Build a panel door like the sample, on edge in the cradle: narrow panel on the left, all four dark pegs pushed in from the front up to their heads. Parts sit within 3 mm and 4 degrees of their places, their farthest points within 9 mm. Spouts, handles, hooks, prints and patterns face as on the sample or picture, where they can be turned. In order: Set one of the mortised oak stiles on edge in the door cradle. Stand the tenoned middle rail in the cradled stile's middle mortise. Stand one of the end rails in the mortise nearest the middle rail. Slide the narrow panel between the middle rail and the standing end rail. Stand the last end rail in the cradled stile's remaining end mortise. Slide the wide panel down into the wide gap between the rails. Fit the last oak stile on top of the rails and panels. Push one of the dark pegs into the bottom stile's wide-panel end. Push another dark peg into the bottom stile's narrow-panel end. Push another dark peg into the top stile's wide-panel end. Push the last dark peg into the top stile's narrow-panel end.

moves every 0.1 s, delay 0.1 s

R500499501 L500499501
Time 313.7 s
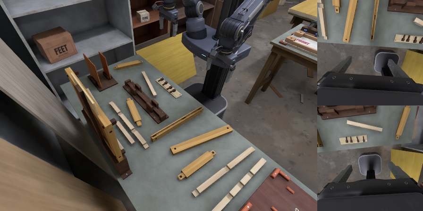C548 R509626510500600500439500579110e517556588 L569640426500600501438499579110e619554480

R500497501 L501496501
R501490501e500491500 L501489501e500491500
R501482502e500482500 L500482501e499482499
R501479502e499478499 L500479501e498478499
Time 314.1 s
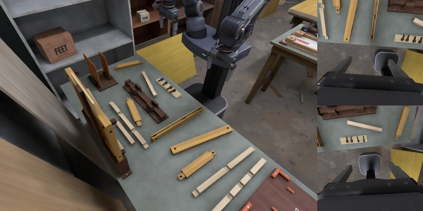C548 R509622510500600500439500579110e517552588 L569635426500600501438499579110e619550480

R500485501e499484499 L501484502e499483499
R500491501e499491499 L500491502e499491499
L500497501
hold
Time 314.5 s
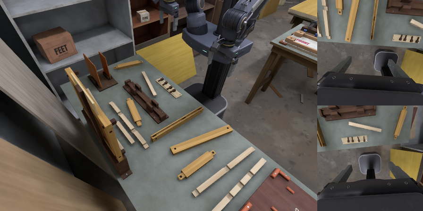C548 R509618511500600500439500579110e517547588 L569631426500600501438499579110e619545480

hold
hold
B502500502
B510501508
B524504518
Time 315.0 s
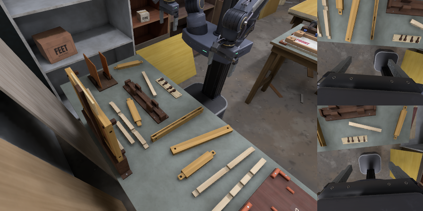C548 R509617509500600500438500578110e516547586 L569631425500600501437500578110e619545479

B537506529
L499501498 B548508538
B555509544
B558510545
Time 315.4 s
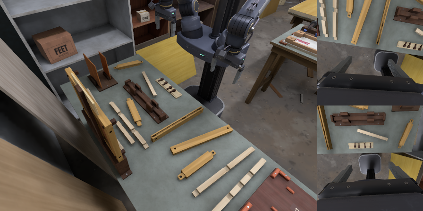C548 R504618488500600500431500573110e506547570 L571631410500600501431500572110e616545471

B557510545
B554509543
B546507537
B536506529
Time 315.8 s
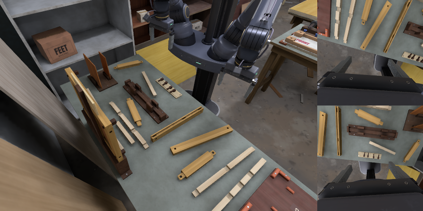C548 R499618457500600500422500563110e491547538 L576631389500600501422499562110e614545455

B523504519
B509501508
hold
hold
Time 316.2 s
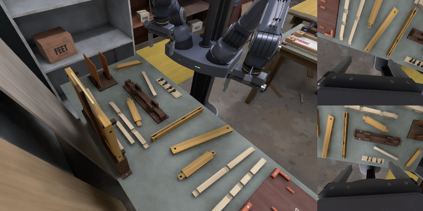C548 R500617447500600500419500559110e486547524 L580631382500600501419499559110e614545448

hold
hold
hold
hold
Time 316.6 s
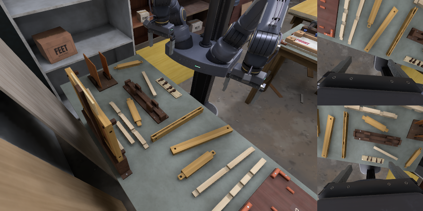C548 R499618447500600500419500559110e485547524 L579631382500600501419499559110e613545448

hold
R496501502500498500460 L497502502500500500460
R491503501501496500460 L493506503500501500460
R482507502502494500460 L488511505500502500460
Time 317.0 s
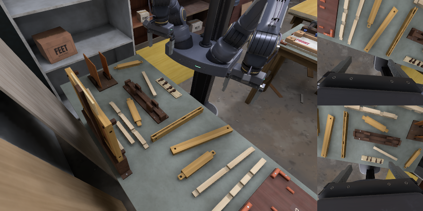C548 R497618447500600501418500557110e485548523 L578633383500600501419499559106e612546447

R474510503503491500500 L482516506500503500460
R464514503504487499500 L475523508500505500460
R457517503505483499460 L470528509499505500463
R453519504506482499500 L466531511499506500500
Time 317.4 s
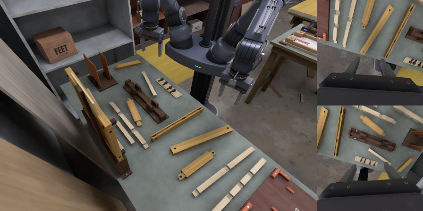C548 R485623448501600506410498544076e481550522 L570641385500600501422499563055e609547444

R452519504506482500500 L465533511500506500500
R452518504505482500500 L465533511500506500500
R452518503505481500500 L465533511499506501500
R451519503506481500500 L464533512499506501500
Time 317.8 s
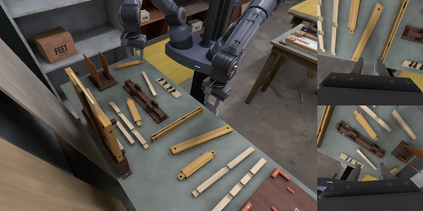C548 R464631448499599514402496517057e474557518 L555655389501600501428500570040e600552438

R452519503506482500500 L465533511500506500500
R452519504505482499500 L465533510500506500500
R453518504505481499500e484527487 L466533511500506501500
R453518503506482500500e486530485 L468533510499505501500
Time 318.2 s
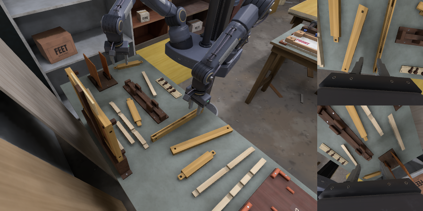C548 R443640449495597522401497489057e467567512 L539670393500600500435500576040e587559431

R456517502505483500500 L470532509499505500500
R461515502504485500500 L475531508500504500500
R469511502504488500500 L482528506500503501500
R480507502503491501500 L490522504500502501500
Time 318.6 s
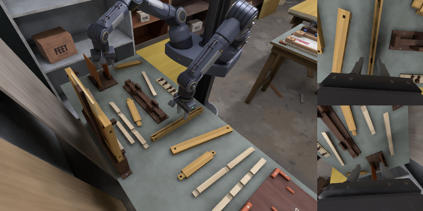C548 R425647450490596527406500466057e462579506 L527684396501600500440500580040e575569427

R489504501501495501500 L495516502
L498511501
L500507501
hold
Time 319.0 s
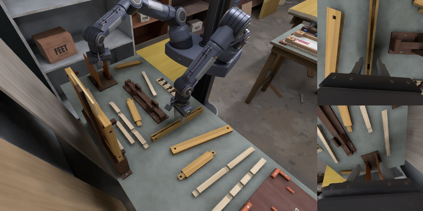C548 R420649450488595529408500460057e461583504 L524691397500600500441500581040e570574426

hold
R501499501
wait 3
L501499501
R502498501 L502499501
hold
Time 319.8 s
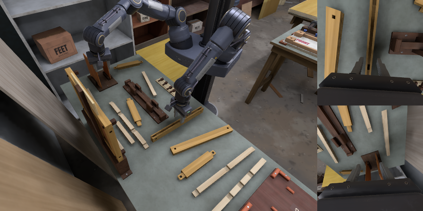C548 R420649450488595528408500460057e461583504 L525692397500600500441500581040e570575425

R501499501500499500500
hold
R501499501
hold
L501502500
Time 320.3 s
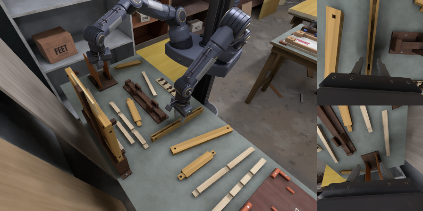C548 R420649450488595528409500460057e461582504 L525691397500600500441500581040e570575425

L501504500
L501505500
L500505500
L500505500
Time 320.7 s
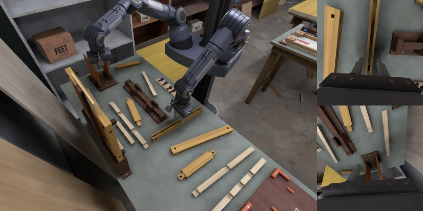C548 R420649450488595528409500460057e461582504 L525694397500600500441500581040e570576425

L501505500
L501505500
L501504501
L501505501
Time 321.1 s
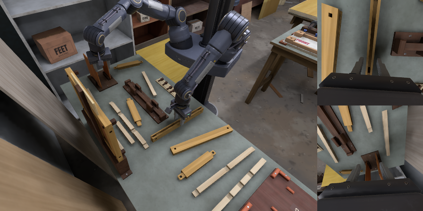C548 R420649450488595528409500460057e461582504 L525696397500600500441500581040e569578424

L501505501
L500505500
L500504500
L501504501
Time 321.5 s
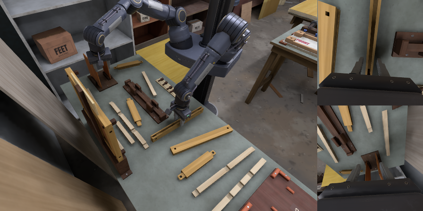C548 R420649450488595528409500460057e461582504 L525698397500600500441500581040e568579424

L501503501
hold
hold
L501500501500500500475
hold
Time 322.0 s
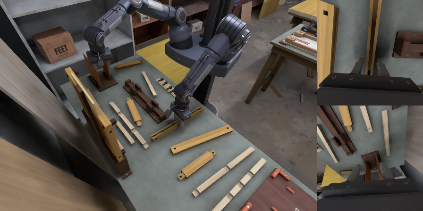C548 R420649450488595528409500460057e461582504 L525699397500600500441500581040e568580423

hold
hold
hold
hold
L500499501499500500493
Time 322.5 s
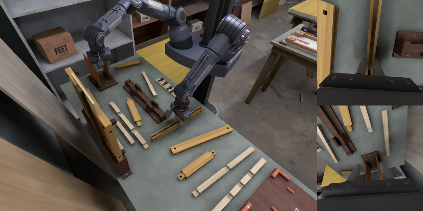C548 R420649450488595528409500460057e461582504 L525700397500600500441500581021e568580423

hold
hold
L501499500
hold
hold
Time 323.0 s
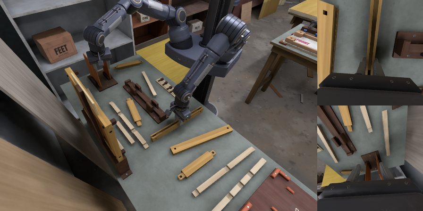C548 R420649450488595528409500460057e461582504 L525700397500600500441501581021e567580424

hold
L500496501
L500492501
L501486500
L501480500
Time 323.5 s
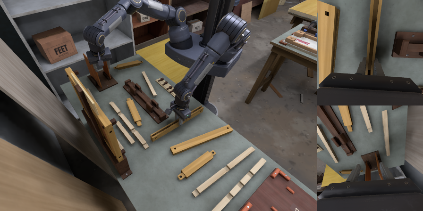C548 R420649450488595528409500460057e461582504 L525698397500600499441501581021e568579424

L499475502500502500500
L496472504500505500500
L494473507500508500500
L491474509500511500500
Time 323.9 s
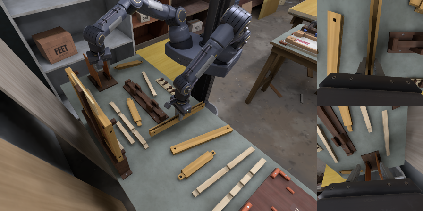C548 R420649450488595528408500460057e461582504 L523686398500600499447501585021e571571427

L487476512500515500500
L485479514500518500500
L483481515500519500500
L482484516500519500500
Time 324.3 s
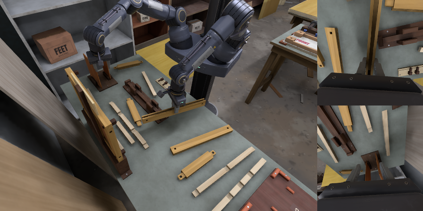C548 R420649450488595528409500460057e461582504 L516677403500600500470500595021e571568430

L481488518500519500500
L479492520500519500500
L478496521500518500500
L477497522500519500500
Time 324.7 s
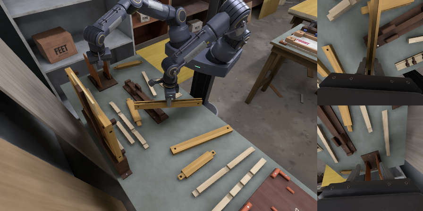C548 R420649450488595528409500460057e461582504 L509674410500600500494500600021e569568432

L477498523500519500500
L477499522500519500500
L477499523500519501500
L477499523500519501500
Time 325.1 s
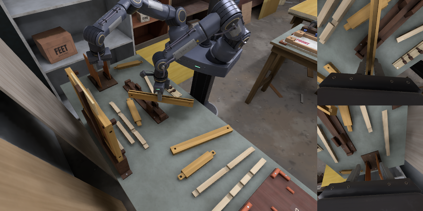C548 R420649450488595528409500460057e461582504 L498674420500600500523500597021e562570434

L478499522500518500500
L477500523500519500500
L476501524500519500500
L477502523500519501500
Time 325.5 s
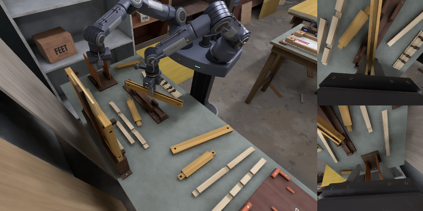C548 R420649450488595528409500460057e461582504 L488674429500600500550500587021e556574437

L478502522500519501500
L479504520499517500500
L482507518500514500500
L486509515500512500500
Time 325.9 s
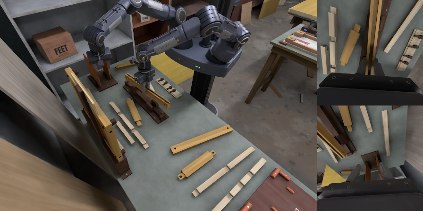C548 R420649450488595528409500460057e461582504 L477676439500600500573500569021e546580441

L492510509500508501500
L495510506500504501500
L499507503500502500500
L501504501
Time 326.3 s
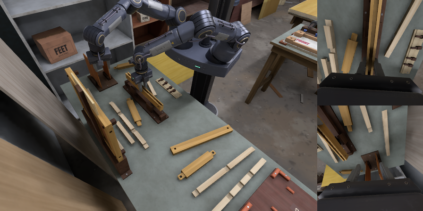C548 R420649450488595528409500460057e461582504 L474681442500600500578500563021e543584442

hold
hold
L501499500
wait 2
L502501501
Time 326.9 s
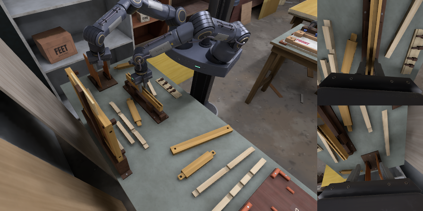C548 R420649450488595528409500460057e461582504 L474682442500600500578500562021e543585442

L502503500
L502504500
L501504500
L501504500
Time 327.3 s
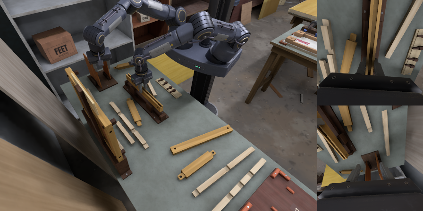C548 R420649450488595528409500460057e461582504 L474683442500600500578500562021e542585442

L501504500
L502504500
L502504500e499507496
L501505500
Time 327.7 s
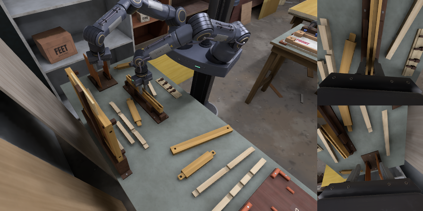C548 R420649450488595528409500460057e461582504 L474685442500600500578500563021e542587442

L501505500
L501504500
L501504500
L501504500
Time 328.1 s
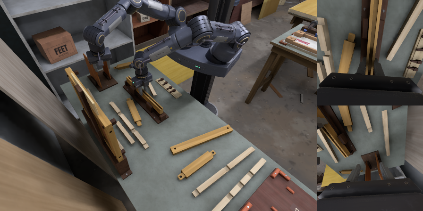C548 R420649450488595528409500460057e461582504 L474688442500600500578500563021e542589441

L501505500
L501506501
L501504501
L501503501
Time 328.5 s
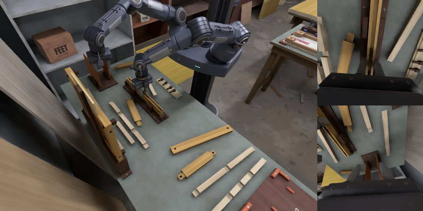C548 R420649450488595528409500460057e461582504 L474691442500600500578500563021e541590441

L501503501
L501503501
hold
hold
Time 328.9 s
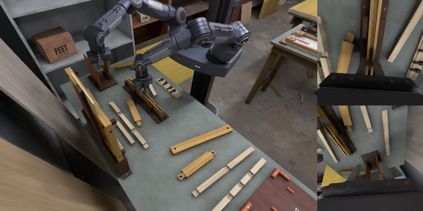C548 R420649450488595528409500460057e461582504 L474691442500600500578500563021e541591441

L501501501
L501499501
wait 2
L501499501500500500519
hold
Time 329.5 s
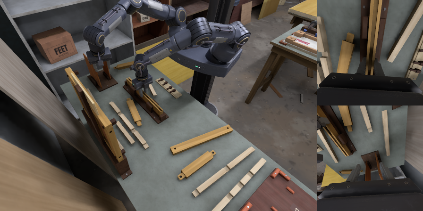C548 R420649450488595528409500460057e461582504 L474691442500600500578500563021e541590441

hold
hold
hold
hold
hold
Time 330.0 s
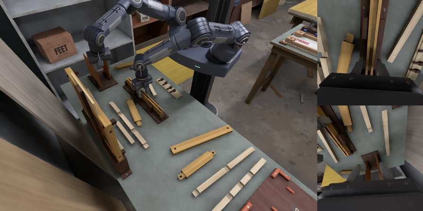C548 R420649450488595528408500460057e461582504 L474691442500600500578500563040e541590441

L502496500
R502500500 L502492500
R504502499 L501485500
R508505496 L502480499
R514511491 L505476495500498501500
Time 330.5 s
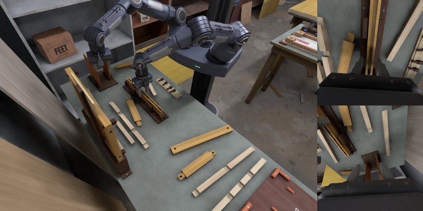C548 R421650450488595528408500460057e461583503 L474687442500600500578500563040e542587441

R520517487 L508477490500496502517
R526524482 L513480482500492503500
R531529478 L518486476501489504500
R534531477 L523493469501487505500
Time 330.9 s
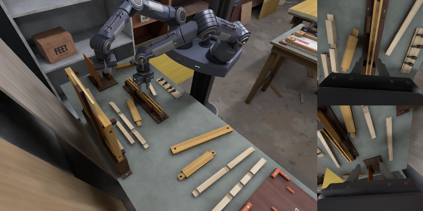C548 R428657444488595528409500460057e463585500 L477679437497600500574502568040e547581439

R535533476 L526498463501485506500
R535533475 L528501460501483507500
R534532476e513526476 L528503460501483507500
R533532478e514527478 L528503460501483507500
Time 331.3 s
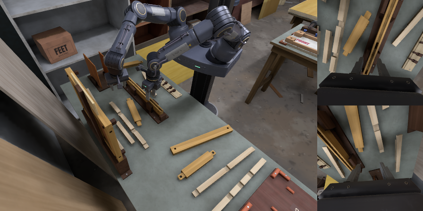C548 R442671434488595529408500460057e468593490 L487677422489599500557507582040e559576431

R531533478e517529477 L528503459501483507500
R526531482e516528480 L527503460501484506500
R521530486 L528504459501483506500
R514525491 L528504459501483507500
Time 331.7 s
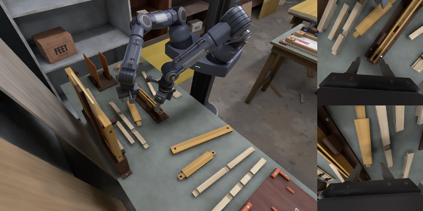C548 R455686424488595529408500460057e475604481 L499679405479598497533510594057e572574425

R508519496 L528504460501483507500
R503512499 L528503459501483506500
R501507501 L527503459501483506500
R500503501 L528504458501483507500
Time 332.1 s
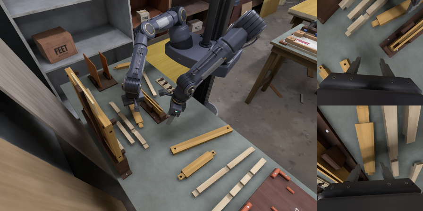C548 R459695421488595529408500460057e478611478 L513681384470595492504510599057e586576418

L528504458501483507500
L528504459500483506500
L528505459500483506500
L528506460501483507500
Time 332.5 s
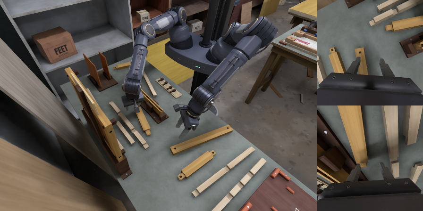C548 R459696421488595528409500460057e478612478 L525684366464592484477508597057e595581414

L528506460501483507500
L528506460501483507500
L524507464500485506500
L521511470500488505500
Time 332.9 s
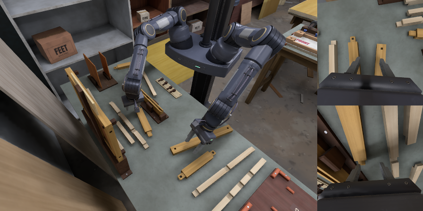C548 R459696421488595528409500460057e478612478 L536686351460589477456503590057e602587411

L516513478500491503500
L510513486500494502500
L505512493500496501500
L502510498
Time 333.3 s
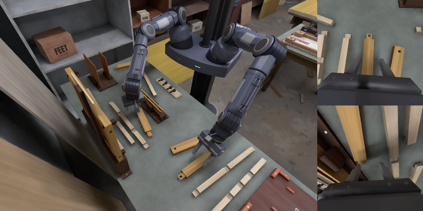C548 R459696421488595528409500460057e478612478 L543692340459587472443500582057e605594408

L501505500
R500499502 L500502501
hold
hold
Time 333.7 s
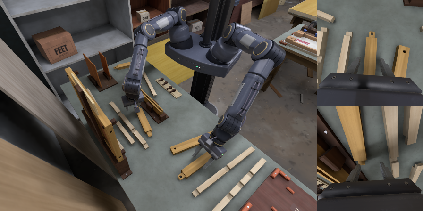C548 R459696421488595528409500460057e478612478 L544695339459587471442500581057e605597407

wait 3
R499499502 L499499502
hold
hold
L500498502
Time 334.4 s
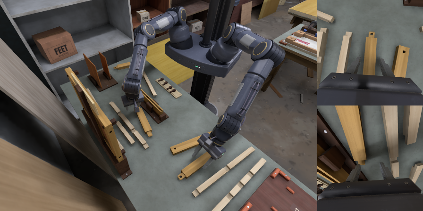C548 R459696422488595528409500460057e478611478 L544695339459587471442500581057e604597407

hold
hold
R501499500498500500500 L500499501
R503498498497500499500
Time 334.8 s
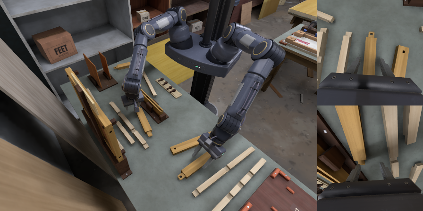C548 R459695422488595528408500460057e478611478 L544695339459587471442500581057e605597408

R505496495494501497500
R506496490491501496500
R508495486487500495500
R511494483485500494500
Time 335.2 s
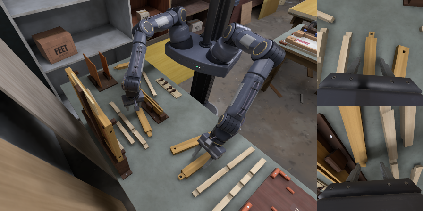C548 R461695419491597521408500460057e476609480 L544695339459587471442500581057e605597407

R512493481483500493500
R513494480483500492500
R514494480482500492500
R516494481482500493500
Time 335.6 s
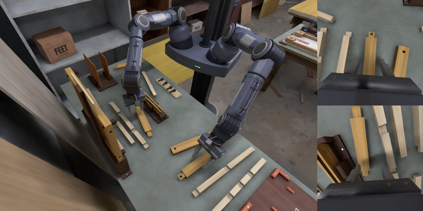C548 R467692409503600494408500460057e468603486 L544695339459587471442500581057e605597407

R516493482483500493500
R517495484485500493500
R515500487487500494500
R513504491490500496500
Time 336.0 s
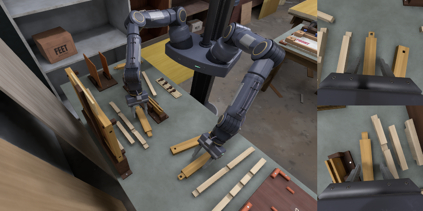C548 R473690402511596473408500460057e465602490 L544695339459587471442500581057e605597407

R508509495493500497500e494513503
R505510498496500498500e496513501
R502509500e499510499
R501506501e501506498
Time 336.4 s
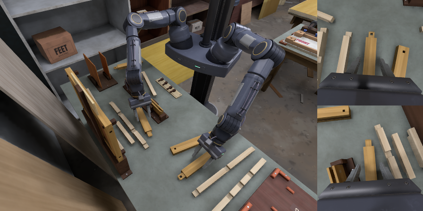C548 R477694399516591463408500460057e462606491 L544695339459587471442500581057e605597407

Re500505499
hold
hold
hold
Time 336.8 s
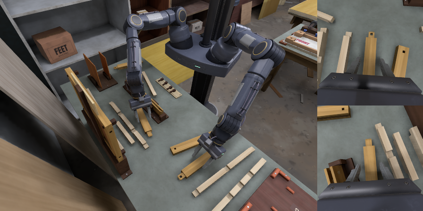C548 R477695399516591463408500460057e462607491 L544695339459587471442500581057e605597407

R500500501
R500501501
R500503502
R499504502
R499504502
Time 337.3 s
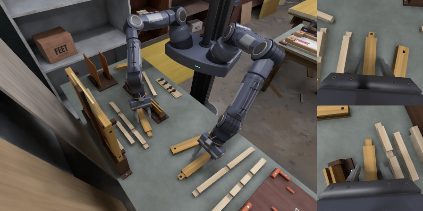C548 R477696399516591463408500460057e462608491 L544695339459587471442500581057e605597407

R500504502
R500504502
R500505502
R500505501
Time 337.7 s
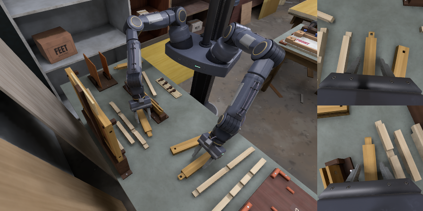C548 R477698399516591463408500460057e462609491 L544695339459587471442500581057e605597407

R500504501
R500503501
R500504501
R500504501
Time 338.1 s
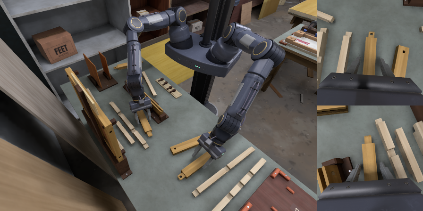C548 R477701399516591463408500460057e462611490 L544695339459587471442500581057e605597407

R500504501
R500504501
hold
hold
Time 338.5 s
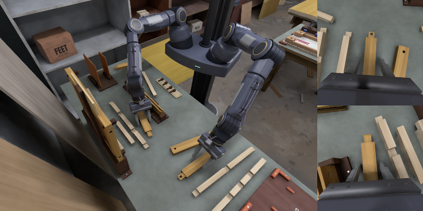C548 R477703399516591463408500460057e462612490 L544695339459587471442500581057e605597407

R500499501499500500471
hold
hold
hold
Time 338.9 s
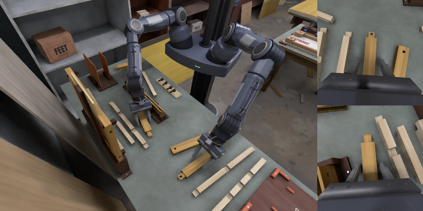C548 R477703399516591462408500460056e462612490 L544695339459587471442500581057e605597407

hold
hold
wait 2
R501496502
R501492502
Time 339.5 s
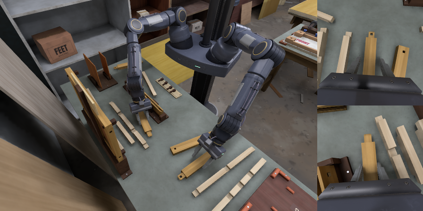C548 R477703399516591462408500460039e462612490 L544695339459587471442500581057e605597407

R500486501
R500481501500499501500
R500476503501498502500
R499473504501497504500
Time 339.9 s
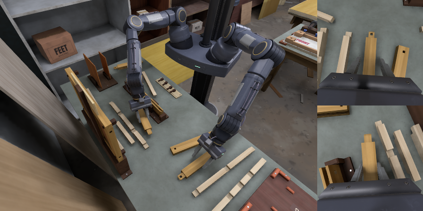C548 R477695399515592463409499459039e462606491 L544695339459587471442500581057e605597407

R498474506502495507500
R498477508503492509500
R497479509503490512500
R496481510503489514500
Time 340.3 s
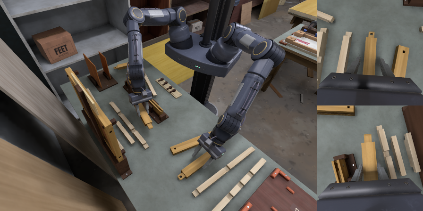C548 R476685402507594467415488449039e465596492 L544695339459587471442500581057e605597407

R497481511504488514500
R496482511504488514500
R497482511504488515500e509483501
R497483511504489515500e509484501
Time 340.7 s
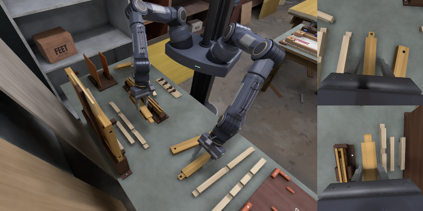C548 R474678406491596472429474434039e469587492 L544695339459587471442500581057e605597407

R498484511504488514500e511483500
R498485511503488514500e512482500
R499486512504488515500e512484500
R500487512504489515500
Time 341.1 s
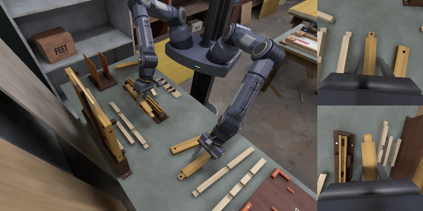C548 R474673410478594474446466423039e472581493 L544695339459587471442500581057e605597407

R501488511504488514500
R500488512504488514500
R500488512503489514500
R501487511503488515500
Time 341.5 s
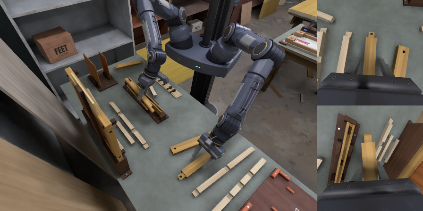C548 R474667415460588473471461413039e479572494 L544695339459587471442500581057e605597407

R501487511504488515500
R501487511504488515500
R501489512504489514500
R502489511504488514500
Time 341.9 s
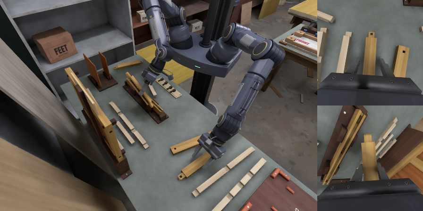C548 R474662419448580470494462408039e483567494 L544695339459587471442500581057e605597407

R502490511504488514500
R502491512503489515500
R503492512503489515500
R503494512504489514500
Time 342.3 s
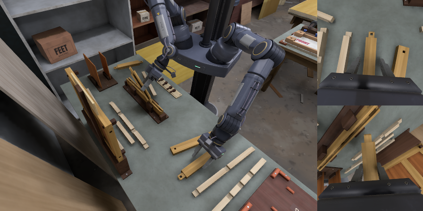C548 R475659423438569464518468407039e489563495 L544695339459587471442500581057e604597407

R503494512504488514500
R503495512503488514500
R504494512503489515500
R504495512504488515500e506500497
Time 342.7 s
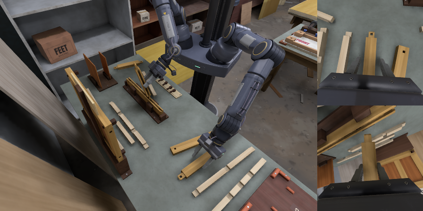C548 R476657428431558456540479411039e493560495 L544695339459587471442500581057e604597407

R505495511504488514500
R504497511503489513500
R503500510502492511500
R503504508502493509500
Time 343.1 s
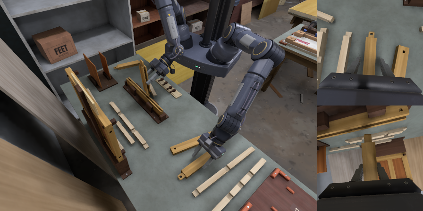C548 R478655432429545446557493418039e496560494 L544695339459587471442500581057e604597407

R502508506502495506500
R501509504501497503500
R500507503
R500504502500500501500
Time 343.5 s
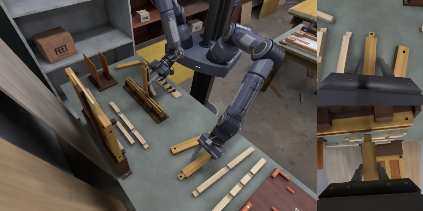C548 R479659434429541443563500422039e498563490 L544695339459587471442500581057e604597407

R500502501
hold
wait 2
R499500502
R499503502
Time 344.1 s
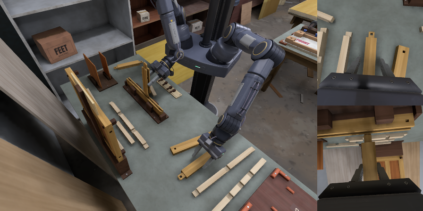C548 R479659433429541443563500422039e498564489 L544695339459587471442500581057e604597407

R500505502
R500505501
R500504501
R499504502
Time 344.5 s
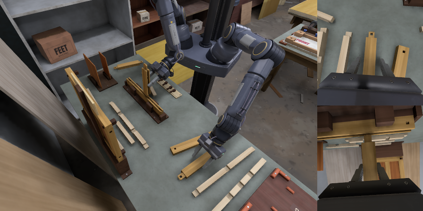C548 R479662433429541443563500422039e498566488 L544695339459587471442500581057e604597407

R499505502
R500506502500500499500
R500508501
R500510501
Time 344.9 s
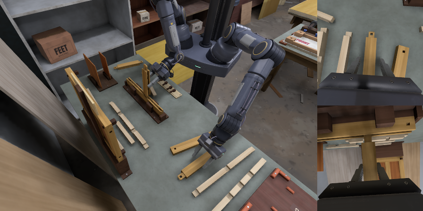C548 R479662434428540443563500422039e498567487 L544695339459587471442500581057e604597407

R499513501
R499500501500500499500
hold
hold
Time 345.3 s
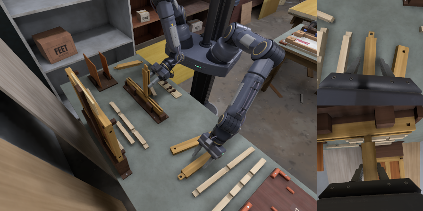C548 R479663434428539443562500422039e499567486 L544695339459587471442500581057e604598407

hold
hold
hold
R500500502501500499500
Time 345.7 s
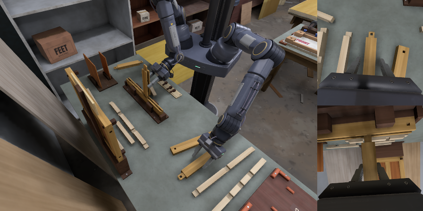C548 R479663433428540443562500422039e499567487 L544695339459587471442500581057e604597407

R500502502
R500505502
R501507502
R500509501
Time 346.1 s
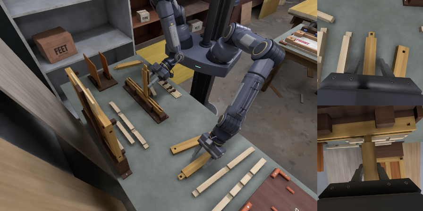C548 R479663434428539443562500422039e499567486 L544695339459587471442500581057e604597407

R500512501501499498500
R499514501
R499517501
R499517502502500497500
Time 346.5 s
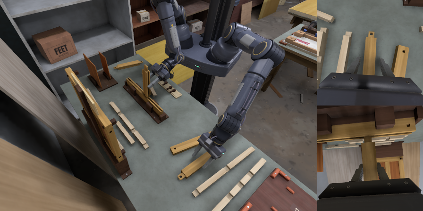C548 R479664433428539442563500422039e499569485 L544695339459587471442500582057e604598407

R500516502
R500518502
R500519502
R499519502
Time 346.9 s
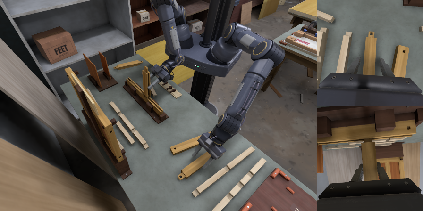C548 R479666433428538442562500422039e499570484 L544695339459587471442500581057e604598407

R499518502
R499518502
R500519502
R500519502
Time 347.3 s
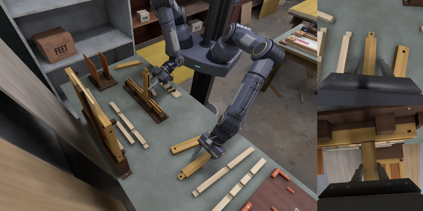C548 R479668433428538442562500422039e499572482 L544695339459587471442500581057e604598407

R500518502503500496500
R499500501500500500500
hold
hold
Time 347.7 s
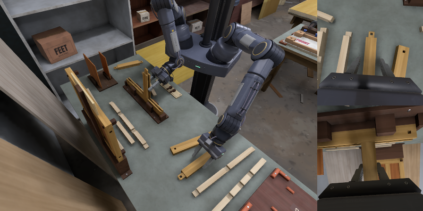C548 R479669433428538442562500422039e500573482 L544696339459587471442500581057e604598407

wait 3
R500500501
hold
hold
R500500501500500500517 L500501501
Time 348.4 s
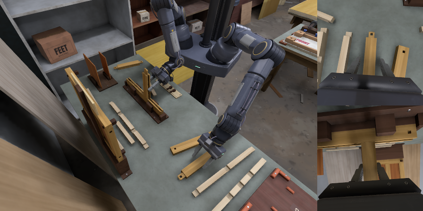C548 R479669433428538442562500422039e500573482 L544695339459587471442500581057e604597407

L500503501
L500504501
L500503501
L500503501
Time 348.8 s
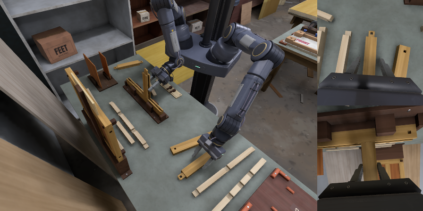C548 R479669433428538442562500422055e500573482 L544697339459587471442500582057e604599407

R500499501 L500504501
L500504501
L500504502
L500504502
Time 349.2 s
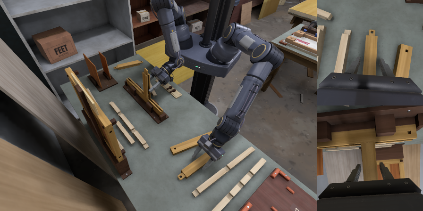C548 R479669433428538442562500422056e500573482 L544699339459587471442500581057e604600407

L500505502
L500504501
L500504501
L500503501
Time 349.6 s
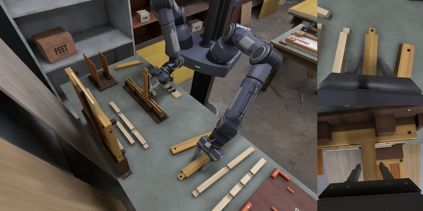C548 R479669433428538442562500422056e500573482 L544701339459587471442500581057e604602406

L499504501
L499503502
hold
hold
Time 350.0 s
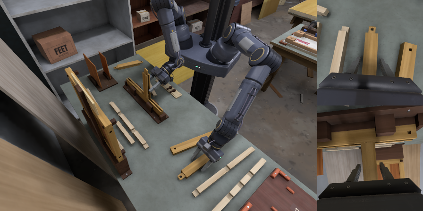C548 R479669433428538442562500422056e500573482 L544703339459587471442500582057e604603406

hold
L500499501500499500471
hold
hold
hold
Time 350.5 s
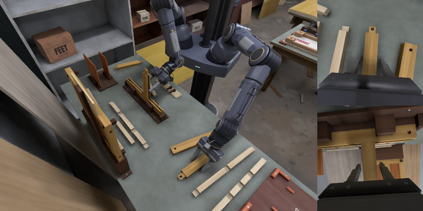C548 R479669433428538442562500422056e500573482 L544703339460587471441500581050e604603406

hold
hold
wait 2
R503498503 L500496501
R506496506 L500492501
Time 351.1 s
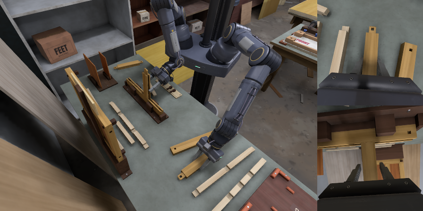C548 R480669433428538442562500422056e500573482 L544703339460587471441500581039e604602406

R510494510 L500486501
R513492514499501499500 L500481502499501500500
R511490519499503497500 L499476504498502499500
R506489524500505496478 L497475506497504498500
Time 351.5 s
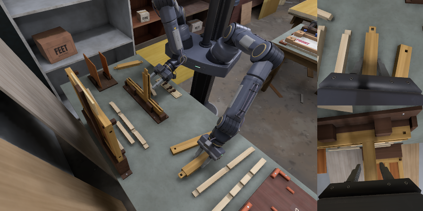C548 R484665439427539443561498421056e502569484 L544695339460587470442501582039e604597408

R498489527499507493500 L495477508495507496500
R489491527499510490500 L494482511493509494500
R481492529499513488500 L493485513491511493500
R476492529498514487500e474482532 L492487515490512493500
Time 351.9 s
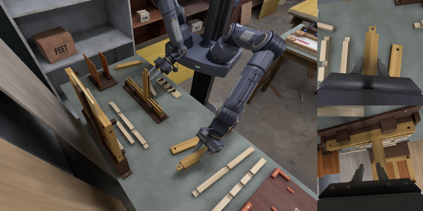C548 R480661450426548454548490413034e497561493 L541688343463587467454514588039e602587411

R475492528498514487500 L491489516489513492500
R474492529498514487500 L491489516489514492500
R473493527499513487500 L491489516489513492500
R472494526499514487500 L491489516489513492500
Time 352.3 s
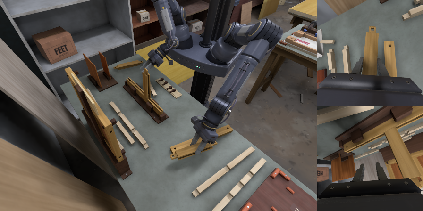C548 R469658462429562467527480406034e487553509 L537684350466585460475532591039e595578415

R470494525498514487500 L491489516489513492500
R470494523498514487500 L492490515490513492500
R469494522498514487500 L491489515489513492500
R468495521499514487500 L491489516489514492500
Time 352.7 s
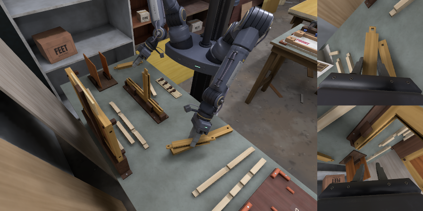C548 R456656471437575480502475403034e482548527 L533679356467582453498549587039e584570423

R468495521499514487500 L491489517489513492500
R468494521498514487500 L491490516489513492500
R468494521498514487500 L490490516489513492500
R469494521498514487500 L491490515490513492500
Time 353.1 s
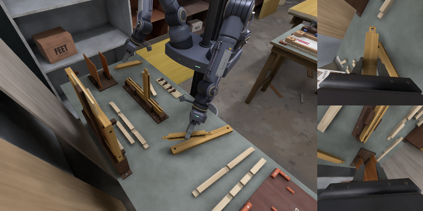C548 R443654479448584489479475405034e481546536 L530675362467579448519560578039e573566431

R470494520499513487500 L491489515490513492500
R470494520499513487500 L492489515489513492500
R469494520498514487500 L491489516488514492500
R469494520498514487500 L491489516489513492500
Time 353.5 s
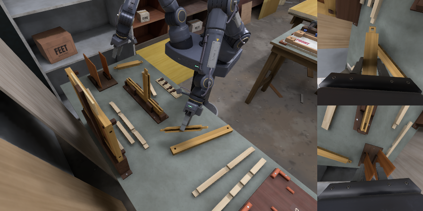C548 R428652488466594497454480414034e477548544 L525670369465573442543568559039e555563448

R468494520499514487500 L491488516489513492500
R470494519499514487500 L491489515489513492500
R470494518498514487500 L491490515489513492500
R470495518498513487500 L491489515489514492500
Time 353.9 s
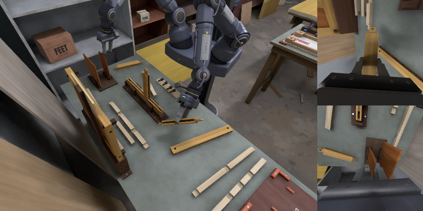C548 R415650495482598500435489425034e472551546 L521666374462569438560569540039e547564458

R475499515499511490500 L491489515490513492500
R481503511499509492500 L492489515490513493500
R486506508499507494500 L492489516489514492500
R491508506500504496500 L491489516489513492500
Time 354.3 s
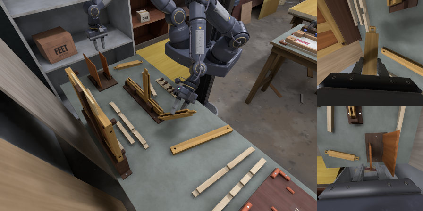C548 R404650501498600500423498436034e464558545 L517662381457564436574566516039e540567471

R497508503500502499500 L491489516489513492500
R500506501 L491490515489513493500
L491491516489514493500
L491492516489513492500
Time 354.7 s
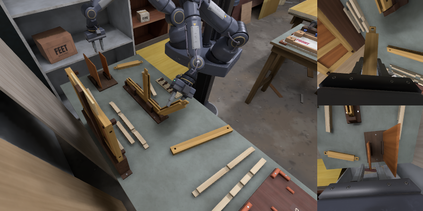C548 R403653502500600499422500438034e461562545 L512657388452559435582557490039e535571483

L492493515489513492500
R502499500500500500500 L492493516489514492500
L492494517489514492500
L491495517489513493500
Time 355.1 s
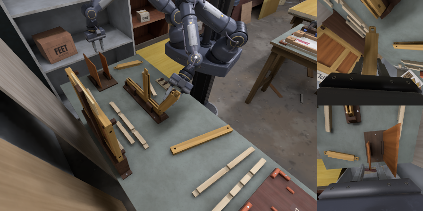C548 R403653502500600500422500438034e460562545 L507654395445554436583540462039e530578496

L491495517490513493500
L492495517490514492500
L492495517489514492500e496517520
L491495516489513493500e496519521
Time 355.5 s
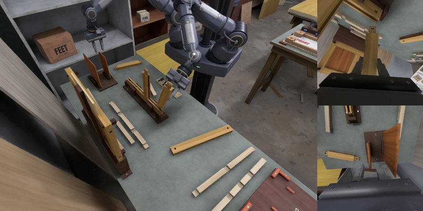C548 R403653502500600500422500438034e460562545 L503653402440552440578525443039e529582503

L492495516489513493500
L493497515490512493500
L494501514492511494500
L495505511493509495500
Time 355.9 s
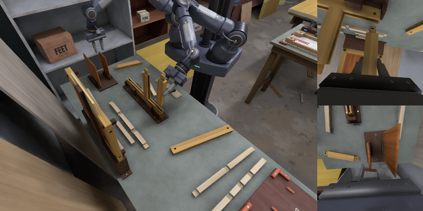C548 R403653502500600500422500438034e460562545 L499652409434550444567506426039e528590512

L497507507495506497500
L499508504498503499500
L501507501
L502505500500500500500
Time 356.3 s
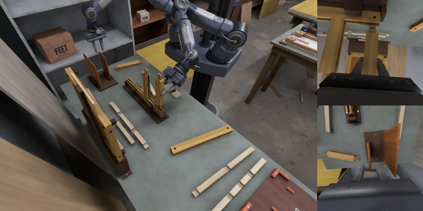C548 R403653502500600500422500438034e460562545 L497655411432550446562500422039e527595514

hold
L501500501
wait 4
R502498500 L502499499
R503498499 L503499499
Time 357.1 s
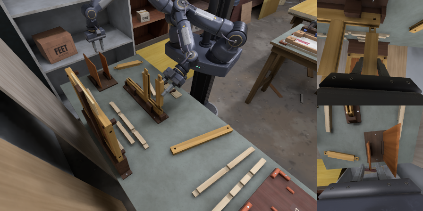C548 R403653502500600500422500438034e460562545 L497656411432550446562500422039e526596514

hold
hold
hold
L501500500
R501499500 L501503500
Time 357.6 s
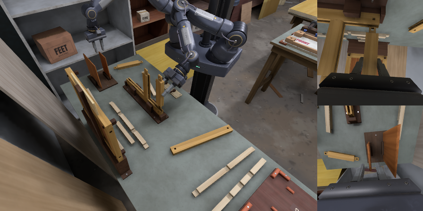C548 R403653502500600500422500438034e461562545 L498656411432550446562500422039e526596513

L502505500
L502504500
L501504500
L501505501
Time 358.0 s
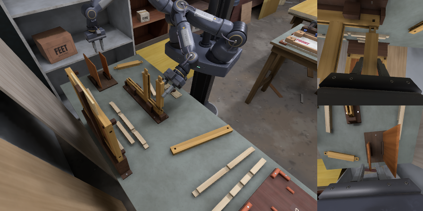C548 R403653502500600500422500438034e461562545 L498658410432550446562500422039e526598513

L502505501500500499500
L502508500
L502510500
L502513500502500498500
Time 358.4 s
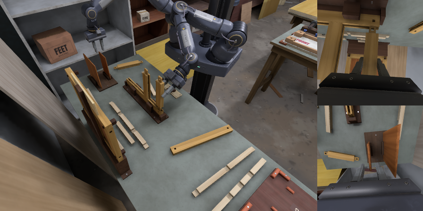C548 R403653502500600499422500438034e460562544 L498658411432548445562500422039e525599513

L501515500502500497500
L501517500
L501519500
L502520499
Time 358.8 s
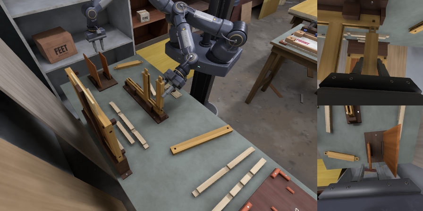C548 R403653502500600499422500438034e460562544 L498659411432548445563499422039e525600514

L502521499
L501500499500500500500
R500500499 L500500499
hold
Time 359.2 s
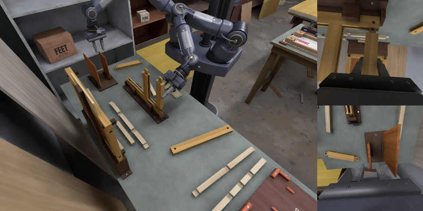C548 R403654502500600500422500438034e460562544 L498660411431547445562500422039e525601514

hold
hold
hold
hold
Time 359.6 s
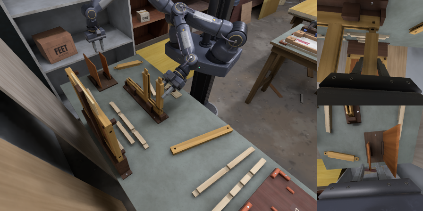C548 R403653502500600500422500438034e460562544 L498660411432548445562499422039e525601514

L501501500
L501504500
L501506500
L501508500
L501510500501500499500
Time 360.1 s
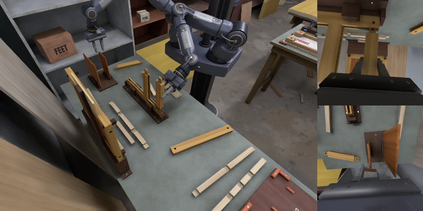C548 R403653502500600499422500438034e460562544 L498660411431547445562499422039e525602514

L501513499
L500515499
L500517499
L500520499
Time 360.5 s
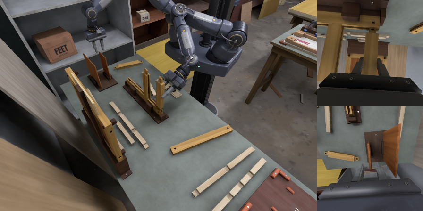C548 R403653502500600499422499438034e460562544 L498660411431545444562500422039e525603514

L500522499
L500500499501500500500
L500500499501500499500
hold
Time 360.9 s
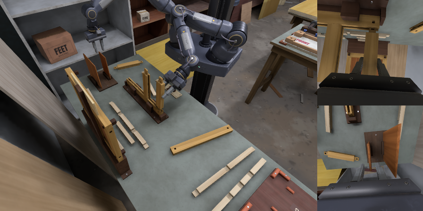C548 R403654502500600500422500438034e460562544 L498660411430545444562499422039e525604514

hold
hold
hold
L501501500501500500500
L502502500502500499500
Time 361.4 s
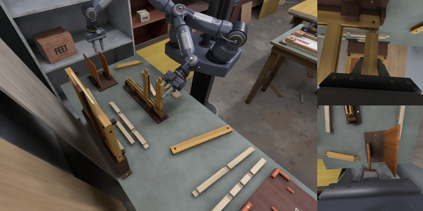C548 R403653502500600500422500438034e460562544 L498660411431545444562499422039e525603514

L502503501503500498500
L502505501503500498500
hold
hold
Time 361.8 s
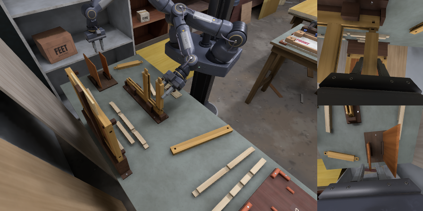C548 R403653502500600500422500438034e460562544 L498660410431547445563500422039e525602513

L502506501
L502508501503500498500
L503511501
L503513500
L503515500504500497500
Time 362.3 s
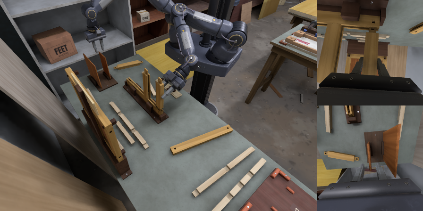C548 R403653502500600499422500438034e460562544 L498660410431546444563500422039e525602513

L502518500504500496500
L502520500
L502522500
L502524500
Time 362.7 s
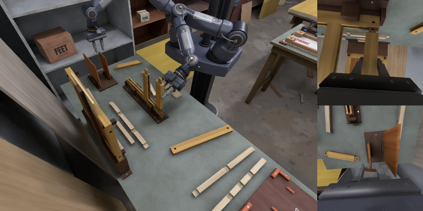C548 R403653502500600499422499438034e460562544 L498660410431546445563500422039e525602513

L502527500
L502523500
L502520501
L502520501
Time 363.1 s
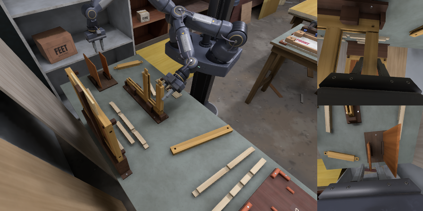C548 R403653502500600499422500438034e460562544 L498664410431547445563500422039e524605512

L502520501
L502521501
L502522501
L502525501
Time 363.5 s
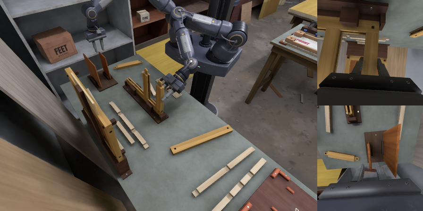C548 R403653502500600499422499438034e460562544 L498665410431546444563500422039e524606512

L500500499500500500500
hold
hold
hold
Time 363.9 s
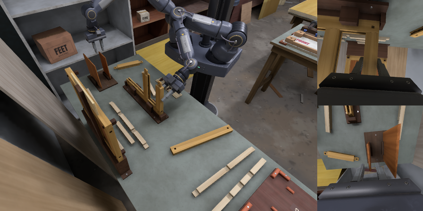C548 R403654502500600500422500438034e460562544 L497665410431546445563500422039e524606513

hold
L502500500
L502500500500500500517
hold
R502501500
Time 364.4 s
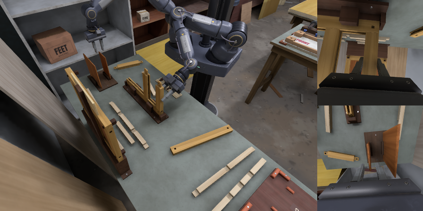C548 R403653502500600500422500438034e460562545 L497665410431546444563500422043e524606512

R503505499
R503509498
R504514496
R506519495
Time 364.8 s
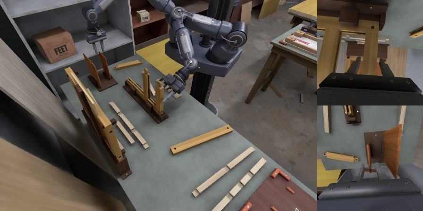C548 R404657501500600500422500438034e459563544 L498665410431546444563500422056e524606512

R507521494
R506519495
R505515496
R503509498
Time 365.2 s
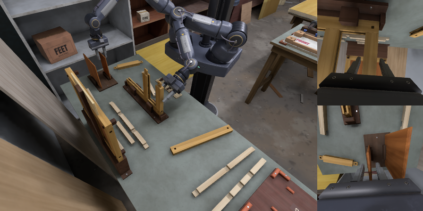C548 R406666498500600500422500438034e457566541 L498665410431546444563500422056e524606512

R502504499
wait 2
R502499500500500500473
L501500500
hold
R501499500
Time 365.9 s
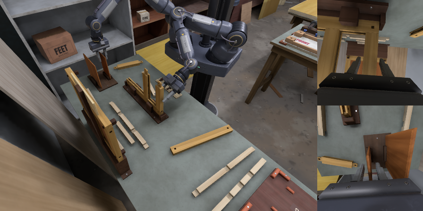C548 R406667498500600500422500438034e457566541 L498665410431546444563500422056e524606512

hold
hold
hold
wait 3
R501496500 L504498502
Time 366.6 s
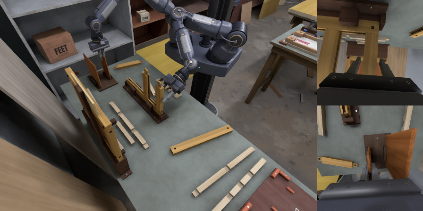C548 R406667498500600500422500438007e457566541 L498665410431546444563500422056e524606512

R501493500 L507497505
R501486500 L511495508
R502481500 L515493510
R502474499 L521494512502501498500
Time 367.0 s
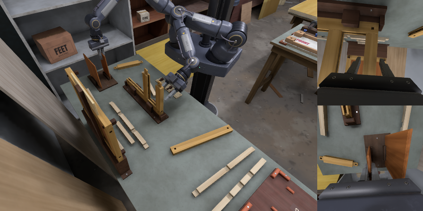C548 R406663498500600500422500438007e458565541 L501664412431546444563500422056e524605514

R504470497 L524497512503502495500
R509467493 L525502510504503493500
R514467488 L525508506506504490500
R520468481 L524512501507505488500
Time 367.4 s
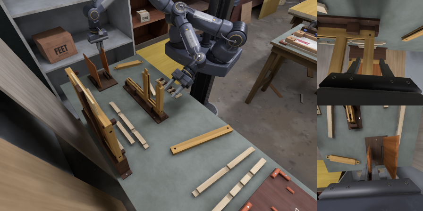C548 R408651496500600500422500438007e462560543 L510664417433555449560499420056e526600515

R525469475 L523516499508506486500
R529469470 L524518499509506485500e496495474
R532470468 L525517499509506485500e496498475
R533470467 L525517499509506485500e496500476
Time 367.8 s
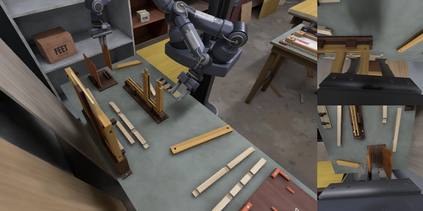C548 R419638485500600500422500438007e468555541 L520671417443573463552497415056e524597505

R532471468 L524516499509506485500
R533470467499500499500 L524516499509506486500
R533471467 L523515498508506487500
R533470466 L521513499506505488500
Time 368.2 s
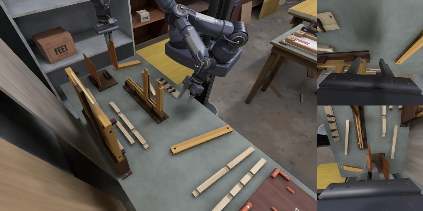C548 R433625471501600499422500438007e473551537 L530678416458588478544499410056e523596495

R533472467 L516509500505504491500
R533472467 L511506500504503494500
R534472467499499500500 L507503499502501496500
R533472467 L504501500
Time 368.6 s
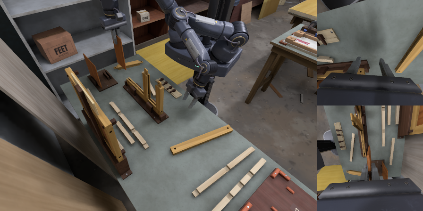C548 R448612454501600499422500437007e478550528 L536682416468594487539500408056e522598489

R533473468 L502500501
R536474467499500499500
R538477468
R539480470
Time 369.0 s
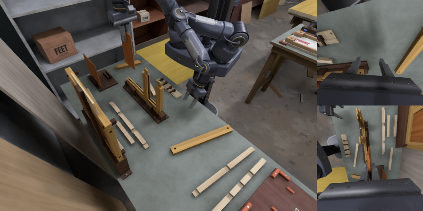C548 R461602442502600498422500437007e481551520 L536682416469594486539500408056e522598489

R541483471
R542487473
R540492477
R534497481
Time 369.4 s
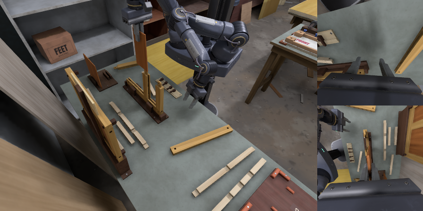C548 R481596428502600498422500437007e490554506 L536682416469594486539500408056e522599489

R526502485
R517506491
R510508495
R505507499
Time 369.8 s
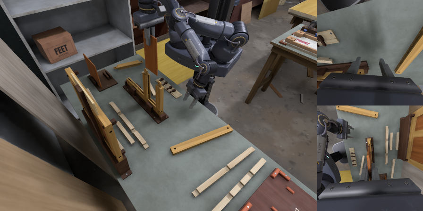C548 R488598423501600498422500437007e493555502 L536682416469594486539500408056e522599489

R502505501
hold
hold
hold
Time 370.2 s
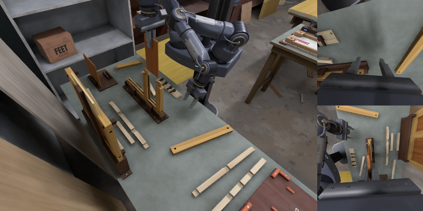C548 R489599423502600498422500437007e493555502 L536682416469594486539500408056e522598489

hold
hold
hold
R500500501
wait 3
R501500502
R502502502499501500500
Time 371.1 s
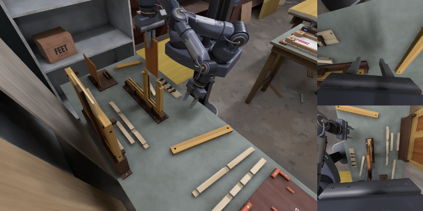C548 R488600424502600498422500437007e493555502 L536682416469594486539500408056e522598489

R502504501499502500500
R501504501500502500500
R501504501500502500500
R501505501500502500500
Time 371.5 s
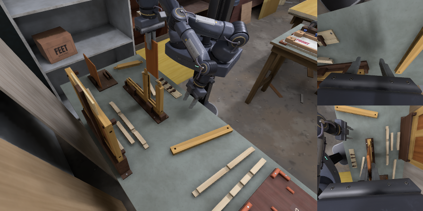C548 R489602424502600497420500440007e492554503 L536682416469594486539500408056e522598489

R501505501
R501504501
R501504501
R501504501
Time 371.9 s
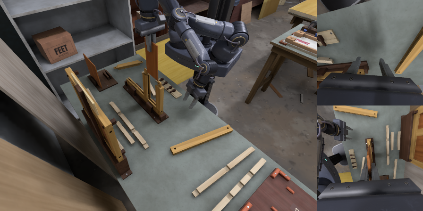C548 R489604424502600497420500440007e492554504 L536682416469594486539500408056e522598489

R501505501
R500505501
R500504502
R501504502
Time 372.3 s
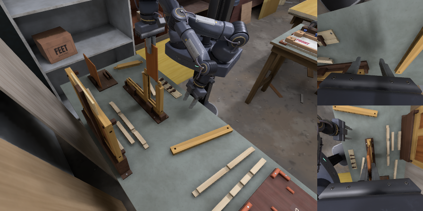C548 R489607424502600497420500440007e491554504 L536682416469594486539500408056e522598489

R501505501
R501505501
R501505501
R501505501
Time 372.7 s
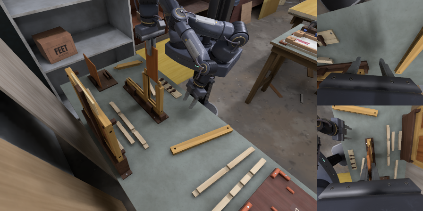C548 R489609424502600497420500440007e491554504 L536682416469594486539500408056e522598489

R501505501
R501504501
R501503501501500500500
hold
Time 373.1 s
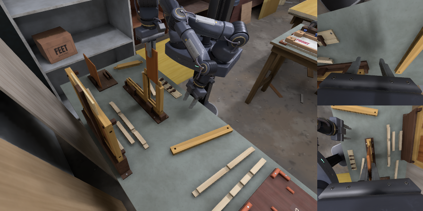C548 R489611424502600497420500440007e490554504 L536682416469594486539500408056e522598489

hold
hold
R501502500
R501506500501500501500
R502512499
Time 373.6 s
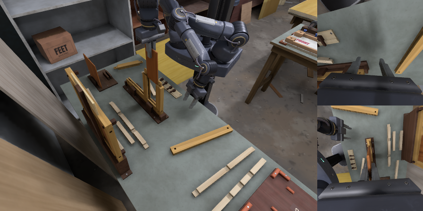C548 R489612424502600497420500440007e490555504 L536682416469594486539500408056e522598489

R503518498502499501500
R502522499
R502523500501499501500
R501523500
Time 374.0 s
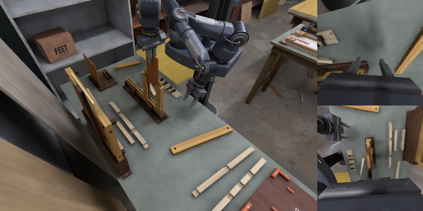C548 R489620423501600500420500440007e490557501 L536682416469594486539500408056e522598489

R501524500
R501525501
R501524501500499500500
R500524501
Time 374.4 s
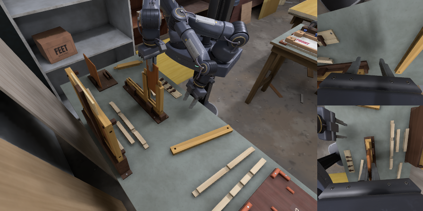C548 R489630423500600500421500439007e489558500 L536682416469594486539500408056e522598489

R500524501500499500500
R501525501e492509495
R501524501e493509495 Le499504499
R500521501
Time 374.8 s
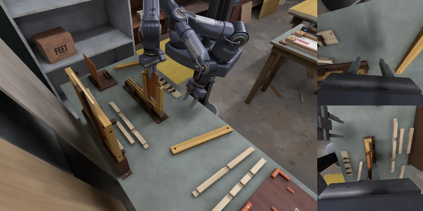C548 R489643423500600500421500438007e486562498 L536682416469594486539500408056e522599489

R501517501500499500500
R501512500
R501510500
R501509501
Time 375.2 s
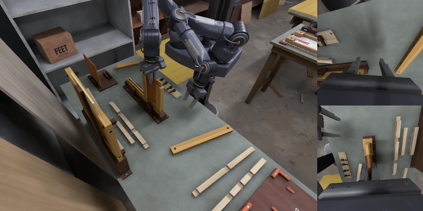C548 R489650422500600500422500438007e486564496 L536682416469594486539500408056e522599489

R501507501
R501504501
R500503501
hold
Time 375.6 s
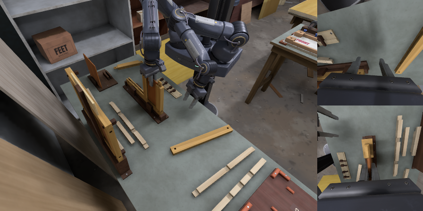C548 R489653423500600500422500437007e485565495 L536682416469594486539500408056e522599489

hold
hold
R501499500
hold
R501499501
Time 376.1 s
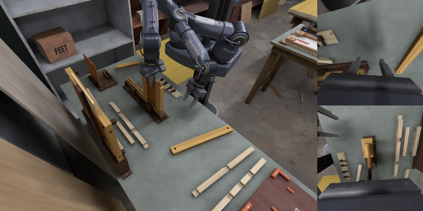C548 R489653422500600500422500438007e485565495 L536682416469594486539500408056e522599489

hold
R500499501500500500523
hold
hold
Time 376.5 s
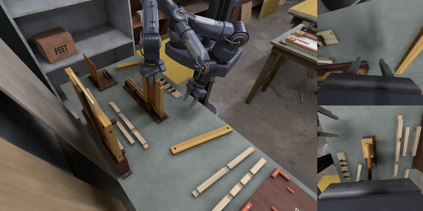C548 R489653423500600500422500438007e485565495 L536682416469594486539500408056e522599489

hold
hold
hold
R501500501
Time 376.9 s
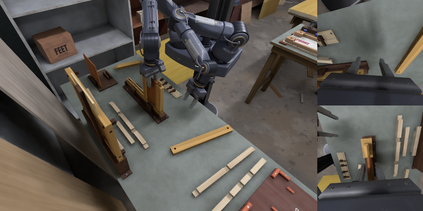C548 R489653422500600500422500438030e485565495 L536682416469594486539500408056e522599489

Le502493496
Le504485493
Le506480491
L500499501e506481493
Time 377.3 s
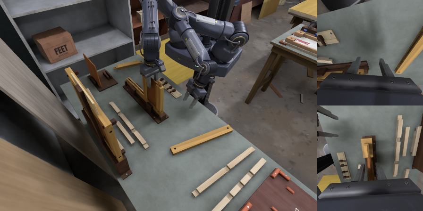C548 R489653423500600500422500438030e485565495 L536682416469594486539500408056e522596488

L497499504e506485497
R501498501 L493500510500500501500e504489505
R501496501 L487500517
R501492501 L481500524499501502500
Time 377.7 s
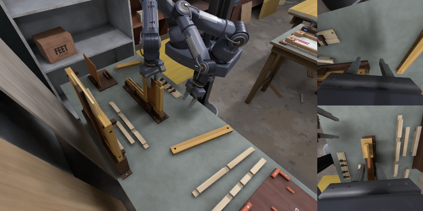C548 R489653423500600500422500438030e485565495 L535682418468594487539500408056e525589488

R501485501 L475501531499501502500
R501478501 L470501536499500503500
R500472501 L468501539498500503500e513488539
R497468502 L467502541498500503500
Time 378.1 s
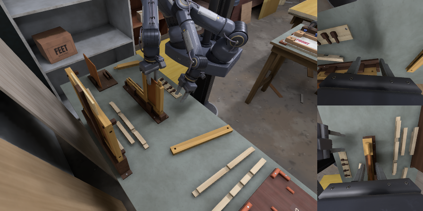C548 R489647423500600500422500438030e486563497 L524683430465592485539500408056e527587503

R492469506 L467501541499500504500
R489475508 L471501536499500503500
R492487506 L483500521e510487508
Le506478486
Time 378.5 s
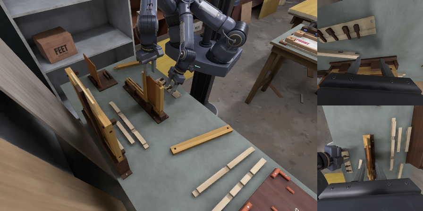C548 R485634425500600500422500437030e486559502 L508684448461590483539500408056e534582520

Le505474475
Le505477474
Re496503500 Le504483479
Re489507501
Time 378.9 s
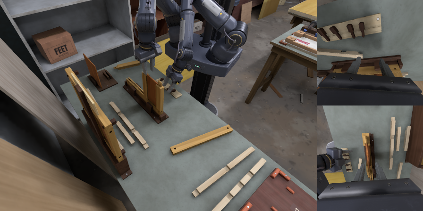C548 R485634425500600500422500437030e485559502 L508684448461590483539500408056e536572510

Re483512501
Re482513501
R501499500e483513500
Re483515500
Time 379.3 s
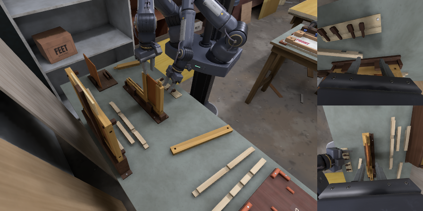C548 R485634425500600500422500438030e480562502 L508684448461590483539500408056e537571510

Re484516499
R501499501500500500503e484517499 L500499501
R491495507e485510506 L490500513500500502500
R477491515e486501516 L476501529499500503500
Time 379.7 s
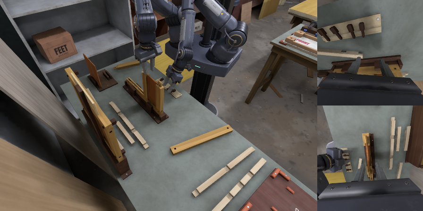C548 R485634425500600500422500437030e471569503 L507683449460590483539500408056e537572511

R466491522e486496523 L469501540498500503500
R460495526e485496526 L466501542498500503500
R457499528e484498528 L466502541499501503500
R458502527 L466501541499501503500
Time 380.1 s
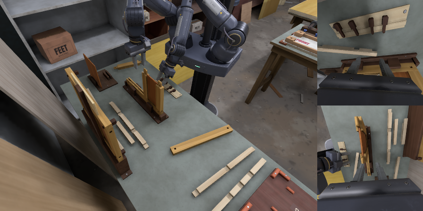C548 R471631433500600500422500438033e466568511 L495684463457588481539500408056e540572521

R457505528 L466501541499500504500
R458507529 L466500541499500504500
R458508529 L467502542499500503500
R459508527 L467501541499500504500
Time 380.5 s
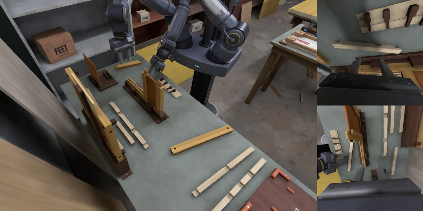C548 R450634447501600500422500438033e459568525 L478685483452586480538500408056e542571522

R457508528e488507521 L465500541499500504500
R458508529e489508520 L465499541499500504500
R458508528e490509517 L465499540499500504500
R458507529 L467501542498501504500
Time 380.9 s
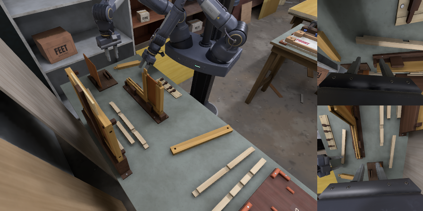C548 R433637457501600500422500437033e456570532 L464686498448583479539500408056e537571510

R458507529 L466500542498501504500
R459508528500500501500 L467501541499501503500
R459508529 L468502539499500503500
R460508529 L479502526500500503500
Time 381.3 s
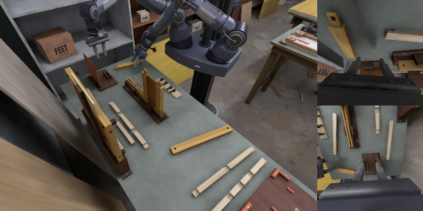C548 R414641469500600500422500437033e452574538 L449687516445580477538500407056e531581511

R471505521 L492500512
R489501509
hold
R502499500 L502499500
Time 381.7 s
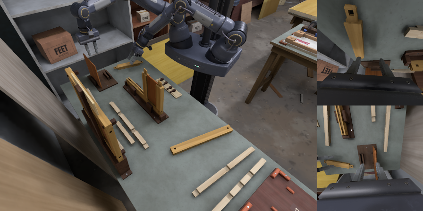C548 R402643477500600500422500437033e450577540 L443687522443579477538500408056e529587513

hold
R499500501 L500500501
R497500503 L500501502500500499500
R492501507 L498503504
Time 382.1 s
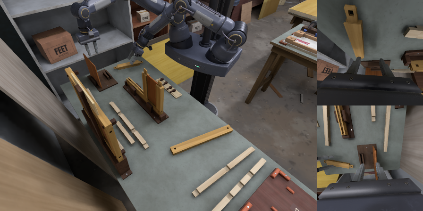C548 R402644478500600500422500437033e450577540 L443687522443579477538501407056e529587513

R486502510e494511501 L496504506501500498500
R481504513 L493506509501500497500
R478507515 L491508511501500496500
R479510516 L490510513502500495500
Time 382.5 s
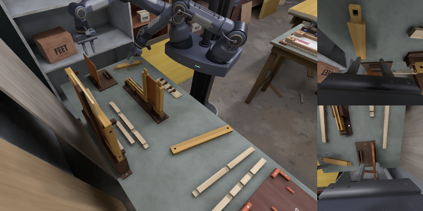C548 R394646482500600500422500438033e447582540 L440690526446581478538500408056e526594511

R482511514 L490509513502500495500
R487512510 L492508512502500496500
R493510506 L494506509501500497500
R497507503 L496504506501500498500
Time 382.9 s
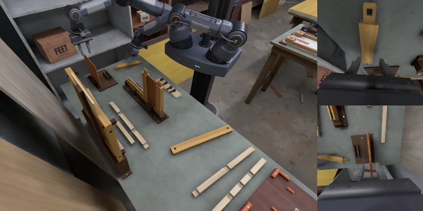C548 R387650487500600500422500438033e445586540 L436694530452585480538500408056e524602511

R500505501 L498502504
L500501502
L501499501500500500500
L501499500
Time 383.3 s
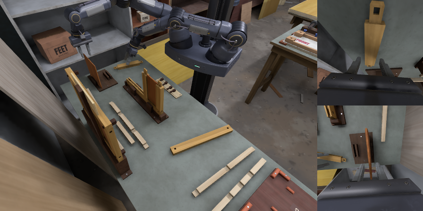C548 R386653488500600500422500438033e445587540 L435695532454586481538500408056e523607511

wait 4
R502499500
hold
R502498500
R502498500
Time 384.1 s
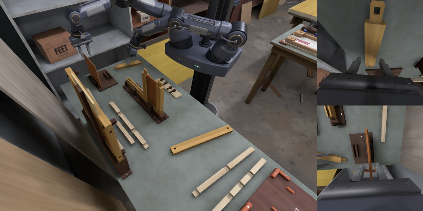C548 R386653488500600500422500438033e445587540 L435695532454587481538500408056e523607511

hold
hold
L502501500
L502503500
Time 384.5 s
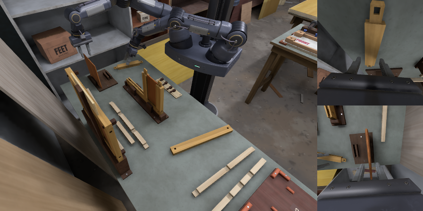C548 R386653487500600500422500438033e445587540 L435696532454587481538500408056e523607511

L503504499
L503504499
L502504500
L502505500
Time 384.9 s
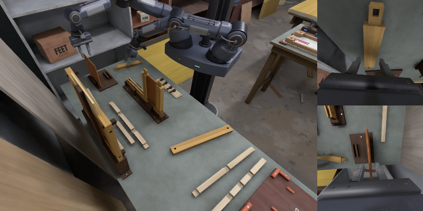C548 R386653487500600500422500438033e445587540 L435697532454586481538500408056e523608511

L502504500
L501504500
L501504500
L502504500
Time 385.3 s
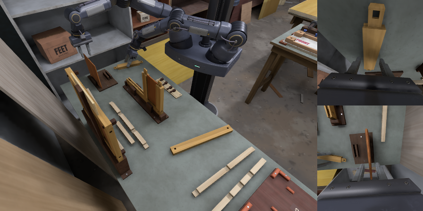C548 R386653487500600500422500438033e445587540 L435700532454587481538500408056e523610511

L502504500
L501504500
L501504500
L502503500
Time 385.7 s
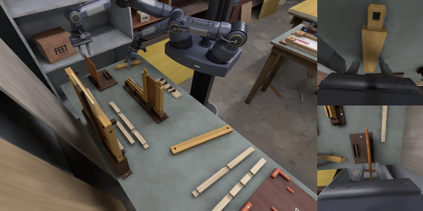C548 R386653487500600500422500438033e445587540 L435702532454587481538500408056e523612512

hold
hold
L501499500500499500473
hold
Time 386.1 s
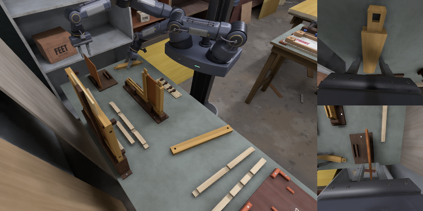C548 R386653487500600500422500438033e445587540 L435703532454587480539500408056e523613512

hold
hold
hold
hold
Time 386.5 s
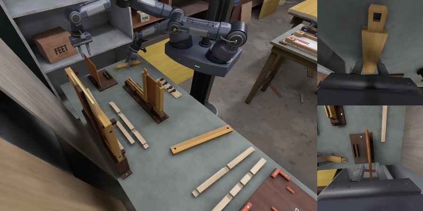C548 R386653487500600500422500438033e445587540 L435703532454587480539500408039e523613512

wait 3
Le498505493
Le497507488
Le497508488
Le497509490
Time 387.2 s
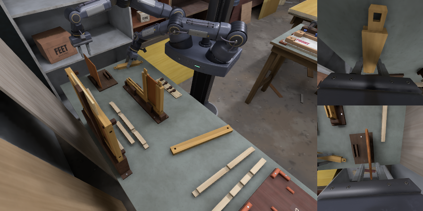C548 R386653487500600500422500438033e445587540 L435703532454587480539500408039e522615508

L501497500
L502494500
L502488501
R502499500 L501483500501500501500
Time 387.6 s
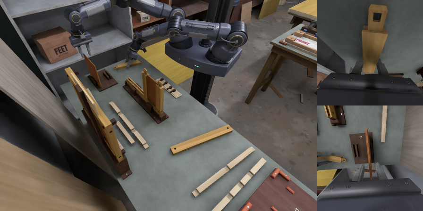C548 R386653487500600500422500438033e445587540 L435702532454587480539500408039e521615507

L502479498502498501500
L502477496504496502500
L503479494507493504500
L504484492509490505500
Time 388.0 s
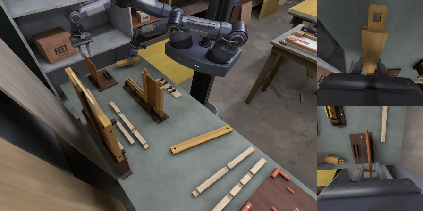C548 R386653487500600500422500438033e445587540 L435694531453586482542503409039e522607504

L504486490510488506500e501482485
L503488490511487506500
L503489489512487506500
L504490489512486507500
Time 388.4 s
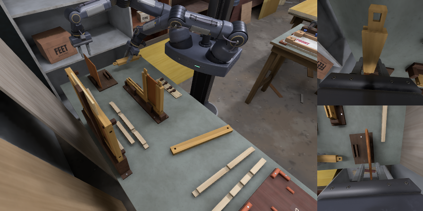C548 R386653487500600500422500438033e445587540 L436688527448585486555520419039e522598498

L504490488512486507500
L504490489511487507500
L504489488512486507500
L504489489512486507500
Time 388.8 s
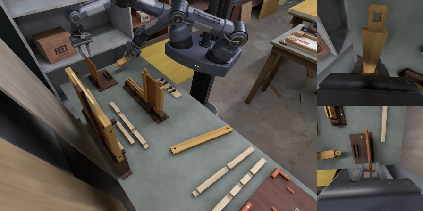C548 R386653487500600500422500438033e445587540 L437684522441580489568541439039e525588494

L504489488512486507500
L504489488512486507500
L504489488512486507500
L504489488512487506500e505489500
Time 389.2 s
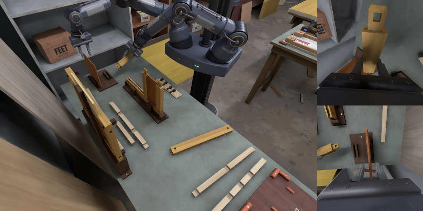C548 R386653487500600500422500438033e445587540 L438680517436576491572556460039e528583495

L504490488512487506500e505490499
L503490487512486507500e505491499
L504490488512486507500
L504489488512486507500
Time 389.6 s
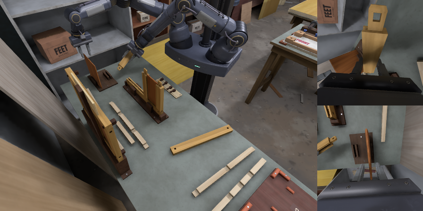C548 R386653487500600500422500438033e445587540 L439676512430571490572568485039e530578496

L504489488512486507500
L504489488512486507500
L504490488512486507500
L504490488513486507500
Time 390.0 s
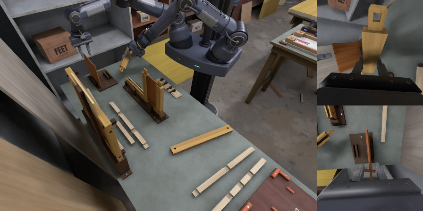C548 R386653487500600500422500438033e445587540 L440671506425565487563576515039e532575489

L503490488513486507500
L503490488512486507500
L504490488511487507500
L504490489511487507500
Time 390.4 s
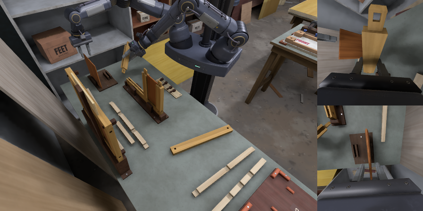C548 R386653487500600500422500438033e445587540 L441668501422560483551577538039e532574484

L504490488512486507500
L504489487512486508500
L504490487512487507500
L505491487512486507500
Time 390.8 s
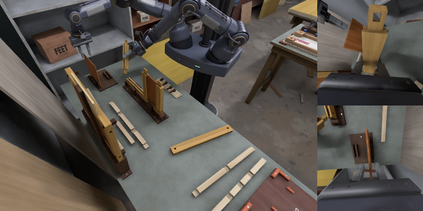C548 R386653487500600500422500438033e445587540 L443663495420554476530572562039e533574477

L504491488512487507500
L504491488512487507500
L504493488511487507500
L504494488511486507500
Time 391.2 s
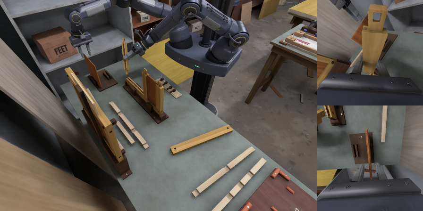C548 R386653487500600500422500438033e445587540 L444660490420551469509561578039e534574473

L504494488512486507500
L504494488512486507500
L504495488512487507500
L504495488512487507500
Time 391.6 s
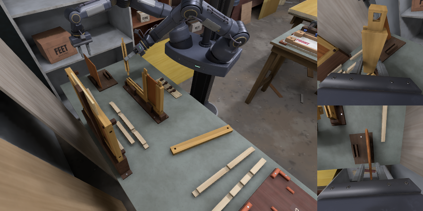C548 R386653487500600500422500438033e445587540 L445658484422549461486547587039e534575469

L504495488512487507500
L504495489512486507500
L504495488512486507500
L504495488511487507500
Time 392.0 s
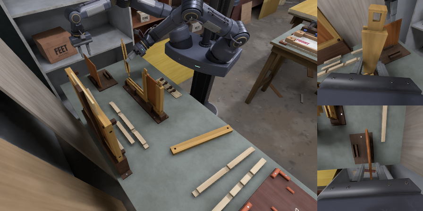C548 R386653487500600500422500438033e445587540 L446657480425548455466530589039e534576467

L505495488511487507500
L505496488511487507500
L504499491510489506500
L503504493508491505500
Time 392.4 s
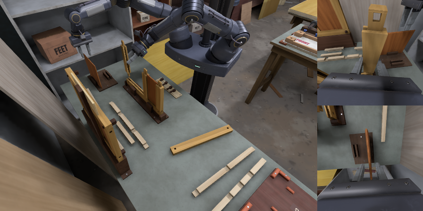C548 R386653487500600500422500438033e445587540 L448655474430549448445509583039e535577463

L502507494506493503500
L502508496503496502500
L502507499501498501500
L502505500
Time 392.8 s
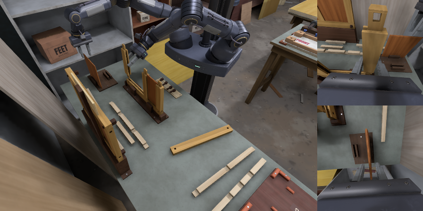C548 R386653487500600500422500438033e445587540 L448658472432550446438500578039e533580463

L502503500
L501500500
hold
hold
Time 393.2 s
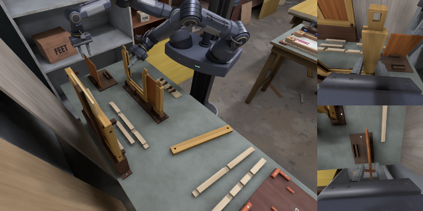C548 R386653487500600500422500438033e445587540 L448660472432550446438500578039e533581463

hold
L502500500
L503502499501500501500
L503503499
L502503499
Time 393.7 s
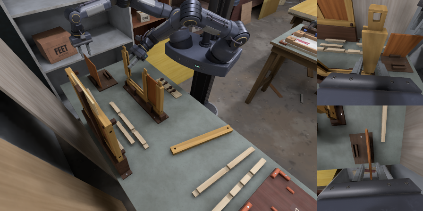C548 R386653487500600500422500438033e445587540 L449661472432550446438499578039e533581462

L501504500
L501504500
L502504500500499500500
L502504500
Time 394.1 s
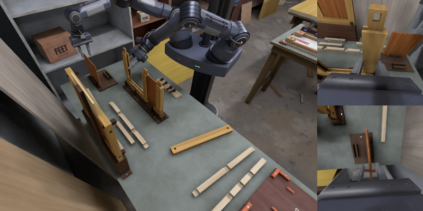C548 R386653487500600500422500438033e445587540 L449663472432550446437499578039e532582463

L501505500
L501507500
L501508500
hold
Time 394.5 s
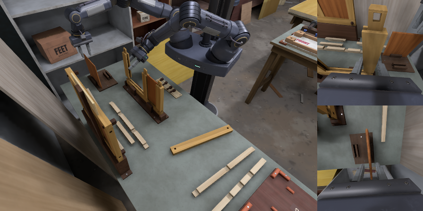C548 R386653487500600500422500438033e445587540 L449663472432549445437499577039e532583463

hold
hold
L501510499501501498500
L500513499
L501515499502500498500
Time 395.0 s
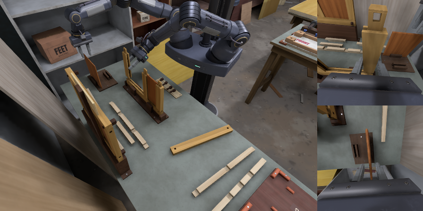C548 R386653487500600500422500437033e445588540 L449663472432549445437500578039e532583463

L501517499
L501519499
L501521500
L501521500
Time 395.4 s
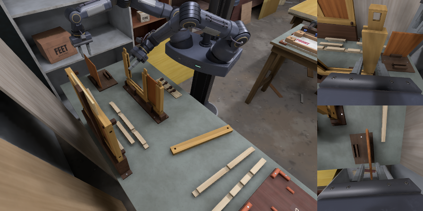C548 R386653488500600500422500438033e445588539 L449663472432549445437500578039e532583463

L502522499
L502522499
L502522499
L502521499
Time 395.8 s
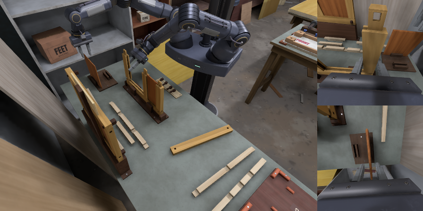C548 R386653488500600500422500438033e445588539 L448666472432549445437500578039e531585464

L502521499503500497500
L502522499
L502522499
L502522500
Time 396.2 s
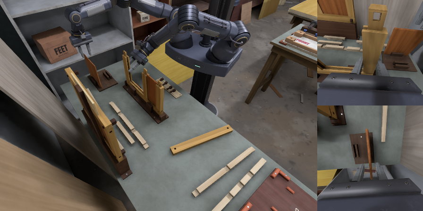C548 R386653488500600500422500438033e445588539 L448668472432549445437499577039e530587464

L502522500
L502522500
L502523500
L502525500
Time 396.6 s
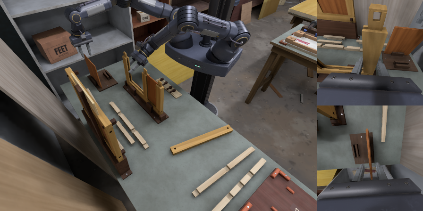C548 R386653488500600500422500438033e445588539 L448669472432548445437499577039e529588464

L502527500
L500500500500500500500
hold
hold
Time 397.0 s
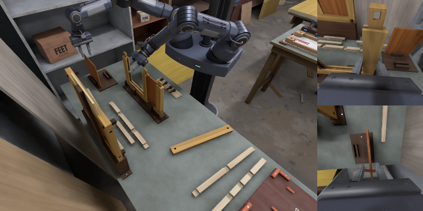C548 R386653487500600500422500438033e445588539 L448669472431546444436499577039e529588465

hold
hold
hold
L501499500
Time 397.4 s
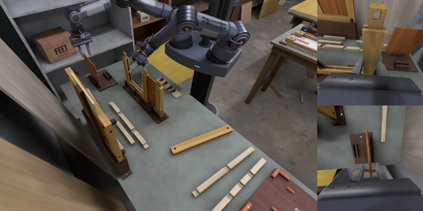C548 R386653487500600500422500438033e445587540 L448669472432548444436499577039e529587465

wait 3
R502500500 L502499500500500500517
R502502500
R503506499
R505511497
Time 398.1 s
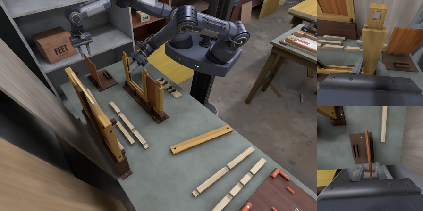C548 R386654487500600500422500438033e445587540 L448669472432548444436499577039e529587465

R506516496 L501499500
R506520495
R506521494
R505518494
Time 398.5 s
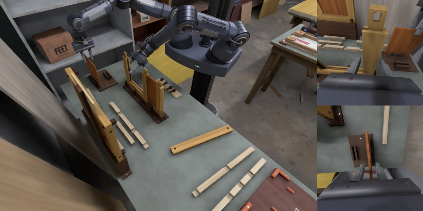C548 R388663485500600500422500438033e444590539 L448669471432548444436500577056e529587465

R505513496
R504508498
hold
hold
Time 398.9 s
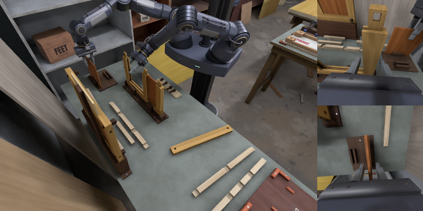C548 R389667484500600500422500438033e443592539 L448669471432548444436500577056e529587465

R501499500500500500473
hold
R502499500
hold
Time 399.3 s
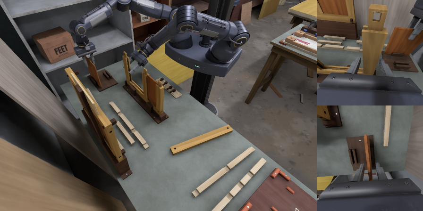C548 R389667484500600500422500438025e443592539 L448669471432548444436500577056e529587465

hold
hold
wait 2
R501496500 L504499502
R501493500 L507497505
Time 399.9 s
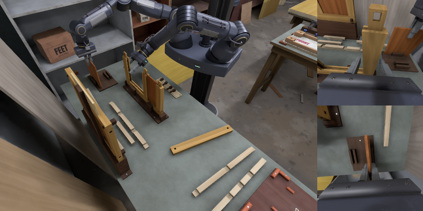C548 R389667484500600500422500438008e443592539 L448669471432548444436500577056e529587465

R502486500 L512494508
R502480500 L517493509
R503473500 L524493505501500499500
R504470499 L529494497502500497500
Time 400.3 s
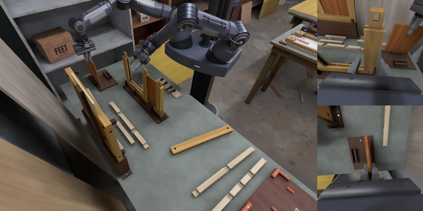C548 R389661484500600500422500438008e445588539 L454667475432548444436499577056e531583465

R509466496 L532498485504500495500
R516466493e506486500 L533502475505500494500
R523465489 L534505466506500493500
R529466487 L534507460506500492500
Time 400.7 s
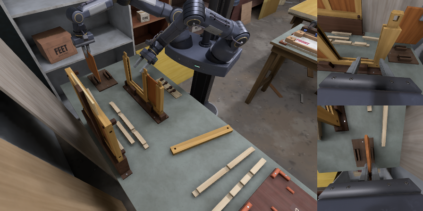C548 R393649482500600500422500438008e447583539 L465666469435555447437499577056e537578457

R534466484501500501500 L534508458506500492500
R537465482 L535508456506500492500
R538466481 L535508457506500492500
R539466482 L534508457506500492500
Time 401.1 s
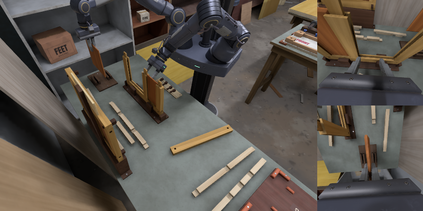C548 R408633474499600501422500438008e454571538 L482670449443568454437500577056e555571439

R539466481 L535508457506500492500
R539466481e511487492 L535507458506500492500
R539467482e510489491 L534507458506500491500
R539467483 L534507458507500491500
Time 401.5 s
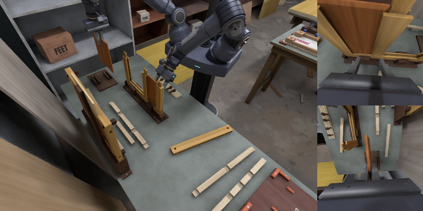C548 R422620467499600501422500438008e458565537 L495674433450577460437500578056e568568432

R541466482 L535507457507500492500
R541468483 L535507458506500492500
R541471485501500500500 L535507459506500492500
R542473487 L533506458505500492500e519500493
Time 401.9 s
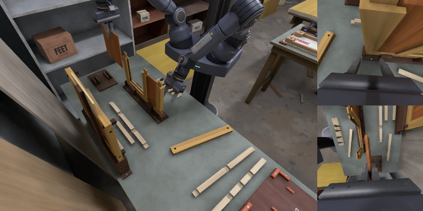C548 R441605459499600501422500438008e466558532 L511677413462587469437500578056e581563430

R542476488 L533506457505500492500e530512480
R542481490 L535508458506501492500
R536489492 L536508459507501492500
R529496495 L535507459506501491500
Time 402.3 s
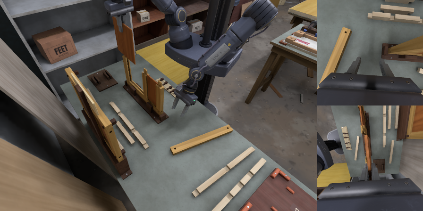C548 R459596454499600502422500438008e471555529 L526681394472593478437500578056e596570421

R518502498 L534506459506501491500
R509506499 L533507460506501492500
R504506500 L535507458506500492500
R502504501 L535506458506500492500e511528486
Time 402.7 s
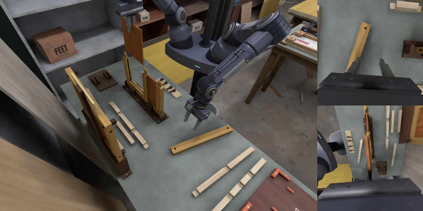C548 R465598452499600502422500438008e472554528 L539683379482597486438500578056e604577415

R500502502 L533505460505500492500e506528487
L533506461505500492500
R500499501 L528505467505501493500
L523504474504500494500
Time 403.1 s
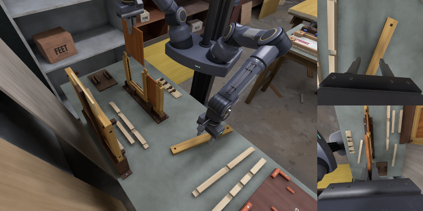C548 R466599452499600502422500438008e472554529 L553686361494600496438499578056e607589410

L516502482502500496500
L509500489501500498500
L505499495
hold
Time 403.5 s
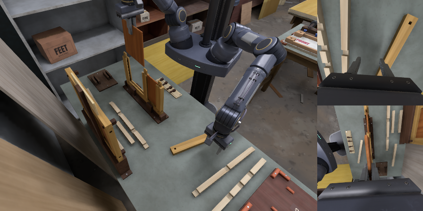C548 R466599452499600502422500438008e472554529 L561688352499600501438499578056e605596408

L500499501499500499500
hold
hold
hold
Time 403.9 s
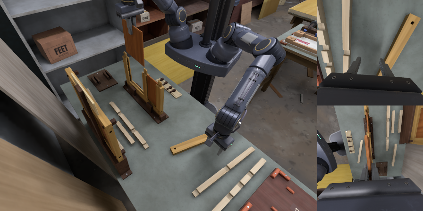C548 R466599452499600502422500438008e472554529 L561688352500600500438500578056e605596408

hold
R500499502
R499500503 L499499501
hold
R500499502
hold
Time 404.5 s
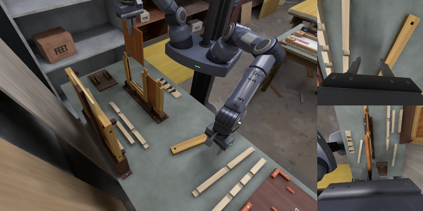C548 R465599453499600502422500438008e472554529 L561688352500600500438500578056e605596408

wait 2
R500502501e496504499
R500504501500499501500
R500505502
R501504502
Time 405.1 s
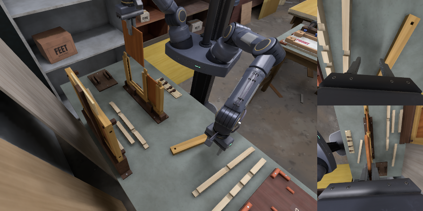C548 R465600452498600502422500437008e471555529 L561688352500600500438500578056e605596408

R500505502
R500505501
R501505501
R501504501
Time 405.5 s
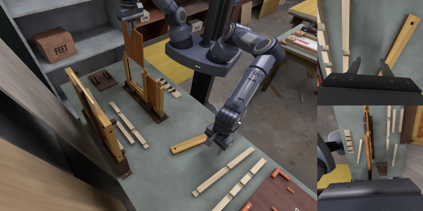C548 R465603452498600502422500437008e470555529 L561688352500600500438500578056e605596408

R501504501
R501504501
R501505501
R501505501
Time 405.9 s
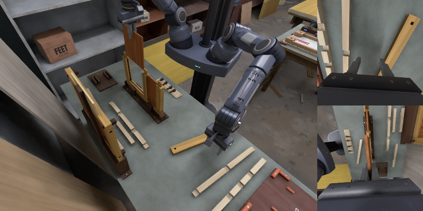C548 R466606452498600502422500437008e470555530 L561688352500600500438500578056e605596408

R500505501
R500504501
R500504501499500499500
R501504501
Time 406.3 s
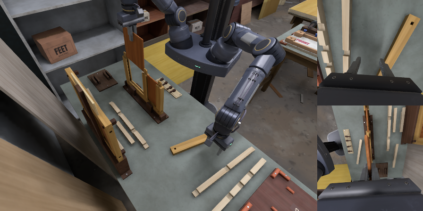C548 R466608452498600502422500437008e470556530 L561688352500600500438500578056e605596408

R501505501
R501505501
R500504501
R500503501
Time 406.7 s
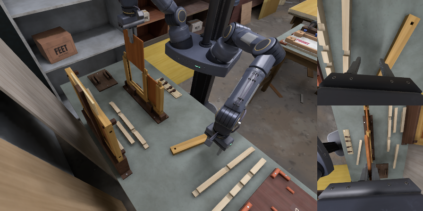C548 R466611452499600501422500437008e469556530 L561688352500600500438500578056e605596408

hold
hold
hold
R500502502
R500506503499500499500
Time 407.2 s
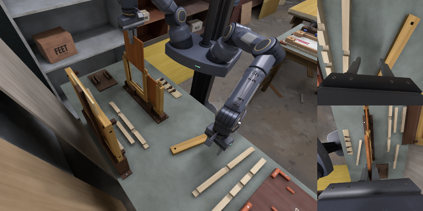C548 R465611452499600501422500437008e469556530 L561688352500600500438500578056e605596408

R499513503
R499519503499500499500
R499527503
R499533503
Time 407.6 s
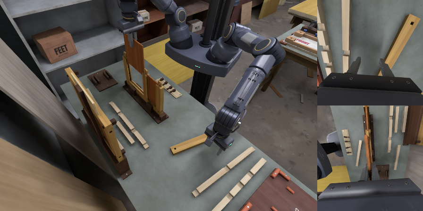C548 R465619453500600500422500437008e467557532 L561688352500600500438500578056e605596408

R499537502e489512497
R500538501499500500500
R500539501
R501538501
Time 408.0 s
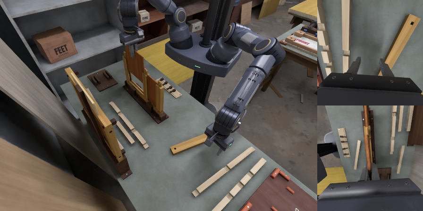C548 R465633453500600500422500437008e464561531 L561688352500600500438500578056e605596408

R500532501
R500525501
R500517502
R501511502
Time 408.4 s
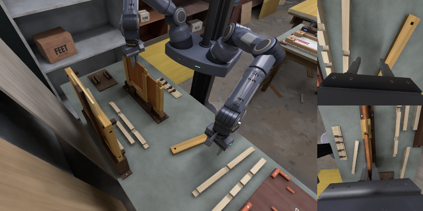C548 R465649453500600500422500437008e460565528 L561688352500600500438500578056e605596408

R501508501
R500507501
R500505501
R500502501
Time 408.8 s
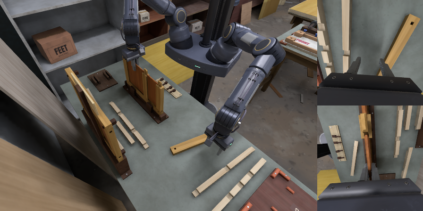C548 R465653453500600500422500437008e460566527 L561688352500600500438500578056e605596408

hold
hold
R500499501
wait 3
R500499501500500500522
hold
hold
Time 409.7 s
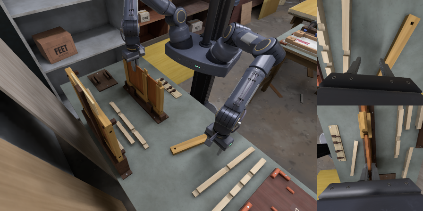C548 R464653453500600500422500437008e460567527 L561688352500600500438500578056e605596408

hold
hold
hold
R501499501
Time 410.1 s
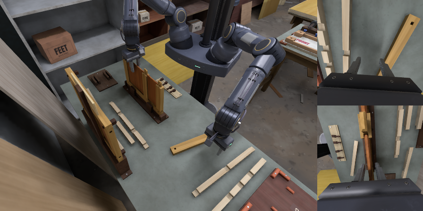C548 R464653453500600500422500437030e460567527 L561688352500600500438500578056e605596408

R501497501
R501491501
R500483501
R500475502
R501470502500501500500
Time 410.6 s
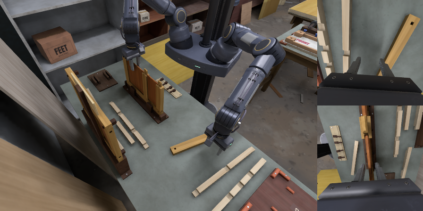C548 R465649453500600500422500437030e461565528 L561688352500600500438500578056e605596408

R500466501499503500500
R498470500497505500500
R496475500496507500496
R494483500494510499500
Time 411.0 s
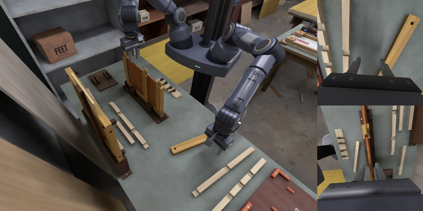C548 R464635453500600497419498441030e465559532 L561688352500600500438500578056e605596408

R493489499492513499500
R492493500491516499500
R492495500491516499500
R492495499491517499500e502496513
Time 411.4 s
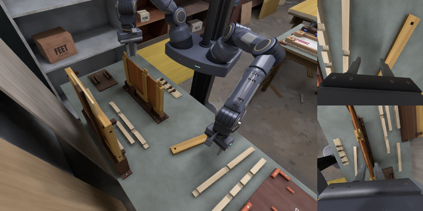C548 R461630452500599485409494459026e467556539 L561688352500600500438500578056e605596408

R492495499490517499500
R491495499490517500500
R491495499491516500500
R491495499491516499500
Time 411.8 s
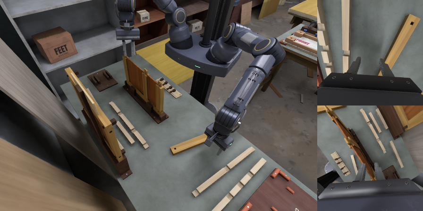C548 R458629451496596474402491482026e469554543 L561688352500600500438500578056e605596408

R490495500490517499500
R491494500490516499500
R491494500490516499500
R490495500491517499500
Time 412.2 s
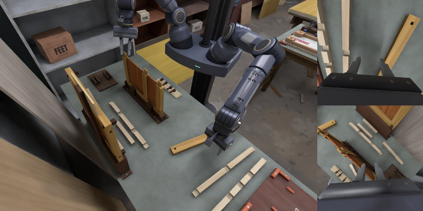C548 R453626451489591461401492510026e473550548 L561688352500600500438500578056e605596408

R490495500491517500500
R491494500491516500500
R492494500491514499500
R493495500492512499500
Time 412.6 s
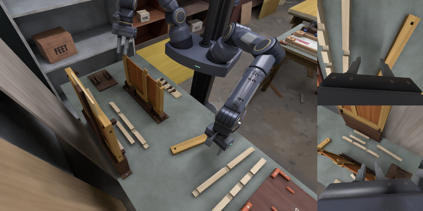C548 R449625450480586454406495533026e476548550 L561688352500600500438500578056e605596408

R494497501494510500500
R496498501497506500500
R499498501498503500500
hold
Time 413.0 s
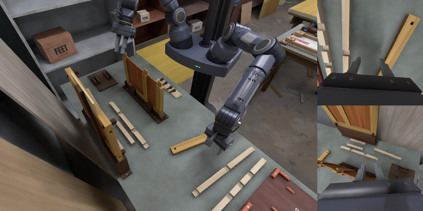C548 R447623450474582450411500546026e479546551 L561688352500600500438500578056e605596408

hold
R500499501
hold
B498501497
B488504487
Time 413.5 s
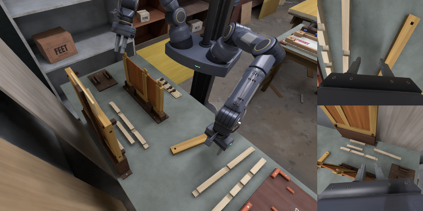C548 R446623450473582449412500547026e480546551 L561688352500600500438500578056e605596408

B474510472
B461516457
B452520446
B449522442
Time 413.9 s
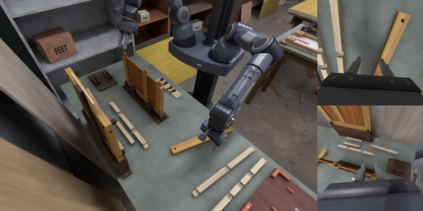C548 R449623465469582452416500554026e490546564 L556688358500600500444500583056e605595411

B453520447
B459517453
B472511467
B486506484
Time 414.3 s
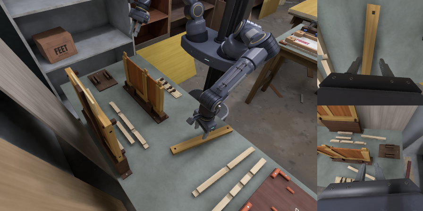C548 R460623496462582457425500566026e515546587 L549687374500600500458500591056e604596418

hold
hold
hold
hold
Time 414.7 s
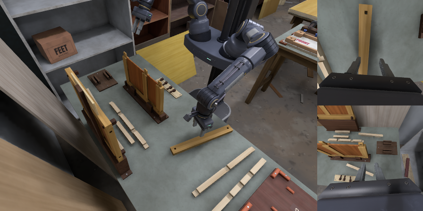C548 R461623501461582458427500568026e519546590 L547688376501600500460500592056e604596419

hold
hold
hold
R502503501 L503499499
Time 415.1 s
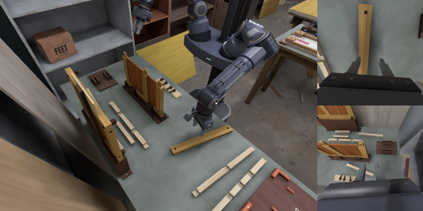C548 R462623501461582458427500568026e520546590 L547688377500600500460500592056e604596419

R505507501 L507500498
R509513501 L510503496
R511517501 L511506495
R512520501 L512509495
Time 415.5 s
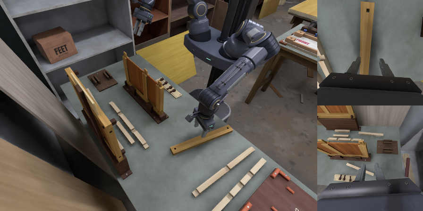C548 R464626501461582458427500568026e520546590 L549688375500600500460500592056e605596419

R512520501 L512511495
R509515501 L509511496
R506510501 L505510498
L503508500
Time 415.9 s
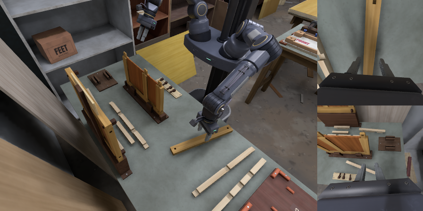C548 R468635501461582458427500568026e519546587 L554694373500600500460500592056e608599418

L501505501
R501499502
hold
L501499501
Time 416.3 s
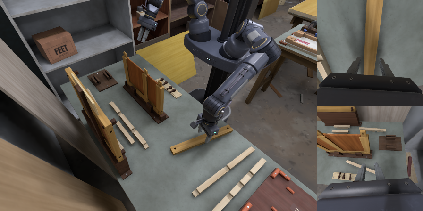C548 R469636501461582458427500568026e519546587 L554696373500600500460500592056e607600418

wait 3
L500500501
L500502501500499501500
L500503501
L501504501
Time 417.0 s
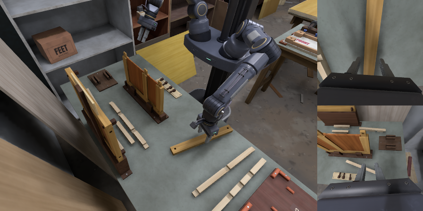C548 R469636501461582458427500568026e519546587 L554696373500600500460500592056e607600417

L501504501
L501504501
L500504501
L500504501
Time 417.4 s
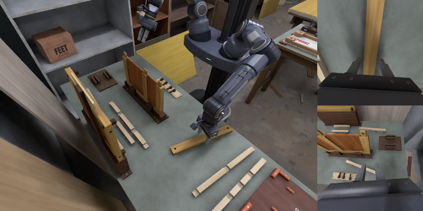C548 R469636501461582458427500568026e519546587 L554699373500600500459500591056e607602417

L500503501
L500503500
L500502500
hold
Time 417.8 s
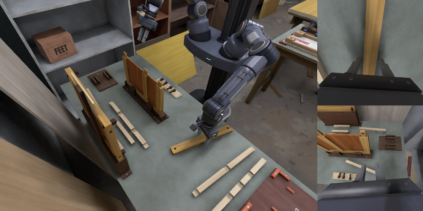C548 R469636501461582458427500568026e519546587 L554701373500600500459500591056e607603417

hold
L501499501500500500473
hold
hold
hold
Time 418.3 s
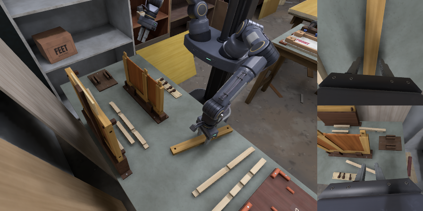C548 R469636501461582458427500568026e519546587 L554701373500600500460500591047e607603417

hold
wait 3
L500496501
L500493501
L500486501
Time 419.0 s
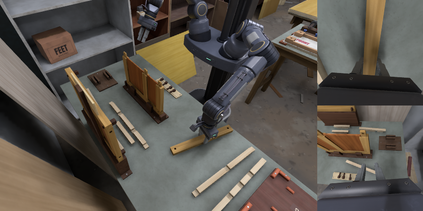C548 R469636501461582458427500568026e519546587 L554700373500600500459500591039e607602417

L500479502499500500500
L498471503498501500500
L495466504496502501500
L490462507494504502500e506472508
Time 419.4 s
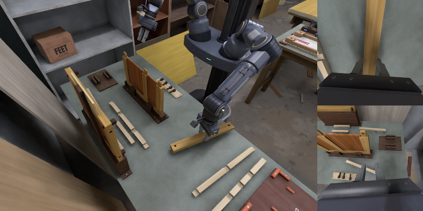C548 R469636501461582458427500568026e519546587 L554693373500600499460501592039e608597418

L486460510491506502500e505470510
L481457512488508503500
L478455514485509504500
L477455515485510504500
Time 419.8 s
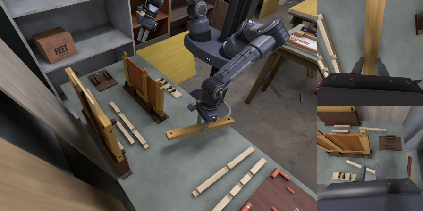C548 R469636501461582458427500568026e519546587 L547674377495598483469514594039e610579425

L475455516485510504500
L475457516484510504500
L475457517484510504500
L475458518484510504500
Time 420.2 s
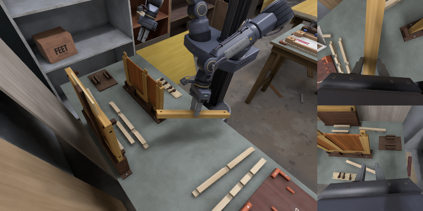C548 R469636501461582458427500568026e519546587 L537657382486592464480533592039e609568432

L473461519484510504500
L470463521484510504500e494484517
L470465523484510504500e493488515
L469466524484510505500
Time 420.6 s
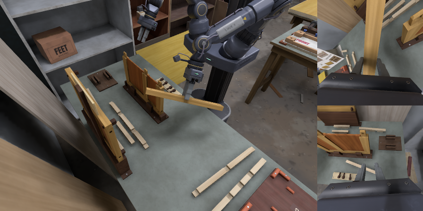C548 R469636501461582458427500568026e519546587 L523639391473579444492556583039e607557443

L470467524484510505500
L469467525484510504500
L469467525484510504500
L470469526484510504500
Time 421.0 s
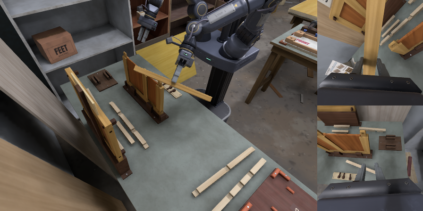C548 R469636501461582458427500568026e519546587 L511627400461564434499571570039e604554448

L471473527484510504500
L472481528484510505500
L472489530484510505500
L475499531484510504500
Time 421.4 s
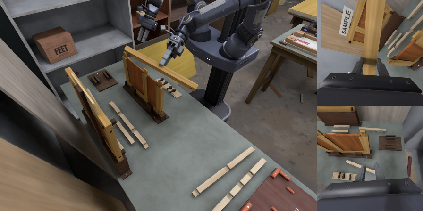C548 R469636501461582458427500568026e519546587 L496615413446542427504588548039e596553453

L476505532484510504500
L477510535484510504500e470517500
L477511535484510505500
L478512535485510505500
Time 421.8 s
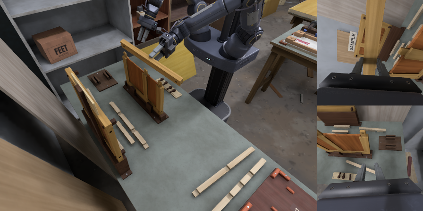C548 R469636501461582458427500568026e519546587 L487618425435524428505596528039e587557454

L479513533486509504500
L483514528488508503500
L487515521490506503500
L492514514493504502500
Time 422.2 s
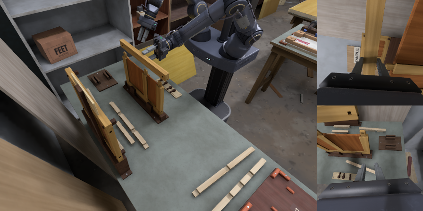C548 R469636501461582458427500568026e519546587 L477624439425506435502600507039e574565456

L496512508496502501500
L499507504
L501505501
hold
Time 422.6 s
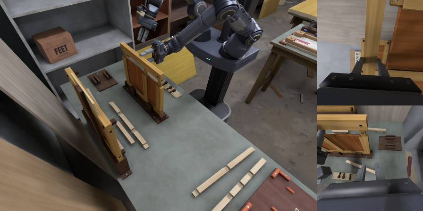C548 R469636501461582458427500568026e519546587 L474630443422500437500600500039e567571458

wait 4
L502499500
hold
hold
hold
L501499499
L502501499
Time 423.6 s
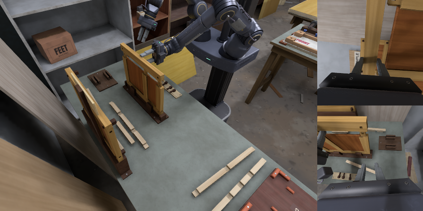C548 R469636501461582458427500568026e519546587 L474630443422500437500600500039e567571458

L502503499
L502504499
L501504499
L501504500
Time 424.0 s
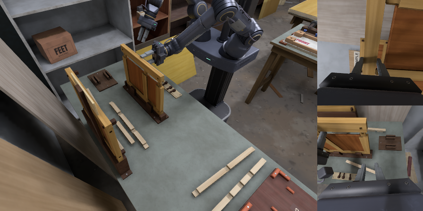C548 R469636501461582458427500568026e519546587 L475632442422500437500600500039e567572457

L501504500
L502505500
L502507500500501499500
L501509500
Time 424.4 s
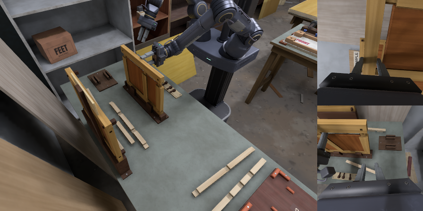C548 R469636502461582458427500568026e519546587 L475633442422499437499600499039e566573457

L501511500502500497500
L502513500
L502515500
L502517500
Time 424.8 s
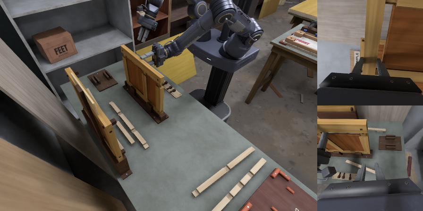C548 R469636502461582458427500568026e519546587 L474633442422497437497600498039e565575457

L502520500
L501499500500500500500
hold
hold
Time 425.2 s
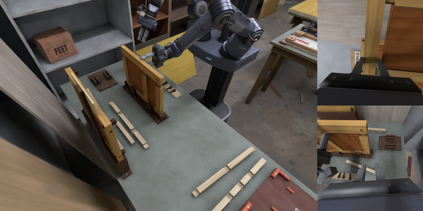C548 R469636501461582458427500568026e519546587 L474634442422495437496600497039e564575457

hold
hold
L501496500
hold
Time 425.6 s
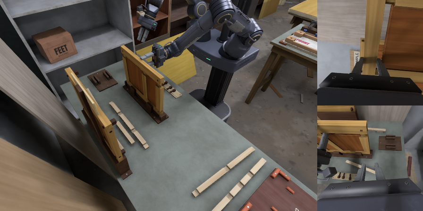C548 R469636501461582458427500568026e519546587 L474634442422497437498600498039e565575457

R501499499500500500540
R501497497500500500540
R500494492501500500540 L501497500500500501500
R497489485501501499540
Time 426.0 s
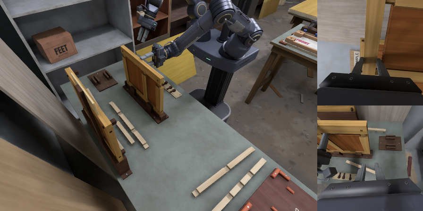C548 R469635501461582458427500568026e519546587 L474634442422497437498600498039e565574457

R495485477501501498540 L501497500500500500500
R493481470502501498540
R492477465502502498533 L501498500500500500500
R493475461502502497500 L501498500
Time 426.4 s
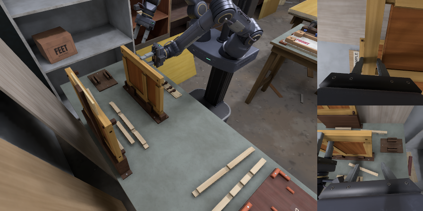C548 R465628490463584461428500570066e513549579 L474634442422499437499600499039e565574457

R495477459503502497500
R497479457504503496500
R500482456504503496500
R504487457504503495500
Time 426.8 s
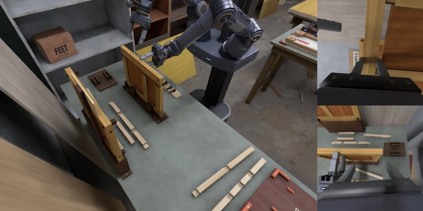C548 R463620474466588466430501572090e508553567 L474634442422499437499600500039e566574457

R507492457505504495500
R510499459505504495500
R512506461504503496500
R512512468503503496500
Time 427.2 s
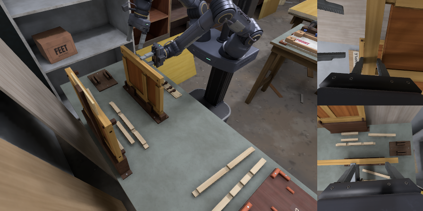C548 R466617453472593476435501576090e508565540 L474634442422499437499600500039e566574457

R511515475503502497500 L501498501500500500500
R508514484502502498500
R505511491501501499500
R503508496
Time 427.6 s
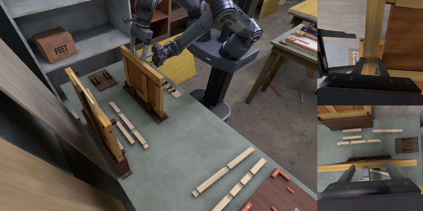C548 R470623444476595480437500578090e510571530 L474634442422500437500600500039e566573457

R501505499
hold
hold
hold
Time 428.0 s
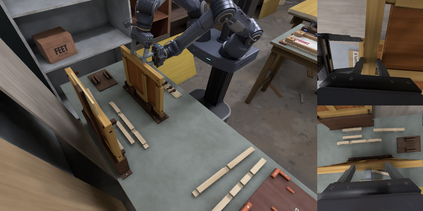C548 R471626442476595481437500578090e510572529 L474634442422500437500600500039e566573457

R501500501
R501502501
R501504501
R501504501
R501504501
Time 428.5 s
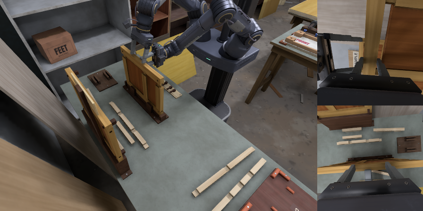C548 R470627442476595481437500578090e509573529 L474634442422500437500600500039e566573457

R501504501e496505499
R501505501
R501507501
R501509501 L501499501
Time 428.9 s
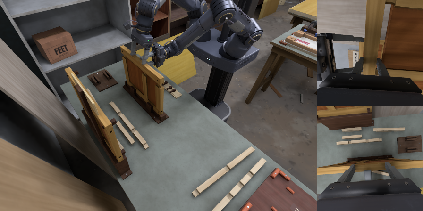C548 R470628442476595480437500578090e509573529 L474634442422500437500600500039e566574457

R500511501 L501501500
R500514501 L500502500
R500516500 L500504500
R500518501 L500506500
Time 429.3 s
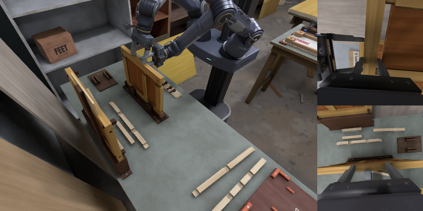C548 R471628443475595480437500578090e508573529 L474634442422499437499600499039e565574457

R500520501 L500507500
R501519501 L501506500
R500514502 L500500502
R501514502 L501499502
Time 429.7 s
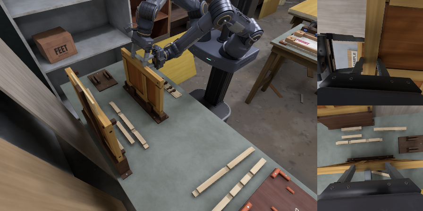C548 R471632442475595480437500578090e508574529 L474637442422500437500600501039e564576457

R500515502 L500501502
R500518502 L500502501
R500519501 L500503501500500500500
R501519500 L501503500
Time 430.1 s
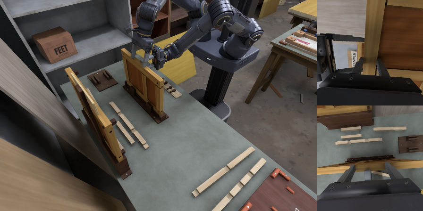C548 R470633443476595479437501578090e507574530 L474638442422500437501600499039e563577457

R501519500 L501501499
R501519500 L501502500
hold
hold
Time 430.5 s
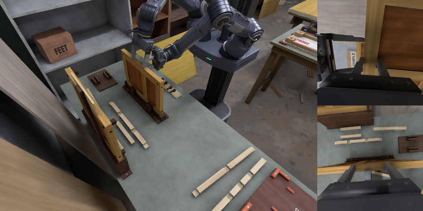C548 R470633443475595480437500578090e507574530 L474639442422500437500600500039e563578457

R501509501 L500499500
R502501502 L499497500
R502499502
hold
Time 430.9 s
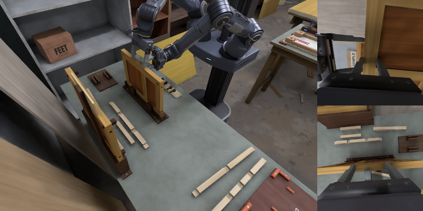C548 R470633443476595480437500578090e508574529 L474639442422500437500600501039e563577457

hold
hold
L501497501500500500515
hold
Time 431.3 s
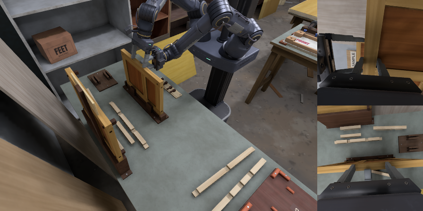C548 R471633443476595480437500578090e508573530 L474639442422501437500600501039e563577457

hold
hold
hold
hold
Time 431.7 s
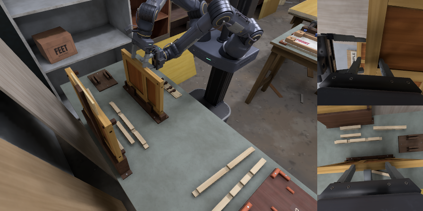C548 R471633443476595481437500578090e508573530 L474638442422500437500600501054e564576457

hold
L503500502
L505500504
L509500507
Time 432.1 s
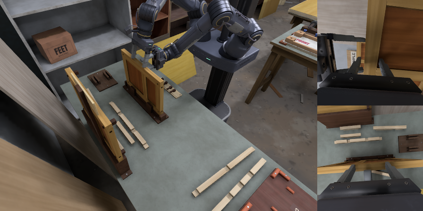C548 R471633443476595481437500578090e508573530 L474639443422500437500600501054e563577457

L513500509501500500500
L516501510503499501500
L518502509506497501472
R501498500 L518504506510496501500
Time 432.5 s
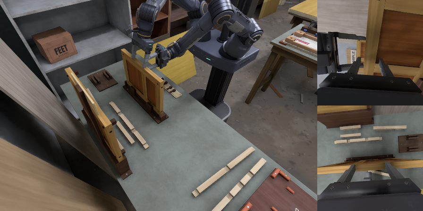C548 R471633443476595481437500578090e508573530 L480639446423502437499600504054e564575458

R501496500 L517505503513495502500
R501492500 L515507499515494502500
R501489501 L514508497517493502500
R502489504 L513508497517493502500
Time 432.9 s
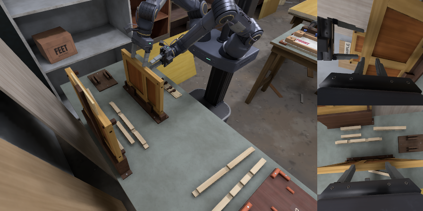C548 R471631443476595480437500578090e508573530 L487642447428513432496597523026e567574455

R503489507499500501460 L514508497518492502500e510501486
R505494514498499502460 L514508497518492502500
R508500522498499503460 L514508497518493502500
R511507531497498504500e495479537 L513508498517493502500
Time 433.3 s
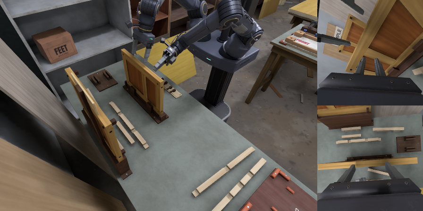C548 R473628448474594478436500577087e508566537 L493646445436532430488586550026e573573449

R514514538496497504460 L514508498518493502500
R516521541495497504460 L513508499518493502500
R517526538496497504467 L513508498517493502500
R518531536497497504500 L514508498518493502500
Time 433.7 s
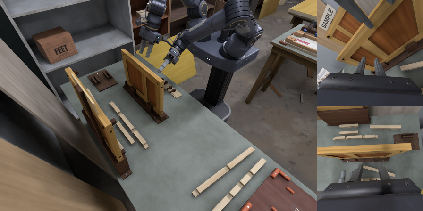C548 R478637464468590471433501574030e508557555 L498650444442547434478569569026e579572444

R518535531497497504500 L514508498518493502500
R519540527497498504500 L514508499518492503500
R519543523497498504500e504498495 L513508499518492503500
R521542519497498503500e502502487 L513508499517493502500
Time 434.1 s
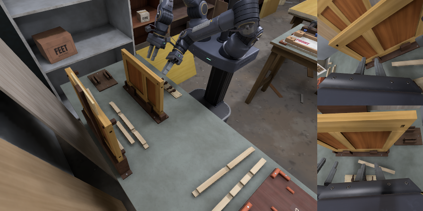C548 R486654476464586465430500572026e511553557 L504654444446562443467547582026e586571439

R523542516498498502500e501506481 L513507499517494502500
R526542513498498502500e496513476 L513507499518493502500
R528541509498499503500e487521475 L513507499518493502500
R529540505498499502500e482529474 L512507500517493502500
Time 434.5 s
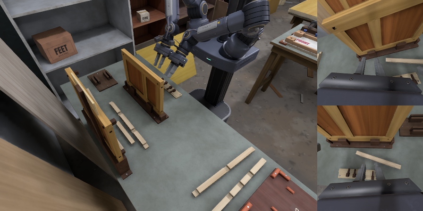C548 R496672482462584462428500570026e509558548 L509657443449574455457523587026e595571435

R530539502497499502500e481535472 L512507500516494502500
R525535501 L510505501514495502500
R521532501499499501500 L508504500511496501500
R514527501499499501500 L506503501508497501500
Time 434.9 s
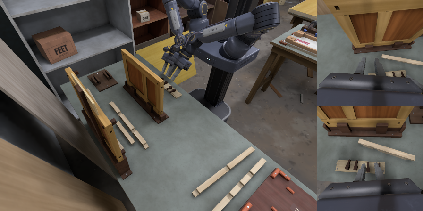C548 R506686482461582459428500569026e504569539 L513660443450580466450505586026e601572432

R508521501 L503501501505498500500
R503514501 L502500501
R501508501
hold
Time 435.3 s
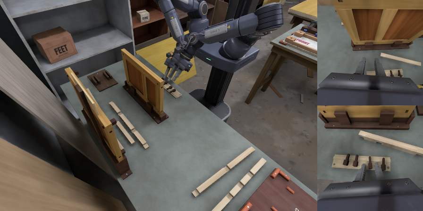C548 R509695482461582458427500569026e500581533 L514660443451582470448500585026e603572431

hold
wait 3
L500500502
hold
hold
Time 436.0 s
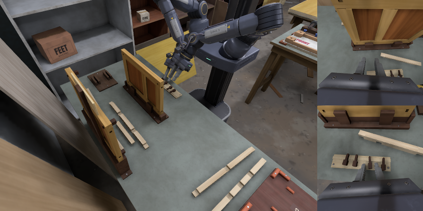C548 R509695483461582458427500568026e500581533 L514660443451582470448500585026e603572431

hold
R501501501
R501503501
R500504500
R500504500500501500500
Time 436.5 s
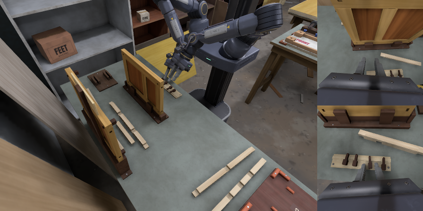C548 R509696483461582458427500569026e500582533 L514661443451582470448500585026e603572431

R500504500
R501504500
R501505501
R500505501
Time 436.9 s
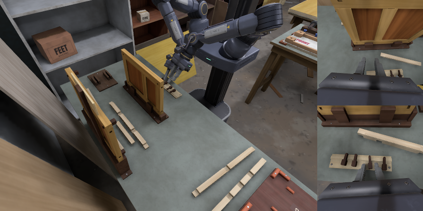C548 R510698482460582459428500569026e499584531 L514661443451582470448500585026e603572431

R500504501
R500504501
R501503501
hold
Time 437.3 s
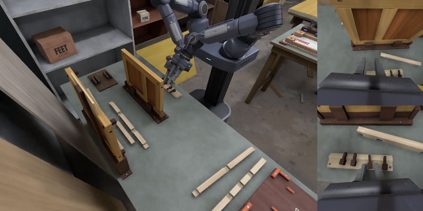C548 R509700482460582459428500569026e498586531 L514661443451582470448500585026e603572431

hold
R500500501500500500484
hold
hold
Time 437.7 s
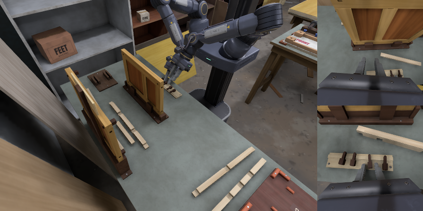C548 R509701482460582459428500569024e498586531 L514661443451582470448500585026e603572431

hold
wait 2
R501496500
R500493500 L501500501
R498489501e504488503 L501502503
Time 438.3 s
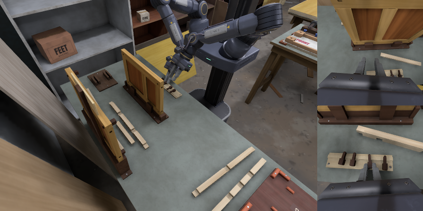C548 R509700482460582459428500569013e498586531 L514661443451582470448500585026e603572431

R495486502e505483506 L502506506
R487483502500501500500 L504513511
R479483502500502500500 L506519516
R468485502500503500500 L508527521e483522493
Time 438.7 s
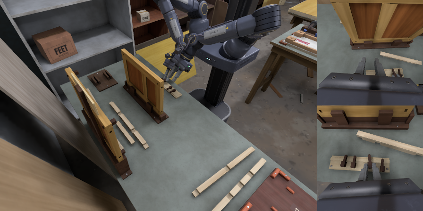C548 R507695483460582459428500569013e500580534 L515664446451582470448500585026e601574430

R459489503500503500500 L509533525
R453493503500504500500 L510536526
R450495503499504500500 L510537526
R450497503499504501500 L508536523
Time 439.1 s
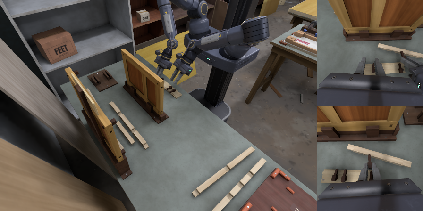C548 R490690483458582461432500573013e498574542 L518677455451582470448500585026e593585428

R452499503500504500500e498500504 L506532518
R458500500500504500500 L505525511
R464500497 L504520506
R474501497500502500500 L502512503
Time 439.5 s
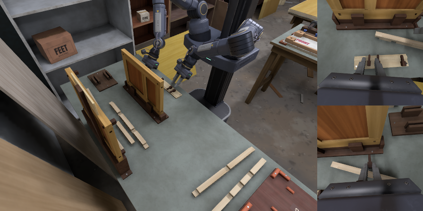C548 R467690483456582463436500577013e496575545 L521692463451582470448500585026e583600427

R483501497 L501506501
R491500496
R495500497 L501500500
hold
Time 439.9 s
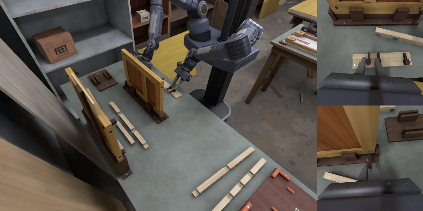C548 R460690481456582464437500578013e497576543 L521695463451582470448500585026e582601427

hold
hold
R500499500
R498499499
R497499498500500501500
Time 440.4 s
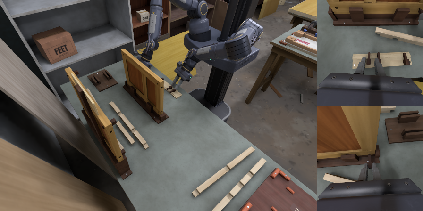C548 R460690481456582464437500578013e497576543 L521695463451582470448500585026e582601427

R497500498
R497500497
R497499497
R497498497
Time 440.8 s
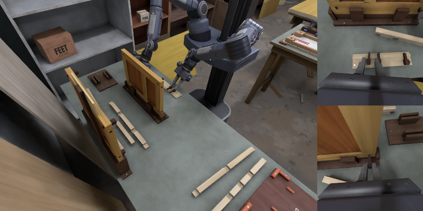C548 R458691479455582464437500578013e497577541 L521695463451582470448500585026e582601427

R497499498
R497499498e505500491
R496499498e505500491
R496499497e504501493
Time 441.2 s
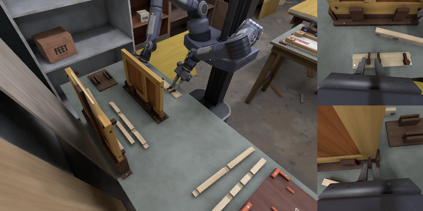C548 R456690478455582464437500578013e498577540 L521695463451582470448500585026e582601427

R497500497e502503494
R497499497e502502494
R497499498e502502494
R497499498e503502494
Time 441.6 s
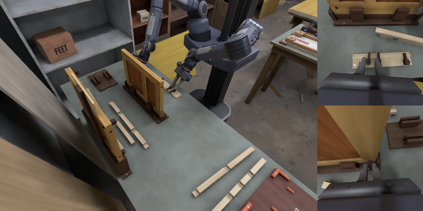C548 R454690477455582464437500578013e499577537 L521695463451582470448500585026e582601427

R497499497e503502494
R496499497e503502494
R496499497e502503494
R501500501500500500500
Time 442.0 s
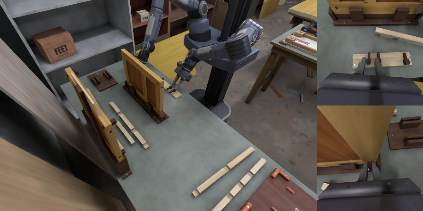C548 R454691476456582464437500578013e501577535 L521695464451582470448500585026e582601427

R501499501
hold
hold
hold
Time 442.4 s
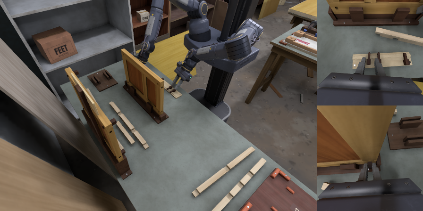C548 R454690476456582464437500578013e501577535 L521695463451582470448500585026e583601427

hold
R500499500500500501511
L502501500
L503503500
R500499500499501500500 L503504501500499500500
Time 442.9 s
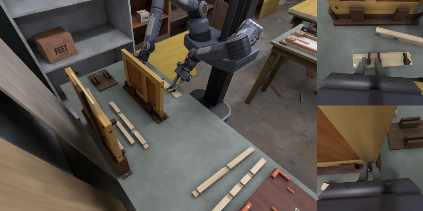C548 R454690476455582465437499578013e501577535 L522696463451582470448500585026e583602427

L503504501
L502504501
L502505500
L501505500
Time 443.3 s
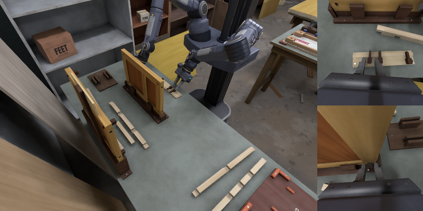C548 R453690476455582464438500578024e501577535 L522698463451582469447500585026e582604426

L501504500
L500504501
L501505501
L501503501
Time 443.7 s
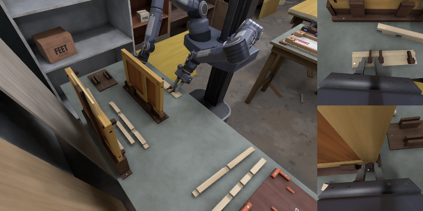C548 R453690476455582464438500578024e501577535 L522700463451582469447500585026e582605426

hold
hold
L500499501500500500484
hold
hold
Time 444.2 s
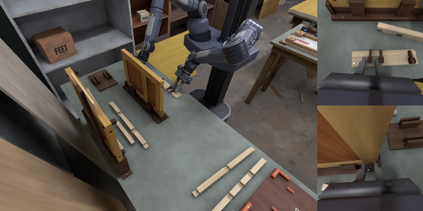C548 R453690476455582464438500578024e501577535 L522700463451582469447500585019e582606426

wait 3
L501500500500500500497
L501500500500500500497
L501500500500500500497
L501500500500500500497
L501500500500500500497
R502499502 L501499500500500500497
R504498503 L501496500500500500497
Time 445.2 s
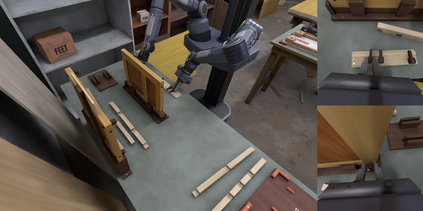C548 R453690476455582464438500578024e501577535 L522700463451582470447500585013e582606426

R506497505 L500493500500500500497
R510495508500499500500 L500489499500500500497
R517495511 L499485495500499500497
R524494514 L498482487500498500497
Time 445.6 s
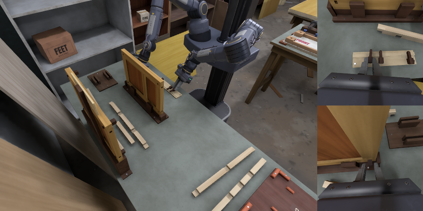C548 R457689478455582464437500578024e499575540 L522697463451582470447500585013e583602426

R532495515500500500503 L496483478500497500497
R538496514e501492510 L494486469499497500497
R544498513 L492489461500496501497
R549499512 L490492456500496501497
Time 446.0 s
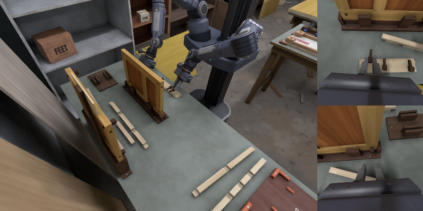C548 R471687484455582464437500578027e499571546 L520691452453582467443500582013e591595424

R549501512 L489496454500496500497
R550503511e502502491 L488497454500497500497
R546506510e503506486 L487499458500498500497
R536509508e501510485 L487499465499498500497
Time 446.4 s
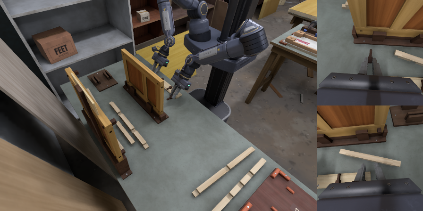C548 R492688489455582464437500578027e499572543 L515689432454582465439500579013e596592423

R527512507 L487500472499498500497
R518512505 L489500481500499500497
R510511503 L492501489500500500497
R505508501 L494500494500500500497
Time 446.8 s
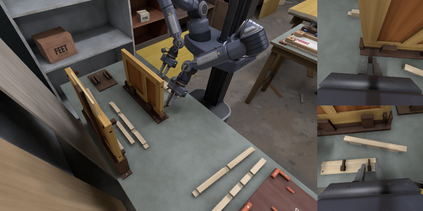C548 R502693492455582464437500578027e499578538 L510690421455582464437500578013e595593423

R501505501 L497500498500500501497
R500502501 L499499500500500501497
R500501501 L500499501499500500497
L500499501499500500497
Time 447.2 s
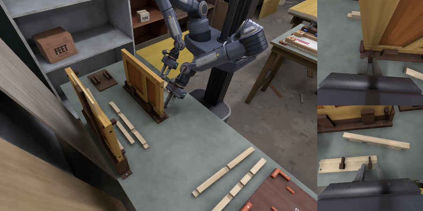C548 R503695492455582464437500578027e498579537 L509690419455582464437500578013e594594423

L501500501500500500497
L501500501500500500497
L500500499500500500497
L499500497500500500497
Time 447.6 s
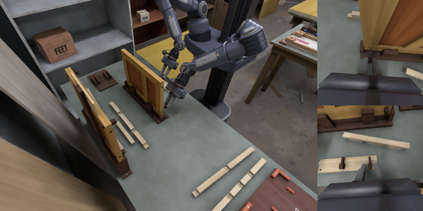C548 R503695492455582464437500578027e498580537 L509690419455582464437500578013e594594423

L498499496500500500497
L497499498500500500497
L496499498500500500497
L496499498500500500506
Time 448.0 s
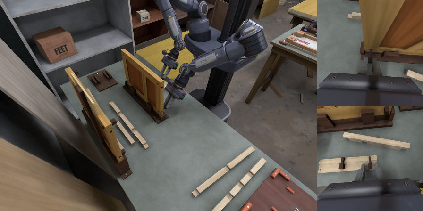C548 R503695492455582464437500578027e498580537 L508690418455582464437500578013e594594423

L496499498
L496500498
L496499497
L496499498
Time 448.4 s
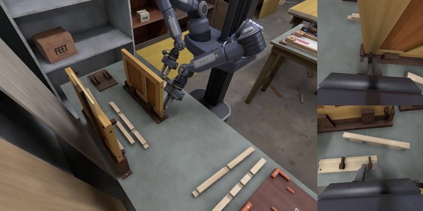C548 R503695492455582464437500578027e498580537 L506690416455582464437500578013e593594424

L497499498
L497499498
L496499497
L496499497
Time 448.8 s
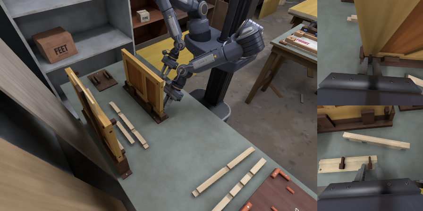C548 R503695492455582464437500578027e498580537 L504690415455582464437500578013e592595424

L497499498
L497499498
L495499497
L500500501500500500500
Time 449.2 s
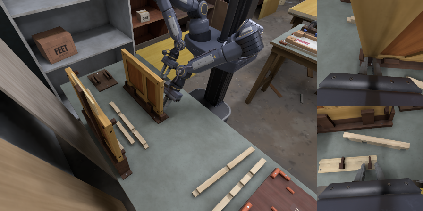C548 R503695492455582464437500578027e498580537 L503690414456582465437500578013e591595424

L500499501499500501500
hold
hold
hold
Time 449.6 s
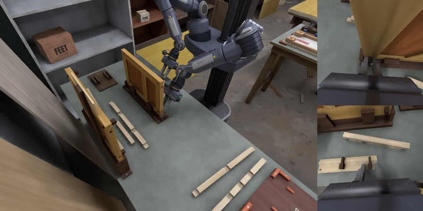C548 R503695492455582464437500578027e498580537 L503690414456582464437500578013e591595424

hold
L500499500500500500511
R501501501
R501503501500501500500
R500504500
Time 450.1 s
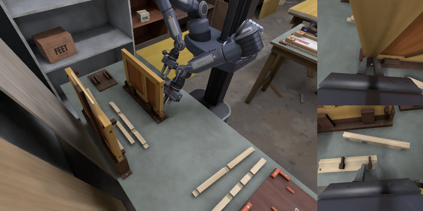C548 R503696492455582464438500578027e498580537 L503690414456582464437500578024e591595424

R500504500500501500500
R501504501
R501504501
R501504501
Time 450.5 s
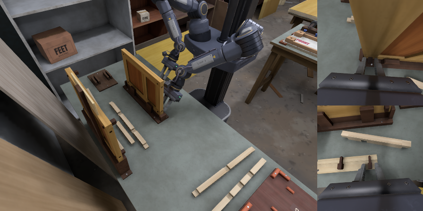C548 R503698492455582465438500579027e497582536 L503690414456582464437500578024e591595424

R500504501
R500504500
R501504500
R501503501
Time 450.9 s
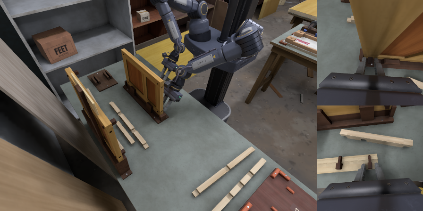C548 R503700491455582465438500579027e497584535 L503690414456582464437500578024e591595424

hold
R500500501
R500500500500500500483
hold
R501499501
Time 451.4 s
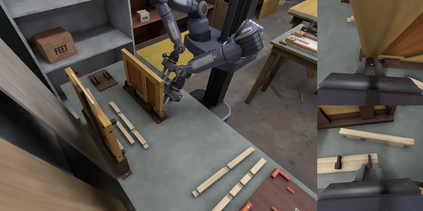C548 R503701491455582465438500579027e496585535 L503690414456582464437500578024e591595424

hold
hold
hold
hold
R500499500499500500497
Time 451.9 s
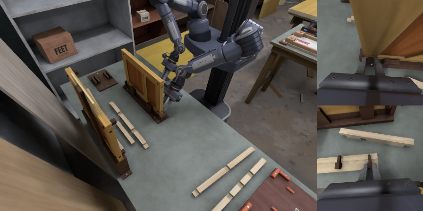C548 R503701492455582465438500579013e496585535 L503690414456582464437500578024e591595424

R500499500499500500497
R501500501500500500497
R501500501500500500497
R500499501500500500506
R500499501
hold
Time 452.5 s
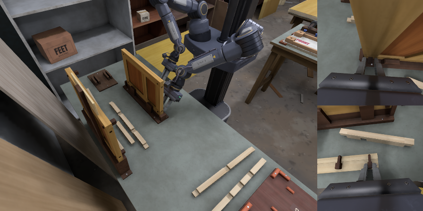C548 R503701491455582464438500579013e496585535 L503690414456582464437500578024e591595424

hold
R501497501 L503498503
R501494501 L505497505
R500488500 L509494508
R497482500 L512491510
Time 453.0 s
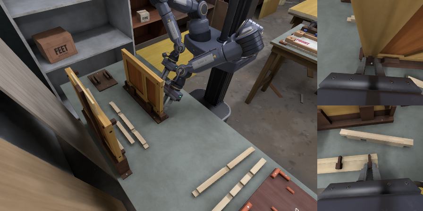C548 R503699492455582464438500579013e496584535 L504690415456582464437500578024e592594424

R493474500 L512483513
R489469499e512467516 L509476516501500499540
R482464498 L504467517502500498540
R477461497 L498460517502501497540
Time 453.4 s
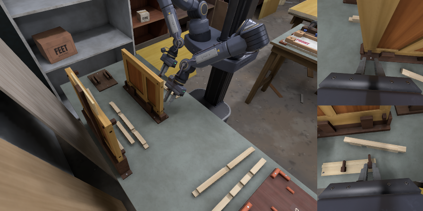C548 R500689491455582464438500579013e500573541 L508683420456582465437500578024e595588425

R473458496 L493453517503501496540e503475512
R471458496 L489450517503500495540e501479512
R470458496 L488449516503500495532e498483512
R471458495 L487449517504500495500e496486511
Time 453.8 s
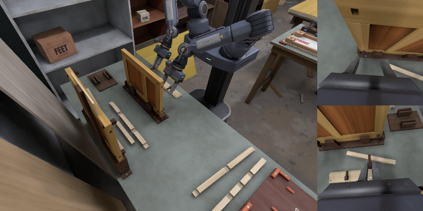C548 R488672489455582464438500579013e507558552 L505664427460586468438500578064e596577430

R472458495 L486451516504500495500e492490511
R471458495 L483452515504500495500e486493512
R471461496501499501500 L478457513505500494500e478499512
R472464496 L473462510505500494500e469505513
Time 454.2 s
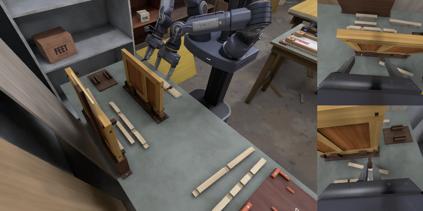C548 R474652486455582464438500579013e514550564 L498640434468591475438500579090e591571437

R475471494 L468471504504499494500e462512516
R477477493 L465479501504499494500
R482486493 L468490499504500495500
R488493494 L475499498502500497500
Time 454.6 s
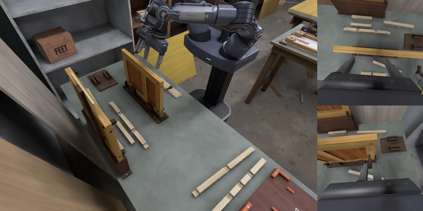C548 R463640483455582465438499578013e512551567 L483630436477596482438500578090e574577444

R493496496 L484505497501500498500
R497499497 L492509498
L498509499
L500508500
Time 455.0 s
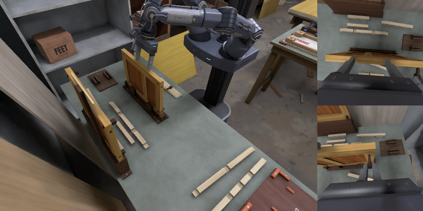C548 R460639482455582465438499578013e511552566 L477632435480597484438500579090e567582448

L501506500
L501505500
L501507500
L501508500
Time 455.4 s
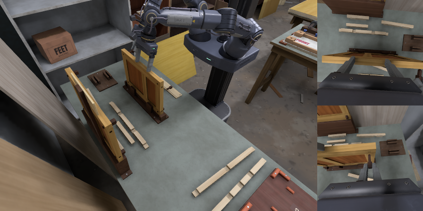C548 R460639481455582465438499578013e511552566 L477634435479596484438500579090e568582447

L501509500
L501510500
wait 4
R500499499
hold
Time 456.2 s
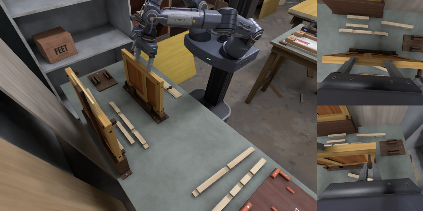C548 R460640481455582465438499578013e510552565 L477634435478596483438500579090e568582447

hold
R501499500
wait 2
L502510499
L503510498
L503510497
L504510496
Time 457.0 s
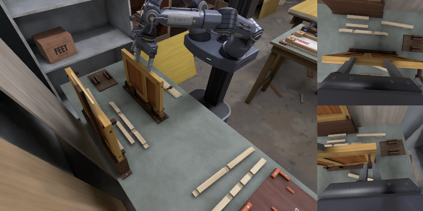C548 R460640481455582465438499578013e510552565 L477634435478596483438500579090e568582447

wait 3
L504510496
L505510495
L505510493
L506510493
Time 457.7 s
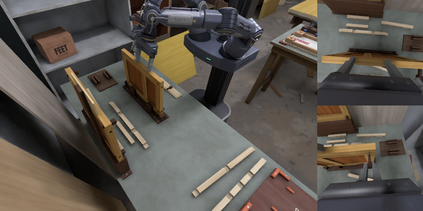C548 R460640481455582465438499578013e510552565 L477634435478596483438500579090e568582447

L506510493
hold
hold
hold
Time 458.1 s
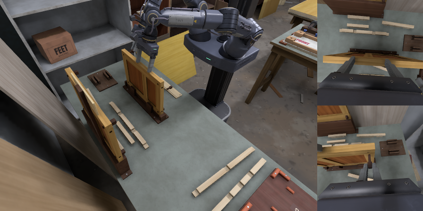C548 R460640481455582465438499578013e510552565 L478634434478596483438500579090e569582446

hold
R500499498
R498498497499500499500
R497499496
R497499497500500500500
R497499497
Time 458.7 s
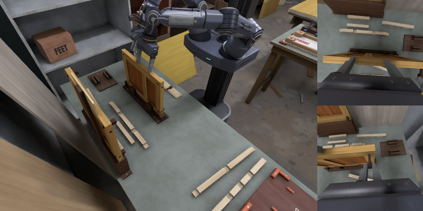C548 R459639480456582464438501578013e510553565 L478634434478596483438500579090e569582446

R497499496
R496500496
R497499496
R497499496
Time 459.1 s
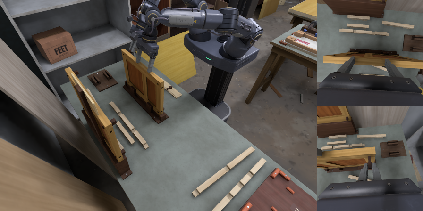C548 R457639479456582464438500578013e508554564 L478634434478596483438500579090e569582446

R497499496
R497499496
R497499496
R497499496
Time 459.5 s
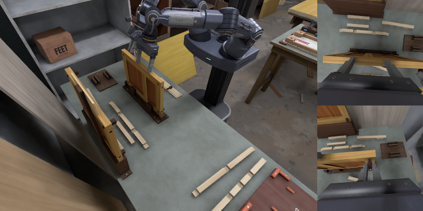C548 R455639478456582464438500578013e507555563 L478634434478596483438500579090e569582446

R497499496
R497499497
R498499497
R499499498
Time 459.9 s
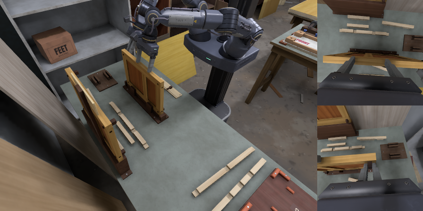C548 R453639476456582464437500578013e506556562 L478634434478596483438500579090e569582446

hold
L504510497
hold
R500499499500500501511
hold
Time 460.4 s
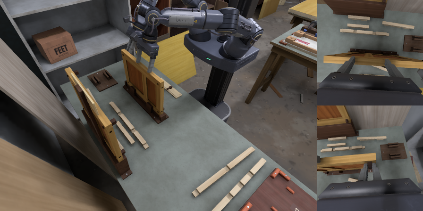C548 R453639476456582464438500578013e506556562 L478634434478596483438500578090e569582446

hold
hold
hold
L503508497
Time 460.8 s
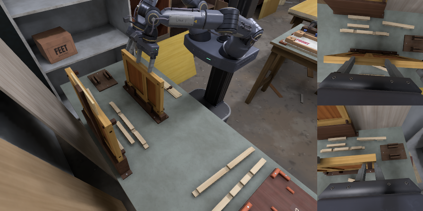C548 R453639476455582464438500578024e506556561 L478634434478596483438500578090e569582446

L503505498
L503499498
L503492499
L504486502
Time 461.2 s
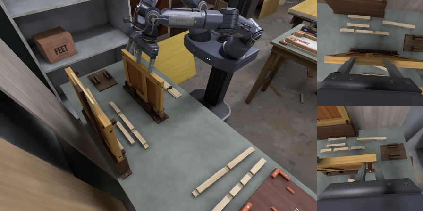C548 R453639475455582464438500578024e506556561 L478633433479596484438500578090e569581446

L506484508499500501460
L512491513498500503460e515490492
L519500517497501504460
R503499501 L525512521497501505460
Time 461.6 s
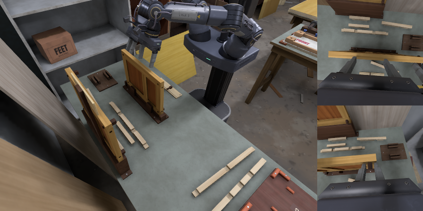C548 R453639476455582464438500578024e507556562 L482629437477596482438500579074e573578445

R506497503 L528522525496501506460
R510495506 L529531527496501506473
R513492507500500499500 L528537527497502505500e517494493
R516489502502500497500 L526541525497502504500e509499495
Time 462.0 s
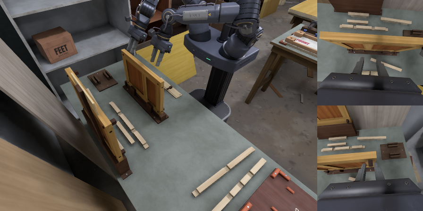C548 R455638477455582464438500578024e508555563 L493639447469592476439500579029e585571441

R517487494503500496540 L524543524497501505500e503501498
R516485481505500494540 L523543523497501505500e497502500
R513484469507500492540 L523543522497501504500e492505501
R511485458508500490540 L523544522497501504500e487510501
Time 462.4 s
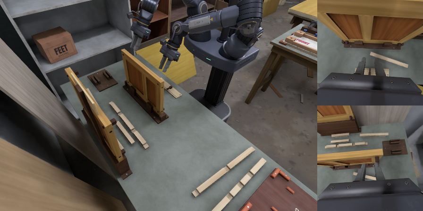C548 R462632472461587469438500578032e509554562 L503658457462588472441500581026e587570440

R510488453508500489540 L522544521497501504500e483516500
R510493455507500490536 L522544521498501504500
R508498462506500492500 L521543520498501504500
R506502473504500495500 L517540517498500504500
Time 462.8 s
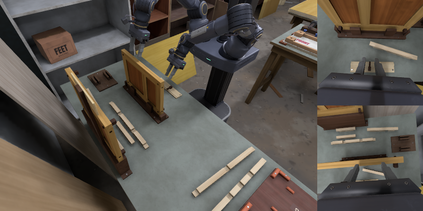C548 R466628451477595481437500578081e507568537 L513679467456584469442500582026e578579440

R504505482503500497500 L514537514498500503500
R502505491 L510530509
R501504497500500499500 L505522505499500501500
R500502501 L502514502
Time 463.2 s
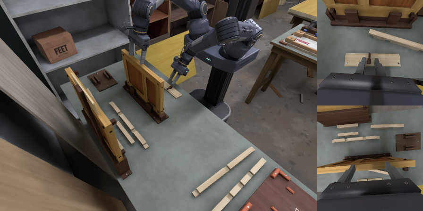C548 R468631446480597484437500578090e508574529 L517693471453582467442500582026e570591440

L501508501
L501503500
hold
hold
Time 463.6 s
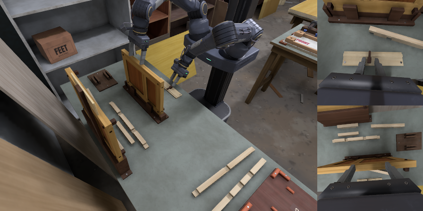C548 R467631446480597484437500578090e508574529 L517695471453582467442500582026e569593440

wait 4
R501499502
hold
hold
hold
L501500500
L501502500
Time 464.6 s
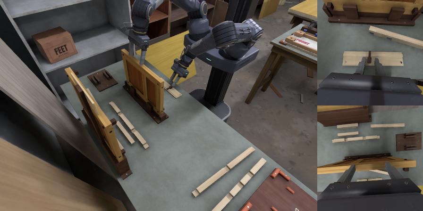C548 R467631446480597484437500578090e508574529 L517695471453582467442500582026e569593440

L501504500
L501505500500499500500
L502505500
L501504500
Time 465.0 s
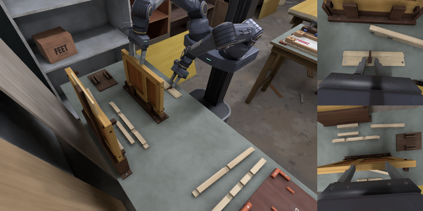C548 R467631446480597484437500578090e508574529 L517697471453582466442500581026e569595440

L500504500
L500504501
L501504501
L501504501
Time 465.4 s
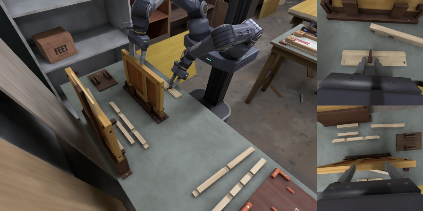C548 R467631446480597484437500578090e508574529 L517699471453582466442500581026e568597440

L501503500
hold
hold
L500500501500500500484
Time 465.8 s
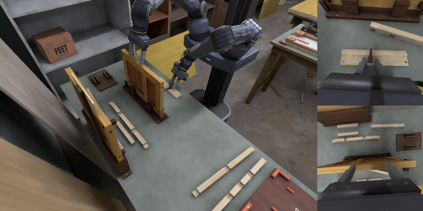C548 R467631446480597484437500578090e508574529 L518701471453582466442500581026e568598439

hold
hold
hold
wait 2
R501500501 L501496501500500500497
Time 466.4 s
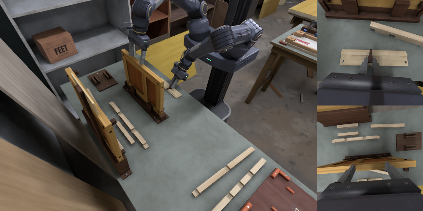C548 R467631446480597484437500578090e508574529 L517701471453582466442500581013e567598440

L501493500500500500497
R501501501500500501500 L501487499500500500497
R501503501 L500481496500500500497
R501504501 L499473491500500501497
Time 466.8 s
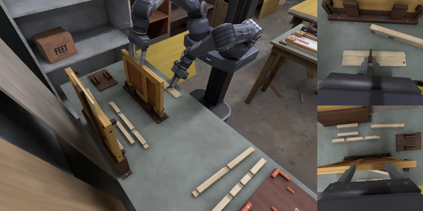C548 R467632446480597484437500578090e508574529 L518697470453582466442500581013e569595439

R501505501 L500467485500499500497
R501505501 L499463477500499500497
R501504501 L498462472500499500497
R501505501 L497460466500499500497
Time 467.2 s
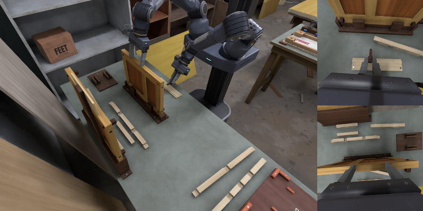C548 R467633446479596483437500578090e507574530 L517683462453582466441500581013e577583438

R501507501 L496459465500499500497
R501509501 L497459464500499500497
R501510501 L497459464499499500497
L496460464499499500497
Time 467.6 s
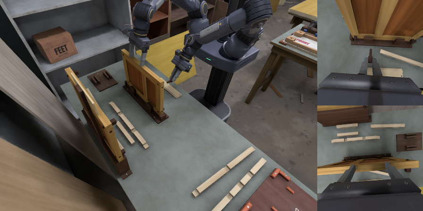C548 R467633446479596483437500578090e507574530 L516665447454582466440500580013e593568438

R501511501 L496461465500499500497
L496461466500499500497e525488501
L496464468499499500497e520493499
L494469469499499500497
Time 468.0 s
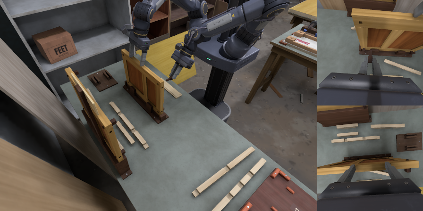C548 R467633446479596483437500578090e507574530 L514646430454582465438500579013e608559440

L492477474500499500497
L491485480500499500497
L492492487500500500497
L494497493499500500497
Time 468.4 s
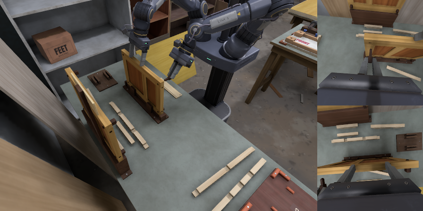C548 R467634446479596483437500578090e507574530 L511640421455582464438500578013e609560439

L496499496499500500497
L498500499500500500497
L500500500500500500497
L500499501500500500497
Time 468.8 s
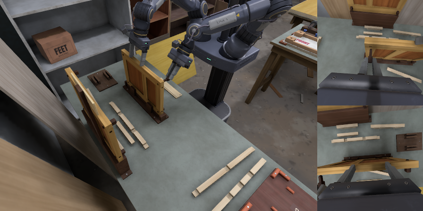C548 R467634446479596483437500578090e507574530 L509640420455582464438500578013e608561438

L500499501500500500497
L500499501500500500497
L499500499500500500497
L498499497500500500497
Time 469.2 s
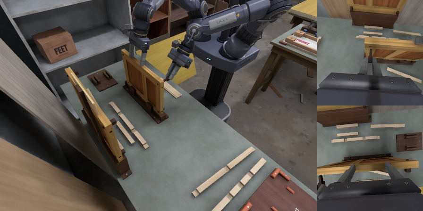C548 R467634446479596483437500578090e507574530 L509640420455582464438500578013e608561438

L497499497500500500497
L496499497500500500497
L496500497500500500497
L496500498500500500497
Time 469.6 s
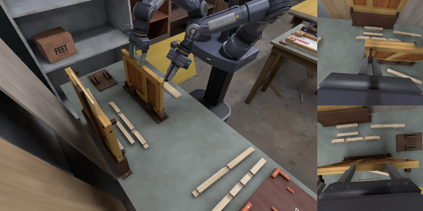C548 R467634446479596483437500578090e507574530 L508640418455582464438500578013e607562438

L496499498499500500497
R501511501 L496499497499500501506
L496499497
L496499497
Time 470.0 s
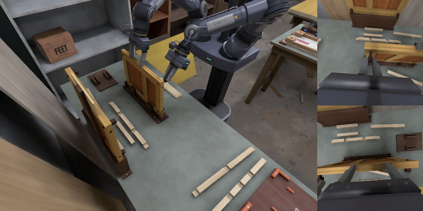C548 R467634446479596483438500578090e507574530 L506640416454581464438500578013e605563437

L496499498
L496499498
L496499497
L496499497
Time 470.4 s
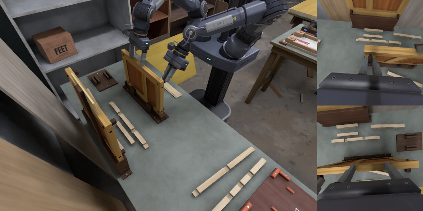C548 R467634446479596483438500578090e507574530 L504640415454581464438500578013e604564437

L496499497
L496499498
hold
L499499500500500500500
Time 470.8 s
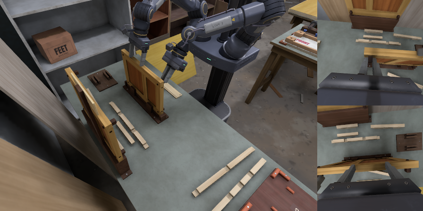C548 R467633446479596483438500578090e507574530 L503640414455582464438500578013e603565436

hold
hold
R502511502 L499499500500500500511
hold
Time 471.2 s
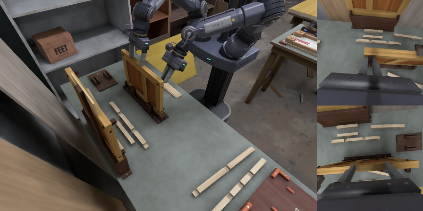C548 R467633446479596483438500578090e507574530 L503640414455582464438500578013e603565436

R503511502 L501499502
R503511503 L504497504
L510495508
L515493512e513492504
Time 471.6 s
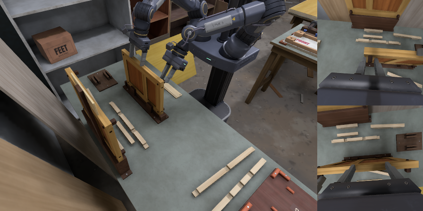C548 R468634446479596483438500578090e507573530 L504639415455582464438500578024e604563437

R501509502 L521491517e518488507
R501507501 L525491520500500500526e520484510
R501502501 L525491520e520483512
R502496502 L521493517e517486511
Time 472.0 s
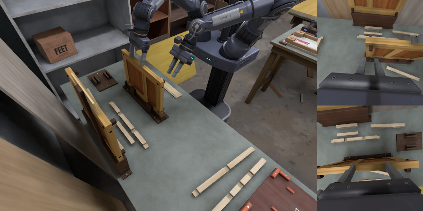C548 R468634447479596483438500578090e507574530 L513635422455582464438500578024e611559440

R503489503 L516494514e512491508
R505482504 L511495510
R510481508 L506498506
R515484513
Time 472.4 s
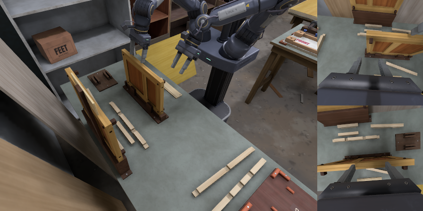C548 R470628448479596484437500578090e509570532 L519633427455582464438500578050e617554444

R522488519e501480522 L501500501
R528491523
R532493525
R533495526
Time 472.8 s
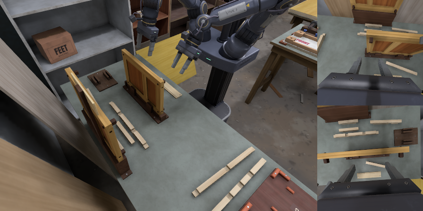C548 R479624456479596484437500578090e510563540 L519633427455582464438500578050e617554444

R528497523
R522497519
R515498512
R510499507
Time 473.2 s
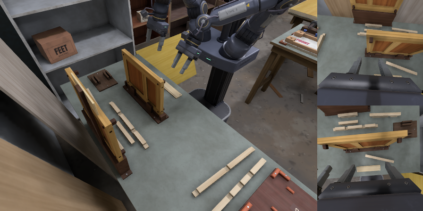C548 R490622464479596483437500578090e513554550 L519633427455582464438500578050e617554444

R505500504
hold
hold
hold
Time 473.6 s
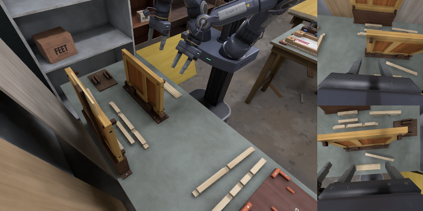C548 R492623466479596484437500578090e514553552 L519633427455582464438500578050e617554444

hold
hold
hold
hold
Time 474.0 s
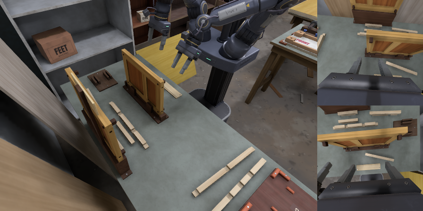C548 R492623466480597484437500578090e514553552 L519633427455582464438500578050e617554444

hold
hold
hold
hold
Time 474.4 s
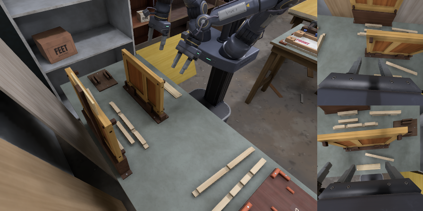C548 R492623466480597484437500578090e514553552 L519633427455582464438500578050e617554444

done
